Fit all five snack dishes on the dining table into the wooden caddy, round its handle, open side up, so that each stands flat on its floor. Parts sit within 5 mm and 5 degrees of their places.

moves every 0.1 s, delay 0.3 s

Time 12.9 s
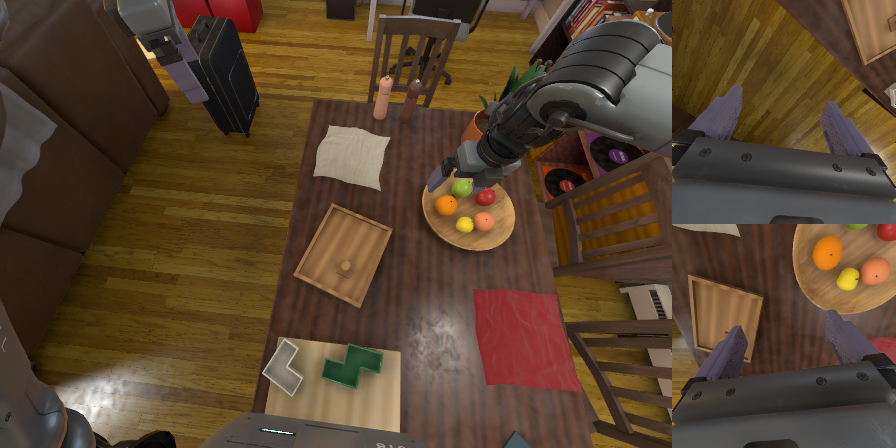C568 R566614321493599507600507501094e612530257 L438571352503600506535504406094e453505274

hold
B498500500
B492500500
B485500499
B477500499
B469501498
B462501498
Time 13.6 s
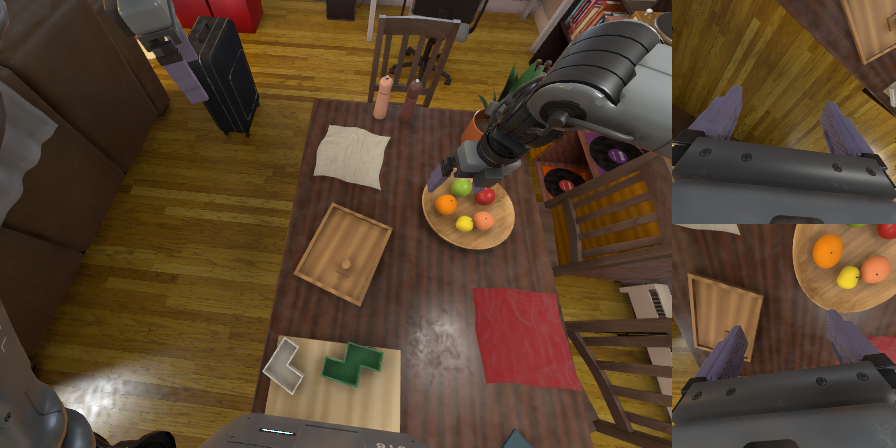C568 R564614323493599507600507501094e611531259 L437572354503600506534505406094e452506277

B456501498
B450501498
B445501497
B441501497
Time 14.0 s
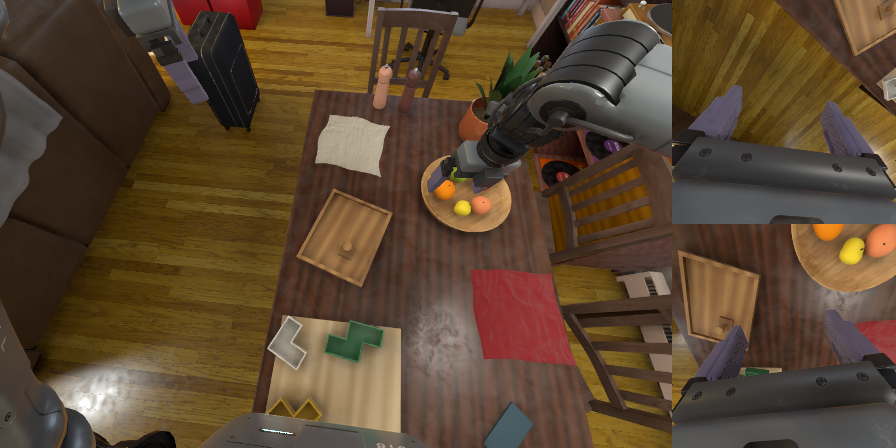C568 R566620320493599507600507502094e613536258 L438577350503600506535504407094e454511275

B437501496
B434501496
B431501497
B430501497
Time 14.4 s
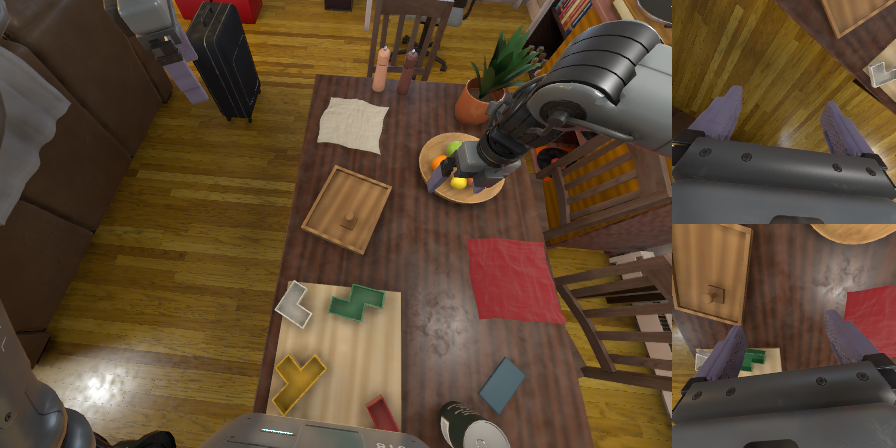C568 R567617316493599507600507502094e614533255 L439574346503600506535504407094e455508271

B429501496
B430501496
B431501496
B433501497
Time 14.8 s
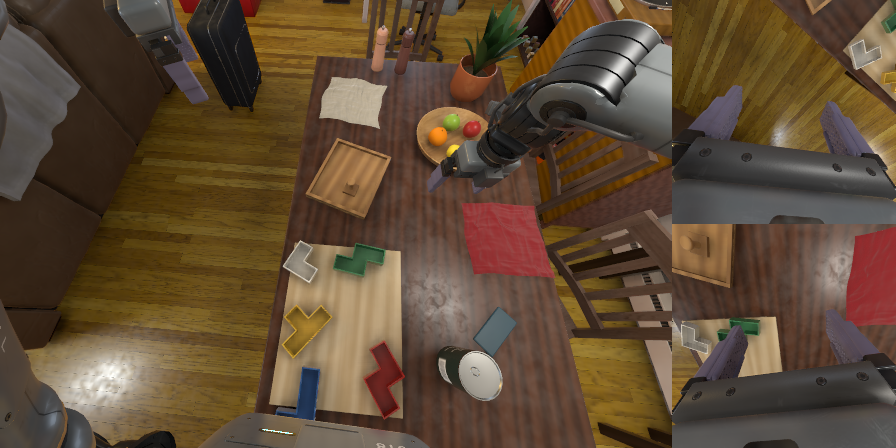C567 R565612316493599507600507501094e612529256 L437570346503600506535504406094e453503272

B436501497
B439501497
B444501497
B449501497
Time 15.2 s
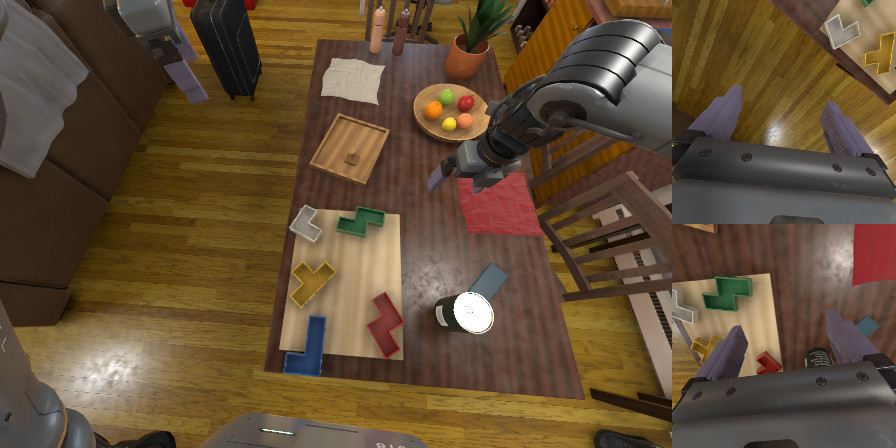C568 R563617316493599507600507501094e610533255 L435575347503600506535504406094e451508272

B454501498
B460501498
B467500498
B475500498
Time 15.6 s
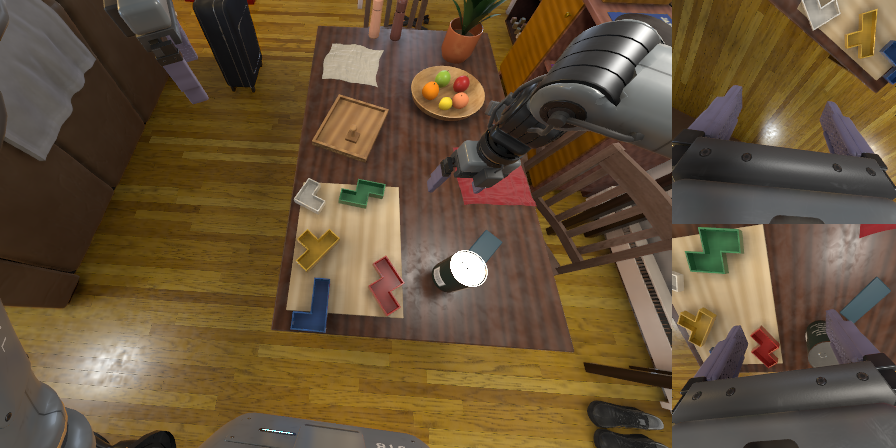C568 R562618320493599507600507501094e609535258 L434576351503600506534504406094e449509276

B482500499
B489500500
hold
hold
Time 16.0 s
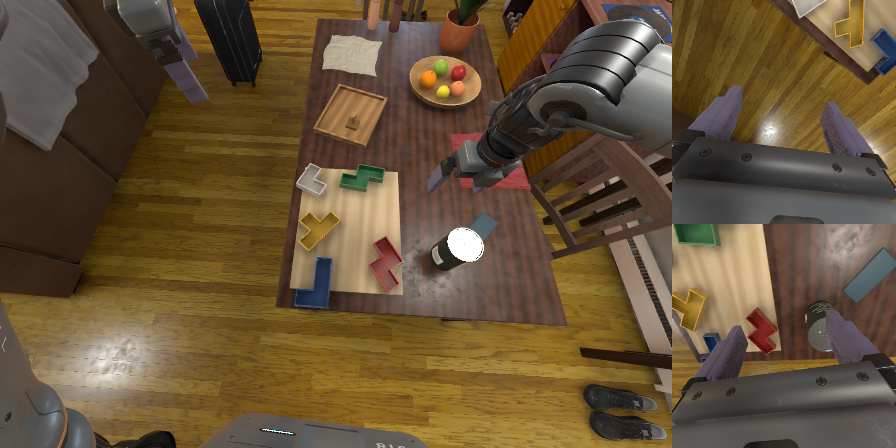C569 R562616319493599507600507501094e609532255 L434574350503600506535504406094e450507273

R499500501501500500460 B500500500
R497502500501499500460
R492506501503497500460
R486510503506495500500
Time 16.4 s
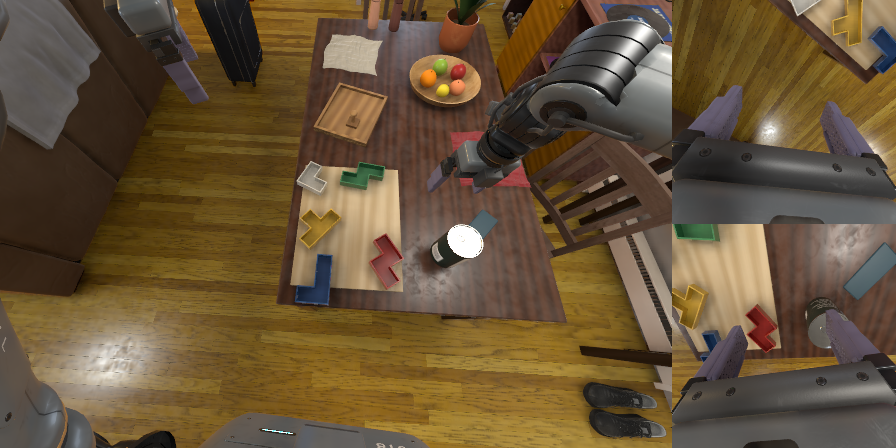C568 R563616324493599508600507502094e610533260 L435574354503600506536505407094e451507275

R479514503509492500500
R474517504511490500460
R471520505512489501460
R469521505513489502471
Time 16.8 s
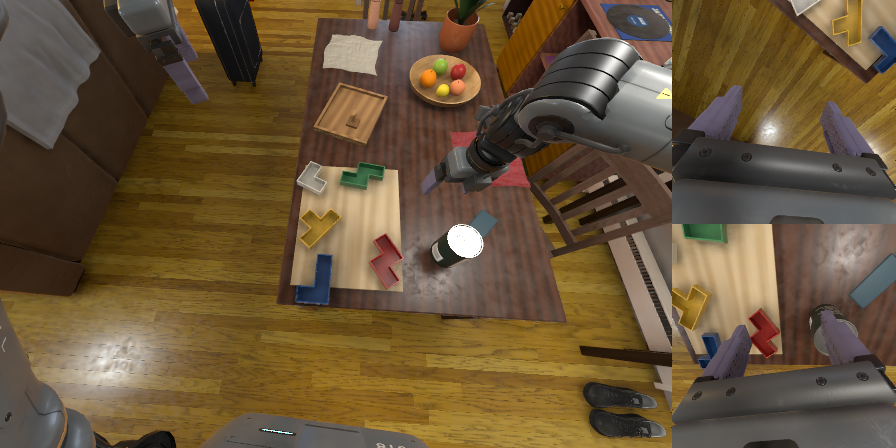C568 R558620325492599513599507508076e610534260 L435574353503600506536504407094e451507275

R468521505513488502500
R468520505513488502500e497512508
R468520505513489503500e497513508
R468520505512489504500e498517508
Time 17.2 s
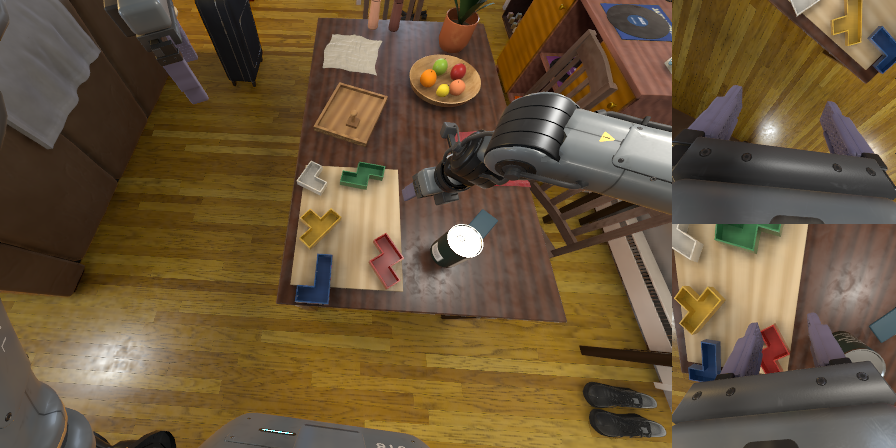C568 R545628327487595530596505526051e610539263 L435574353503600506536504407094e451507275

R468520504512489505500e498520508
R468520504512489505500
R467520504512488506500
R467520504512488506500
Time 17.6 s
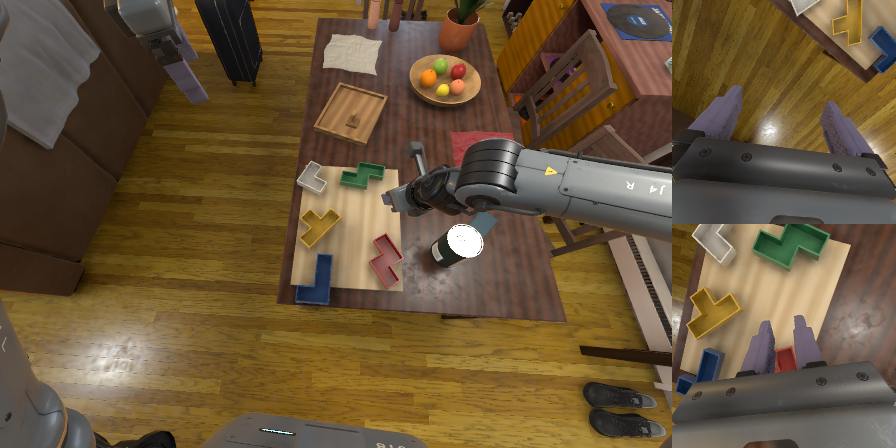C568 R531637329476587544590503543026e608545267 L435574353503600506536504407094e451507275

R467520504512489507500
R467519504511489508500
R469519503510489507500e493527506
R472517502509490507500e491525506 Le498501500
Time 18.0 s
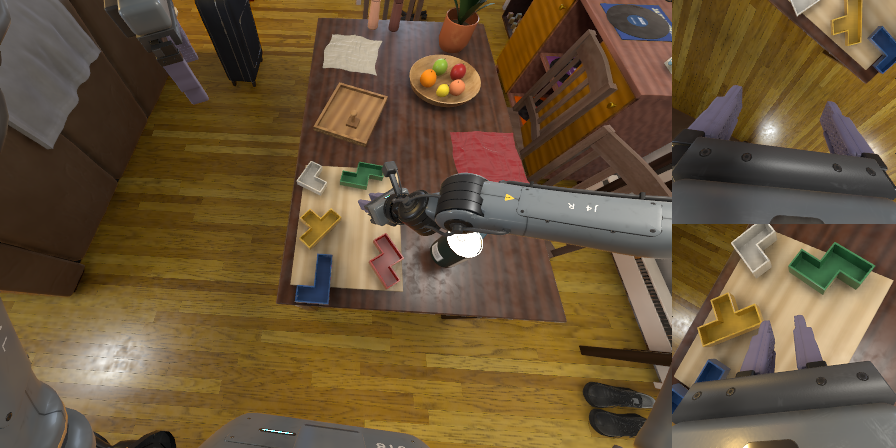C568 R516646330461575553581501558026e607556271 L435574353503600506536504407094e451507275

R477515501507492506500e493523504
R485513502505494505500e494517503
R492510502503497503500e495513502
R496506500
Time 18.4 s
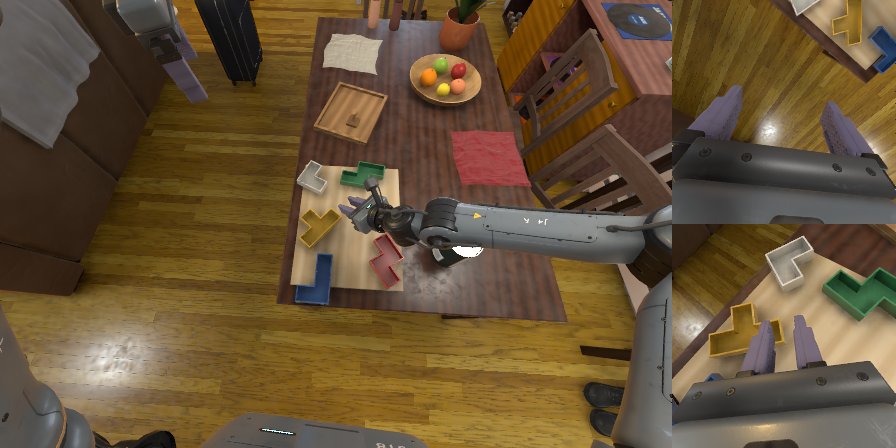C568 R503653331446563555572500570026e604567273 L435573353503600506536504407094e450507275

hold
hold
hold
R498503502
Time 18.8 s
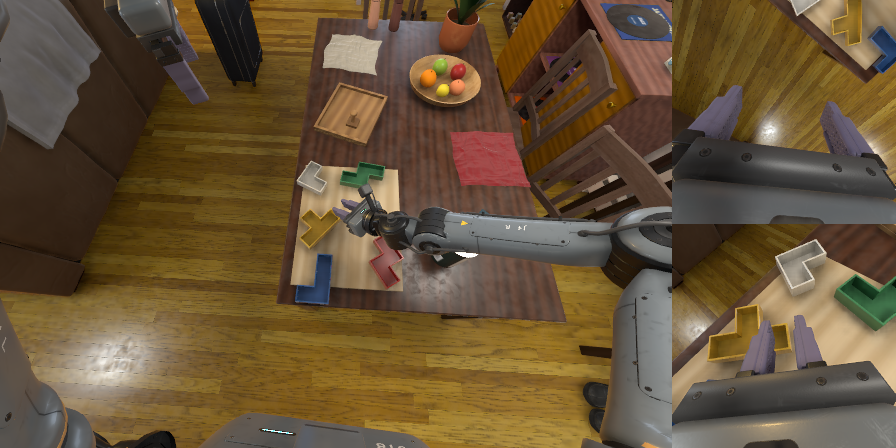C568 R500658332441559556569500573026e602574274 L435574353503600506536504407094e451507275

R495506504
R492511507
R491515509
R491518507
R494520505
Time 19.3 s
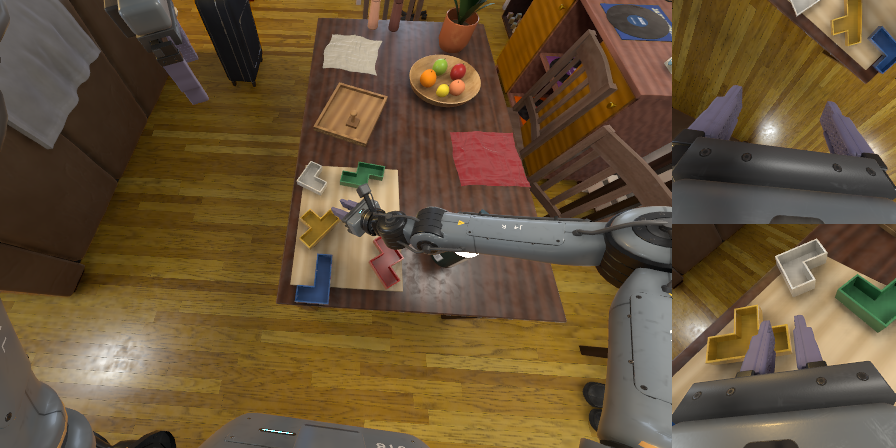C568 R498659333441559555569500573026e600575275 L435574353503600506536504407094e451507275

R497519503
R500517501
R500512500
R500508500
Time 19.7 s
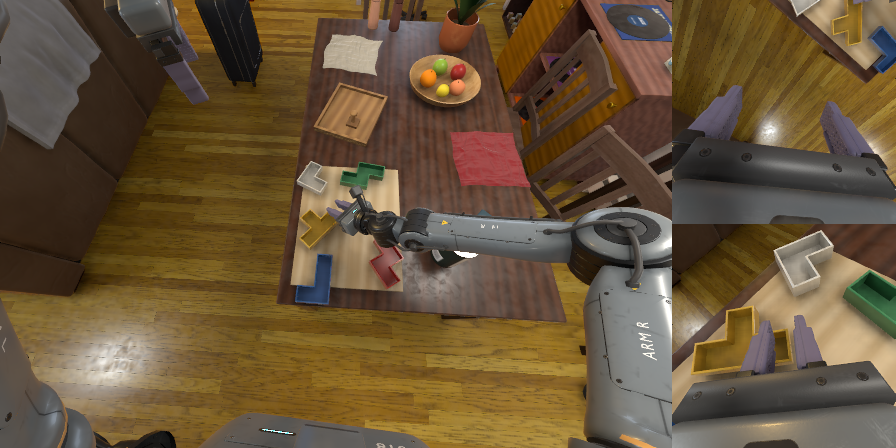C568 R495667336441559555569500573026e595580277 L435574353503600506536504407094e451507275

R500503500
hold
hold
hold
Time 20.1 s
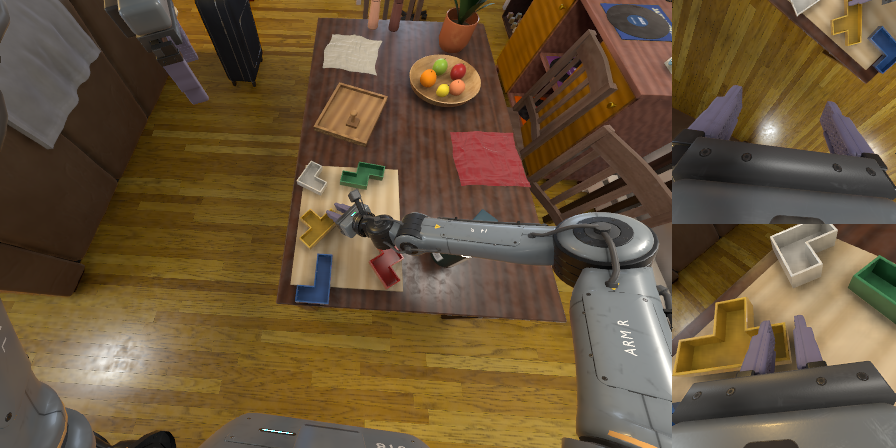C568 R495672336441559555569500573026e593584277 L435574353503600506536504407094e451507275

R500500500500500500474
hold
hold
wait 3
R500499500
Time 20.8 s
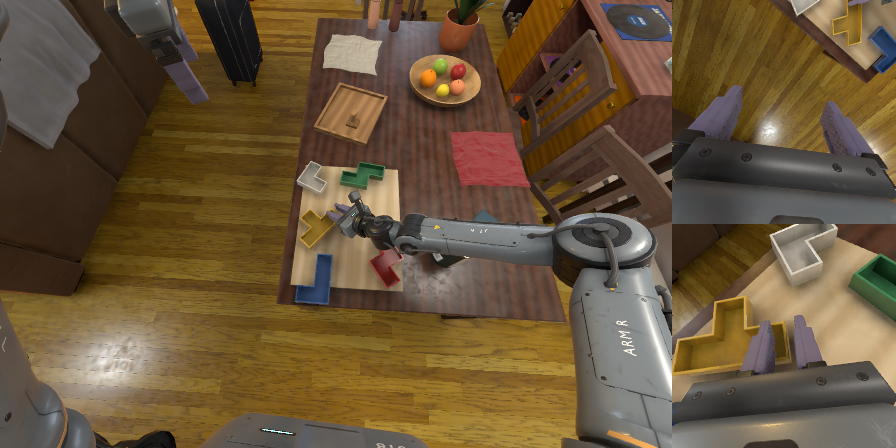C568 R495672336441559556569500573024e593585277 L435574353503600506536504407094e451507275

R500494500
R500486500
R500475501e506482501
R500467501e507476501
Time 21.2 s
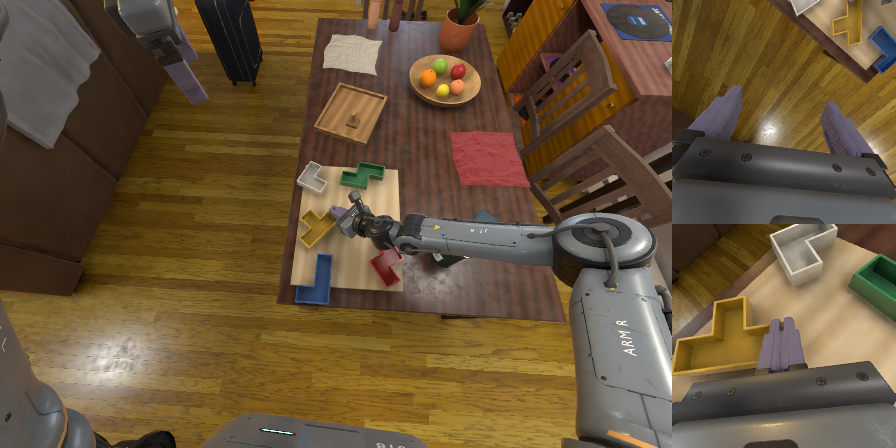C568 R495672336441559555569500573003e593584277 L435574353503600506536504407094e451507275

R500464500e509476499
R500465500e508479498
R500473500e506484498
R500482500e503488499
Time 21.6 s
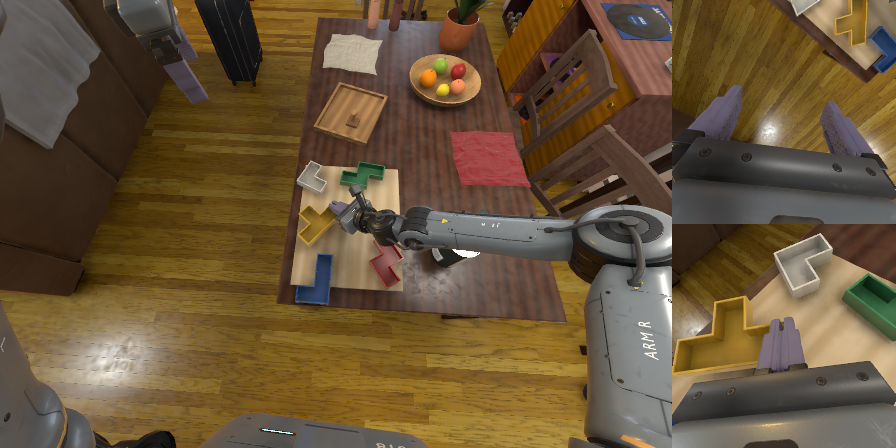C568 R495662336442559556569500573003e595577278 L435574353503600506536504407094e451507275

R500491500
hold
hold
hold
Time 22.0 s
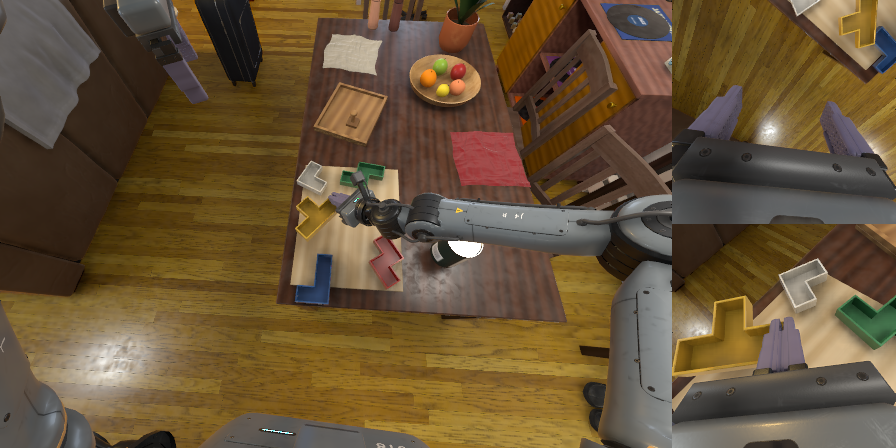C568 R495651336442559556569500573003e598570277 L435574353503600506536504407094e451507275

B501498502
R500500500500500501500 B503494505
B505489509
B508484513
R500499500 B510480517
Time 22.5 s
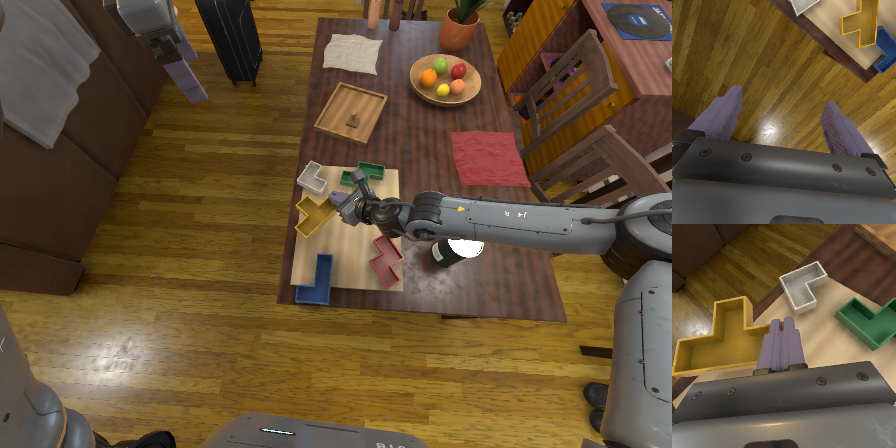C568 R495650336441559555569500573003e598569277 L435574353503600506536504407094e451507275

B512476520
B515472524
B517467528
B519464531
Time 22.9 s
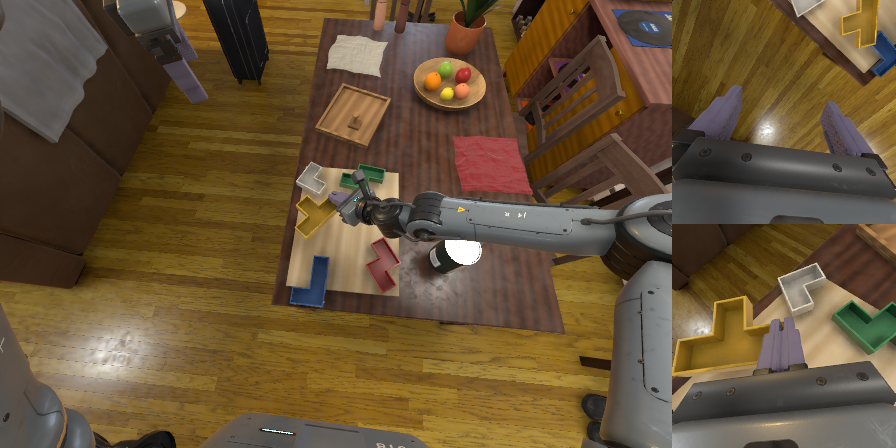C568 R500651333442559556569500572003e604570273 L440574351503600506535504406094e456508273

B520460533
B522457536
B525454540
B527451542
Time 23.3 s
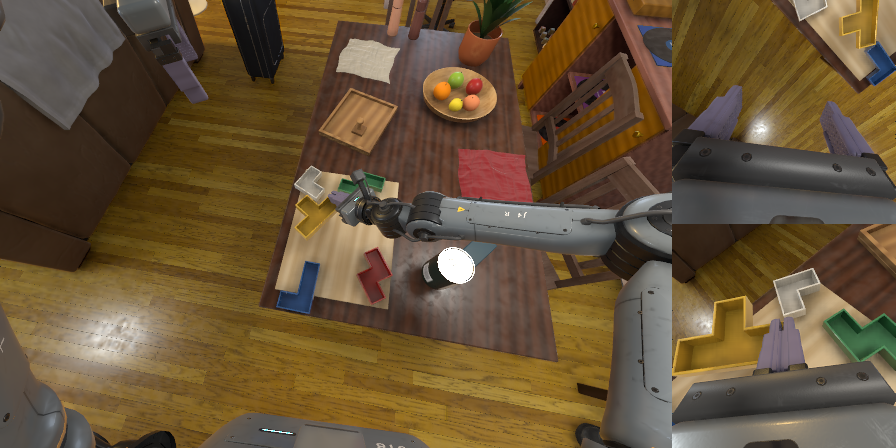C568 R497650331441559555568500573003e601569273 L437574348503600506537504407094e454507270

B528448544
B529446546
B530443549
B532441551
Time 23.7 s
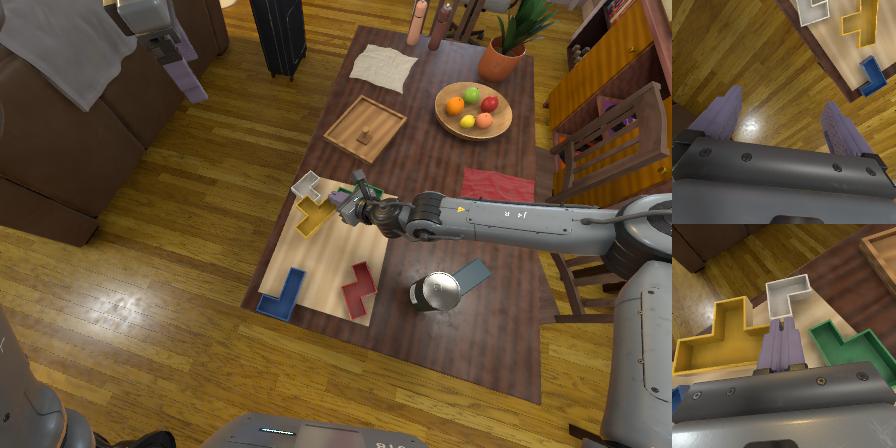C568 R501650334441559555568500573003e605569276 L441574352503600506536505407094e457507274

B533440552
B534438553
B534437554
B535436555
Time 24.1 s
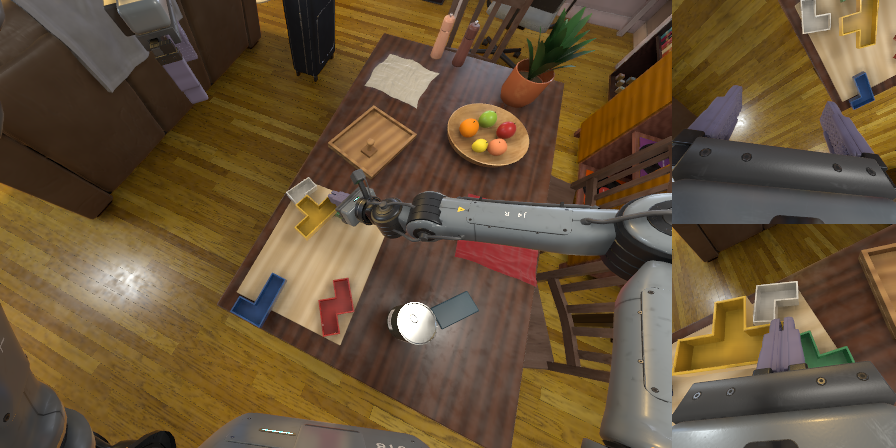C568 R496649333441559555568500573003e600569275 L436573350503600506537504407094e452507272

B535436555
B535436555
R500500500 B536435556
B536435556
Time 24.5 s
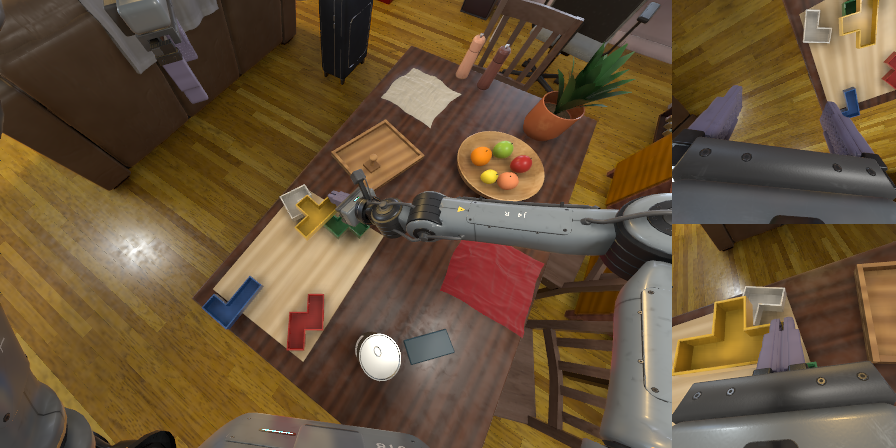C569 R497656327440559555568500573003e601575269 L437580344503600506537504407094e453513266

B535436555
B534438554
B534439553
B533440551
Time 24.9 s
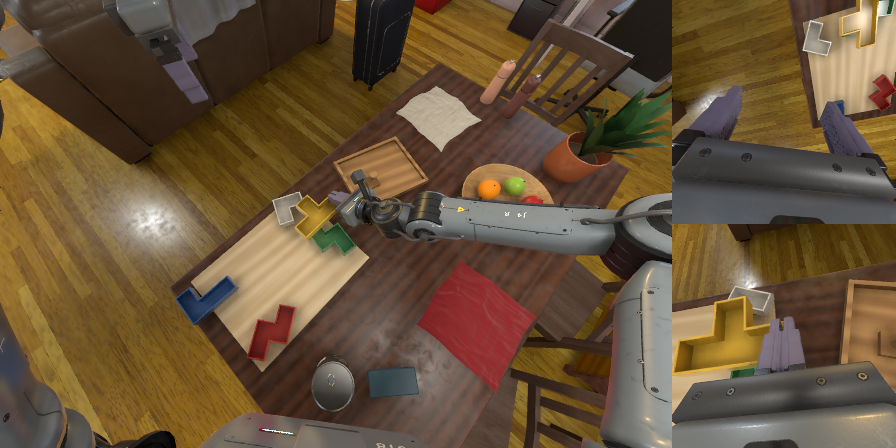C568 R501653334441559555568500573003e605573276 L441577352503600506536504407094e457510273

B531441550
B530443548
B529446546
B528449544
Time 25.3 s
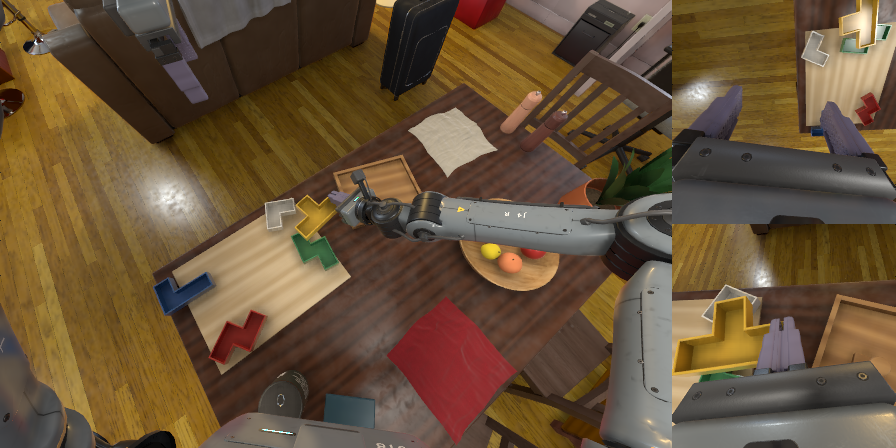C568 R497650334440559555567500574003e602570277 L437574351503600506537504407094e454507273

B526452542
B524454539
B522457536
B520461533
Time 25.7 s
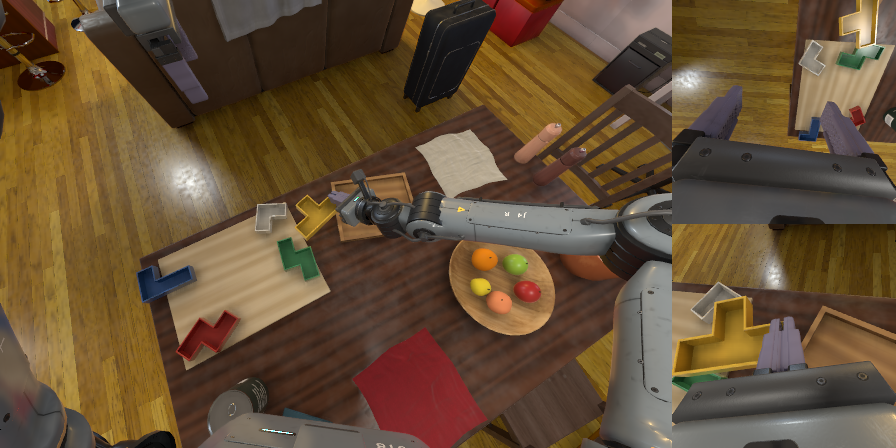C568 R498649332441559555568500573003e602569274 L438573349503600506537504407094e454506271

B518465530
B516469527
B514473524
B512476520
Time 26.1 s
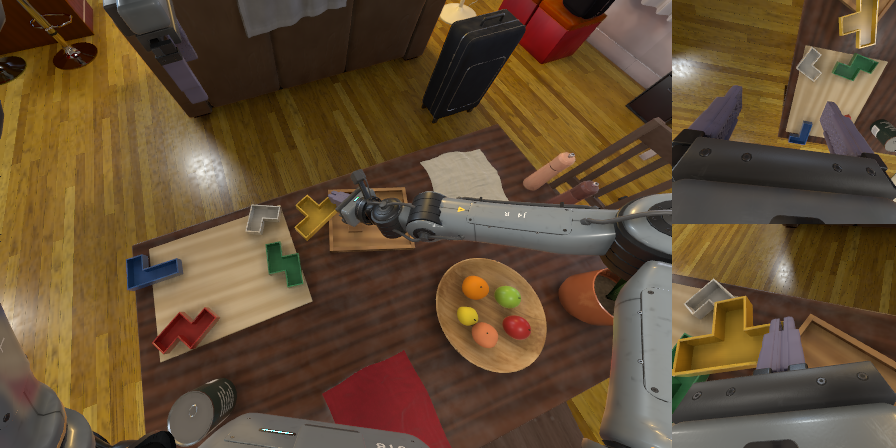C568 R497652334441559556569500573003e601572275 L437576352503600506536504407094e453510274

B510481516
B508485512
B505490509
B503494505
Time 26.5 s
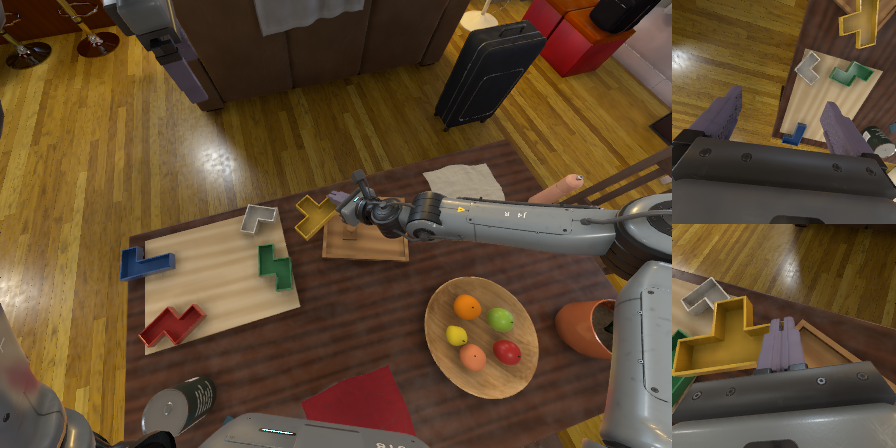C568 R496651332441559556569500573003e599570273 L435575349503600506536504407094e452508271

hold
hold
hold
hold
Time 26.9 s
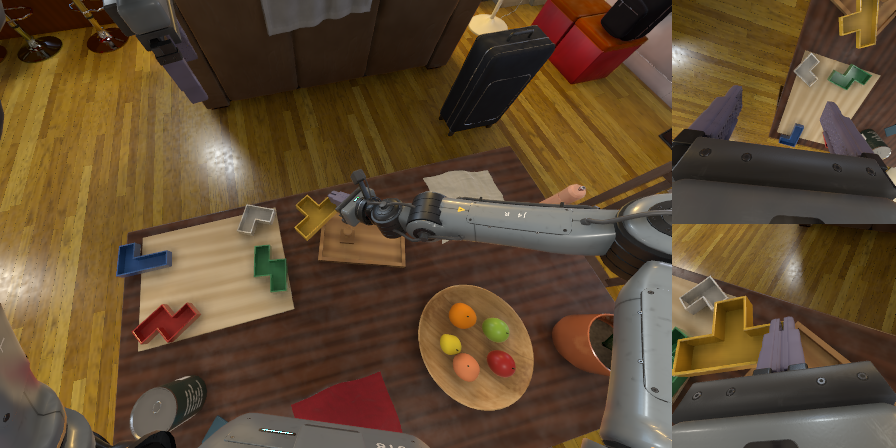C567 R495651333441559556569500572003e598571273 L435575351503600506535504407094e450509273

hold
R502500500500499500500
R505500501500498500500
R512500502500495501500
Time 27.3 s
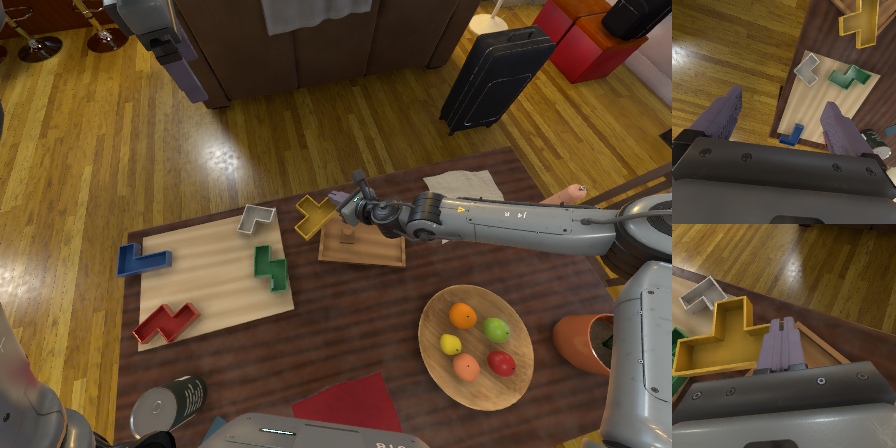C567 R495651333441559556569500572003e598571273 L435575351503600506535504407094e450509273

R520501503500491501500
R530502504500487500500
R536501505500484500500e521497485
R540501506500482500500e520502485
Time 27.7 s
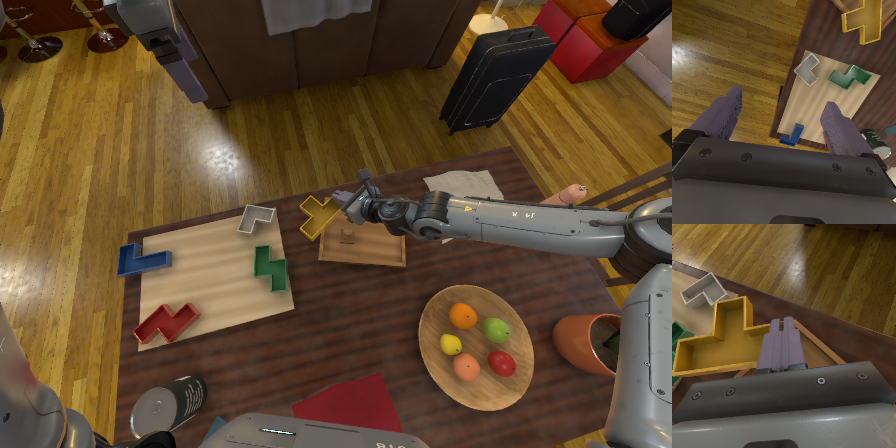C567 R499652334438558552565500576003e600570272 L435575351503600506535504407094e450509273

R542503506499482500500
R541502505499482500500
R541502506500482500500
R540503505500482500500e500504500
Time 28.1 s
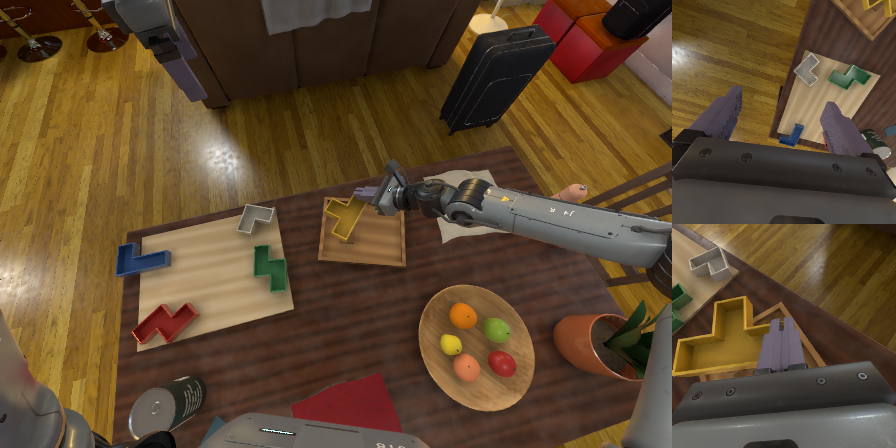C568 R518650334427559535544500590003e612568264 L437573348503600506536504407094e453507270

R536504504500484500500
R527509503500488500500
R518516502499492500500
R509520501499496500500
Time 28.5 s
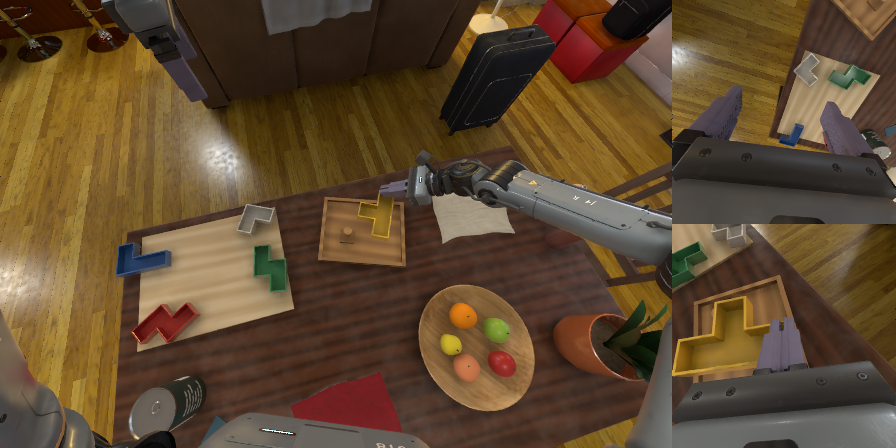C567 R533653338421559515518500598003e611569264 L435574351503600506535504407094e450508272

R503521500500498500500
R500518500
R500513500
hold
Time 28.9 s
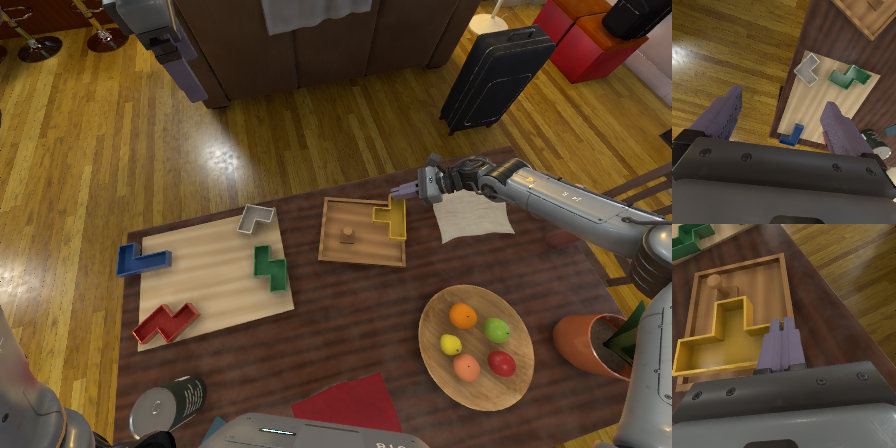C567 R540660339419559506508500600003e608573267 L435575351503600506535504407094e450509272

R500501500
R500500500
hold
hold
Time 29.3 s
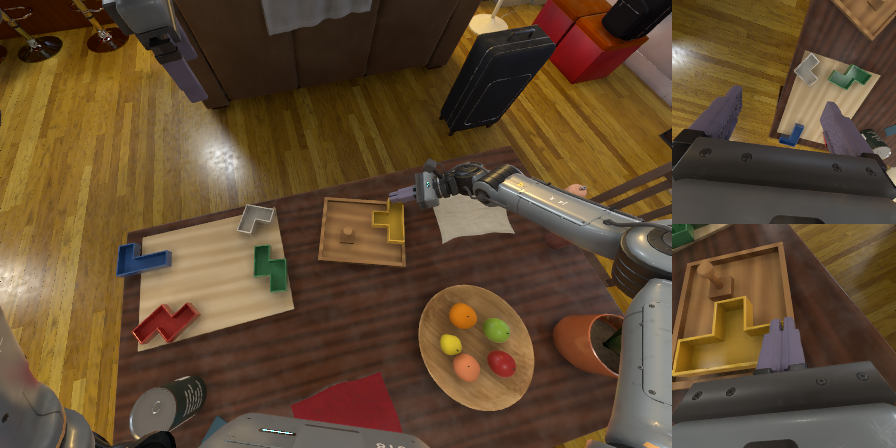C567 R540665339419559506507500600003e606577268 L435575351503600506535504407094e450509272

R500500500
R501501500
R501502500499501501500
R501502499
R501503499499500500500
R501504500
R500505500
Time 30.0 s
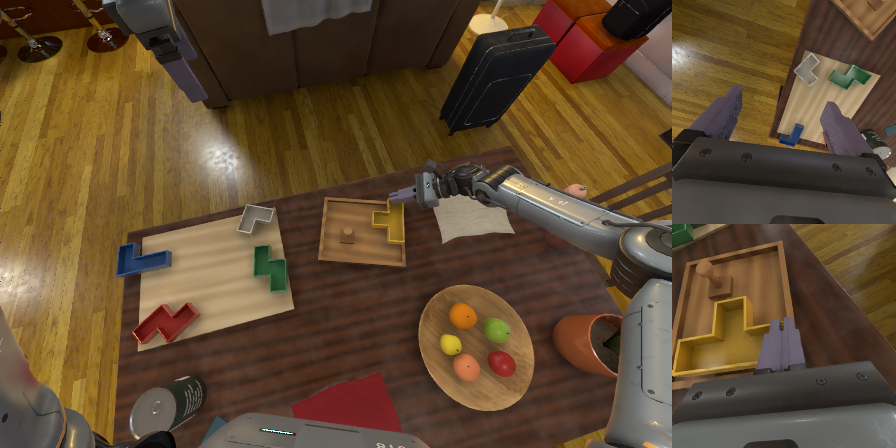C567 R540666339419559506508500600003e606578267 L435575351503600506535504407094e450509272

R500506500
R500506500
R500505500
R500505500
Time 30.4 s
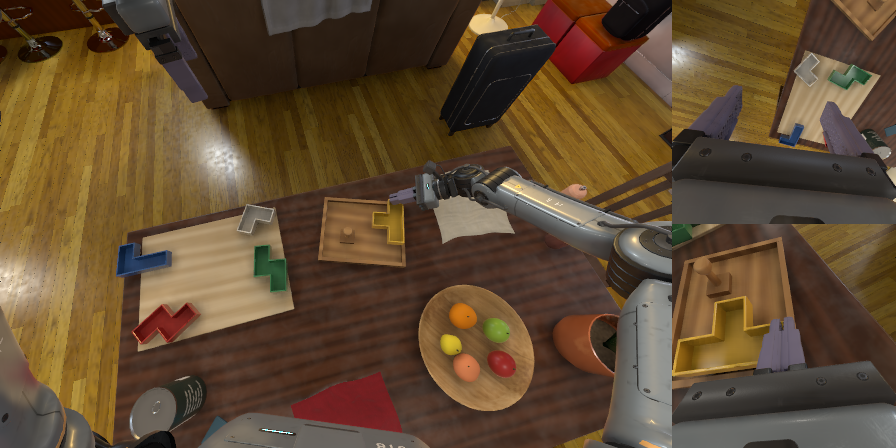C567 R540667339419559506508501600003e605579268 L435575351503600506535504407094e450509272

R500505500
R500505500
R500505500
R500504500
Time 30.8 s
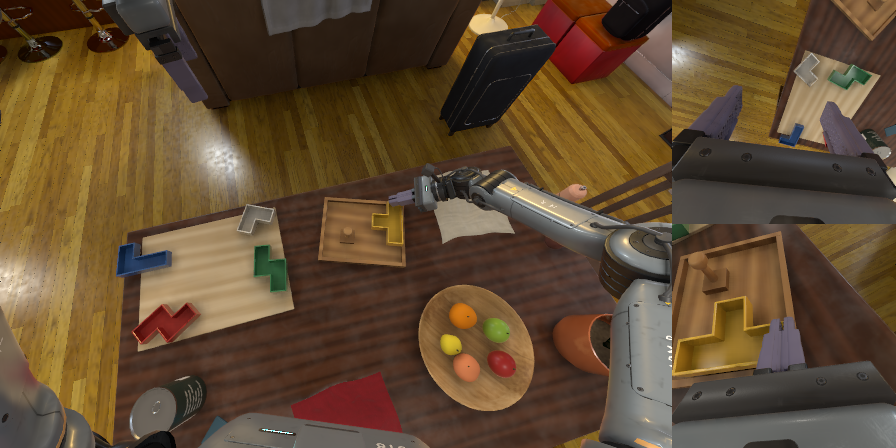C567 R540670339419559506508501600003e604581268 L435575351503600506535504407094e450509272

R500502501500500500522
hold
R500500500
hold
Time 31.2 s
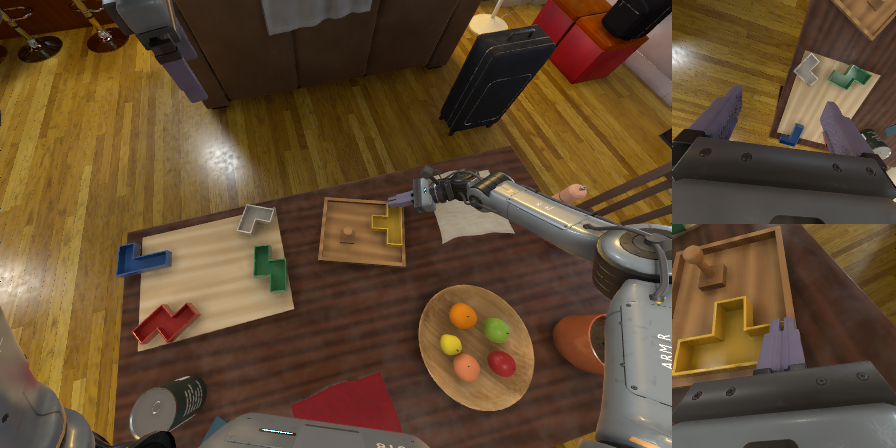C567 R540672339419559506508501600003e604583268 L435575351503600506535504407094e450509272

hold
hold
hold
hold
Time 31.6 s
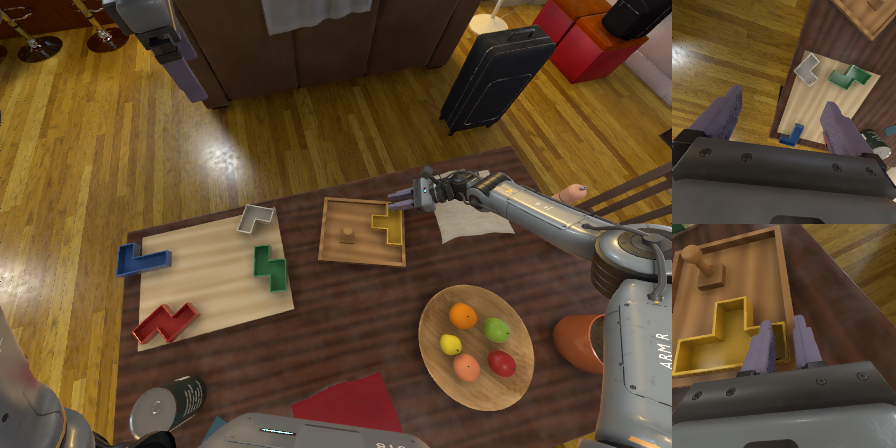C567 R540673339419559506508501600025e603583268 L435575351503600506535504407094e450509272

R500495500
R500489500
R500481500
R499476499500501500500
R496475497500503500500
R490478494500505500500
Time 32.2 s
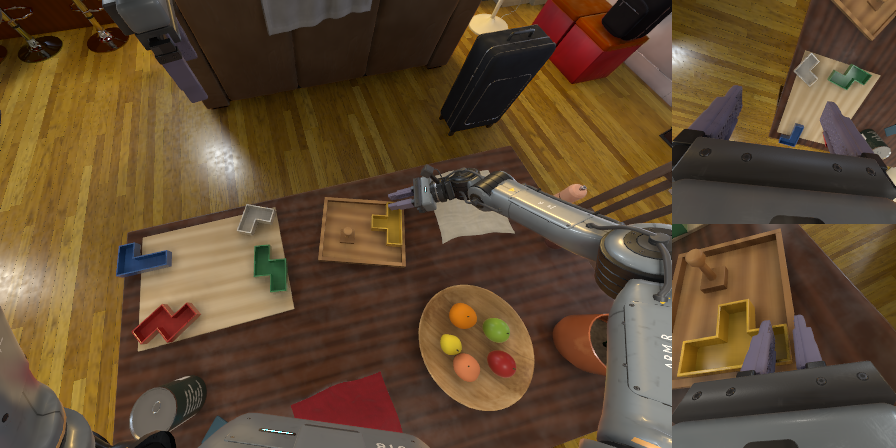C567 R540670339419559506508501600025e604581268 L435575351503600506535504407094e450509272

R481485488500509500500
R472493483500513500500
R466497478500516500500
R463498476500518500500
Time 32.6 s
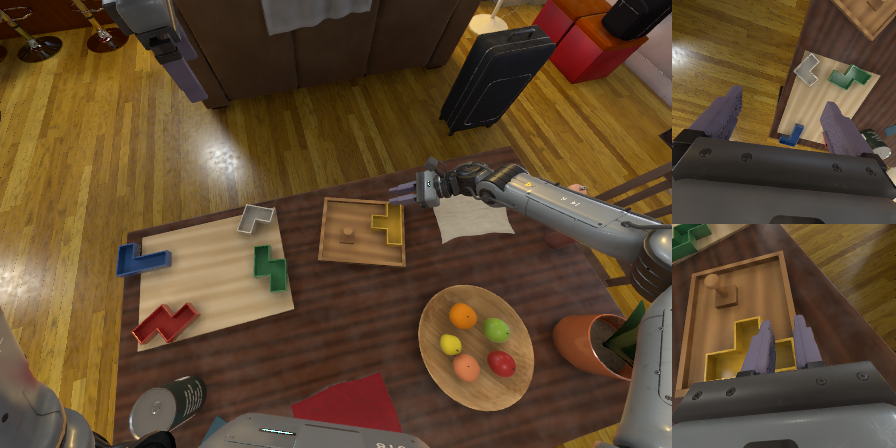C567 R538660337420559509512501599025e610574265 L435575351503600506535504407094e450509272

R462499475500519500500
R462500475500519500500
R463500476501519500500
R463500475501519500500e489515508
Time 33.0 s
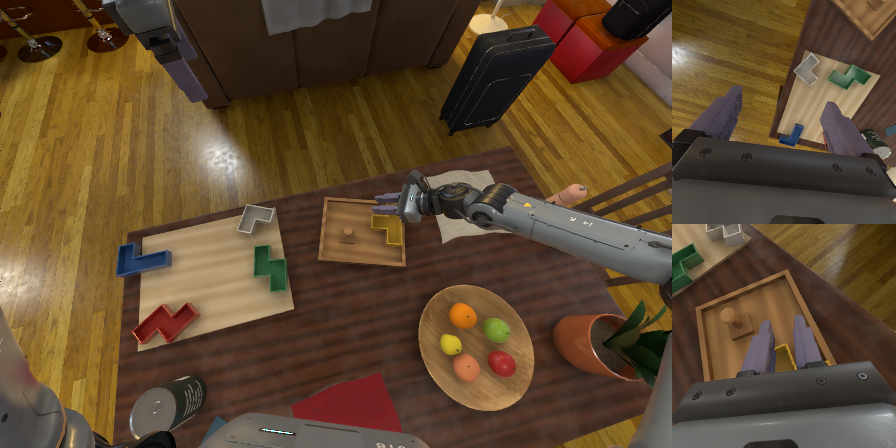C567 R524658329424559528535501594025e616573259 L435575351503600506535504407094e450509272

R463501475500519500500e482516514
R463500476500519500500e475522517
R464500475501520500500e469526519
R464500474501520500500
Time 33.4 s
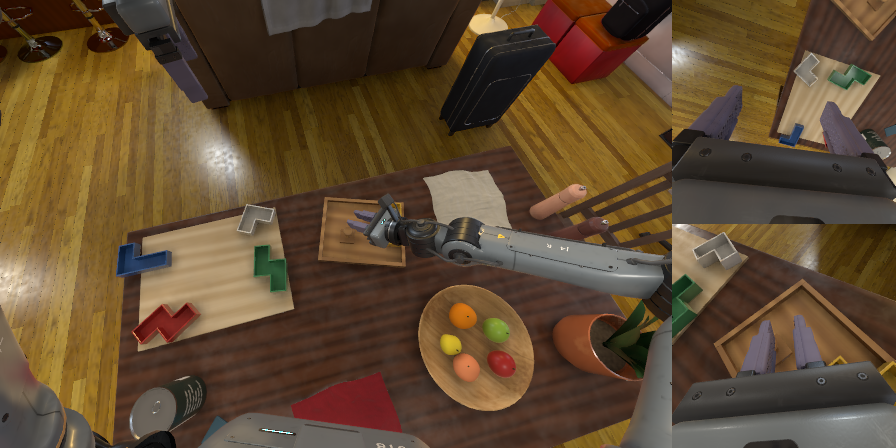C567 R507658317435559548560501580025e614579260 L435575351503600506535504407094e450508273

R464500475500519500500
R464501474500519500500
R465500474501520499500
R465500474500520499500
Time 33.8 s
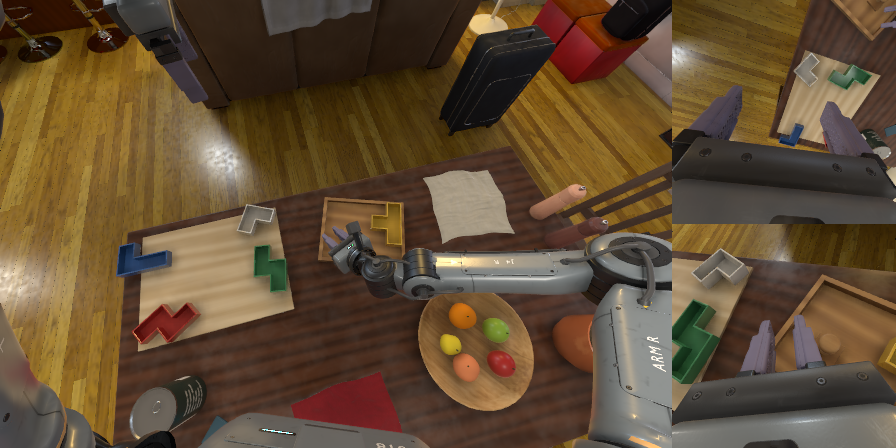C567 R491658306452558565581501559025e601590268 L435575351503600506535504407094e450509273

R465500475500519500500
R469501476500517500500
R475502480501514499500
R482504485500510499500
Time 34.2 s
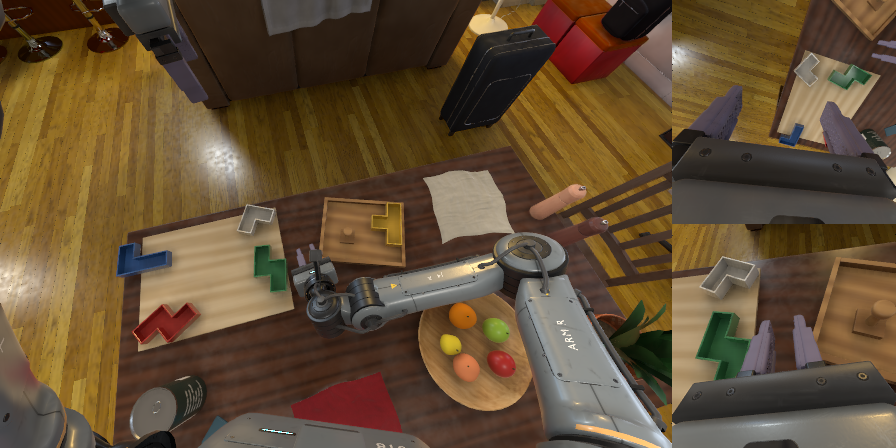C567 R475658294473559576594501533025e576606273 L435575351503600506535504407094e450509273

R490505492500506500500
R496504497500503500500
R499503500
hold
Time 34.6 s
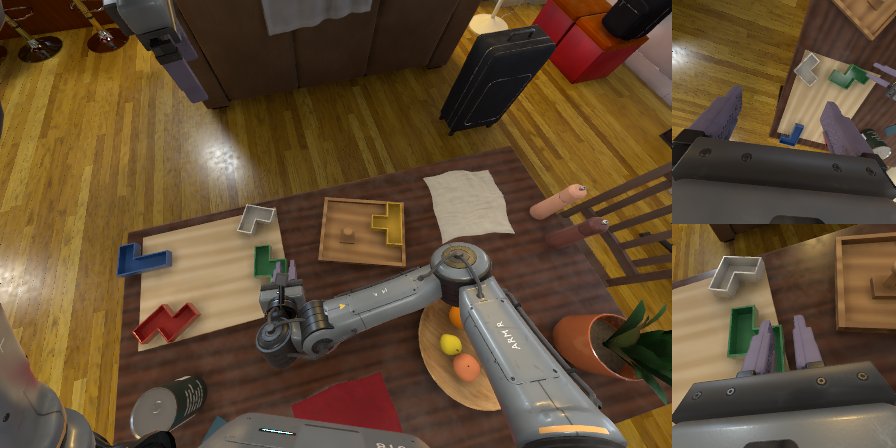C567 R464659285490559580599500513025e554614271 L435575351503600506535504407094e450509273

hold
hold
R499502502
R499505505
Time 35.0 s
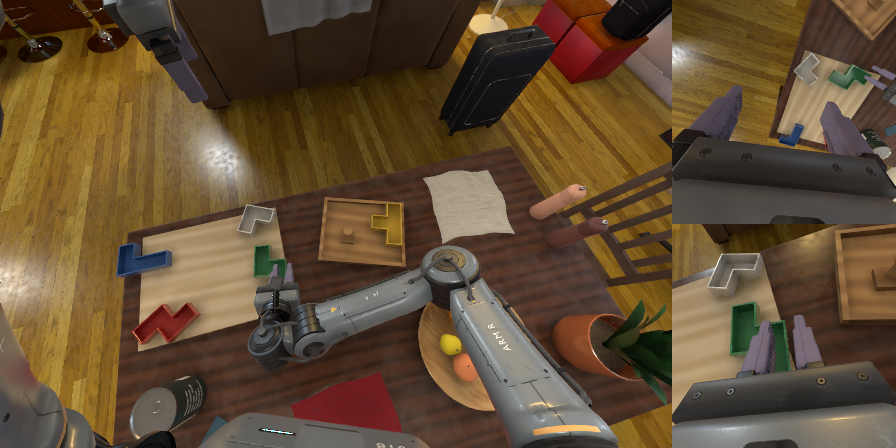C567 R462660285492559581600500510025e551615270 L435575351503600506535504407094e450509273

R498510509
R497514511
R497516510
R498517507
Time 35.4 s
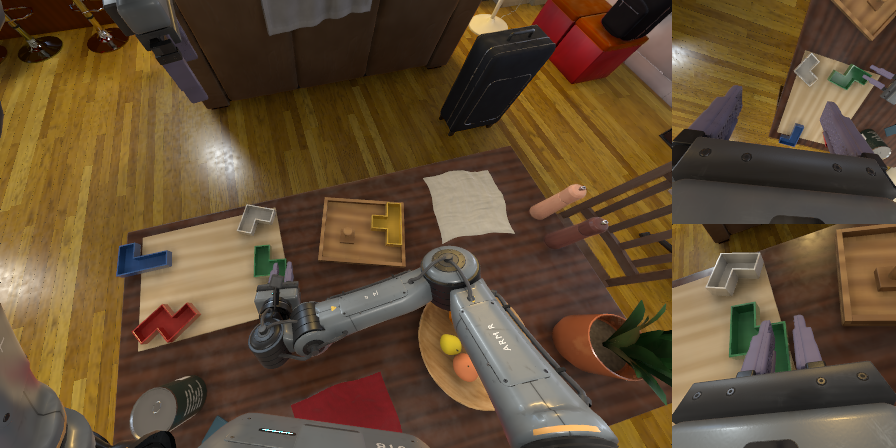C567 R462662286492559581599500510025e551615270 L435575351503600506535504407094e450509273

R499517503
R499515500
R500510500
R501507500
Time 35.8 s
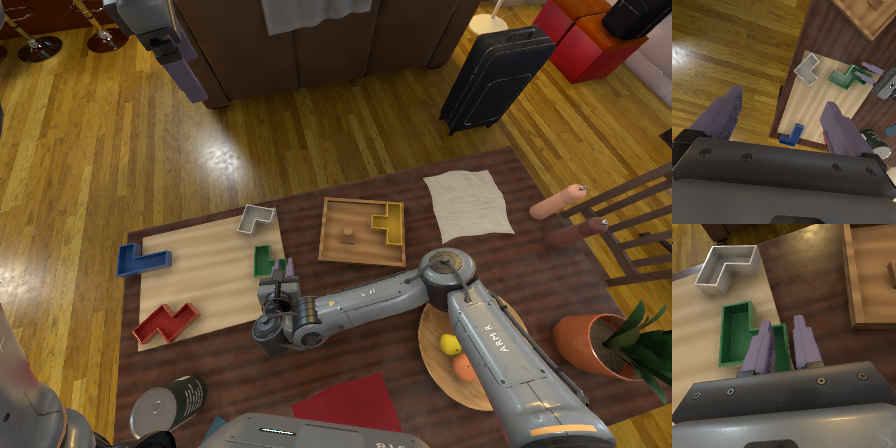C567 R461669290492559581599500510025e551616269 L435575351503600506535504407094e450509273

hold
hold
hold
R500500500500500500475
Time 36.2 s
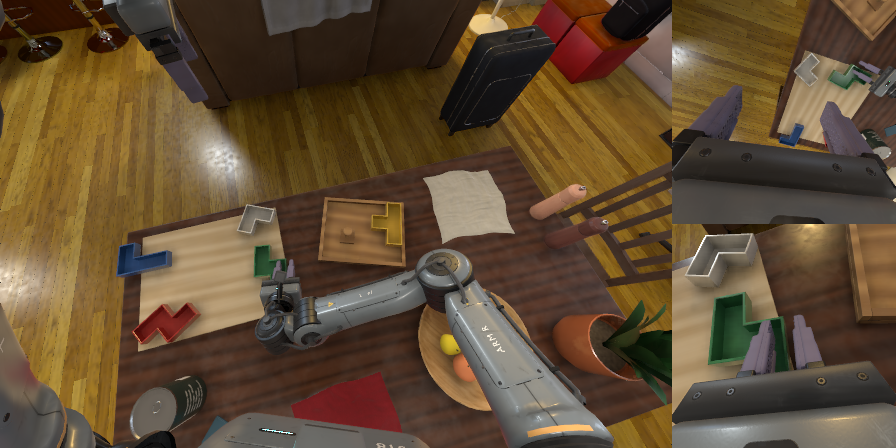C567 R461674290492559581599500510025e549616269 L435575351503600506535504407094e450509273

hold
hold
hold
hold
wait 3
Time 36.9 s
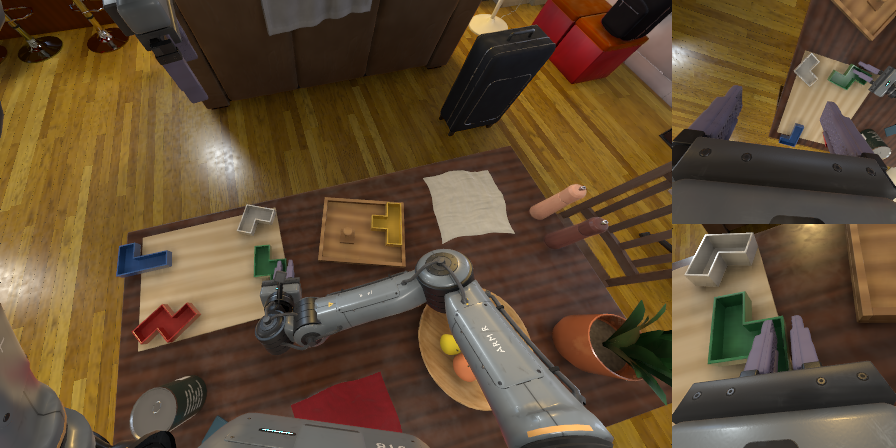C567 R461674290492559581599500510013e549616269 L435575351503600506535504407094e450509273

R500497500
R500492500
R500484501
R500476501
R500470503500499500500
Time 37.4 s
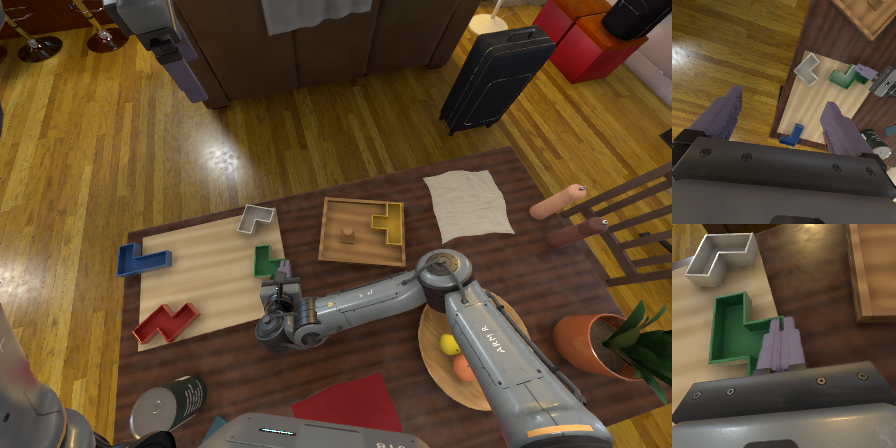C567 R461673290492559581599500510003e550616269 L435575351503600506535504407094e450509273

R501469508500497500500
R505474517501493500500
R508481527501488501500
R511488534500484501500
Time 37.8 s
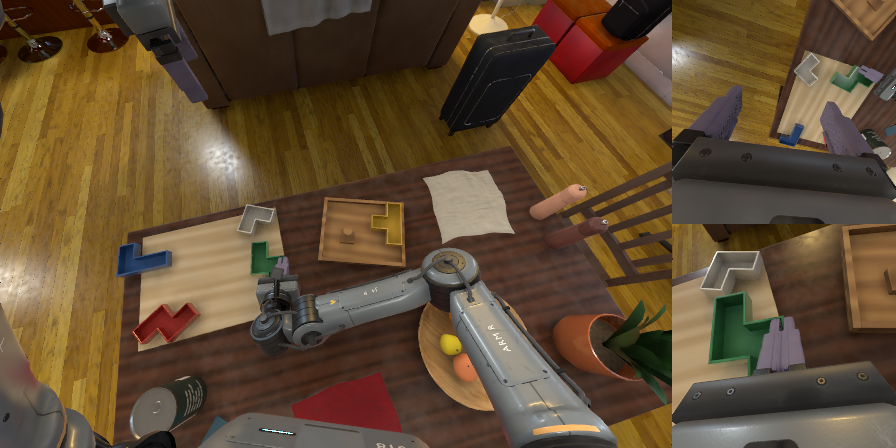C567 R461663290491559580599500511003e552616269 L435575351503600506535504407094e450509273

R514495536500482500500e547503490
R516499536500481500500
R518500535501481501500
R520500533501481501500
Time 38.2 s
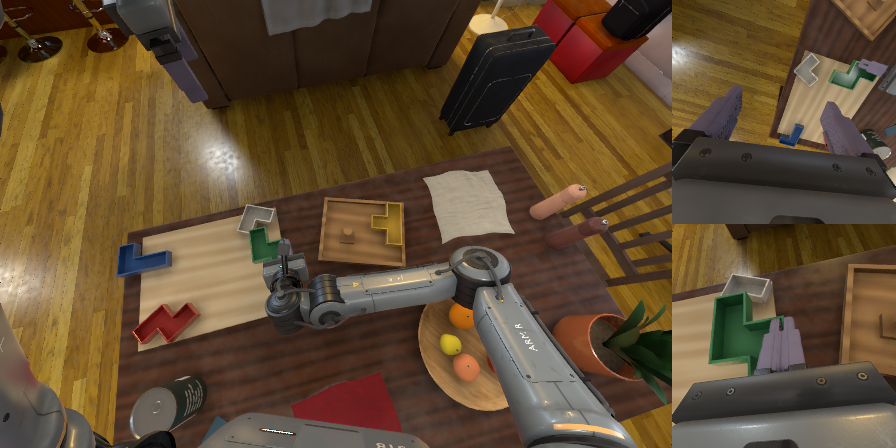C567 R464655301478559578596500527003e566615269 L435575351503600506535504407094e450509272

R522500531500480500500
R524500528499480500500
R526500526499481500500
R528500524500481500500
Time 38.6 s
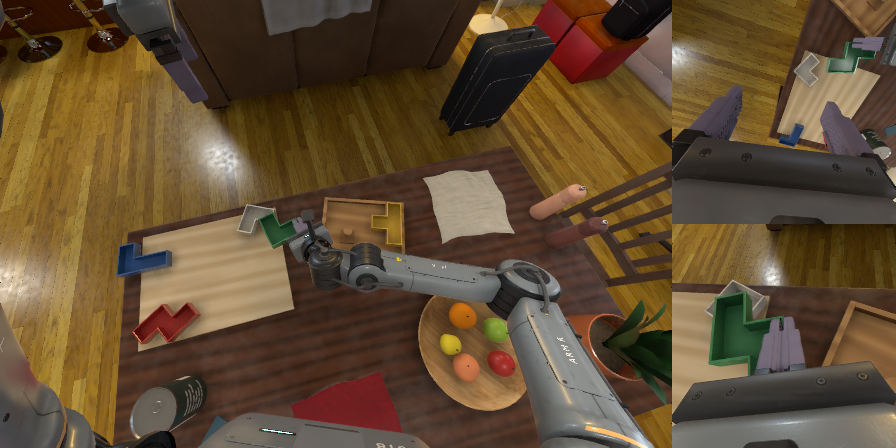C567 R472655316457558569585500553003e585616263 L435575351503600506535504407094e450509273

R529500522500481500500
R532500520500481501500
R533500518500481501500
R535499515500481500500
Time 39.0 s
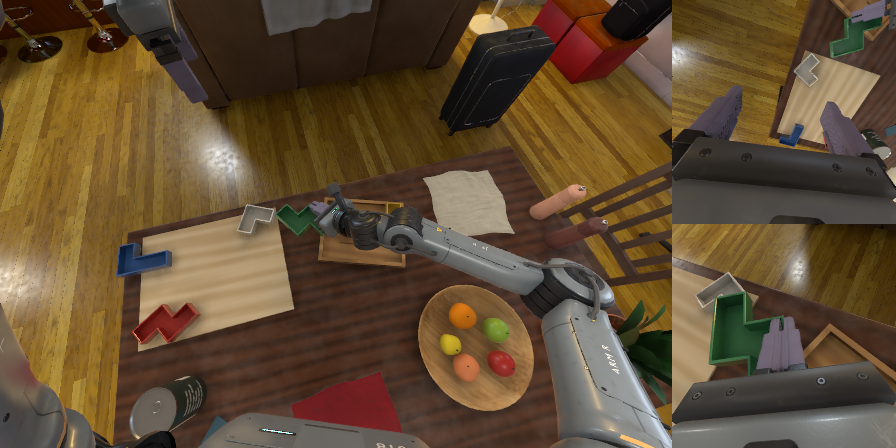C567 R483655328439559553565500576003e597607262 L435575351503600506535504407094e450509272

R536499513499481500500
R538500511499481500500
R537500509500482500500
R533502506500485500500
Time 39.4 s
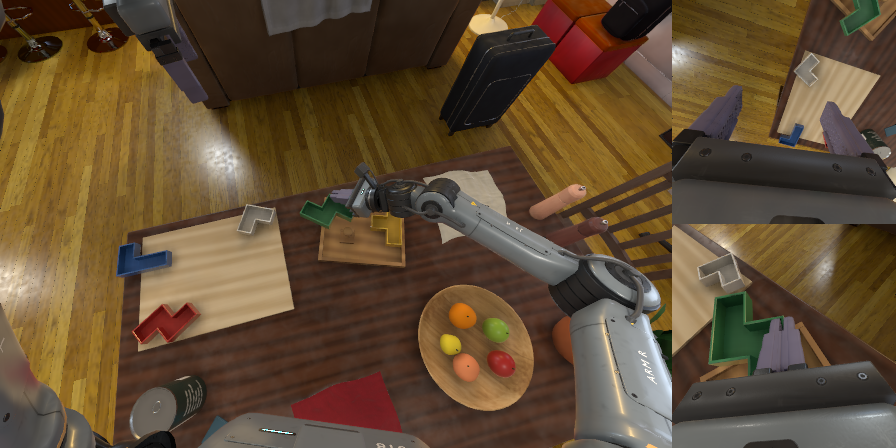C567 R498655336426559533540499591003e603599262 L435575351503600506535504407094e450509273

R525506504500488500500
R516512502500493500500
R507518501500497500500
R502519499
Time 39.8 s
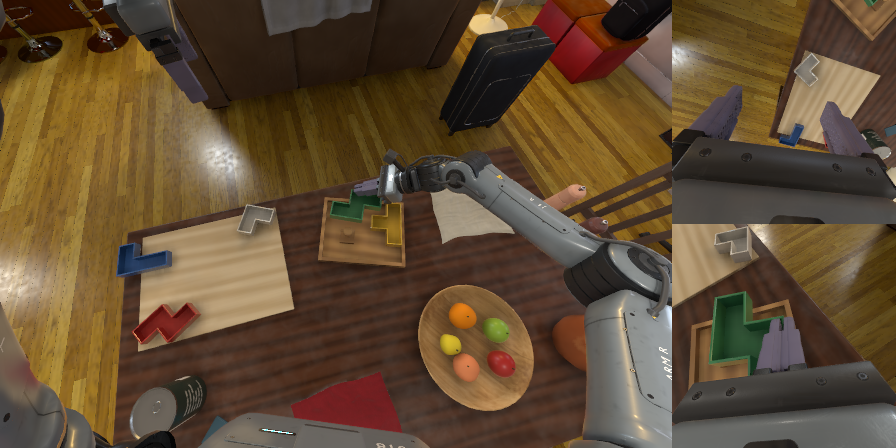C567 R514655340420559512515500599003e603591266 L435575351503600506535504407094e450509273

R500515500
R500508500499500500500
R499503500
hold
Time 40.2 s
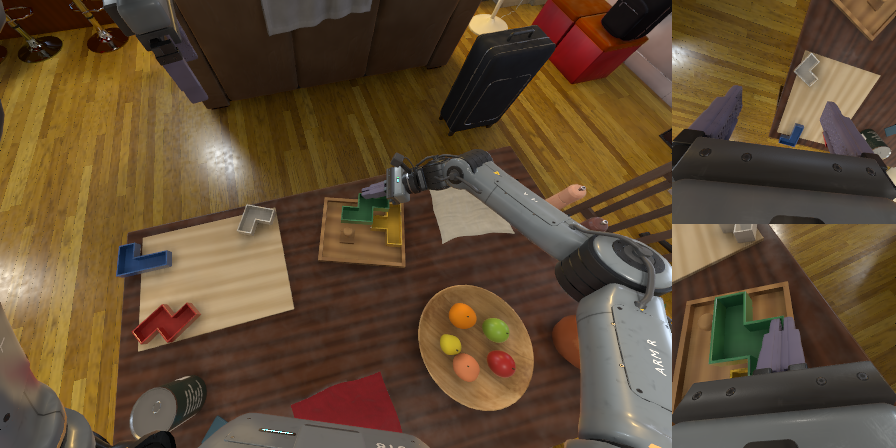C567 R519662341419559507508499600003e600592268 L435575351503600506535504407094e450509273

R501500500
hold
hold
hold
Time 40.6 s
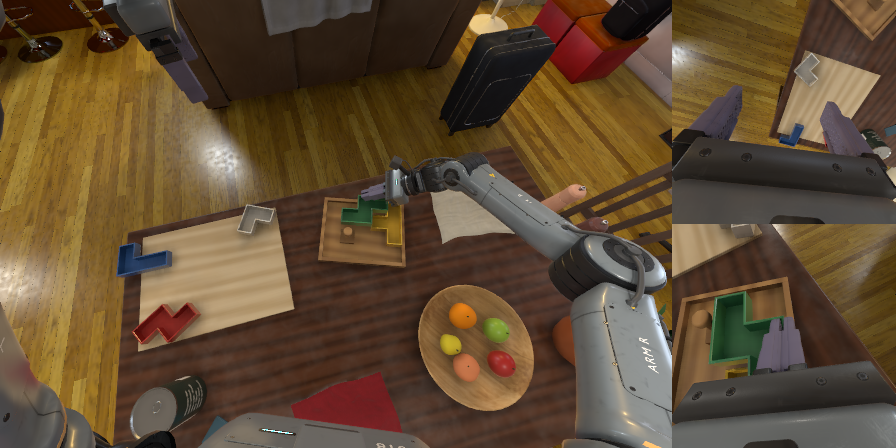C567 R518664341419559506508500600003e599593268 L435575351503600506535504407094e450509273

R500501500
R500503499500499501500
R500505499
R500505500
R500505500
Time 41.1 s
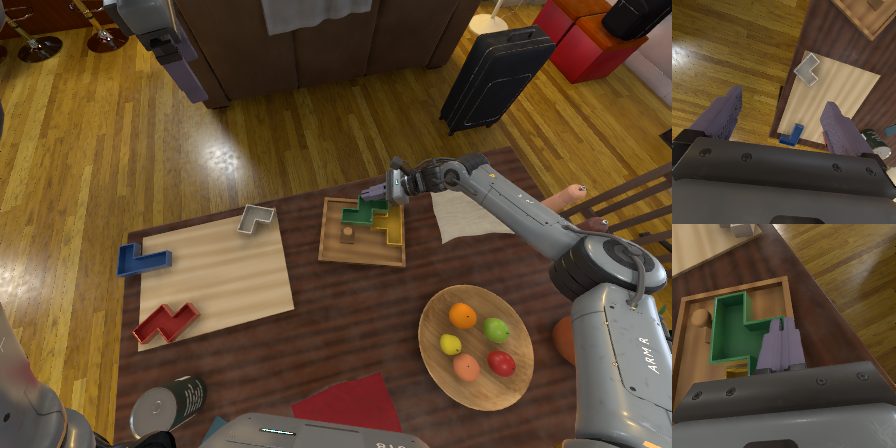C567 R519665341419559506508500600003e599593268 L435575351503600506535504407094e450509273

R500505500
R500505500
R500505500
R500505500
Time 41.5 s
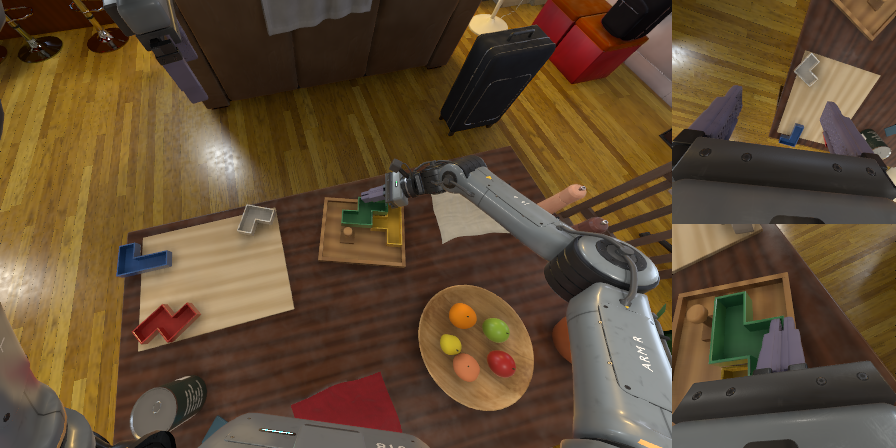C567 R519667340419558506507500600003e598594268 L435575351503600506535504407094e450509273

R500505500
R500505500
R500505500
R500506500
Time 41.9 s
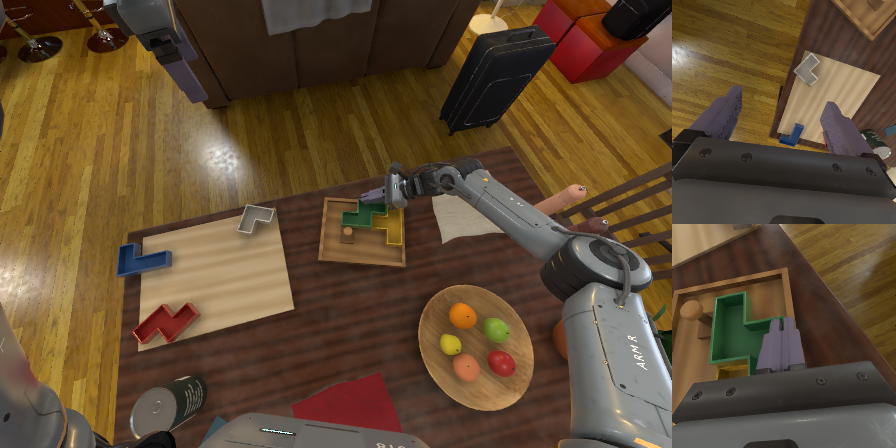C567 R519669340419558506507500600003e597595269 L435575351503600506535504407094e450509273

R500505500
R500504500
R500503500500500500522
R500502500
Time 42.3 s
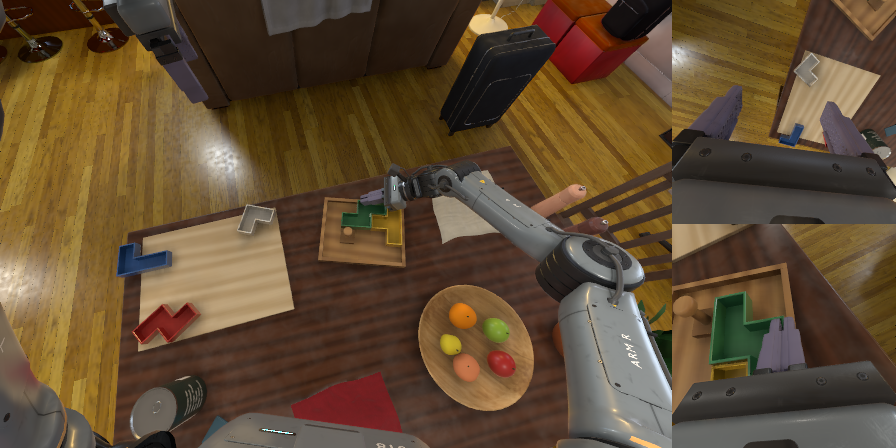C567 R519672340419558506507500600003e596596269 L435575351503600506535504407094e450509273

hold
hold
hold
hold
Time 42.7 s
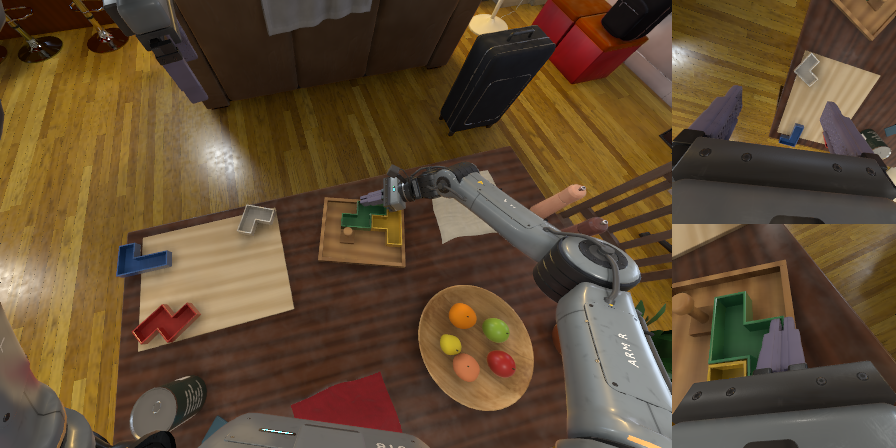C567 R519673340419558506507500600003e595597269 L435575351503600506535504407094e450509273

hold
hold
R500495500
R500488500
R500481501
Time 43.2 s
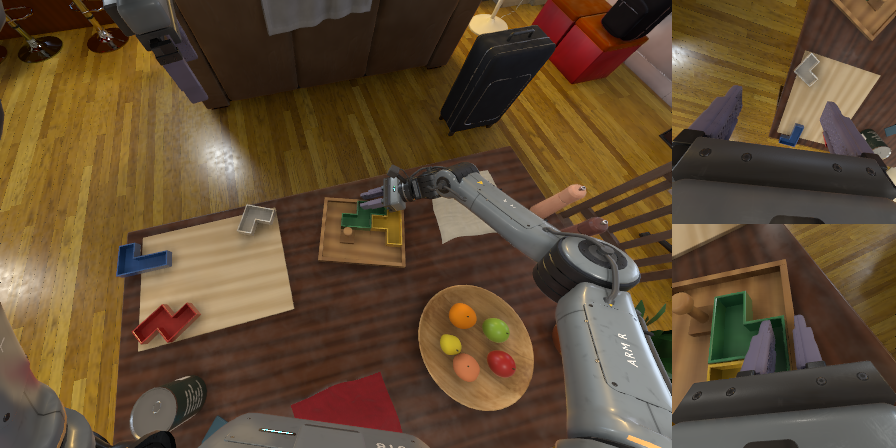C567 R519673340419558506507500600025e595597269 L435575351503600506535504407094e450509273

R499476500
R494473500
R487474499500501500500
R475481498
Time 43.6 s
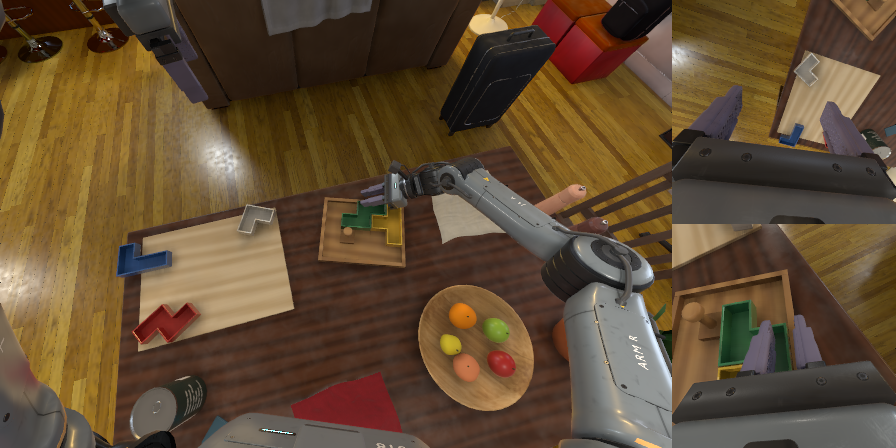C567 R518667340419558506507500600025e597595269 L435575351503600506535504407094e450509273

R464488496500502500500
R454495496500502500500
R450499496500502500500
R447499496500502500500
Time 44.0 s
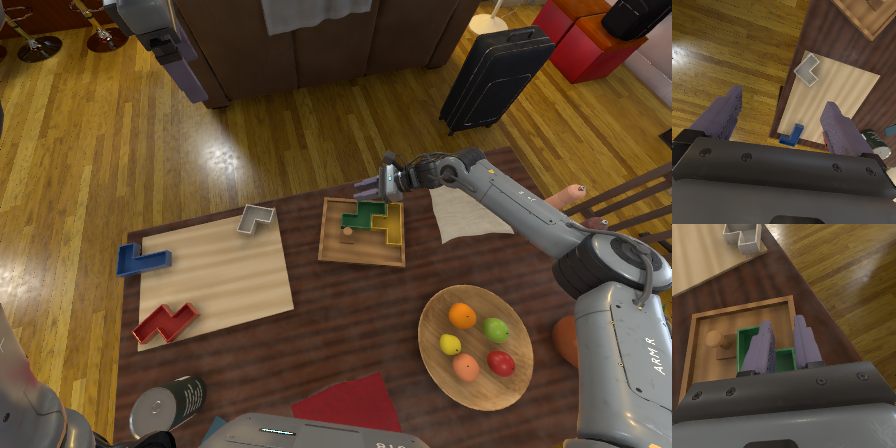C567 R510657340419558507508500600025e599591269 L435575351503600506535504407094e450509273

R448500496500503500500
R448500495500503500500
R448500495500502500500
R448500496500502500500
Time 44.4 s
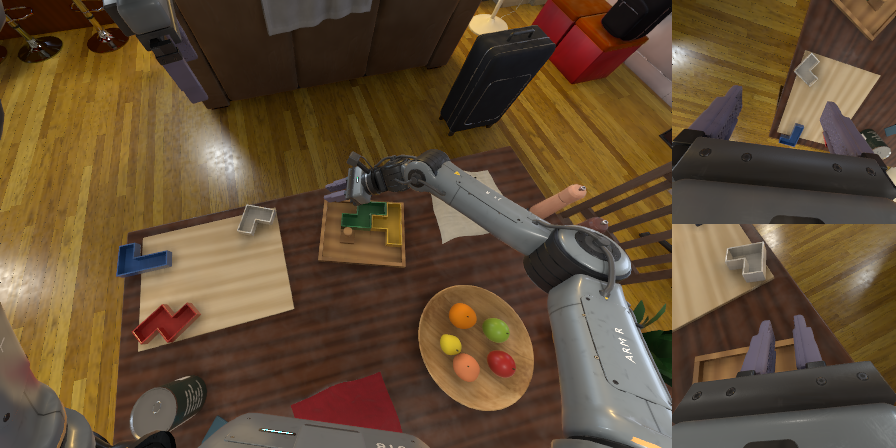C567 R488657338419559509512500599025e590594272 L435575351503600506535504407094e450509273

R448500496500503500500
R451501496
R455502496500502500500
R465505497501502500500
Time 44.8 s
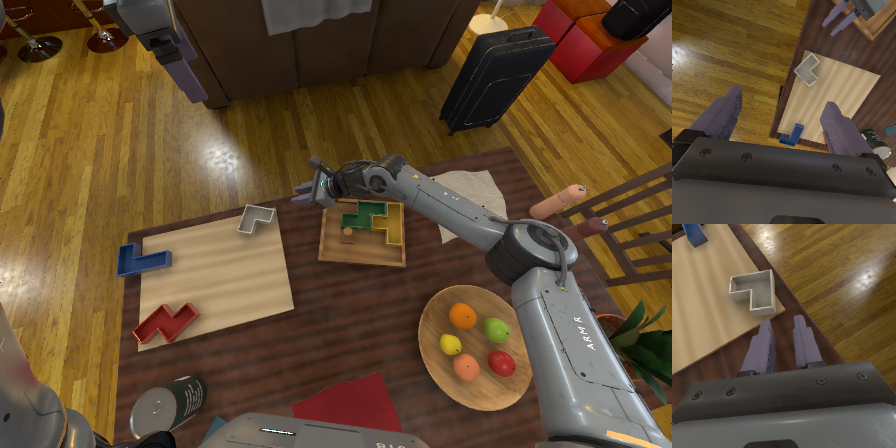C567 R465657336420559512515500599025e576597276 L435575351503600506535504407094e450509273

R476508498
R488508499500501500500
R495506500
hold
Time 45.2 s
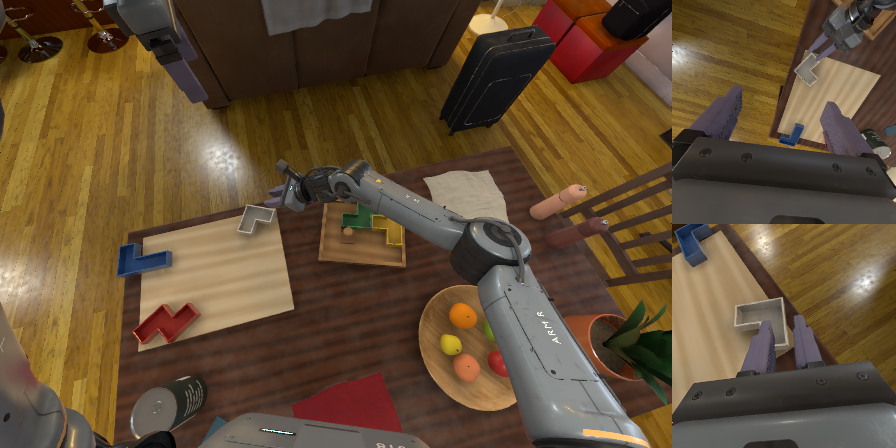C567 R447658334420558514518500598025e561599278 L435575351503600506535504407094e450509273

hold
hold
R498503500
R494506501
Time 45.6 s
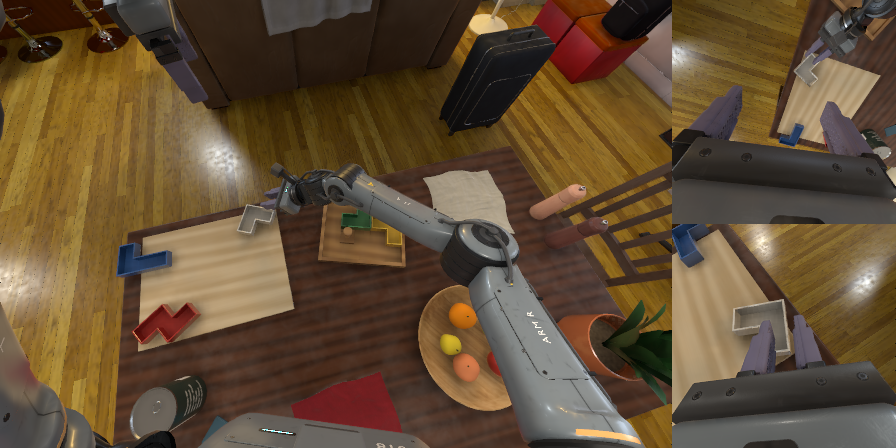C567 R445660334420558515518500598025e558601278 L435575351503600506535504407094e450509273

R490509501
R488512501
R490516501500501499500
R492517501
R496517501
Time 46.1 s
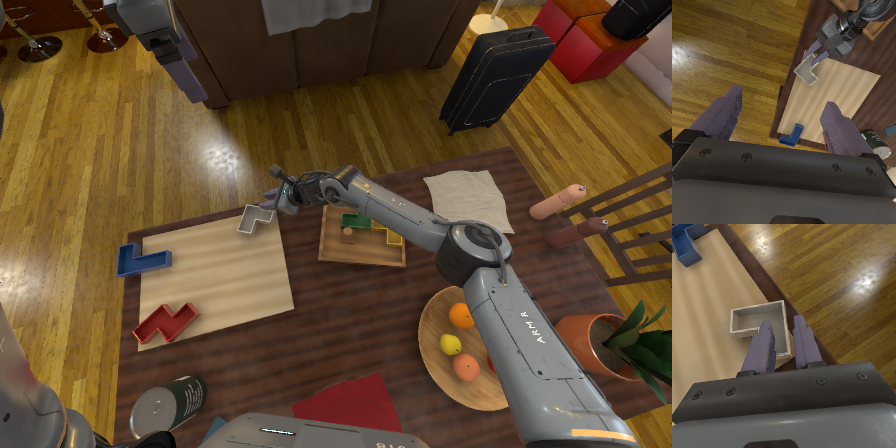C567 R443663335420558515518500598025e554601278 L435575351503600506535504407094e450509273

R499515500
R500511500
R500507500
hold
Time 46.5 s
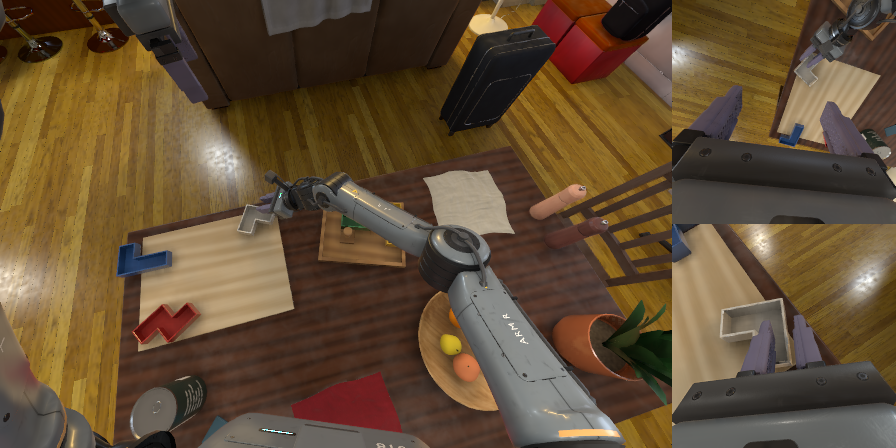C567 R439670335421559515519500598025e547604276 L435575351503600506535504407094e450509273

R500501500
hold
hold
R500500500500500500475
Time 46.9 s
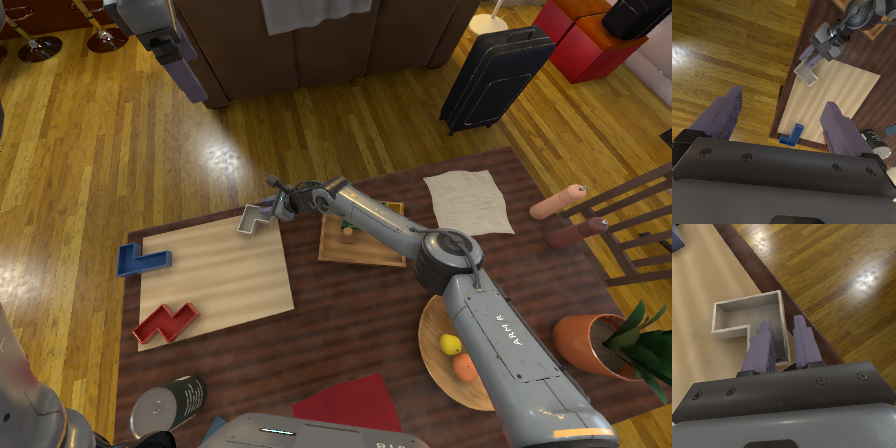C567 R439673335421559515519500598025e546605275 L435575351503600506535504407094e450509273

hold
hold
hold
hold
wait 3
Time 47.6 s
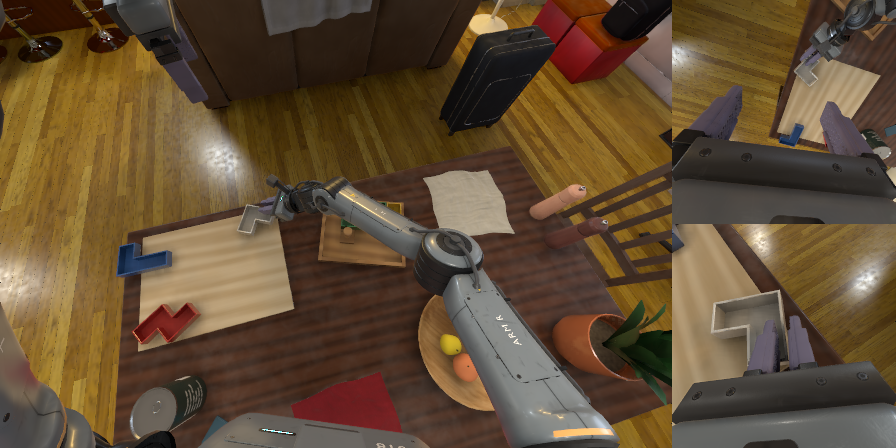C567 R439673335421559515519500598009e546605275 L435575351503600506535504407094e450509273

R500499500
R500495500
R500489500
R501482501
R502477501
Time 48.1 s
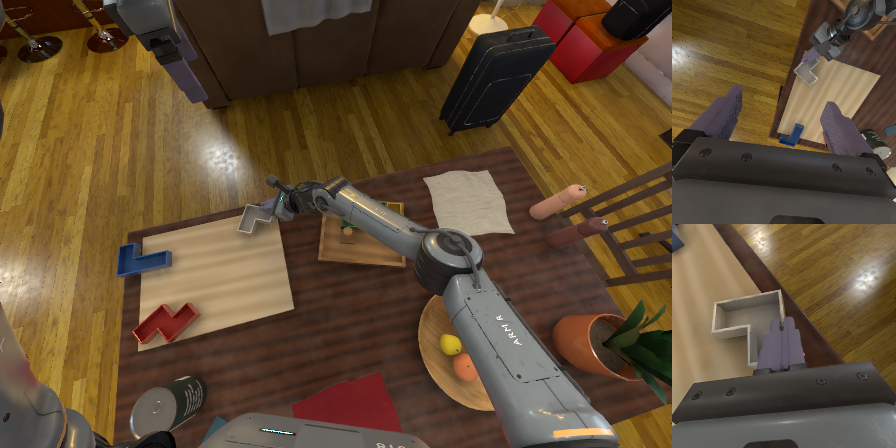C567 R439673335421559515519500598003e546605275 L435575351503600506535504407094e450509273

R508478501
R517483501500499501500
R530490503500498501500
R541497505500497500500e534499498
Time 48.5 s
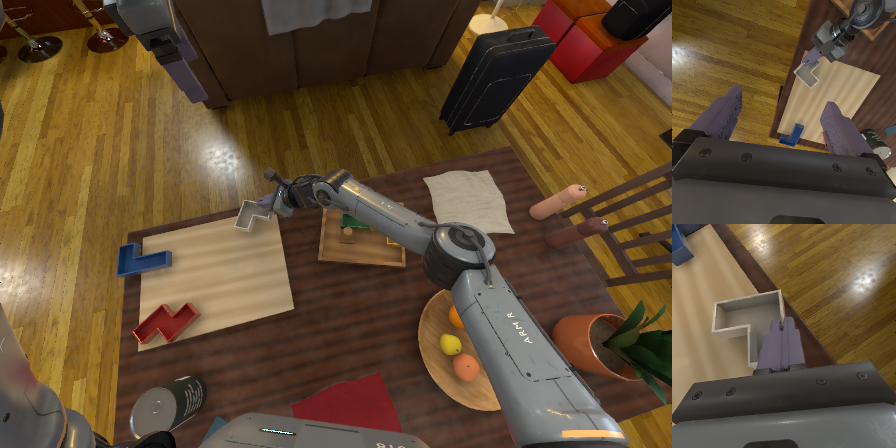C567 R440665335421559516519500598003e549602277 L435575351503600506535504407094e450509273

R549500505500497500500
R553500505499497500500
R555500505499497500500
R555500506500497500500
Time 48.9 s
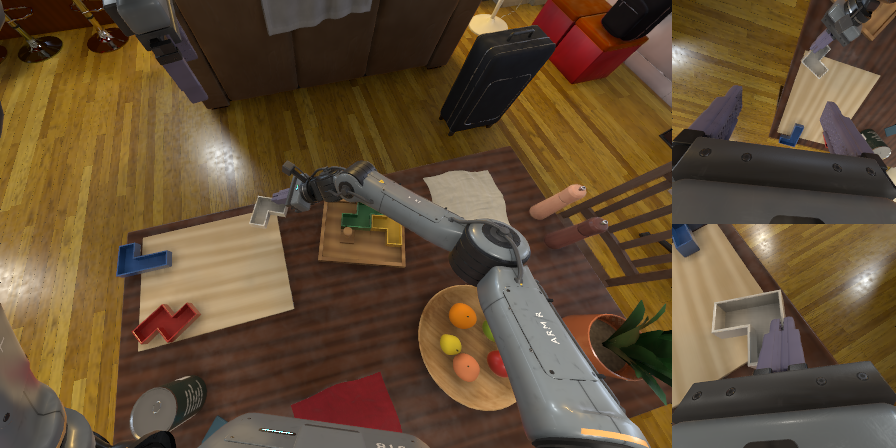C567 R454662337420559514516499599003e562600278 L435575351503600506535504407094e450509272

R555500505500497500500
R554500506500497500500
R551500506
R546500505500498500500
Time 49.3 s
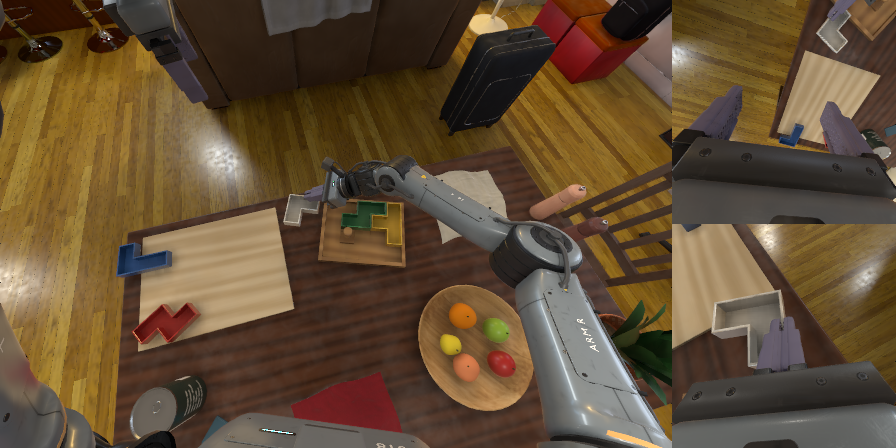C567 R479662339420559510512500599003e578598276 L435575351503600506535504407094e450509273

R535503503
R523505503500499500500
R511506501
R504505501
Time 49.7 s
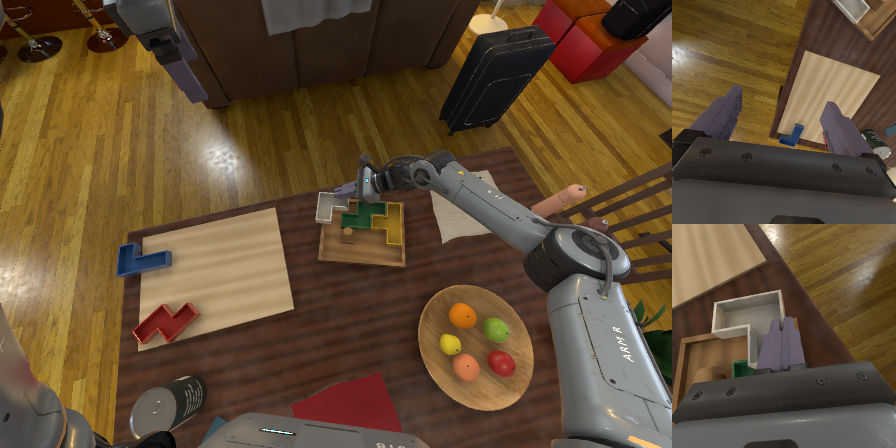C567 R500662341420559507509500600003e590594273 L435575351503600506535504407094e450509273

R501503500
hold
hold
hold
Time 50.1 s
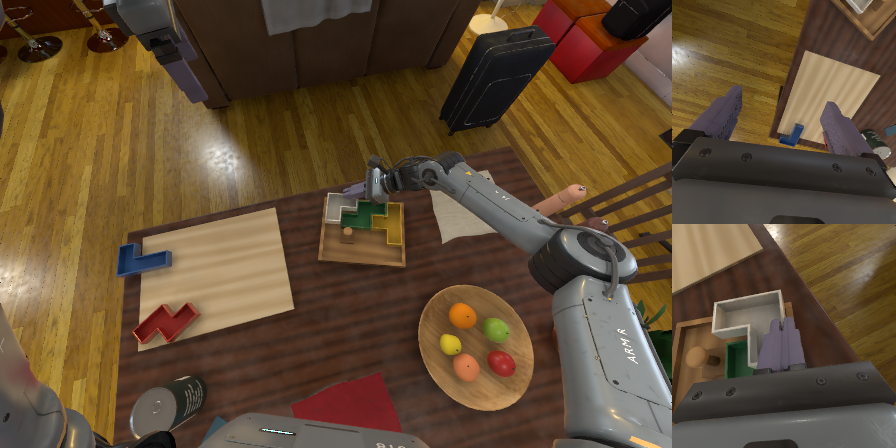C567 R505664342420559507508500600003e592594272 L435575351503600506535504407094e450509273

R500501500
R500502500499499501500
R499504499
R499505500
R500506500
R501505500
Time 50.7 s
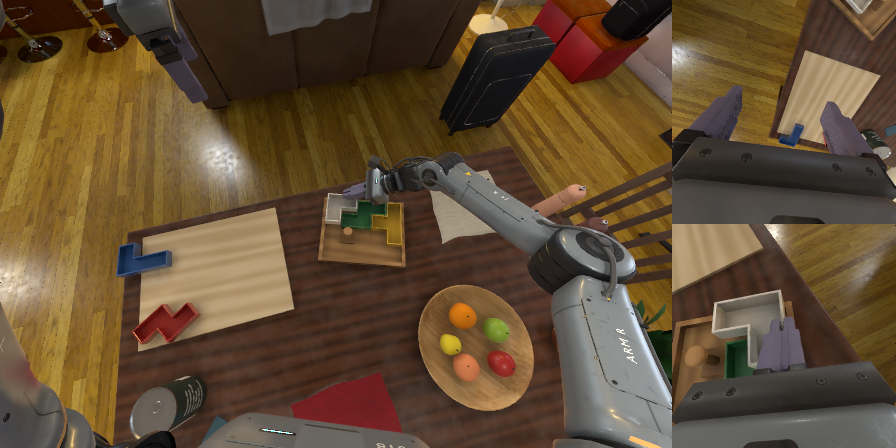C567 R505665342419559506508500600003e591594272 L435575351503600506535504407094e450509273

R500505500
R500505500
R500505500
R500505500
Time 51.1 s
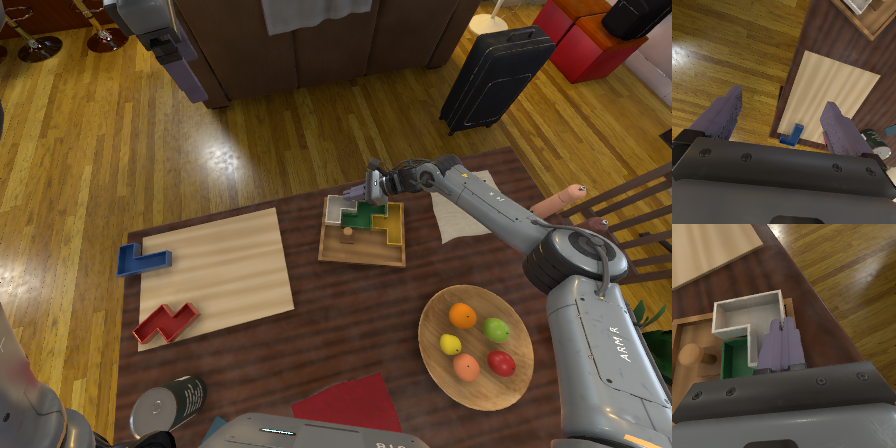C567 R505667341419559506507500600003e590595272 L435575351503600506535504407094e450509273

R500505500
R500505500
R500505500
R500506500
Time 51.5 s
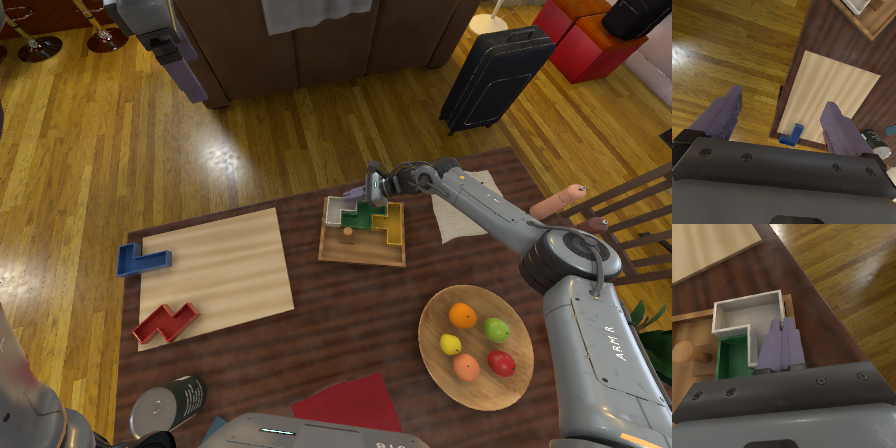C567 R505670341419559506507500600003e589596272 L435575351503600506535504407094e450509273

R500505500
R500504500
R500502500500500500522
hold
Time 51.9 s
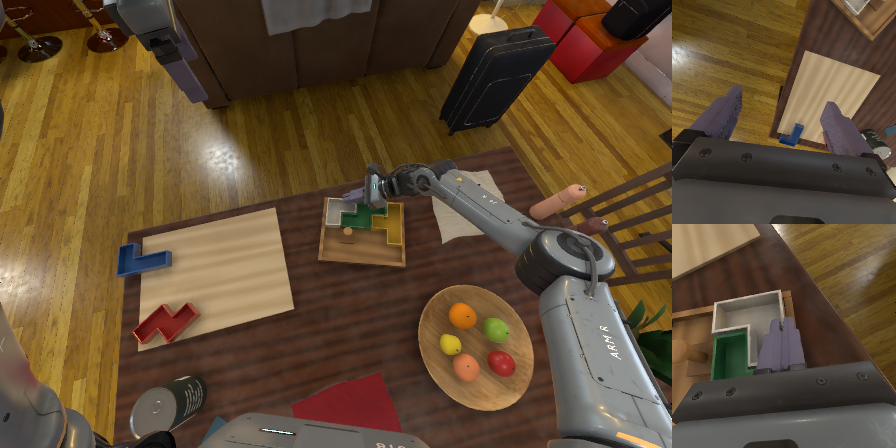C567 R505672341419559506507501600003e588597272 L435575351503600506535504407094e450509273

hold
hold
hold
hold
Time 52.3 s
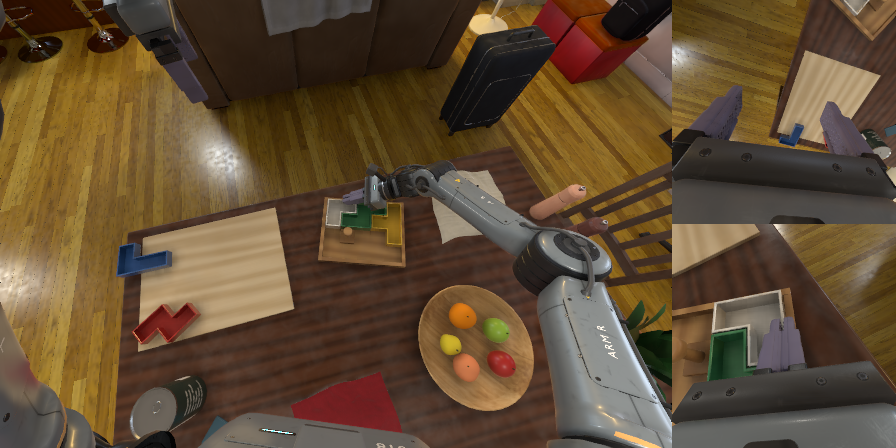C567 R505673341419559506507500600003e588598272 L435575351503600506535504407094e450509273

hold
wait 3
R500495500
R500488500
R500479500
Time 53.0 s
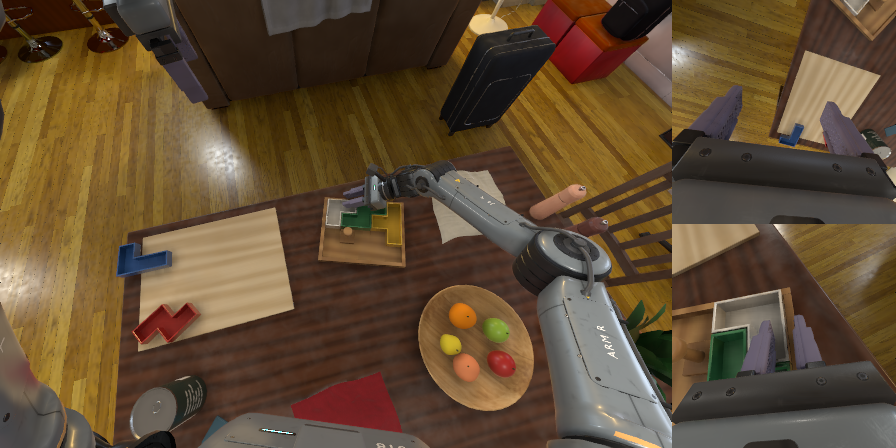C567 R505673341419559506507501600025e588598272 L435575351503600506535504407094e450509273

R501473500
R501470500
R500471501
R500477500
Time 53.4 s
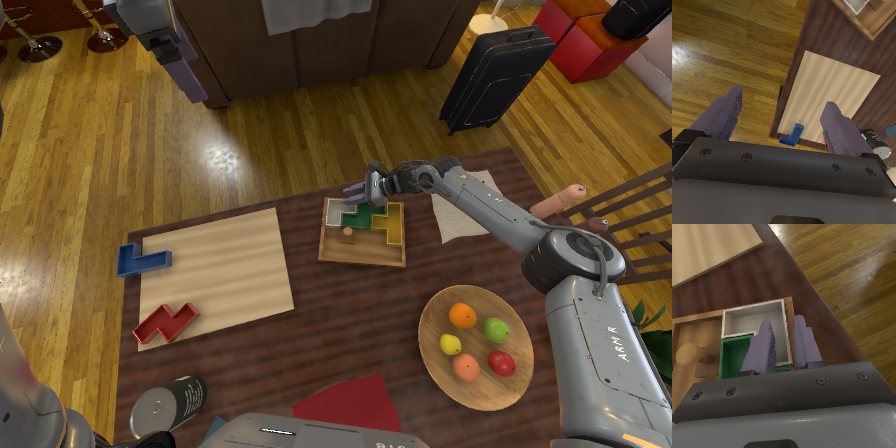C567 R505666341419559506507501600025e590596272 L435575351503600506535504407094e450509273

R500485500
R500492500
hold
hold
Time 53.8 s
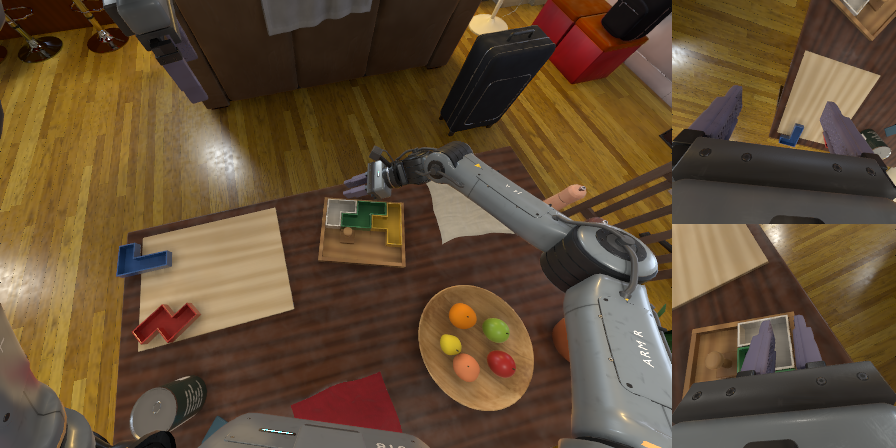C567 R505655341419559506507501600025e594590272 L435575351503600506535504407094e450509272

hold
B500504504
B498515514
B496530529
B494543543
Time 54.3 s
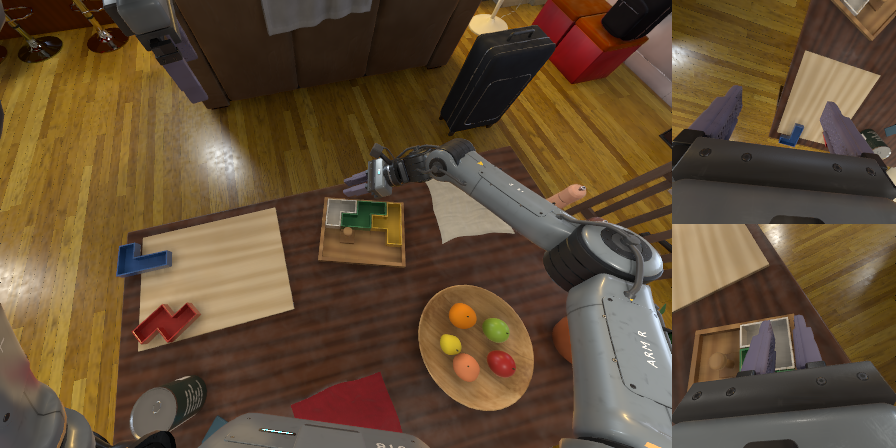C567 R505654341419559506507501600025e595589272 L435575351503600506535504407094e450509273

B493552552
B492555555
B492554553
B493547547
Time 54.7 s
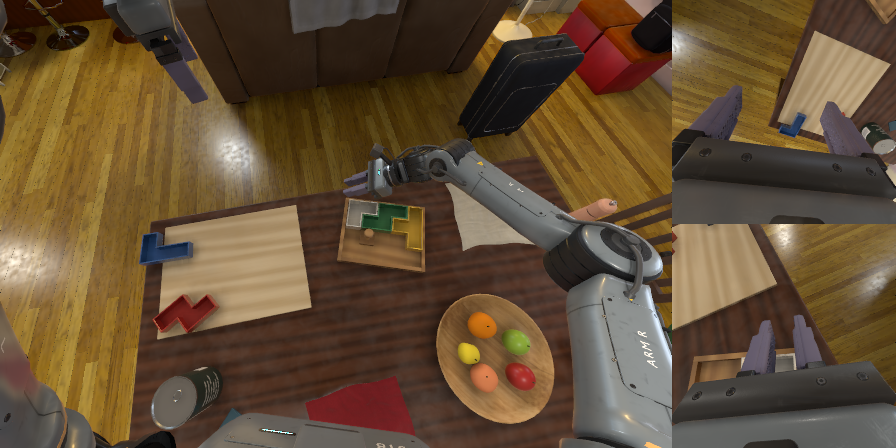C568 R499654339419559504505501600025e590590272 L429576347502600506537504407094e446509269

B495536536
B497522522
hold
hold
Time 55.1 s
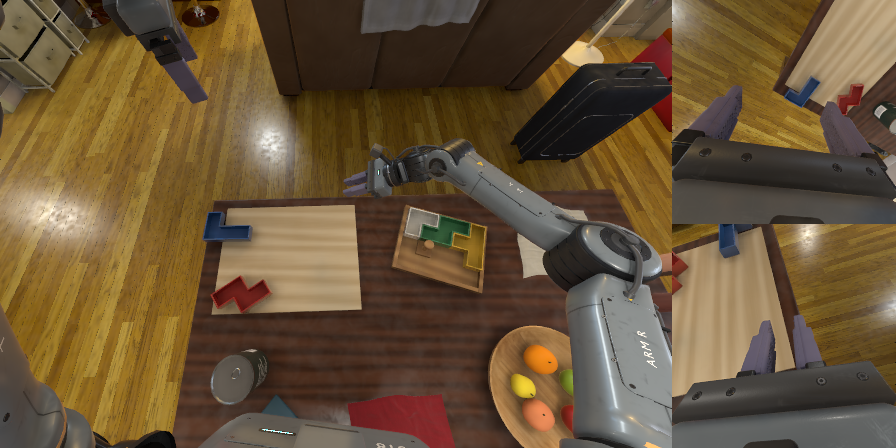C567 R505652342419559505506501600025e597588273 L436573350503600506536505407094e452507272

hold
hold
hold
hold
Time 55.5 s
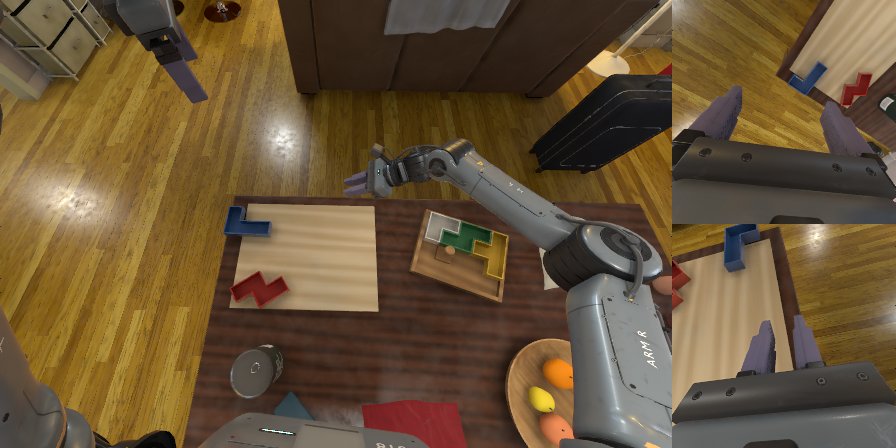C568 R508650339419559506508501600025e598585269 L438571349503600506535504406094e453504271

hold
R498500499
R495500498
R486500495
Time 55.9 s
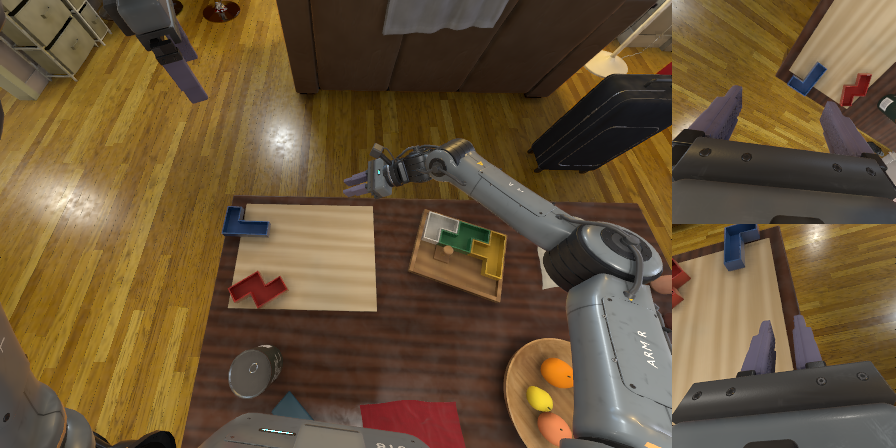C568 R508650339419559506508501600025e597585269 L438571349503600506535504406094e453504270

R476501491
R466502486500499500500
R458502483
R453501482
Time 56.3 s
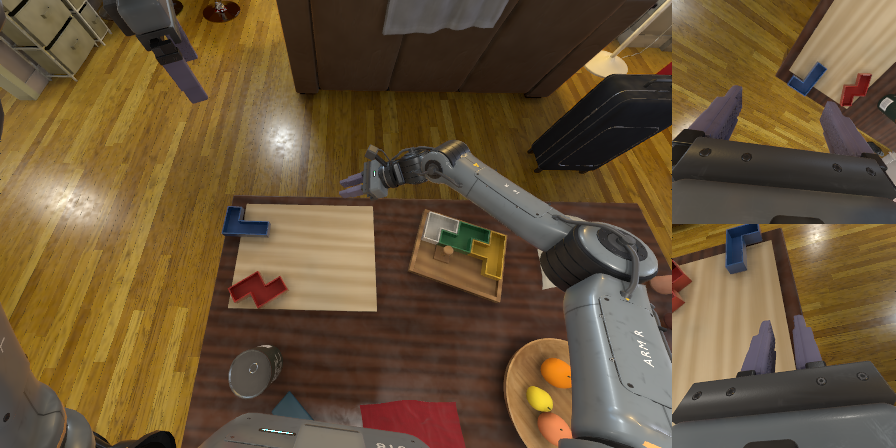C568 R503650337419559506508501600025e597586269 L438571349503600506535504406094e453504270

R452501481500499500500
R452501481
R452502481
R452502481500499500500
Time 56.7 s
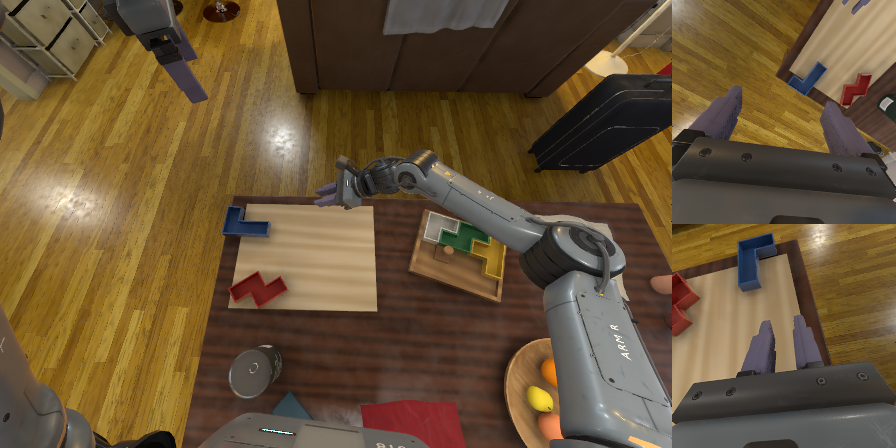C568 R485651330419559505507501600025e591589271 L438571349503600506535504406094e453504270

R452501481
R451501481
R452502481500499500500
R455503482
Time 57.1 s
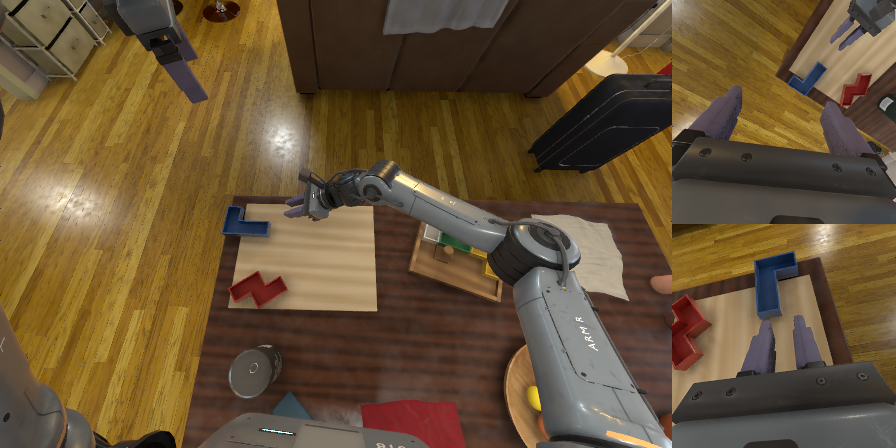C568 R463651322419559504505501600025e579593274 L438571349503600506535504406094e453504271

R459503484
R468506487
R478508491
R489508496
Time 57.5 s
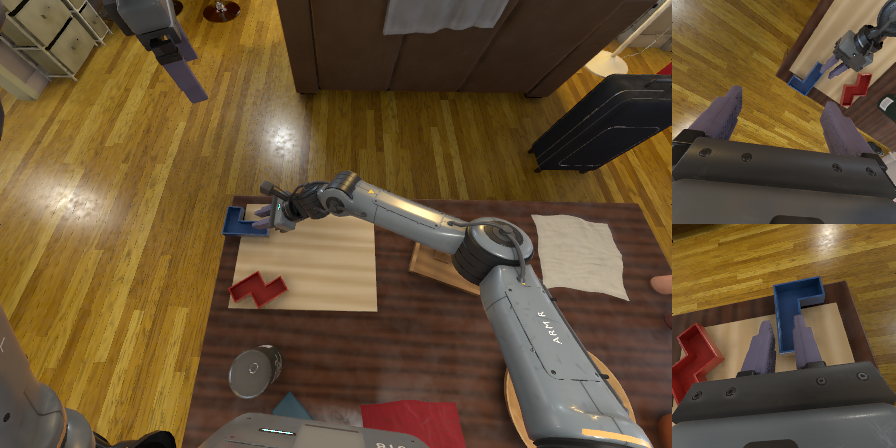C568 R442652314419559503504501600025e565595275 L438571349503600506535504406094e453504270

R496506498
R499504500
R500501500500499500500
hold
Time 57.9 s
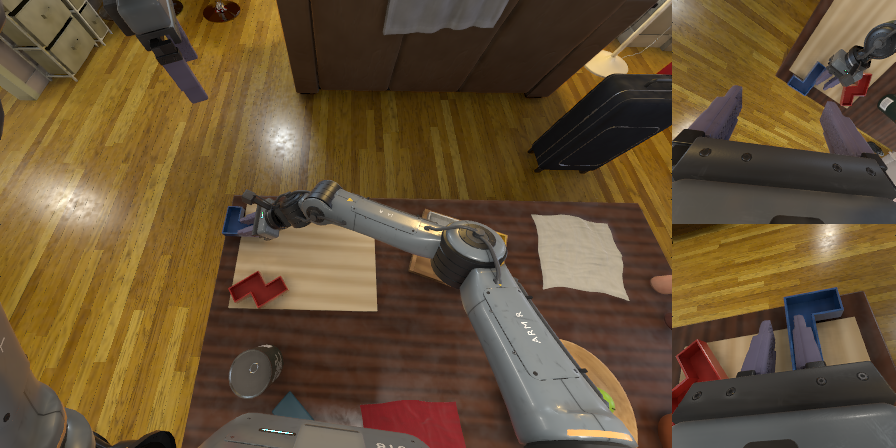C568 R434655311419559503504501600025e556597275 L438571349503600506535504406094e453504271

hold
hold
hold
hold
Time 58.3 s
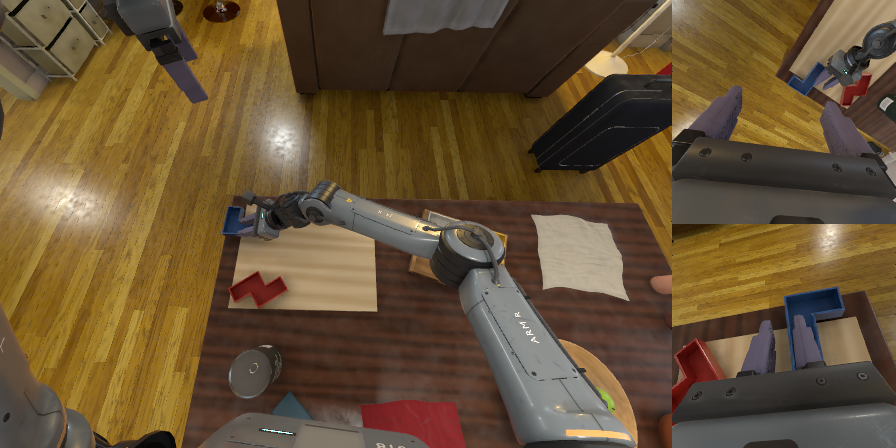C568 R434656310419559502503501600025e555598275 L438571349503600506535504406094e453504270

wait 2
R498503500
R494506501
R490510501500501500500
R488513501
R490516501
R492517501
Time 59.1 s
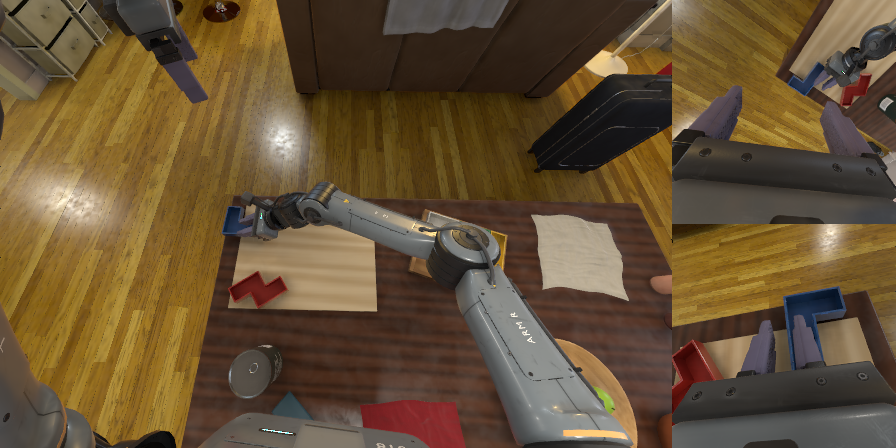C568 R432658311419559502504501600025e554598274 L438571349503600506535504406094e453504270

R496517501
R499515500
R501511500
R500506500
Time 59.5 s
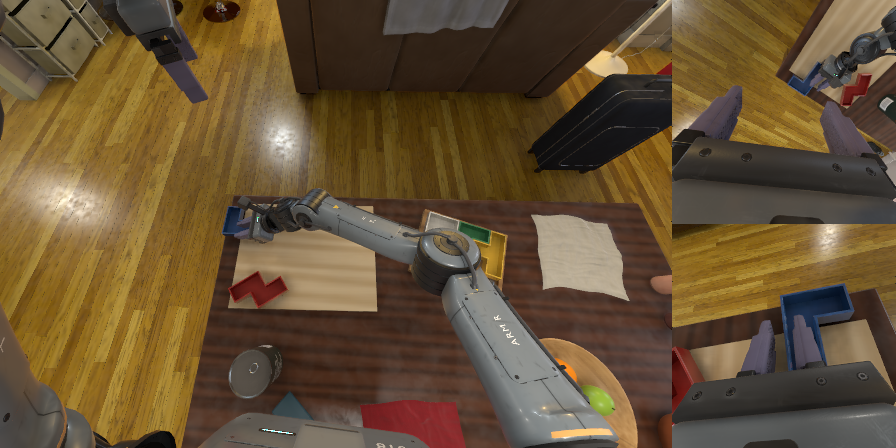C568 R428665311419559503504501600025e547600273 L438571349503600506535504406094e453504270

R500503500
R500501500
hold
hold
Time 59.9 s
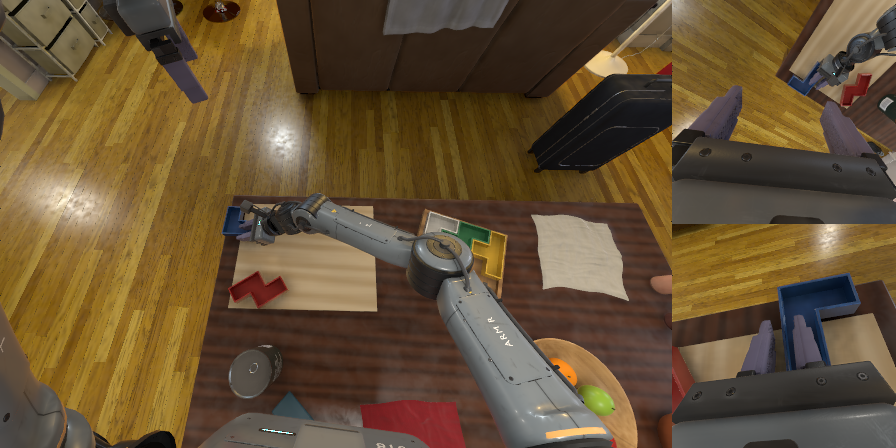C568 R428669311419559503504501600025e545602271 L438571349503600506535504406094e453504270

R500500500500500500475
hold
hold
hold
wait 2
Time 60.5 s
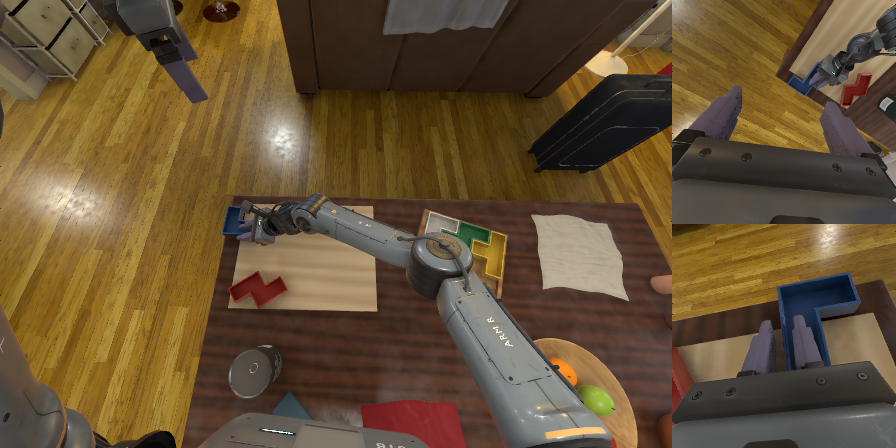C568 R428669311419559503504501600017e545602271 L438571349503600506535504406094e453504270

R500499500
R500495500
R500489500
R500482501
R502478501
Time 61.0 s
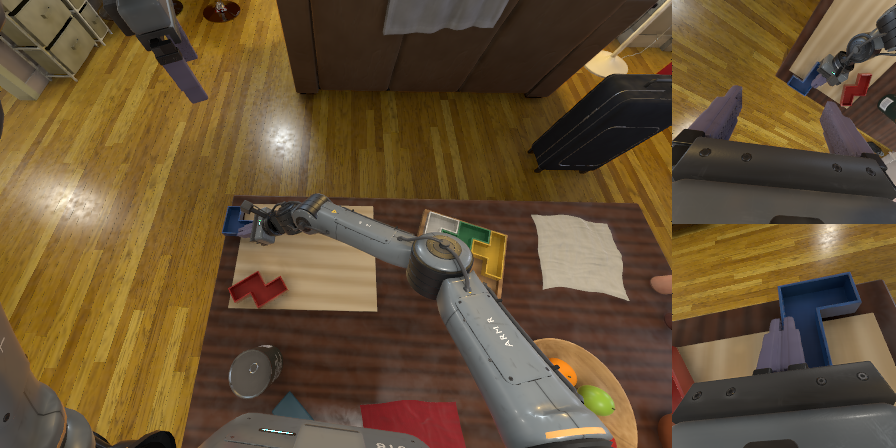C568 R428669311419559503504501600003e545602271 L438571349503600506535504406094e453504270

R507478499501501501500
R515482497
R528491494500502500500
R538497492
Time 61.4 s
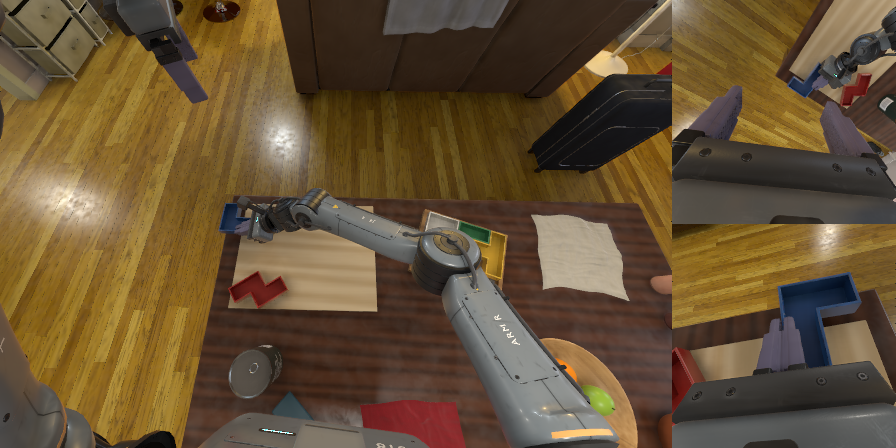C568 R429662311419559503504501600003e548600273 L438571349503600506535504406094e453504270

R547500490500502500500e550508492
R551500489500503500500e554507488
R553500489500503500500
R552500489500503501500
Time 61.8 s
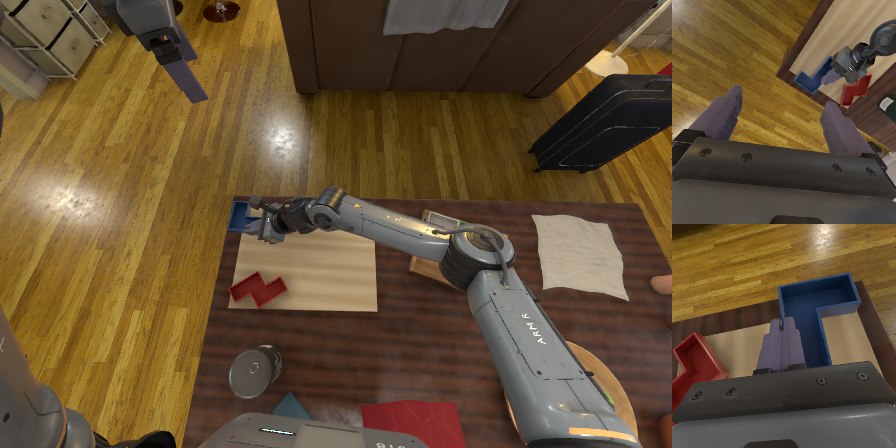C568 R440657309419559506507500600003e563599274 L438571349503600506535504406094e453504270

R552500489500503501500
R552500489500503500500
R553500490500503500500
R553500489499503500500
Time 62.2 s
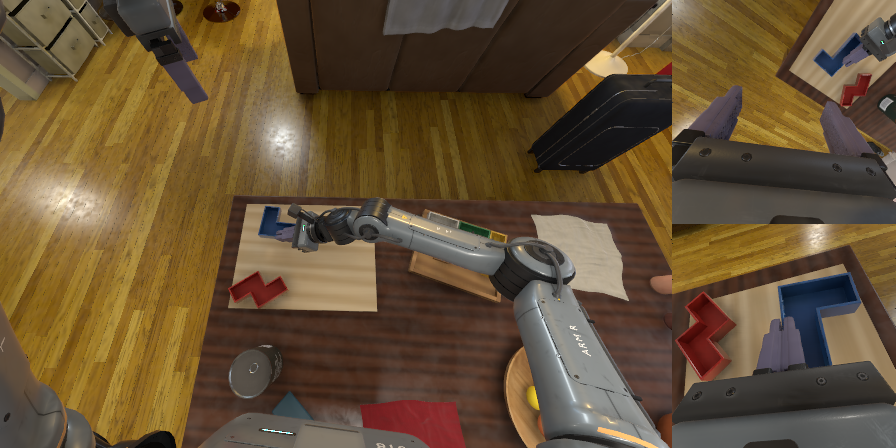C568 R463657304420559510512500599003e586601267 L438571349503600506535504406094e453504271

R553500489499503500500
R552500489500503500500
R552500489500503500500
R553500489500504500500
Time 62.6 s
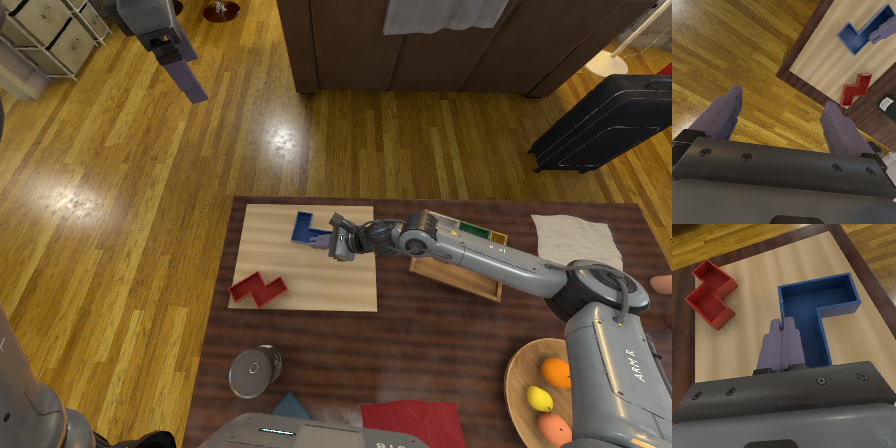C568 R486657299420559514517500599003e607599256 L438571349503600506535504406094e453504270

R553500489500503500500
R553500489500503500500
R552500490500503500500
R552500490500503500500
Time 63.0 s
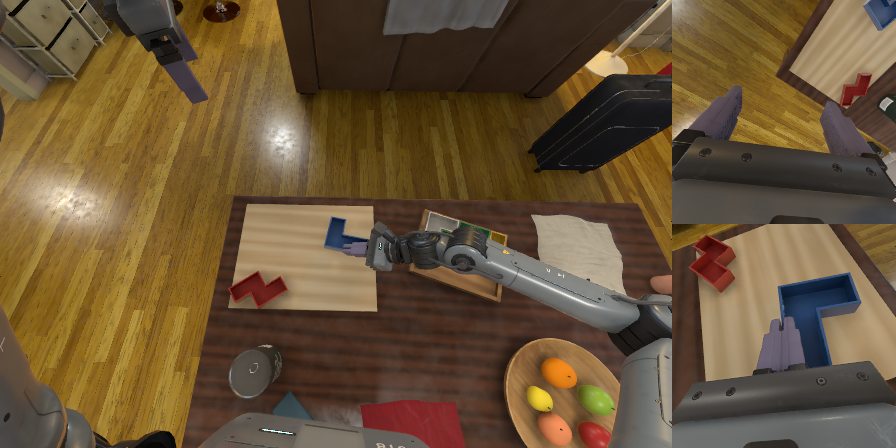C568 R510657294421559518523500597003e624593240 L438571349503600506535504406094e453504271

R552500489500503500500
R553500489500504500500
R553500489500504500500
R553500489500503500500
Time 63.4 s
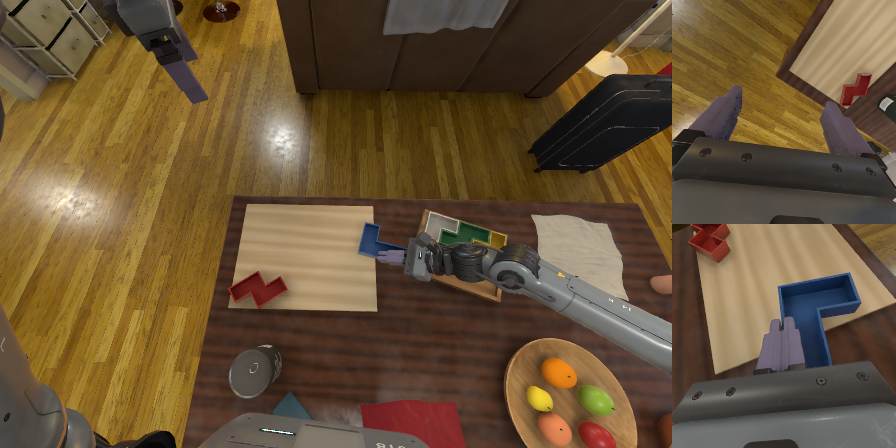C568 R533657289422559522527501596003e635586223 L438571349503600506535504406094e453504271

R550500491501503500500
R544501492501503500500
R533504493500502500500
R521505495
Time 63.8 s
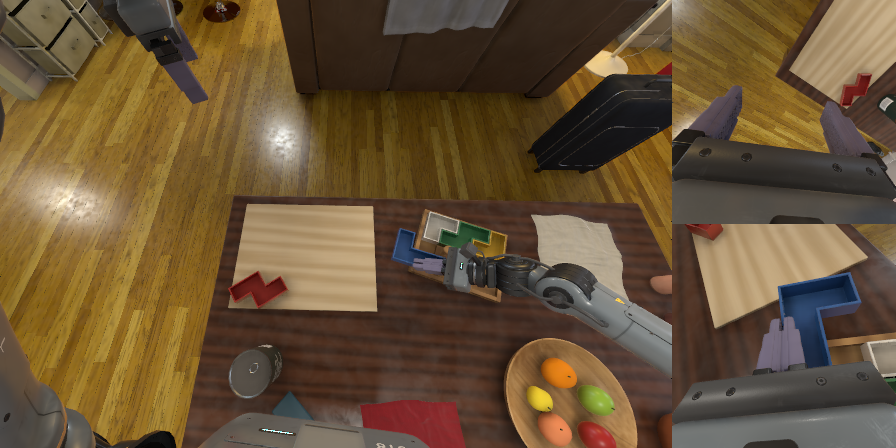C568 R556657284424559526532501595003e641577207 L438571349503600506535504406094e453504271

R511505498
R504505499
R500503500
R500501500500501500500
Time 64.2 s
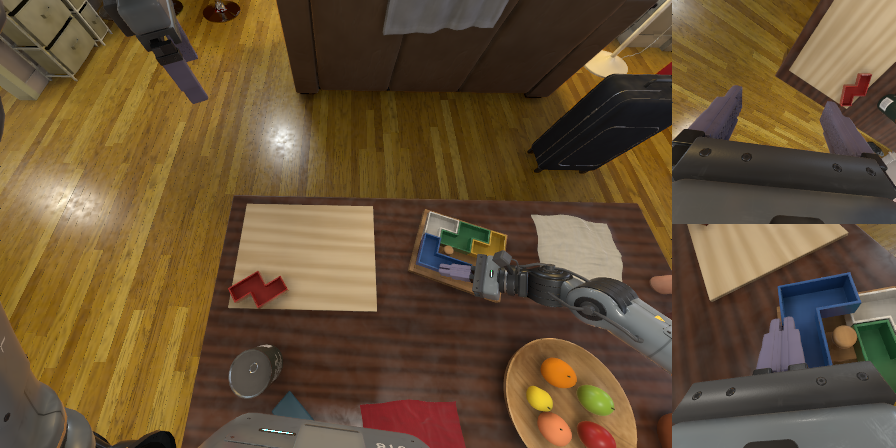C568 R571659280424559528535500594003e642572200 L438571349503600506535504406094e453504271

hold
hold
hold
R499500501
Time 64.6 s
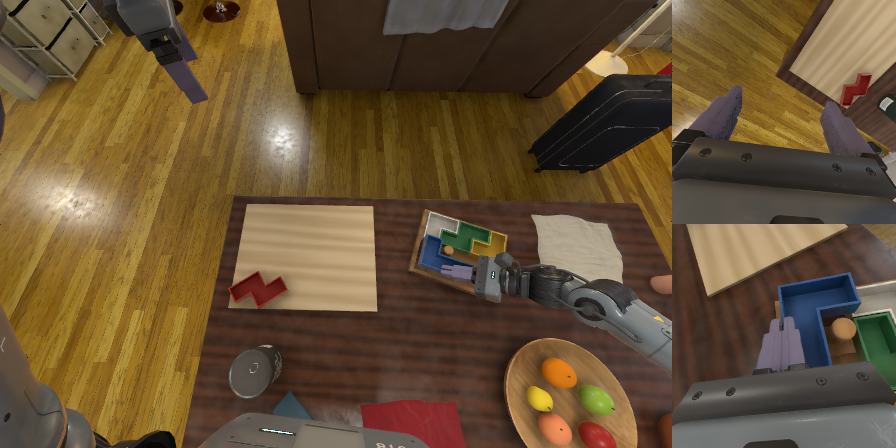C568 R573660280425559529536500593003e642573200 L438571349503600506535504406094e453504271

R499501500
R500502500501500500500
R500502499
R500503499
R500505500
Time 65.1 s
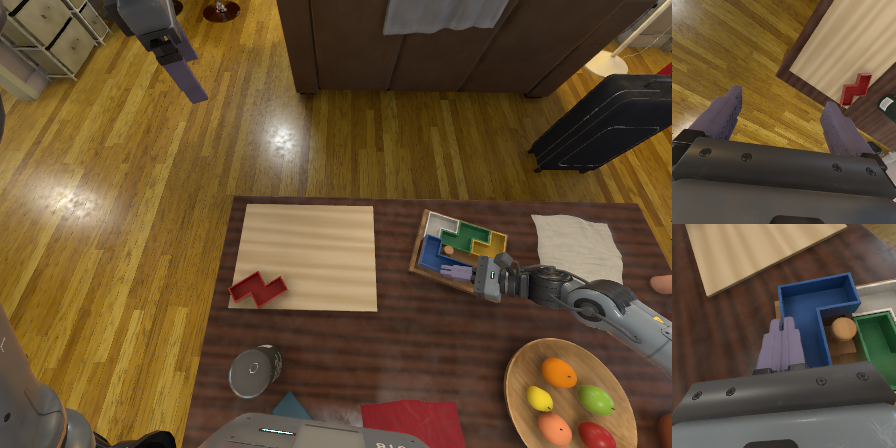C568 R572660280425559529536500593003e642573200 L438571349503600506535504406094e453504271

R500505501
R500505500
R501505500
R500505500
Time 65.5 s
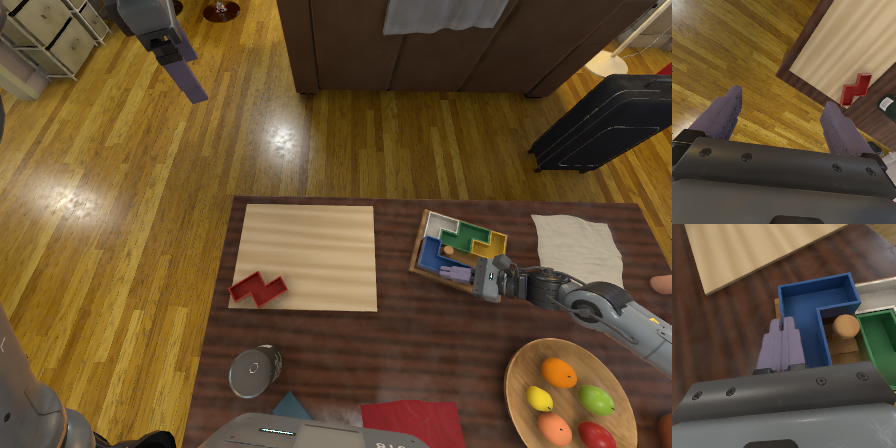C568 R572662280425559529536500593003e642573200 L438571349503600506535504406094e453504271

R500505500
R500506500
R500505500
R500505500
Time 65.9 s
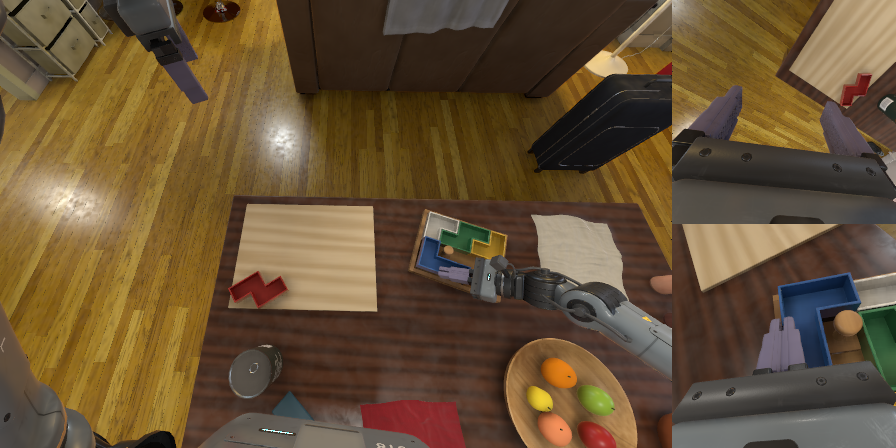C568 R572664280425559529536500593003e642574201 L438571349503600506535504406094e453504271

R500505500
R500505500
R501504500
R501503500500500500522
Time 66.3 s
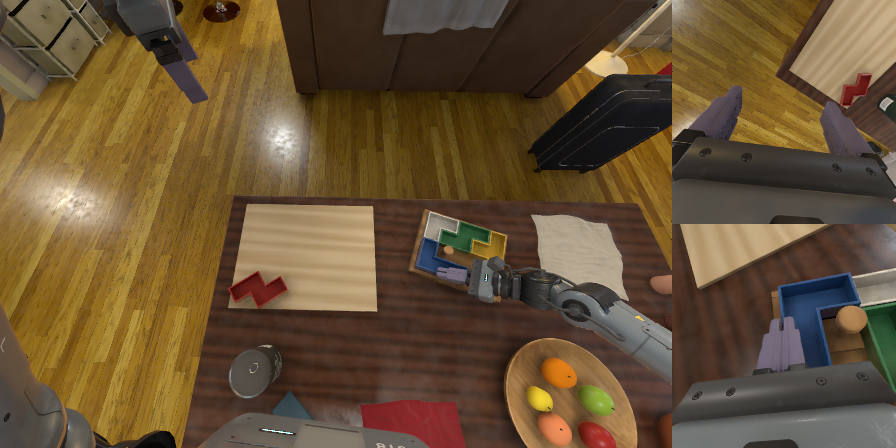C568 R572667280425559529536500593003e641576202 L438571349503600506535504406094e453504271

R500502500
hold
hold
hold
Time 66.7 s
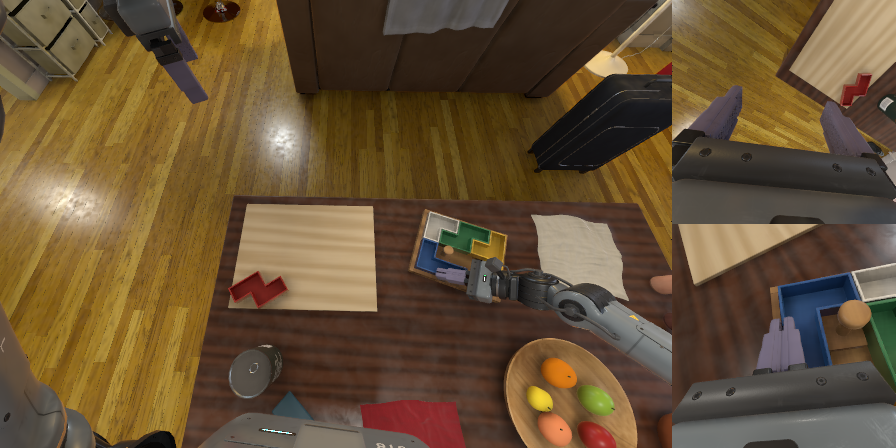C568 R572669280425559529536500593003e641577203 L438571349503600506535504406094e453504271

hold
hold
hold
R500494500
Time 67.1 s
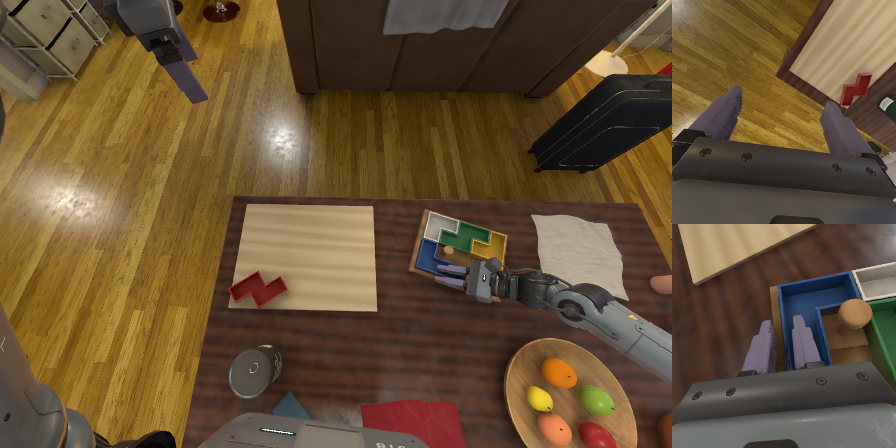C568 R572669280425559529536500593025e641577203 L438571349503600506535504406094e453504271

R500487500
R500479500
R498473500
R491471499500498500500
R483474497500496500500
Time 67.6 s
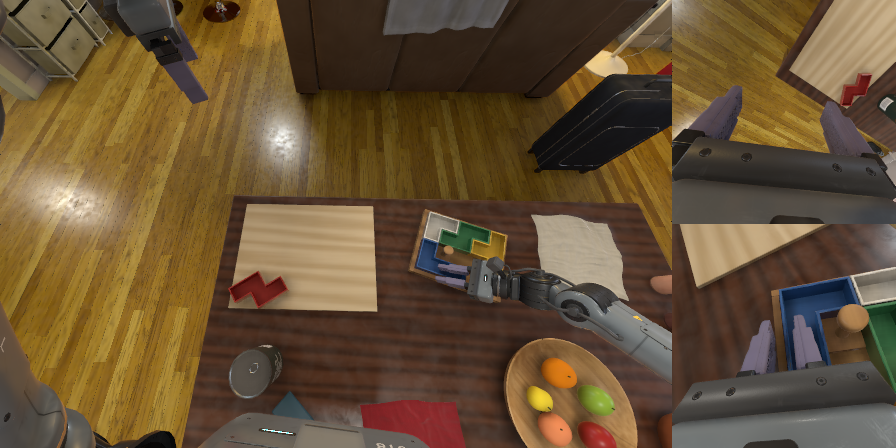C568 R572666280425559529536500593025e641575202 L438571349503600506535504406094e453504271

R469482496500493500500
R457491494499490499500
R448496493500488499500e496513529
R445499492500488499500e494513535
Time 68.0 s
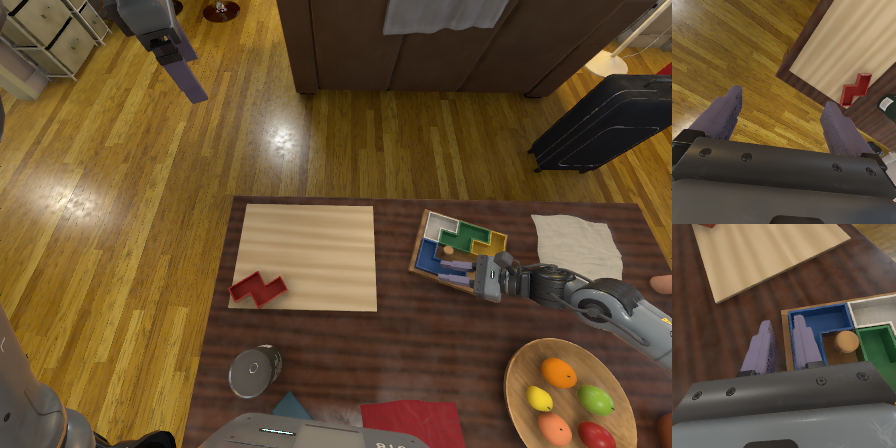C568 R568655279424559527533499594025e642571199 L438571349503600506535504406094e453504271

R445500492500488499500
R445501491499487498500
R444500492500487498500
R444500492500488499500
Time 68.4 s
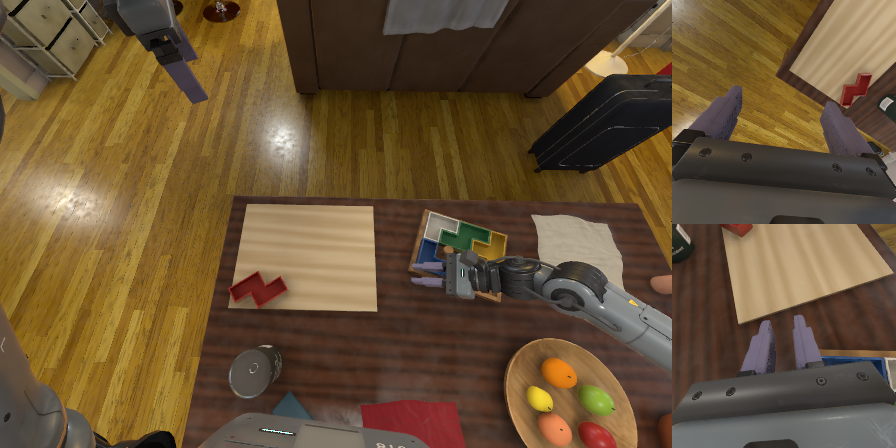C568 R547652276421560514517499599025e640576210 L438571349503600506535504406094e453505271

R445500491500488499500
R446500492500487499500
R446500492500487498500
R445500492500488498500e458511548
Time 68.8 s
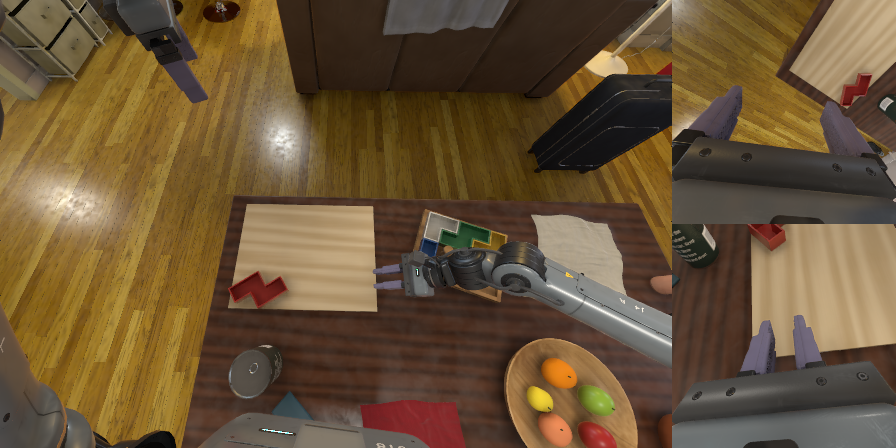C568 R522652273422562498498500600025e633585229 L438571349503600506535504406094e453504270

R445500492500488499500e454508545
R446500492500488499500
R446500492501488499500
R446500492501487499500
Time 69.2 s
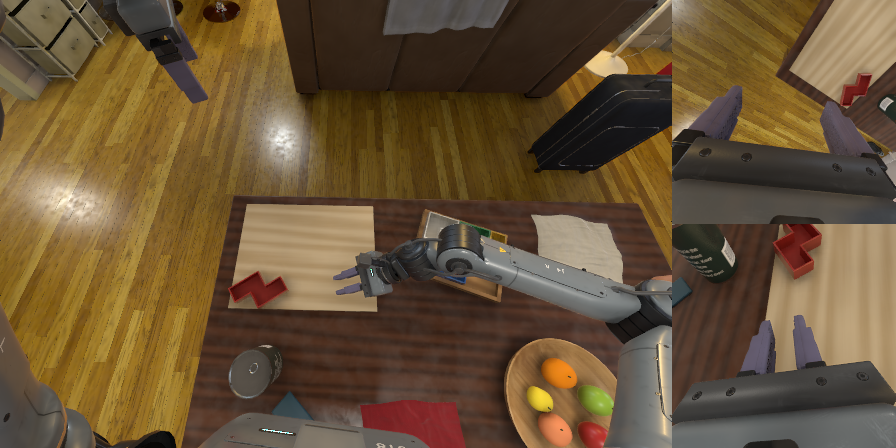C568 R498652269425564483479500598025e617592250 L438571349503600506535504406094e453504270

R448500492501488498500
R451501493501489498500
R461504494500491499500
R473508496500494500500
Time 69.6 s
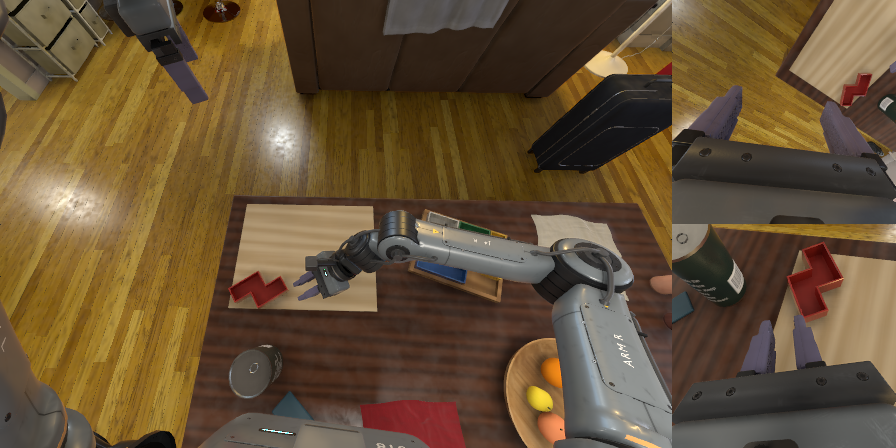C568 R474653266430565470460500592025e594595267 L438571349503600506535504406094e453505271

R486509498500497500500
R494507499
hold
hold
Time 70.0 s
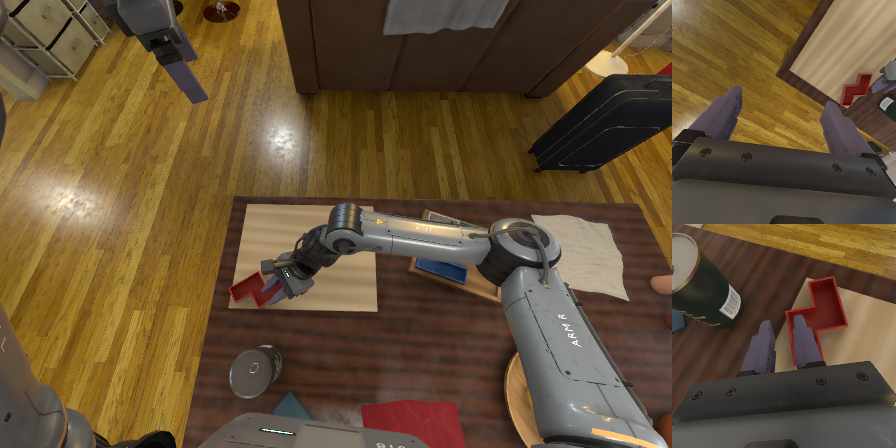C568 R457655263437567461448501585025e573594274 L438571349503600506535504406094e453505271

hold
R498502499
R495506497
R492510495
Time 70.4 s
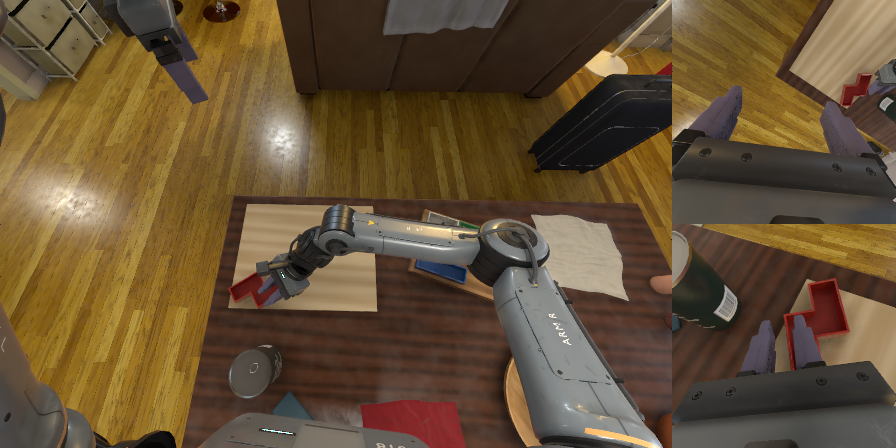C568 R455656263437567460447500585025e571595275 L438571349503600506535504406094e453505271

R491513493
R492516494
R494517496
R497516498
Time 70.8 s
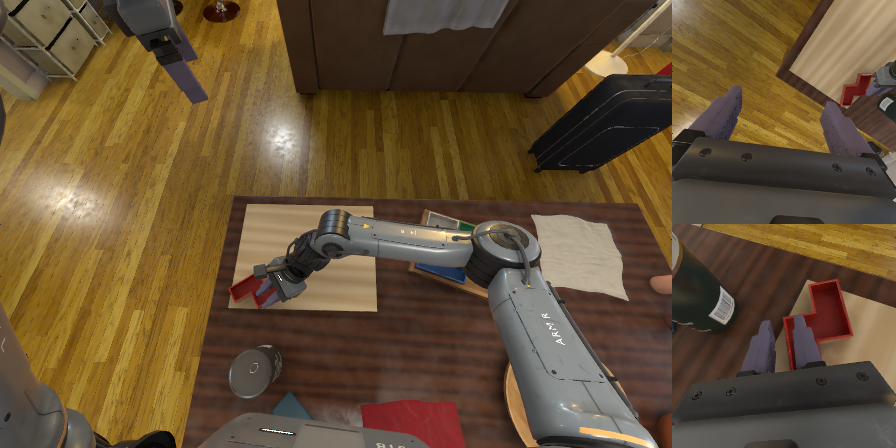C568 R452660262437567460447500585025e569597274 L438571349503600506535504406094e453505271

R499515499
R501511500
R501507501
hold
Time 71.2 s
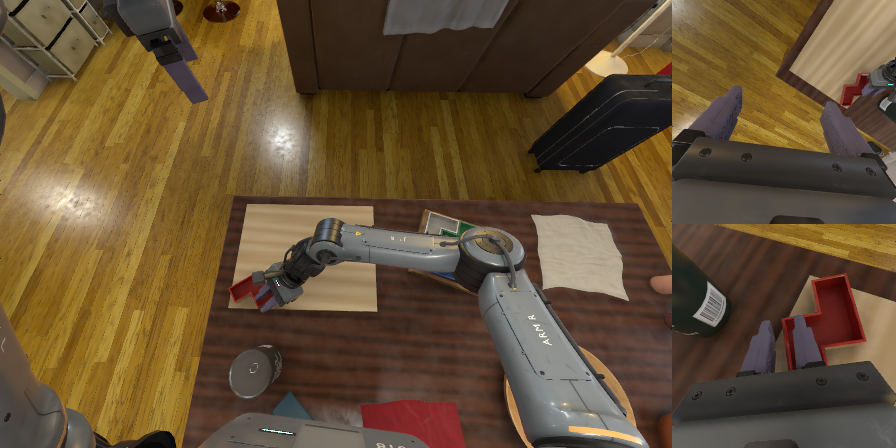C568 R450667260437567460447500585025e565600273 L438571349503600506535504406094e453505271

hold
hold
R500500500500500500475
hold
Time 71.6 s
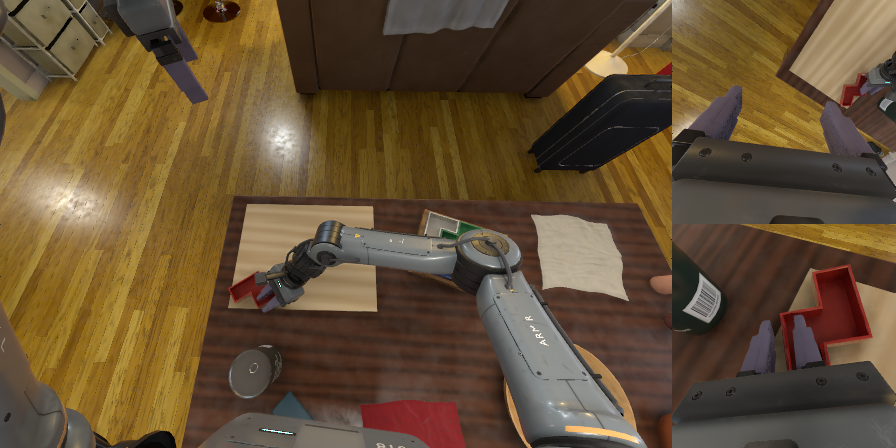C568 R450669260437567460447500585025e565602272 L438571349503600506535504406094e453505271

hold
hold
hold
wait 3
R500497500
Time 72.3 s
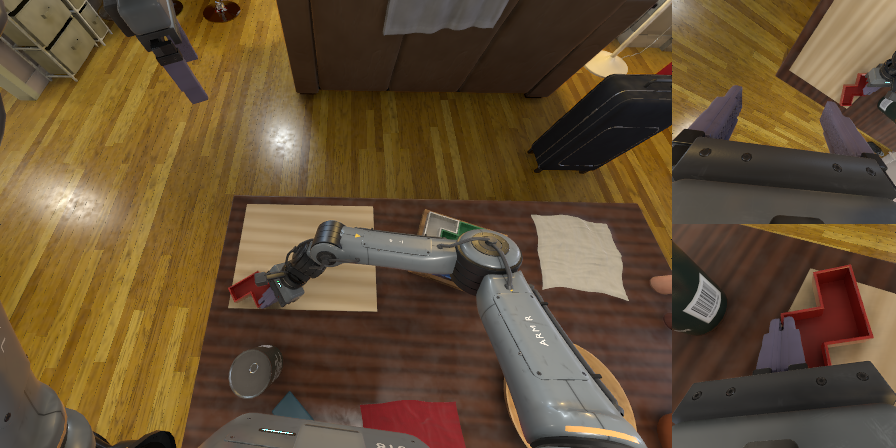C568 R450669260437567460447500585003e565602272 L438571349503600506535504406094e453505271

R500492500
R500483500
R500474500
R505468501501501500500
R512465501500502500500
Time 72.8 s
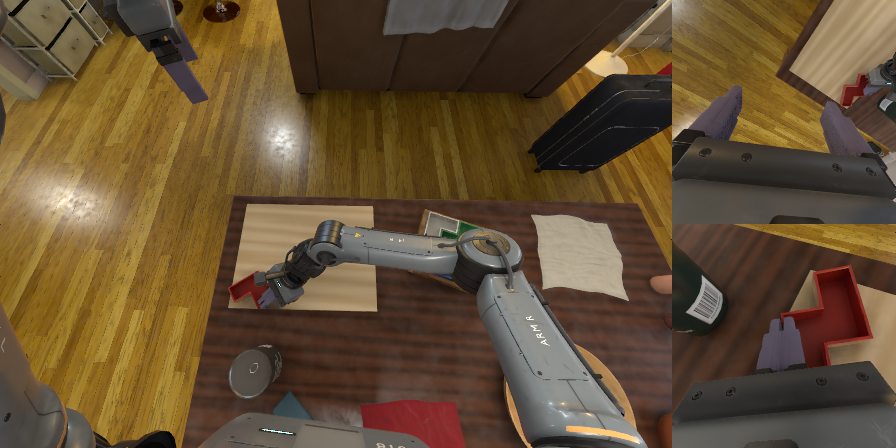C568 R450668260437567460447501585003e565601273 L438571349503600506535504406094e453504271

R524469502500504500500
R536477503500506500500
R546485504500508501500
R551493504500509501500
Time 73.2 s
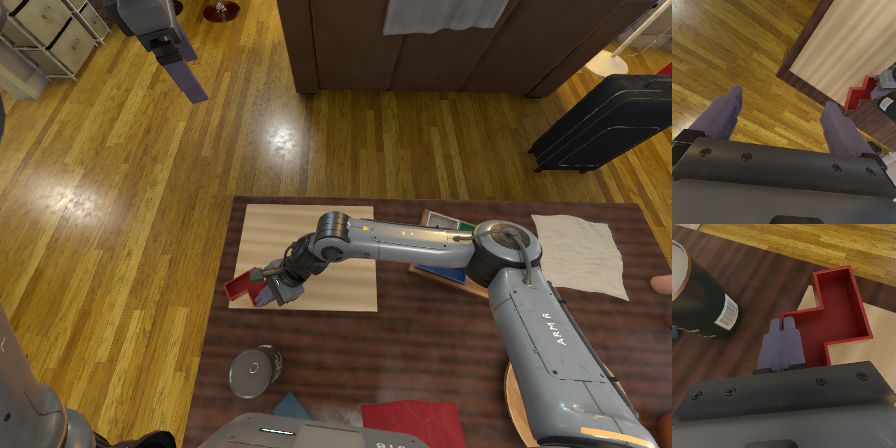C568 R453655260436567462449500586003e570596274 L438571349503600506535504406094e453505271

R554499504499510500500
R554500504499510500500
R555500504500510500500
R555500505500510500500
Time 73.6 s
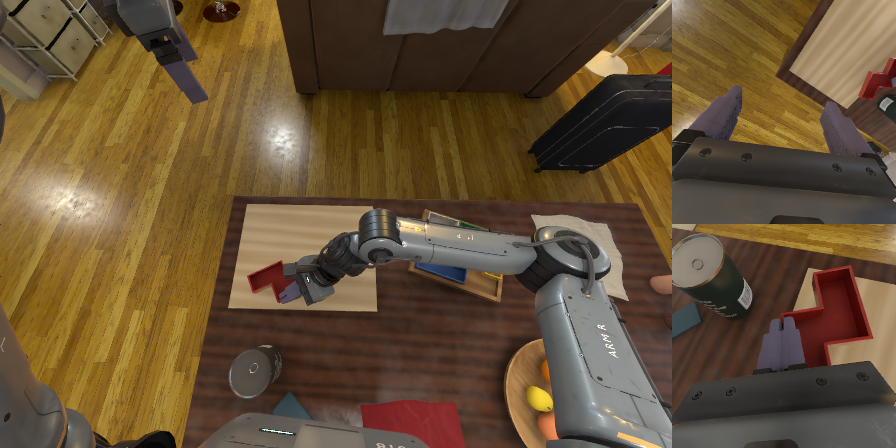C568 R472648262432567470459499591003e592593269 L438571349503600506535504406094e453504270

R555501505500510500500
R554501504500509500500
R554500504500509500500
R555500506500510500500
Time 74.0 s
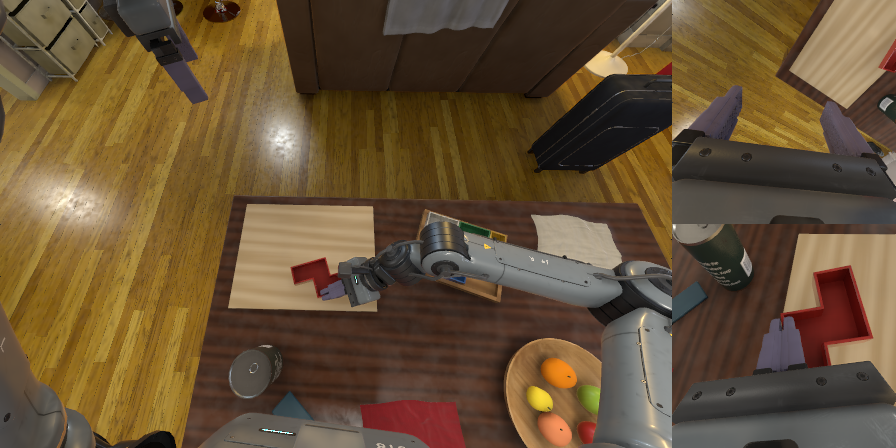C568 R496648264428567481474500597003e616590252 L438571349503600506535504406094e453504271

R555500505500510500500
R555500504500510500500
R555500505500510500500
R555500505500510500500
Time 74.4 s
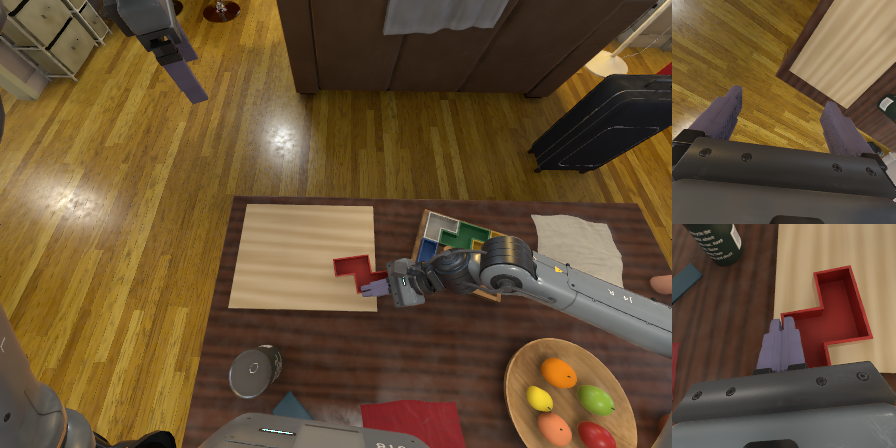C568 R521648266426567492489500599003e633583231 L438571349503600506535504406094e453504271

R555500505500510500500
R556500505500510500500
R556500505500510500500
R556500505500510500500
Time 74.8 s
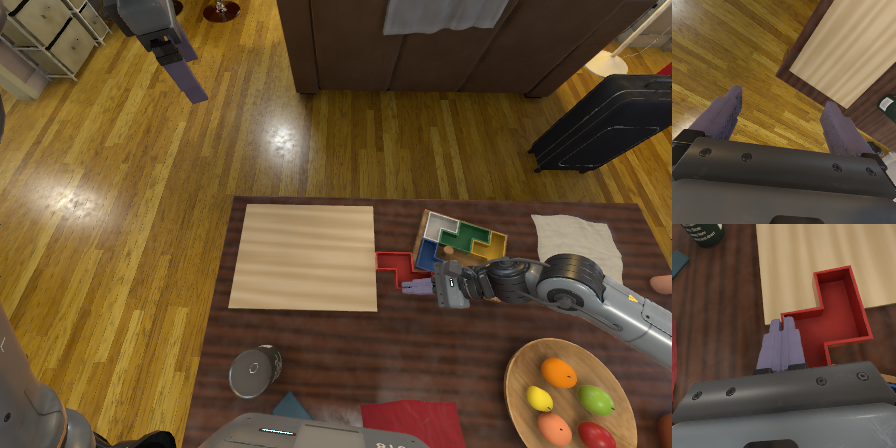C568 R545648267426567503505500600003e641574210 L438571349503600506535504406094e453504271

R555500505500510500500
R554500505500510500500
R549500505500509500500
R542500504501507500500e500497487
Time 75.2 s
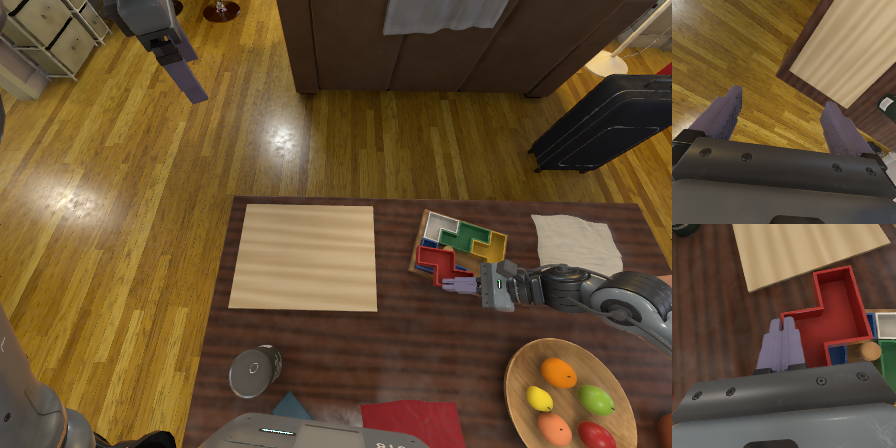C568 R570648269427567514520501598003e642566194 L438571349503600506535504406094e453504271

R529504503501505500500
R516511502500503500500
R507518500
R502523500
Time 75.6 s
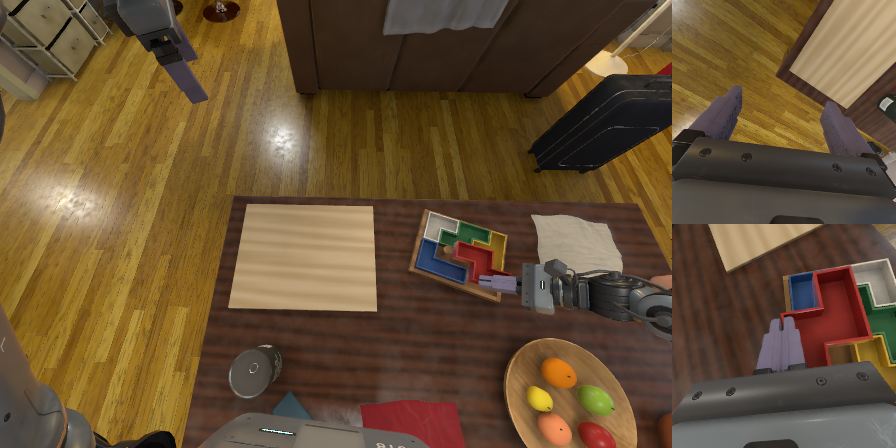C568 R591648271429566524533500595003e642563186 L438571349503600506535504406094e453505271

R500523500
R500517500
R500510500
hold
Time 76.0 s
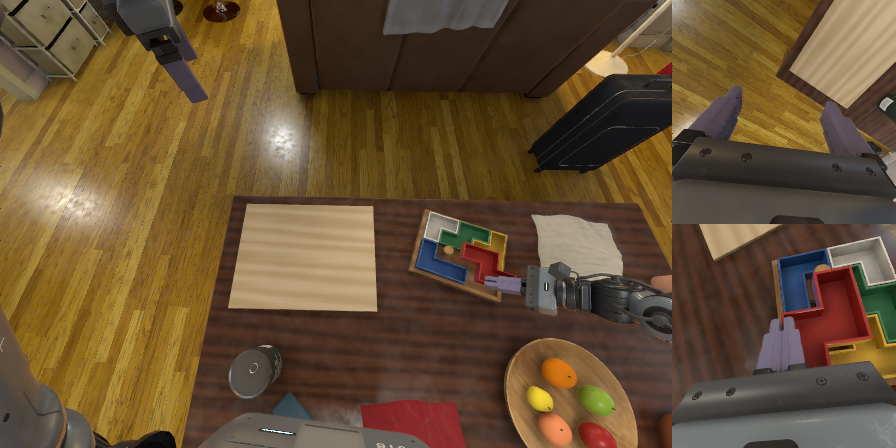C568 R596655271430566526535501594003e642564188 L438571349503600506535504406094e453504270

hold
hold
R500501500
R500502500501500500500
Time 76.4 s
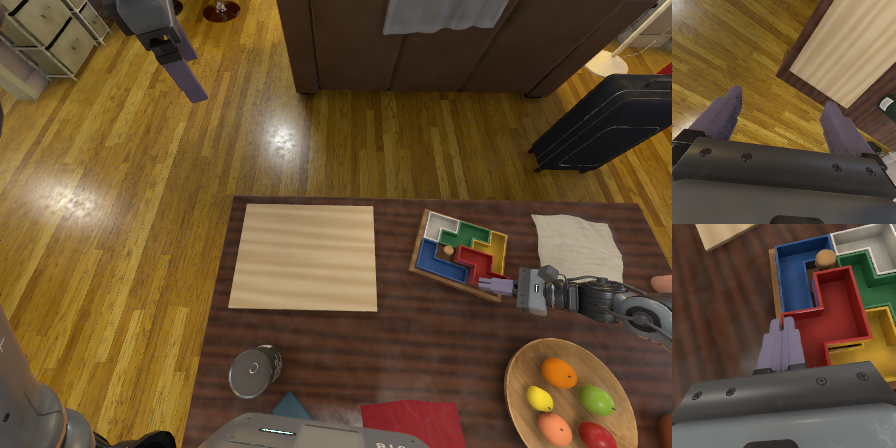C568 R596660271430566526535500594003e642566191 L438571349503600506535504406094e453504270

R500504500
R500505500
R500505500
R500505500
R500505500
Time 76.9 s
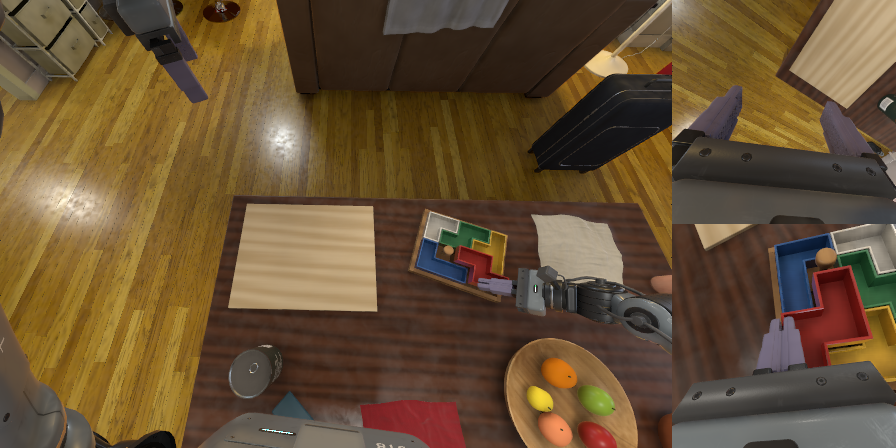C568 R596661271430566526535500594003e642566191 L438571349503600506535504406094e453504270

R500505500
R500505500
R500505500
R500505500
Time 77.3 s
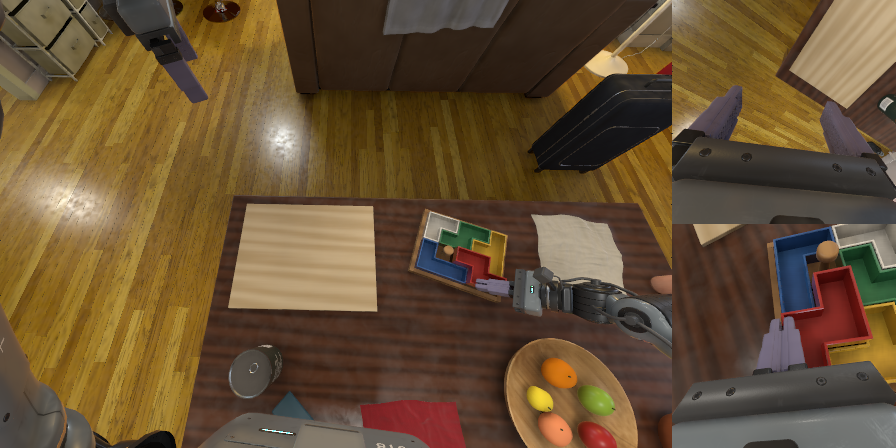C568 R596663271430566526535500594003e642567192 L438571349503600506535504406094e453504270

R500505500
R500505500
R500506500
R500505500
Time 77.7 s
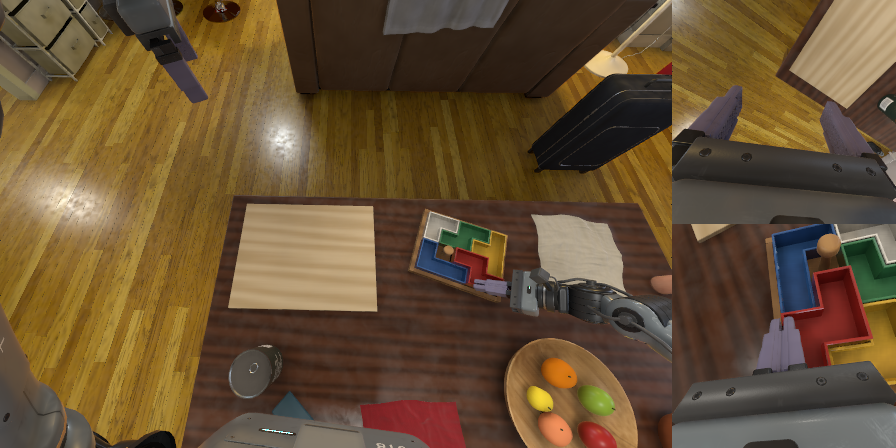C568 R596666271430566526535500594003e642568193 L438571349503600506535504406094e453504270

R501503501
R501502501500500500522
R500501500
hold
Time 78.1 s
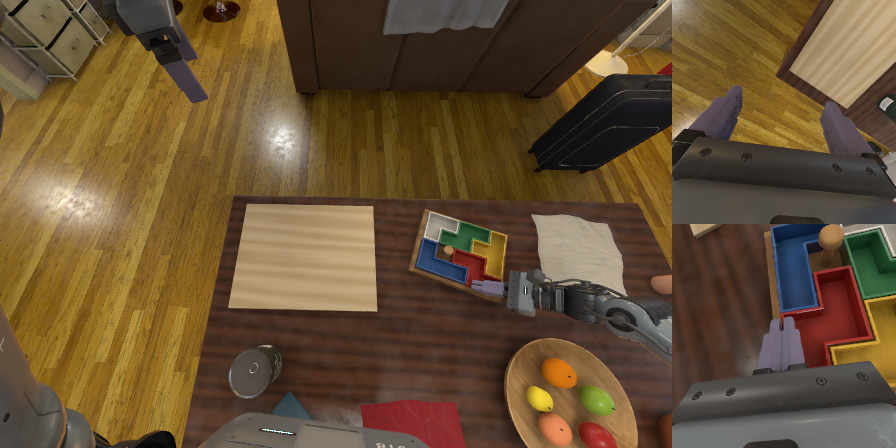C568 R596668271430566526535500594003e642569195 L438571349503600506535504406094e453504270

hold
hold
hold
hold
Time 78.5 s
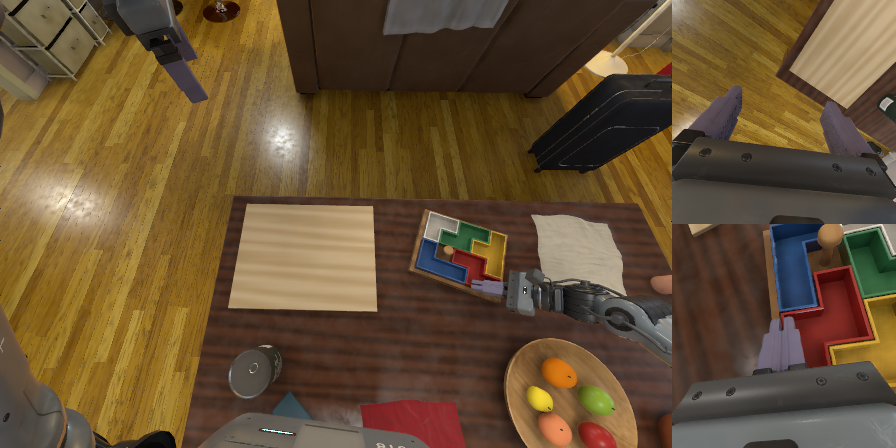C568 R596669271430566526535500594004e642569195 L438571349503600506535504406094e453504270

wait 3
R500495500
R500489500
R501481500
R502474499500500500540
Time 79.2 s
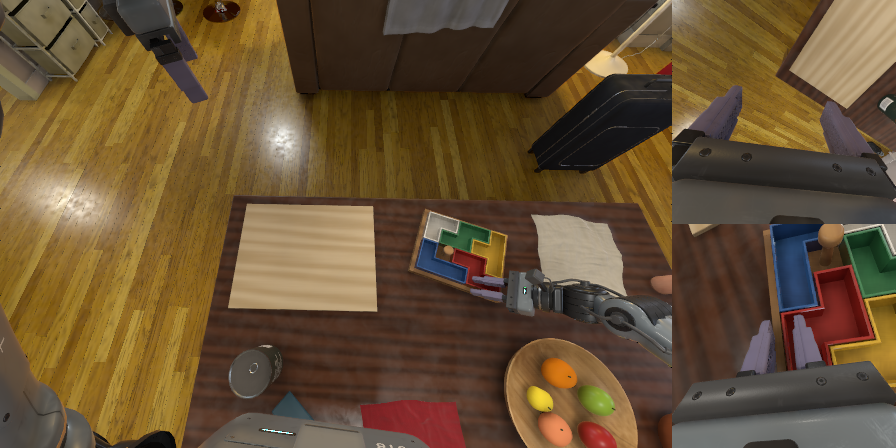C568 R596669271430566526535500594025e642569195 L438571349503600506535504406094e453504270

R506468498500500500540
R511465496500500500540
R520466493500500500540
R526469490500500500540
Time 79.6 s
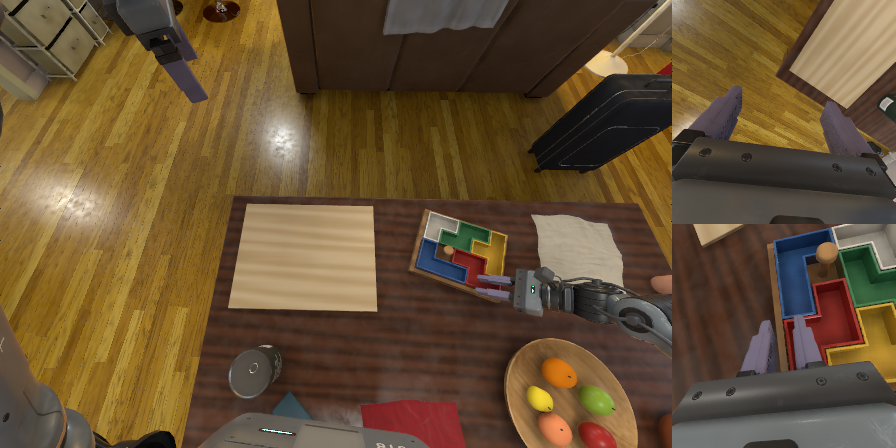C568 R596661271430566527535500594025e642566191 L438571349503600506535504406094e453504270

R527474490500500500540
R523480492500500500540
R515488495500500501533
R508494497
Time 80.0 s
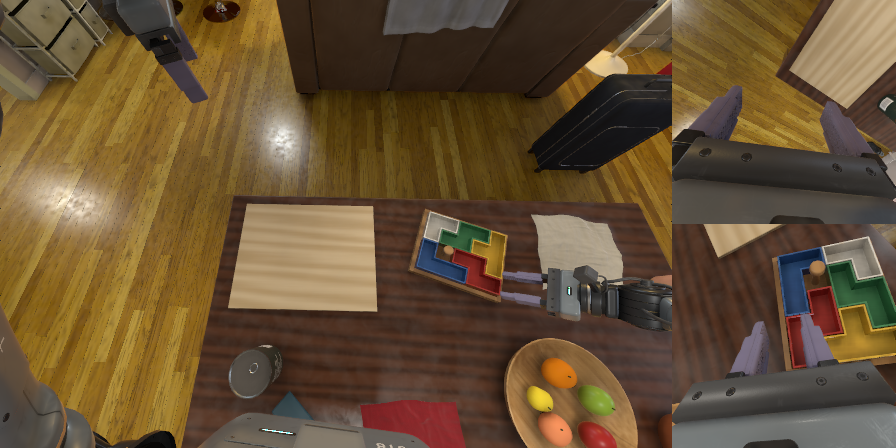C568 R604646268430567527535499593047e641560182 L438571349503600506535504406094e453504270

Re499504499
hold
hold
hold
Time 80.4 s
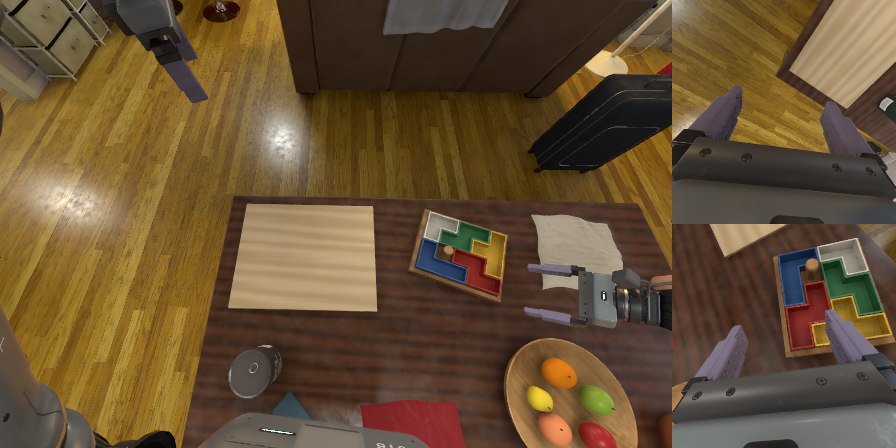C568 R611640266430566527536500593094e640558179 L438571349503600506535504406094e453504270

hold
hold
hold
hold
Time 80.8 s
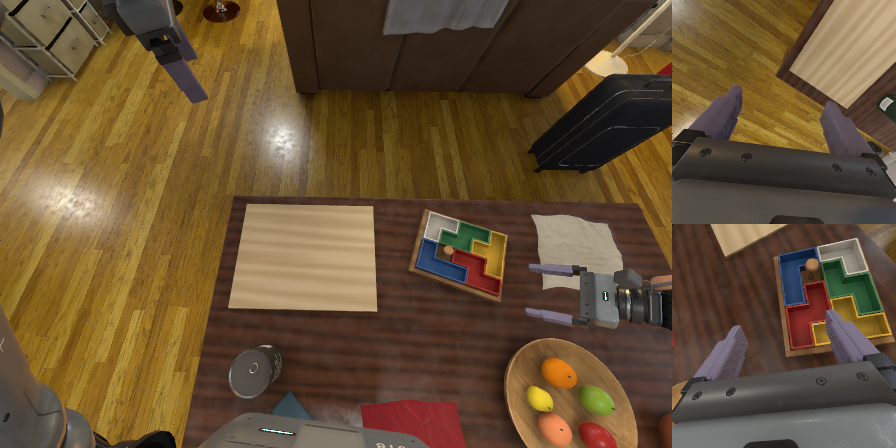C568 R611640265430566527535500593094e640559179 L438571349503600506535504406094e453504270

hold
hold
hold
hold
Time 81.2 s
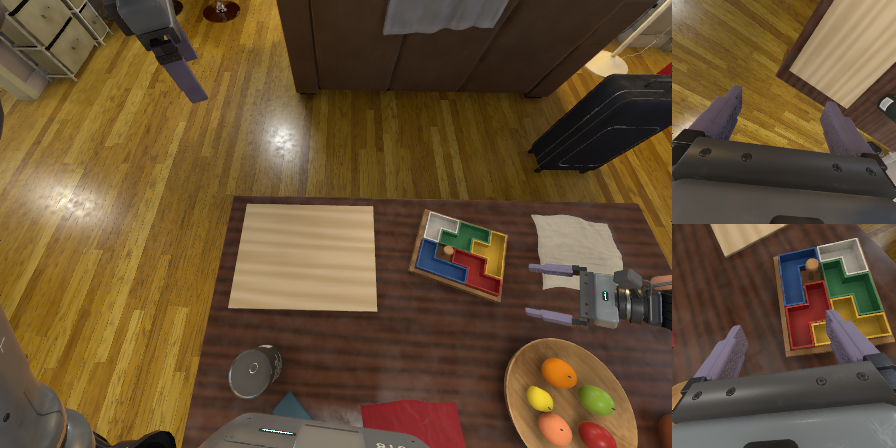C568 R611640266430566527535500593094e640559179 L438571349503600506535504406094e453504270

hold
hold
hold
hold
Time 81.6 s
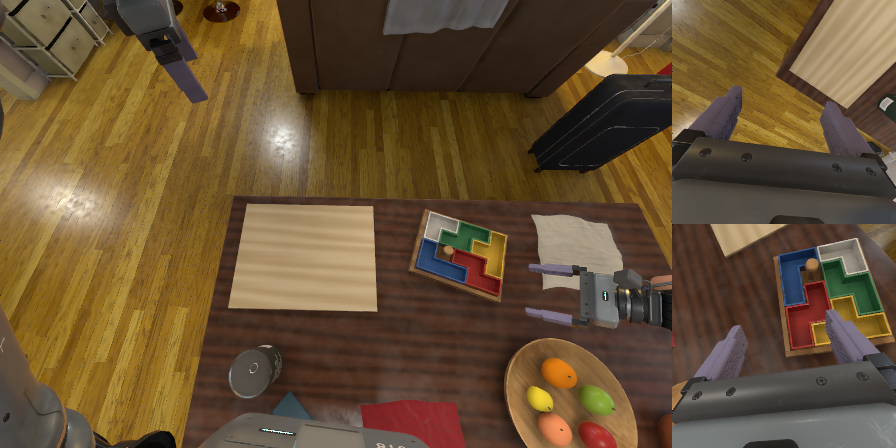C568 R611640266430566527535500593094e640559179 L438571349503600506535504406094e453504270

done
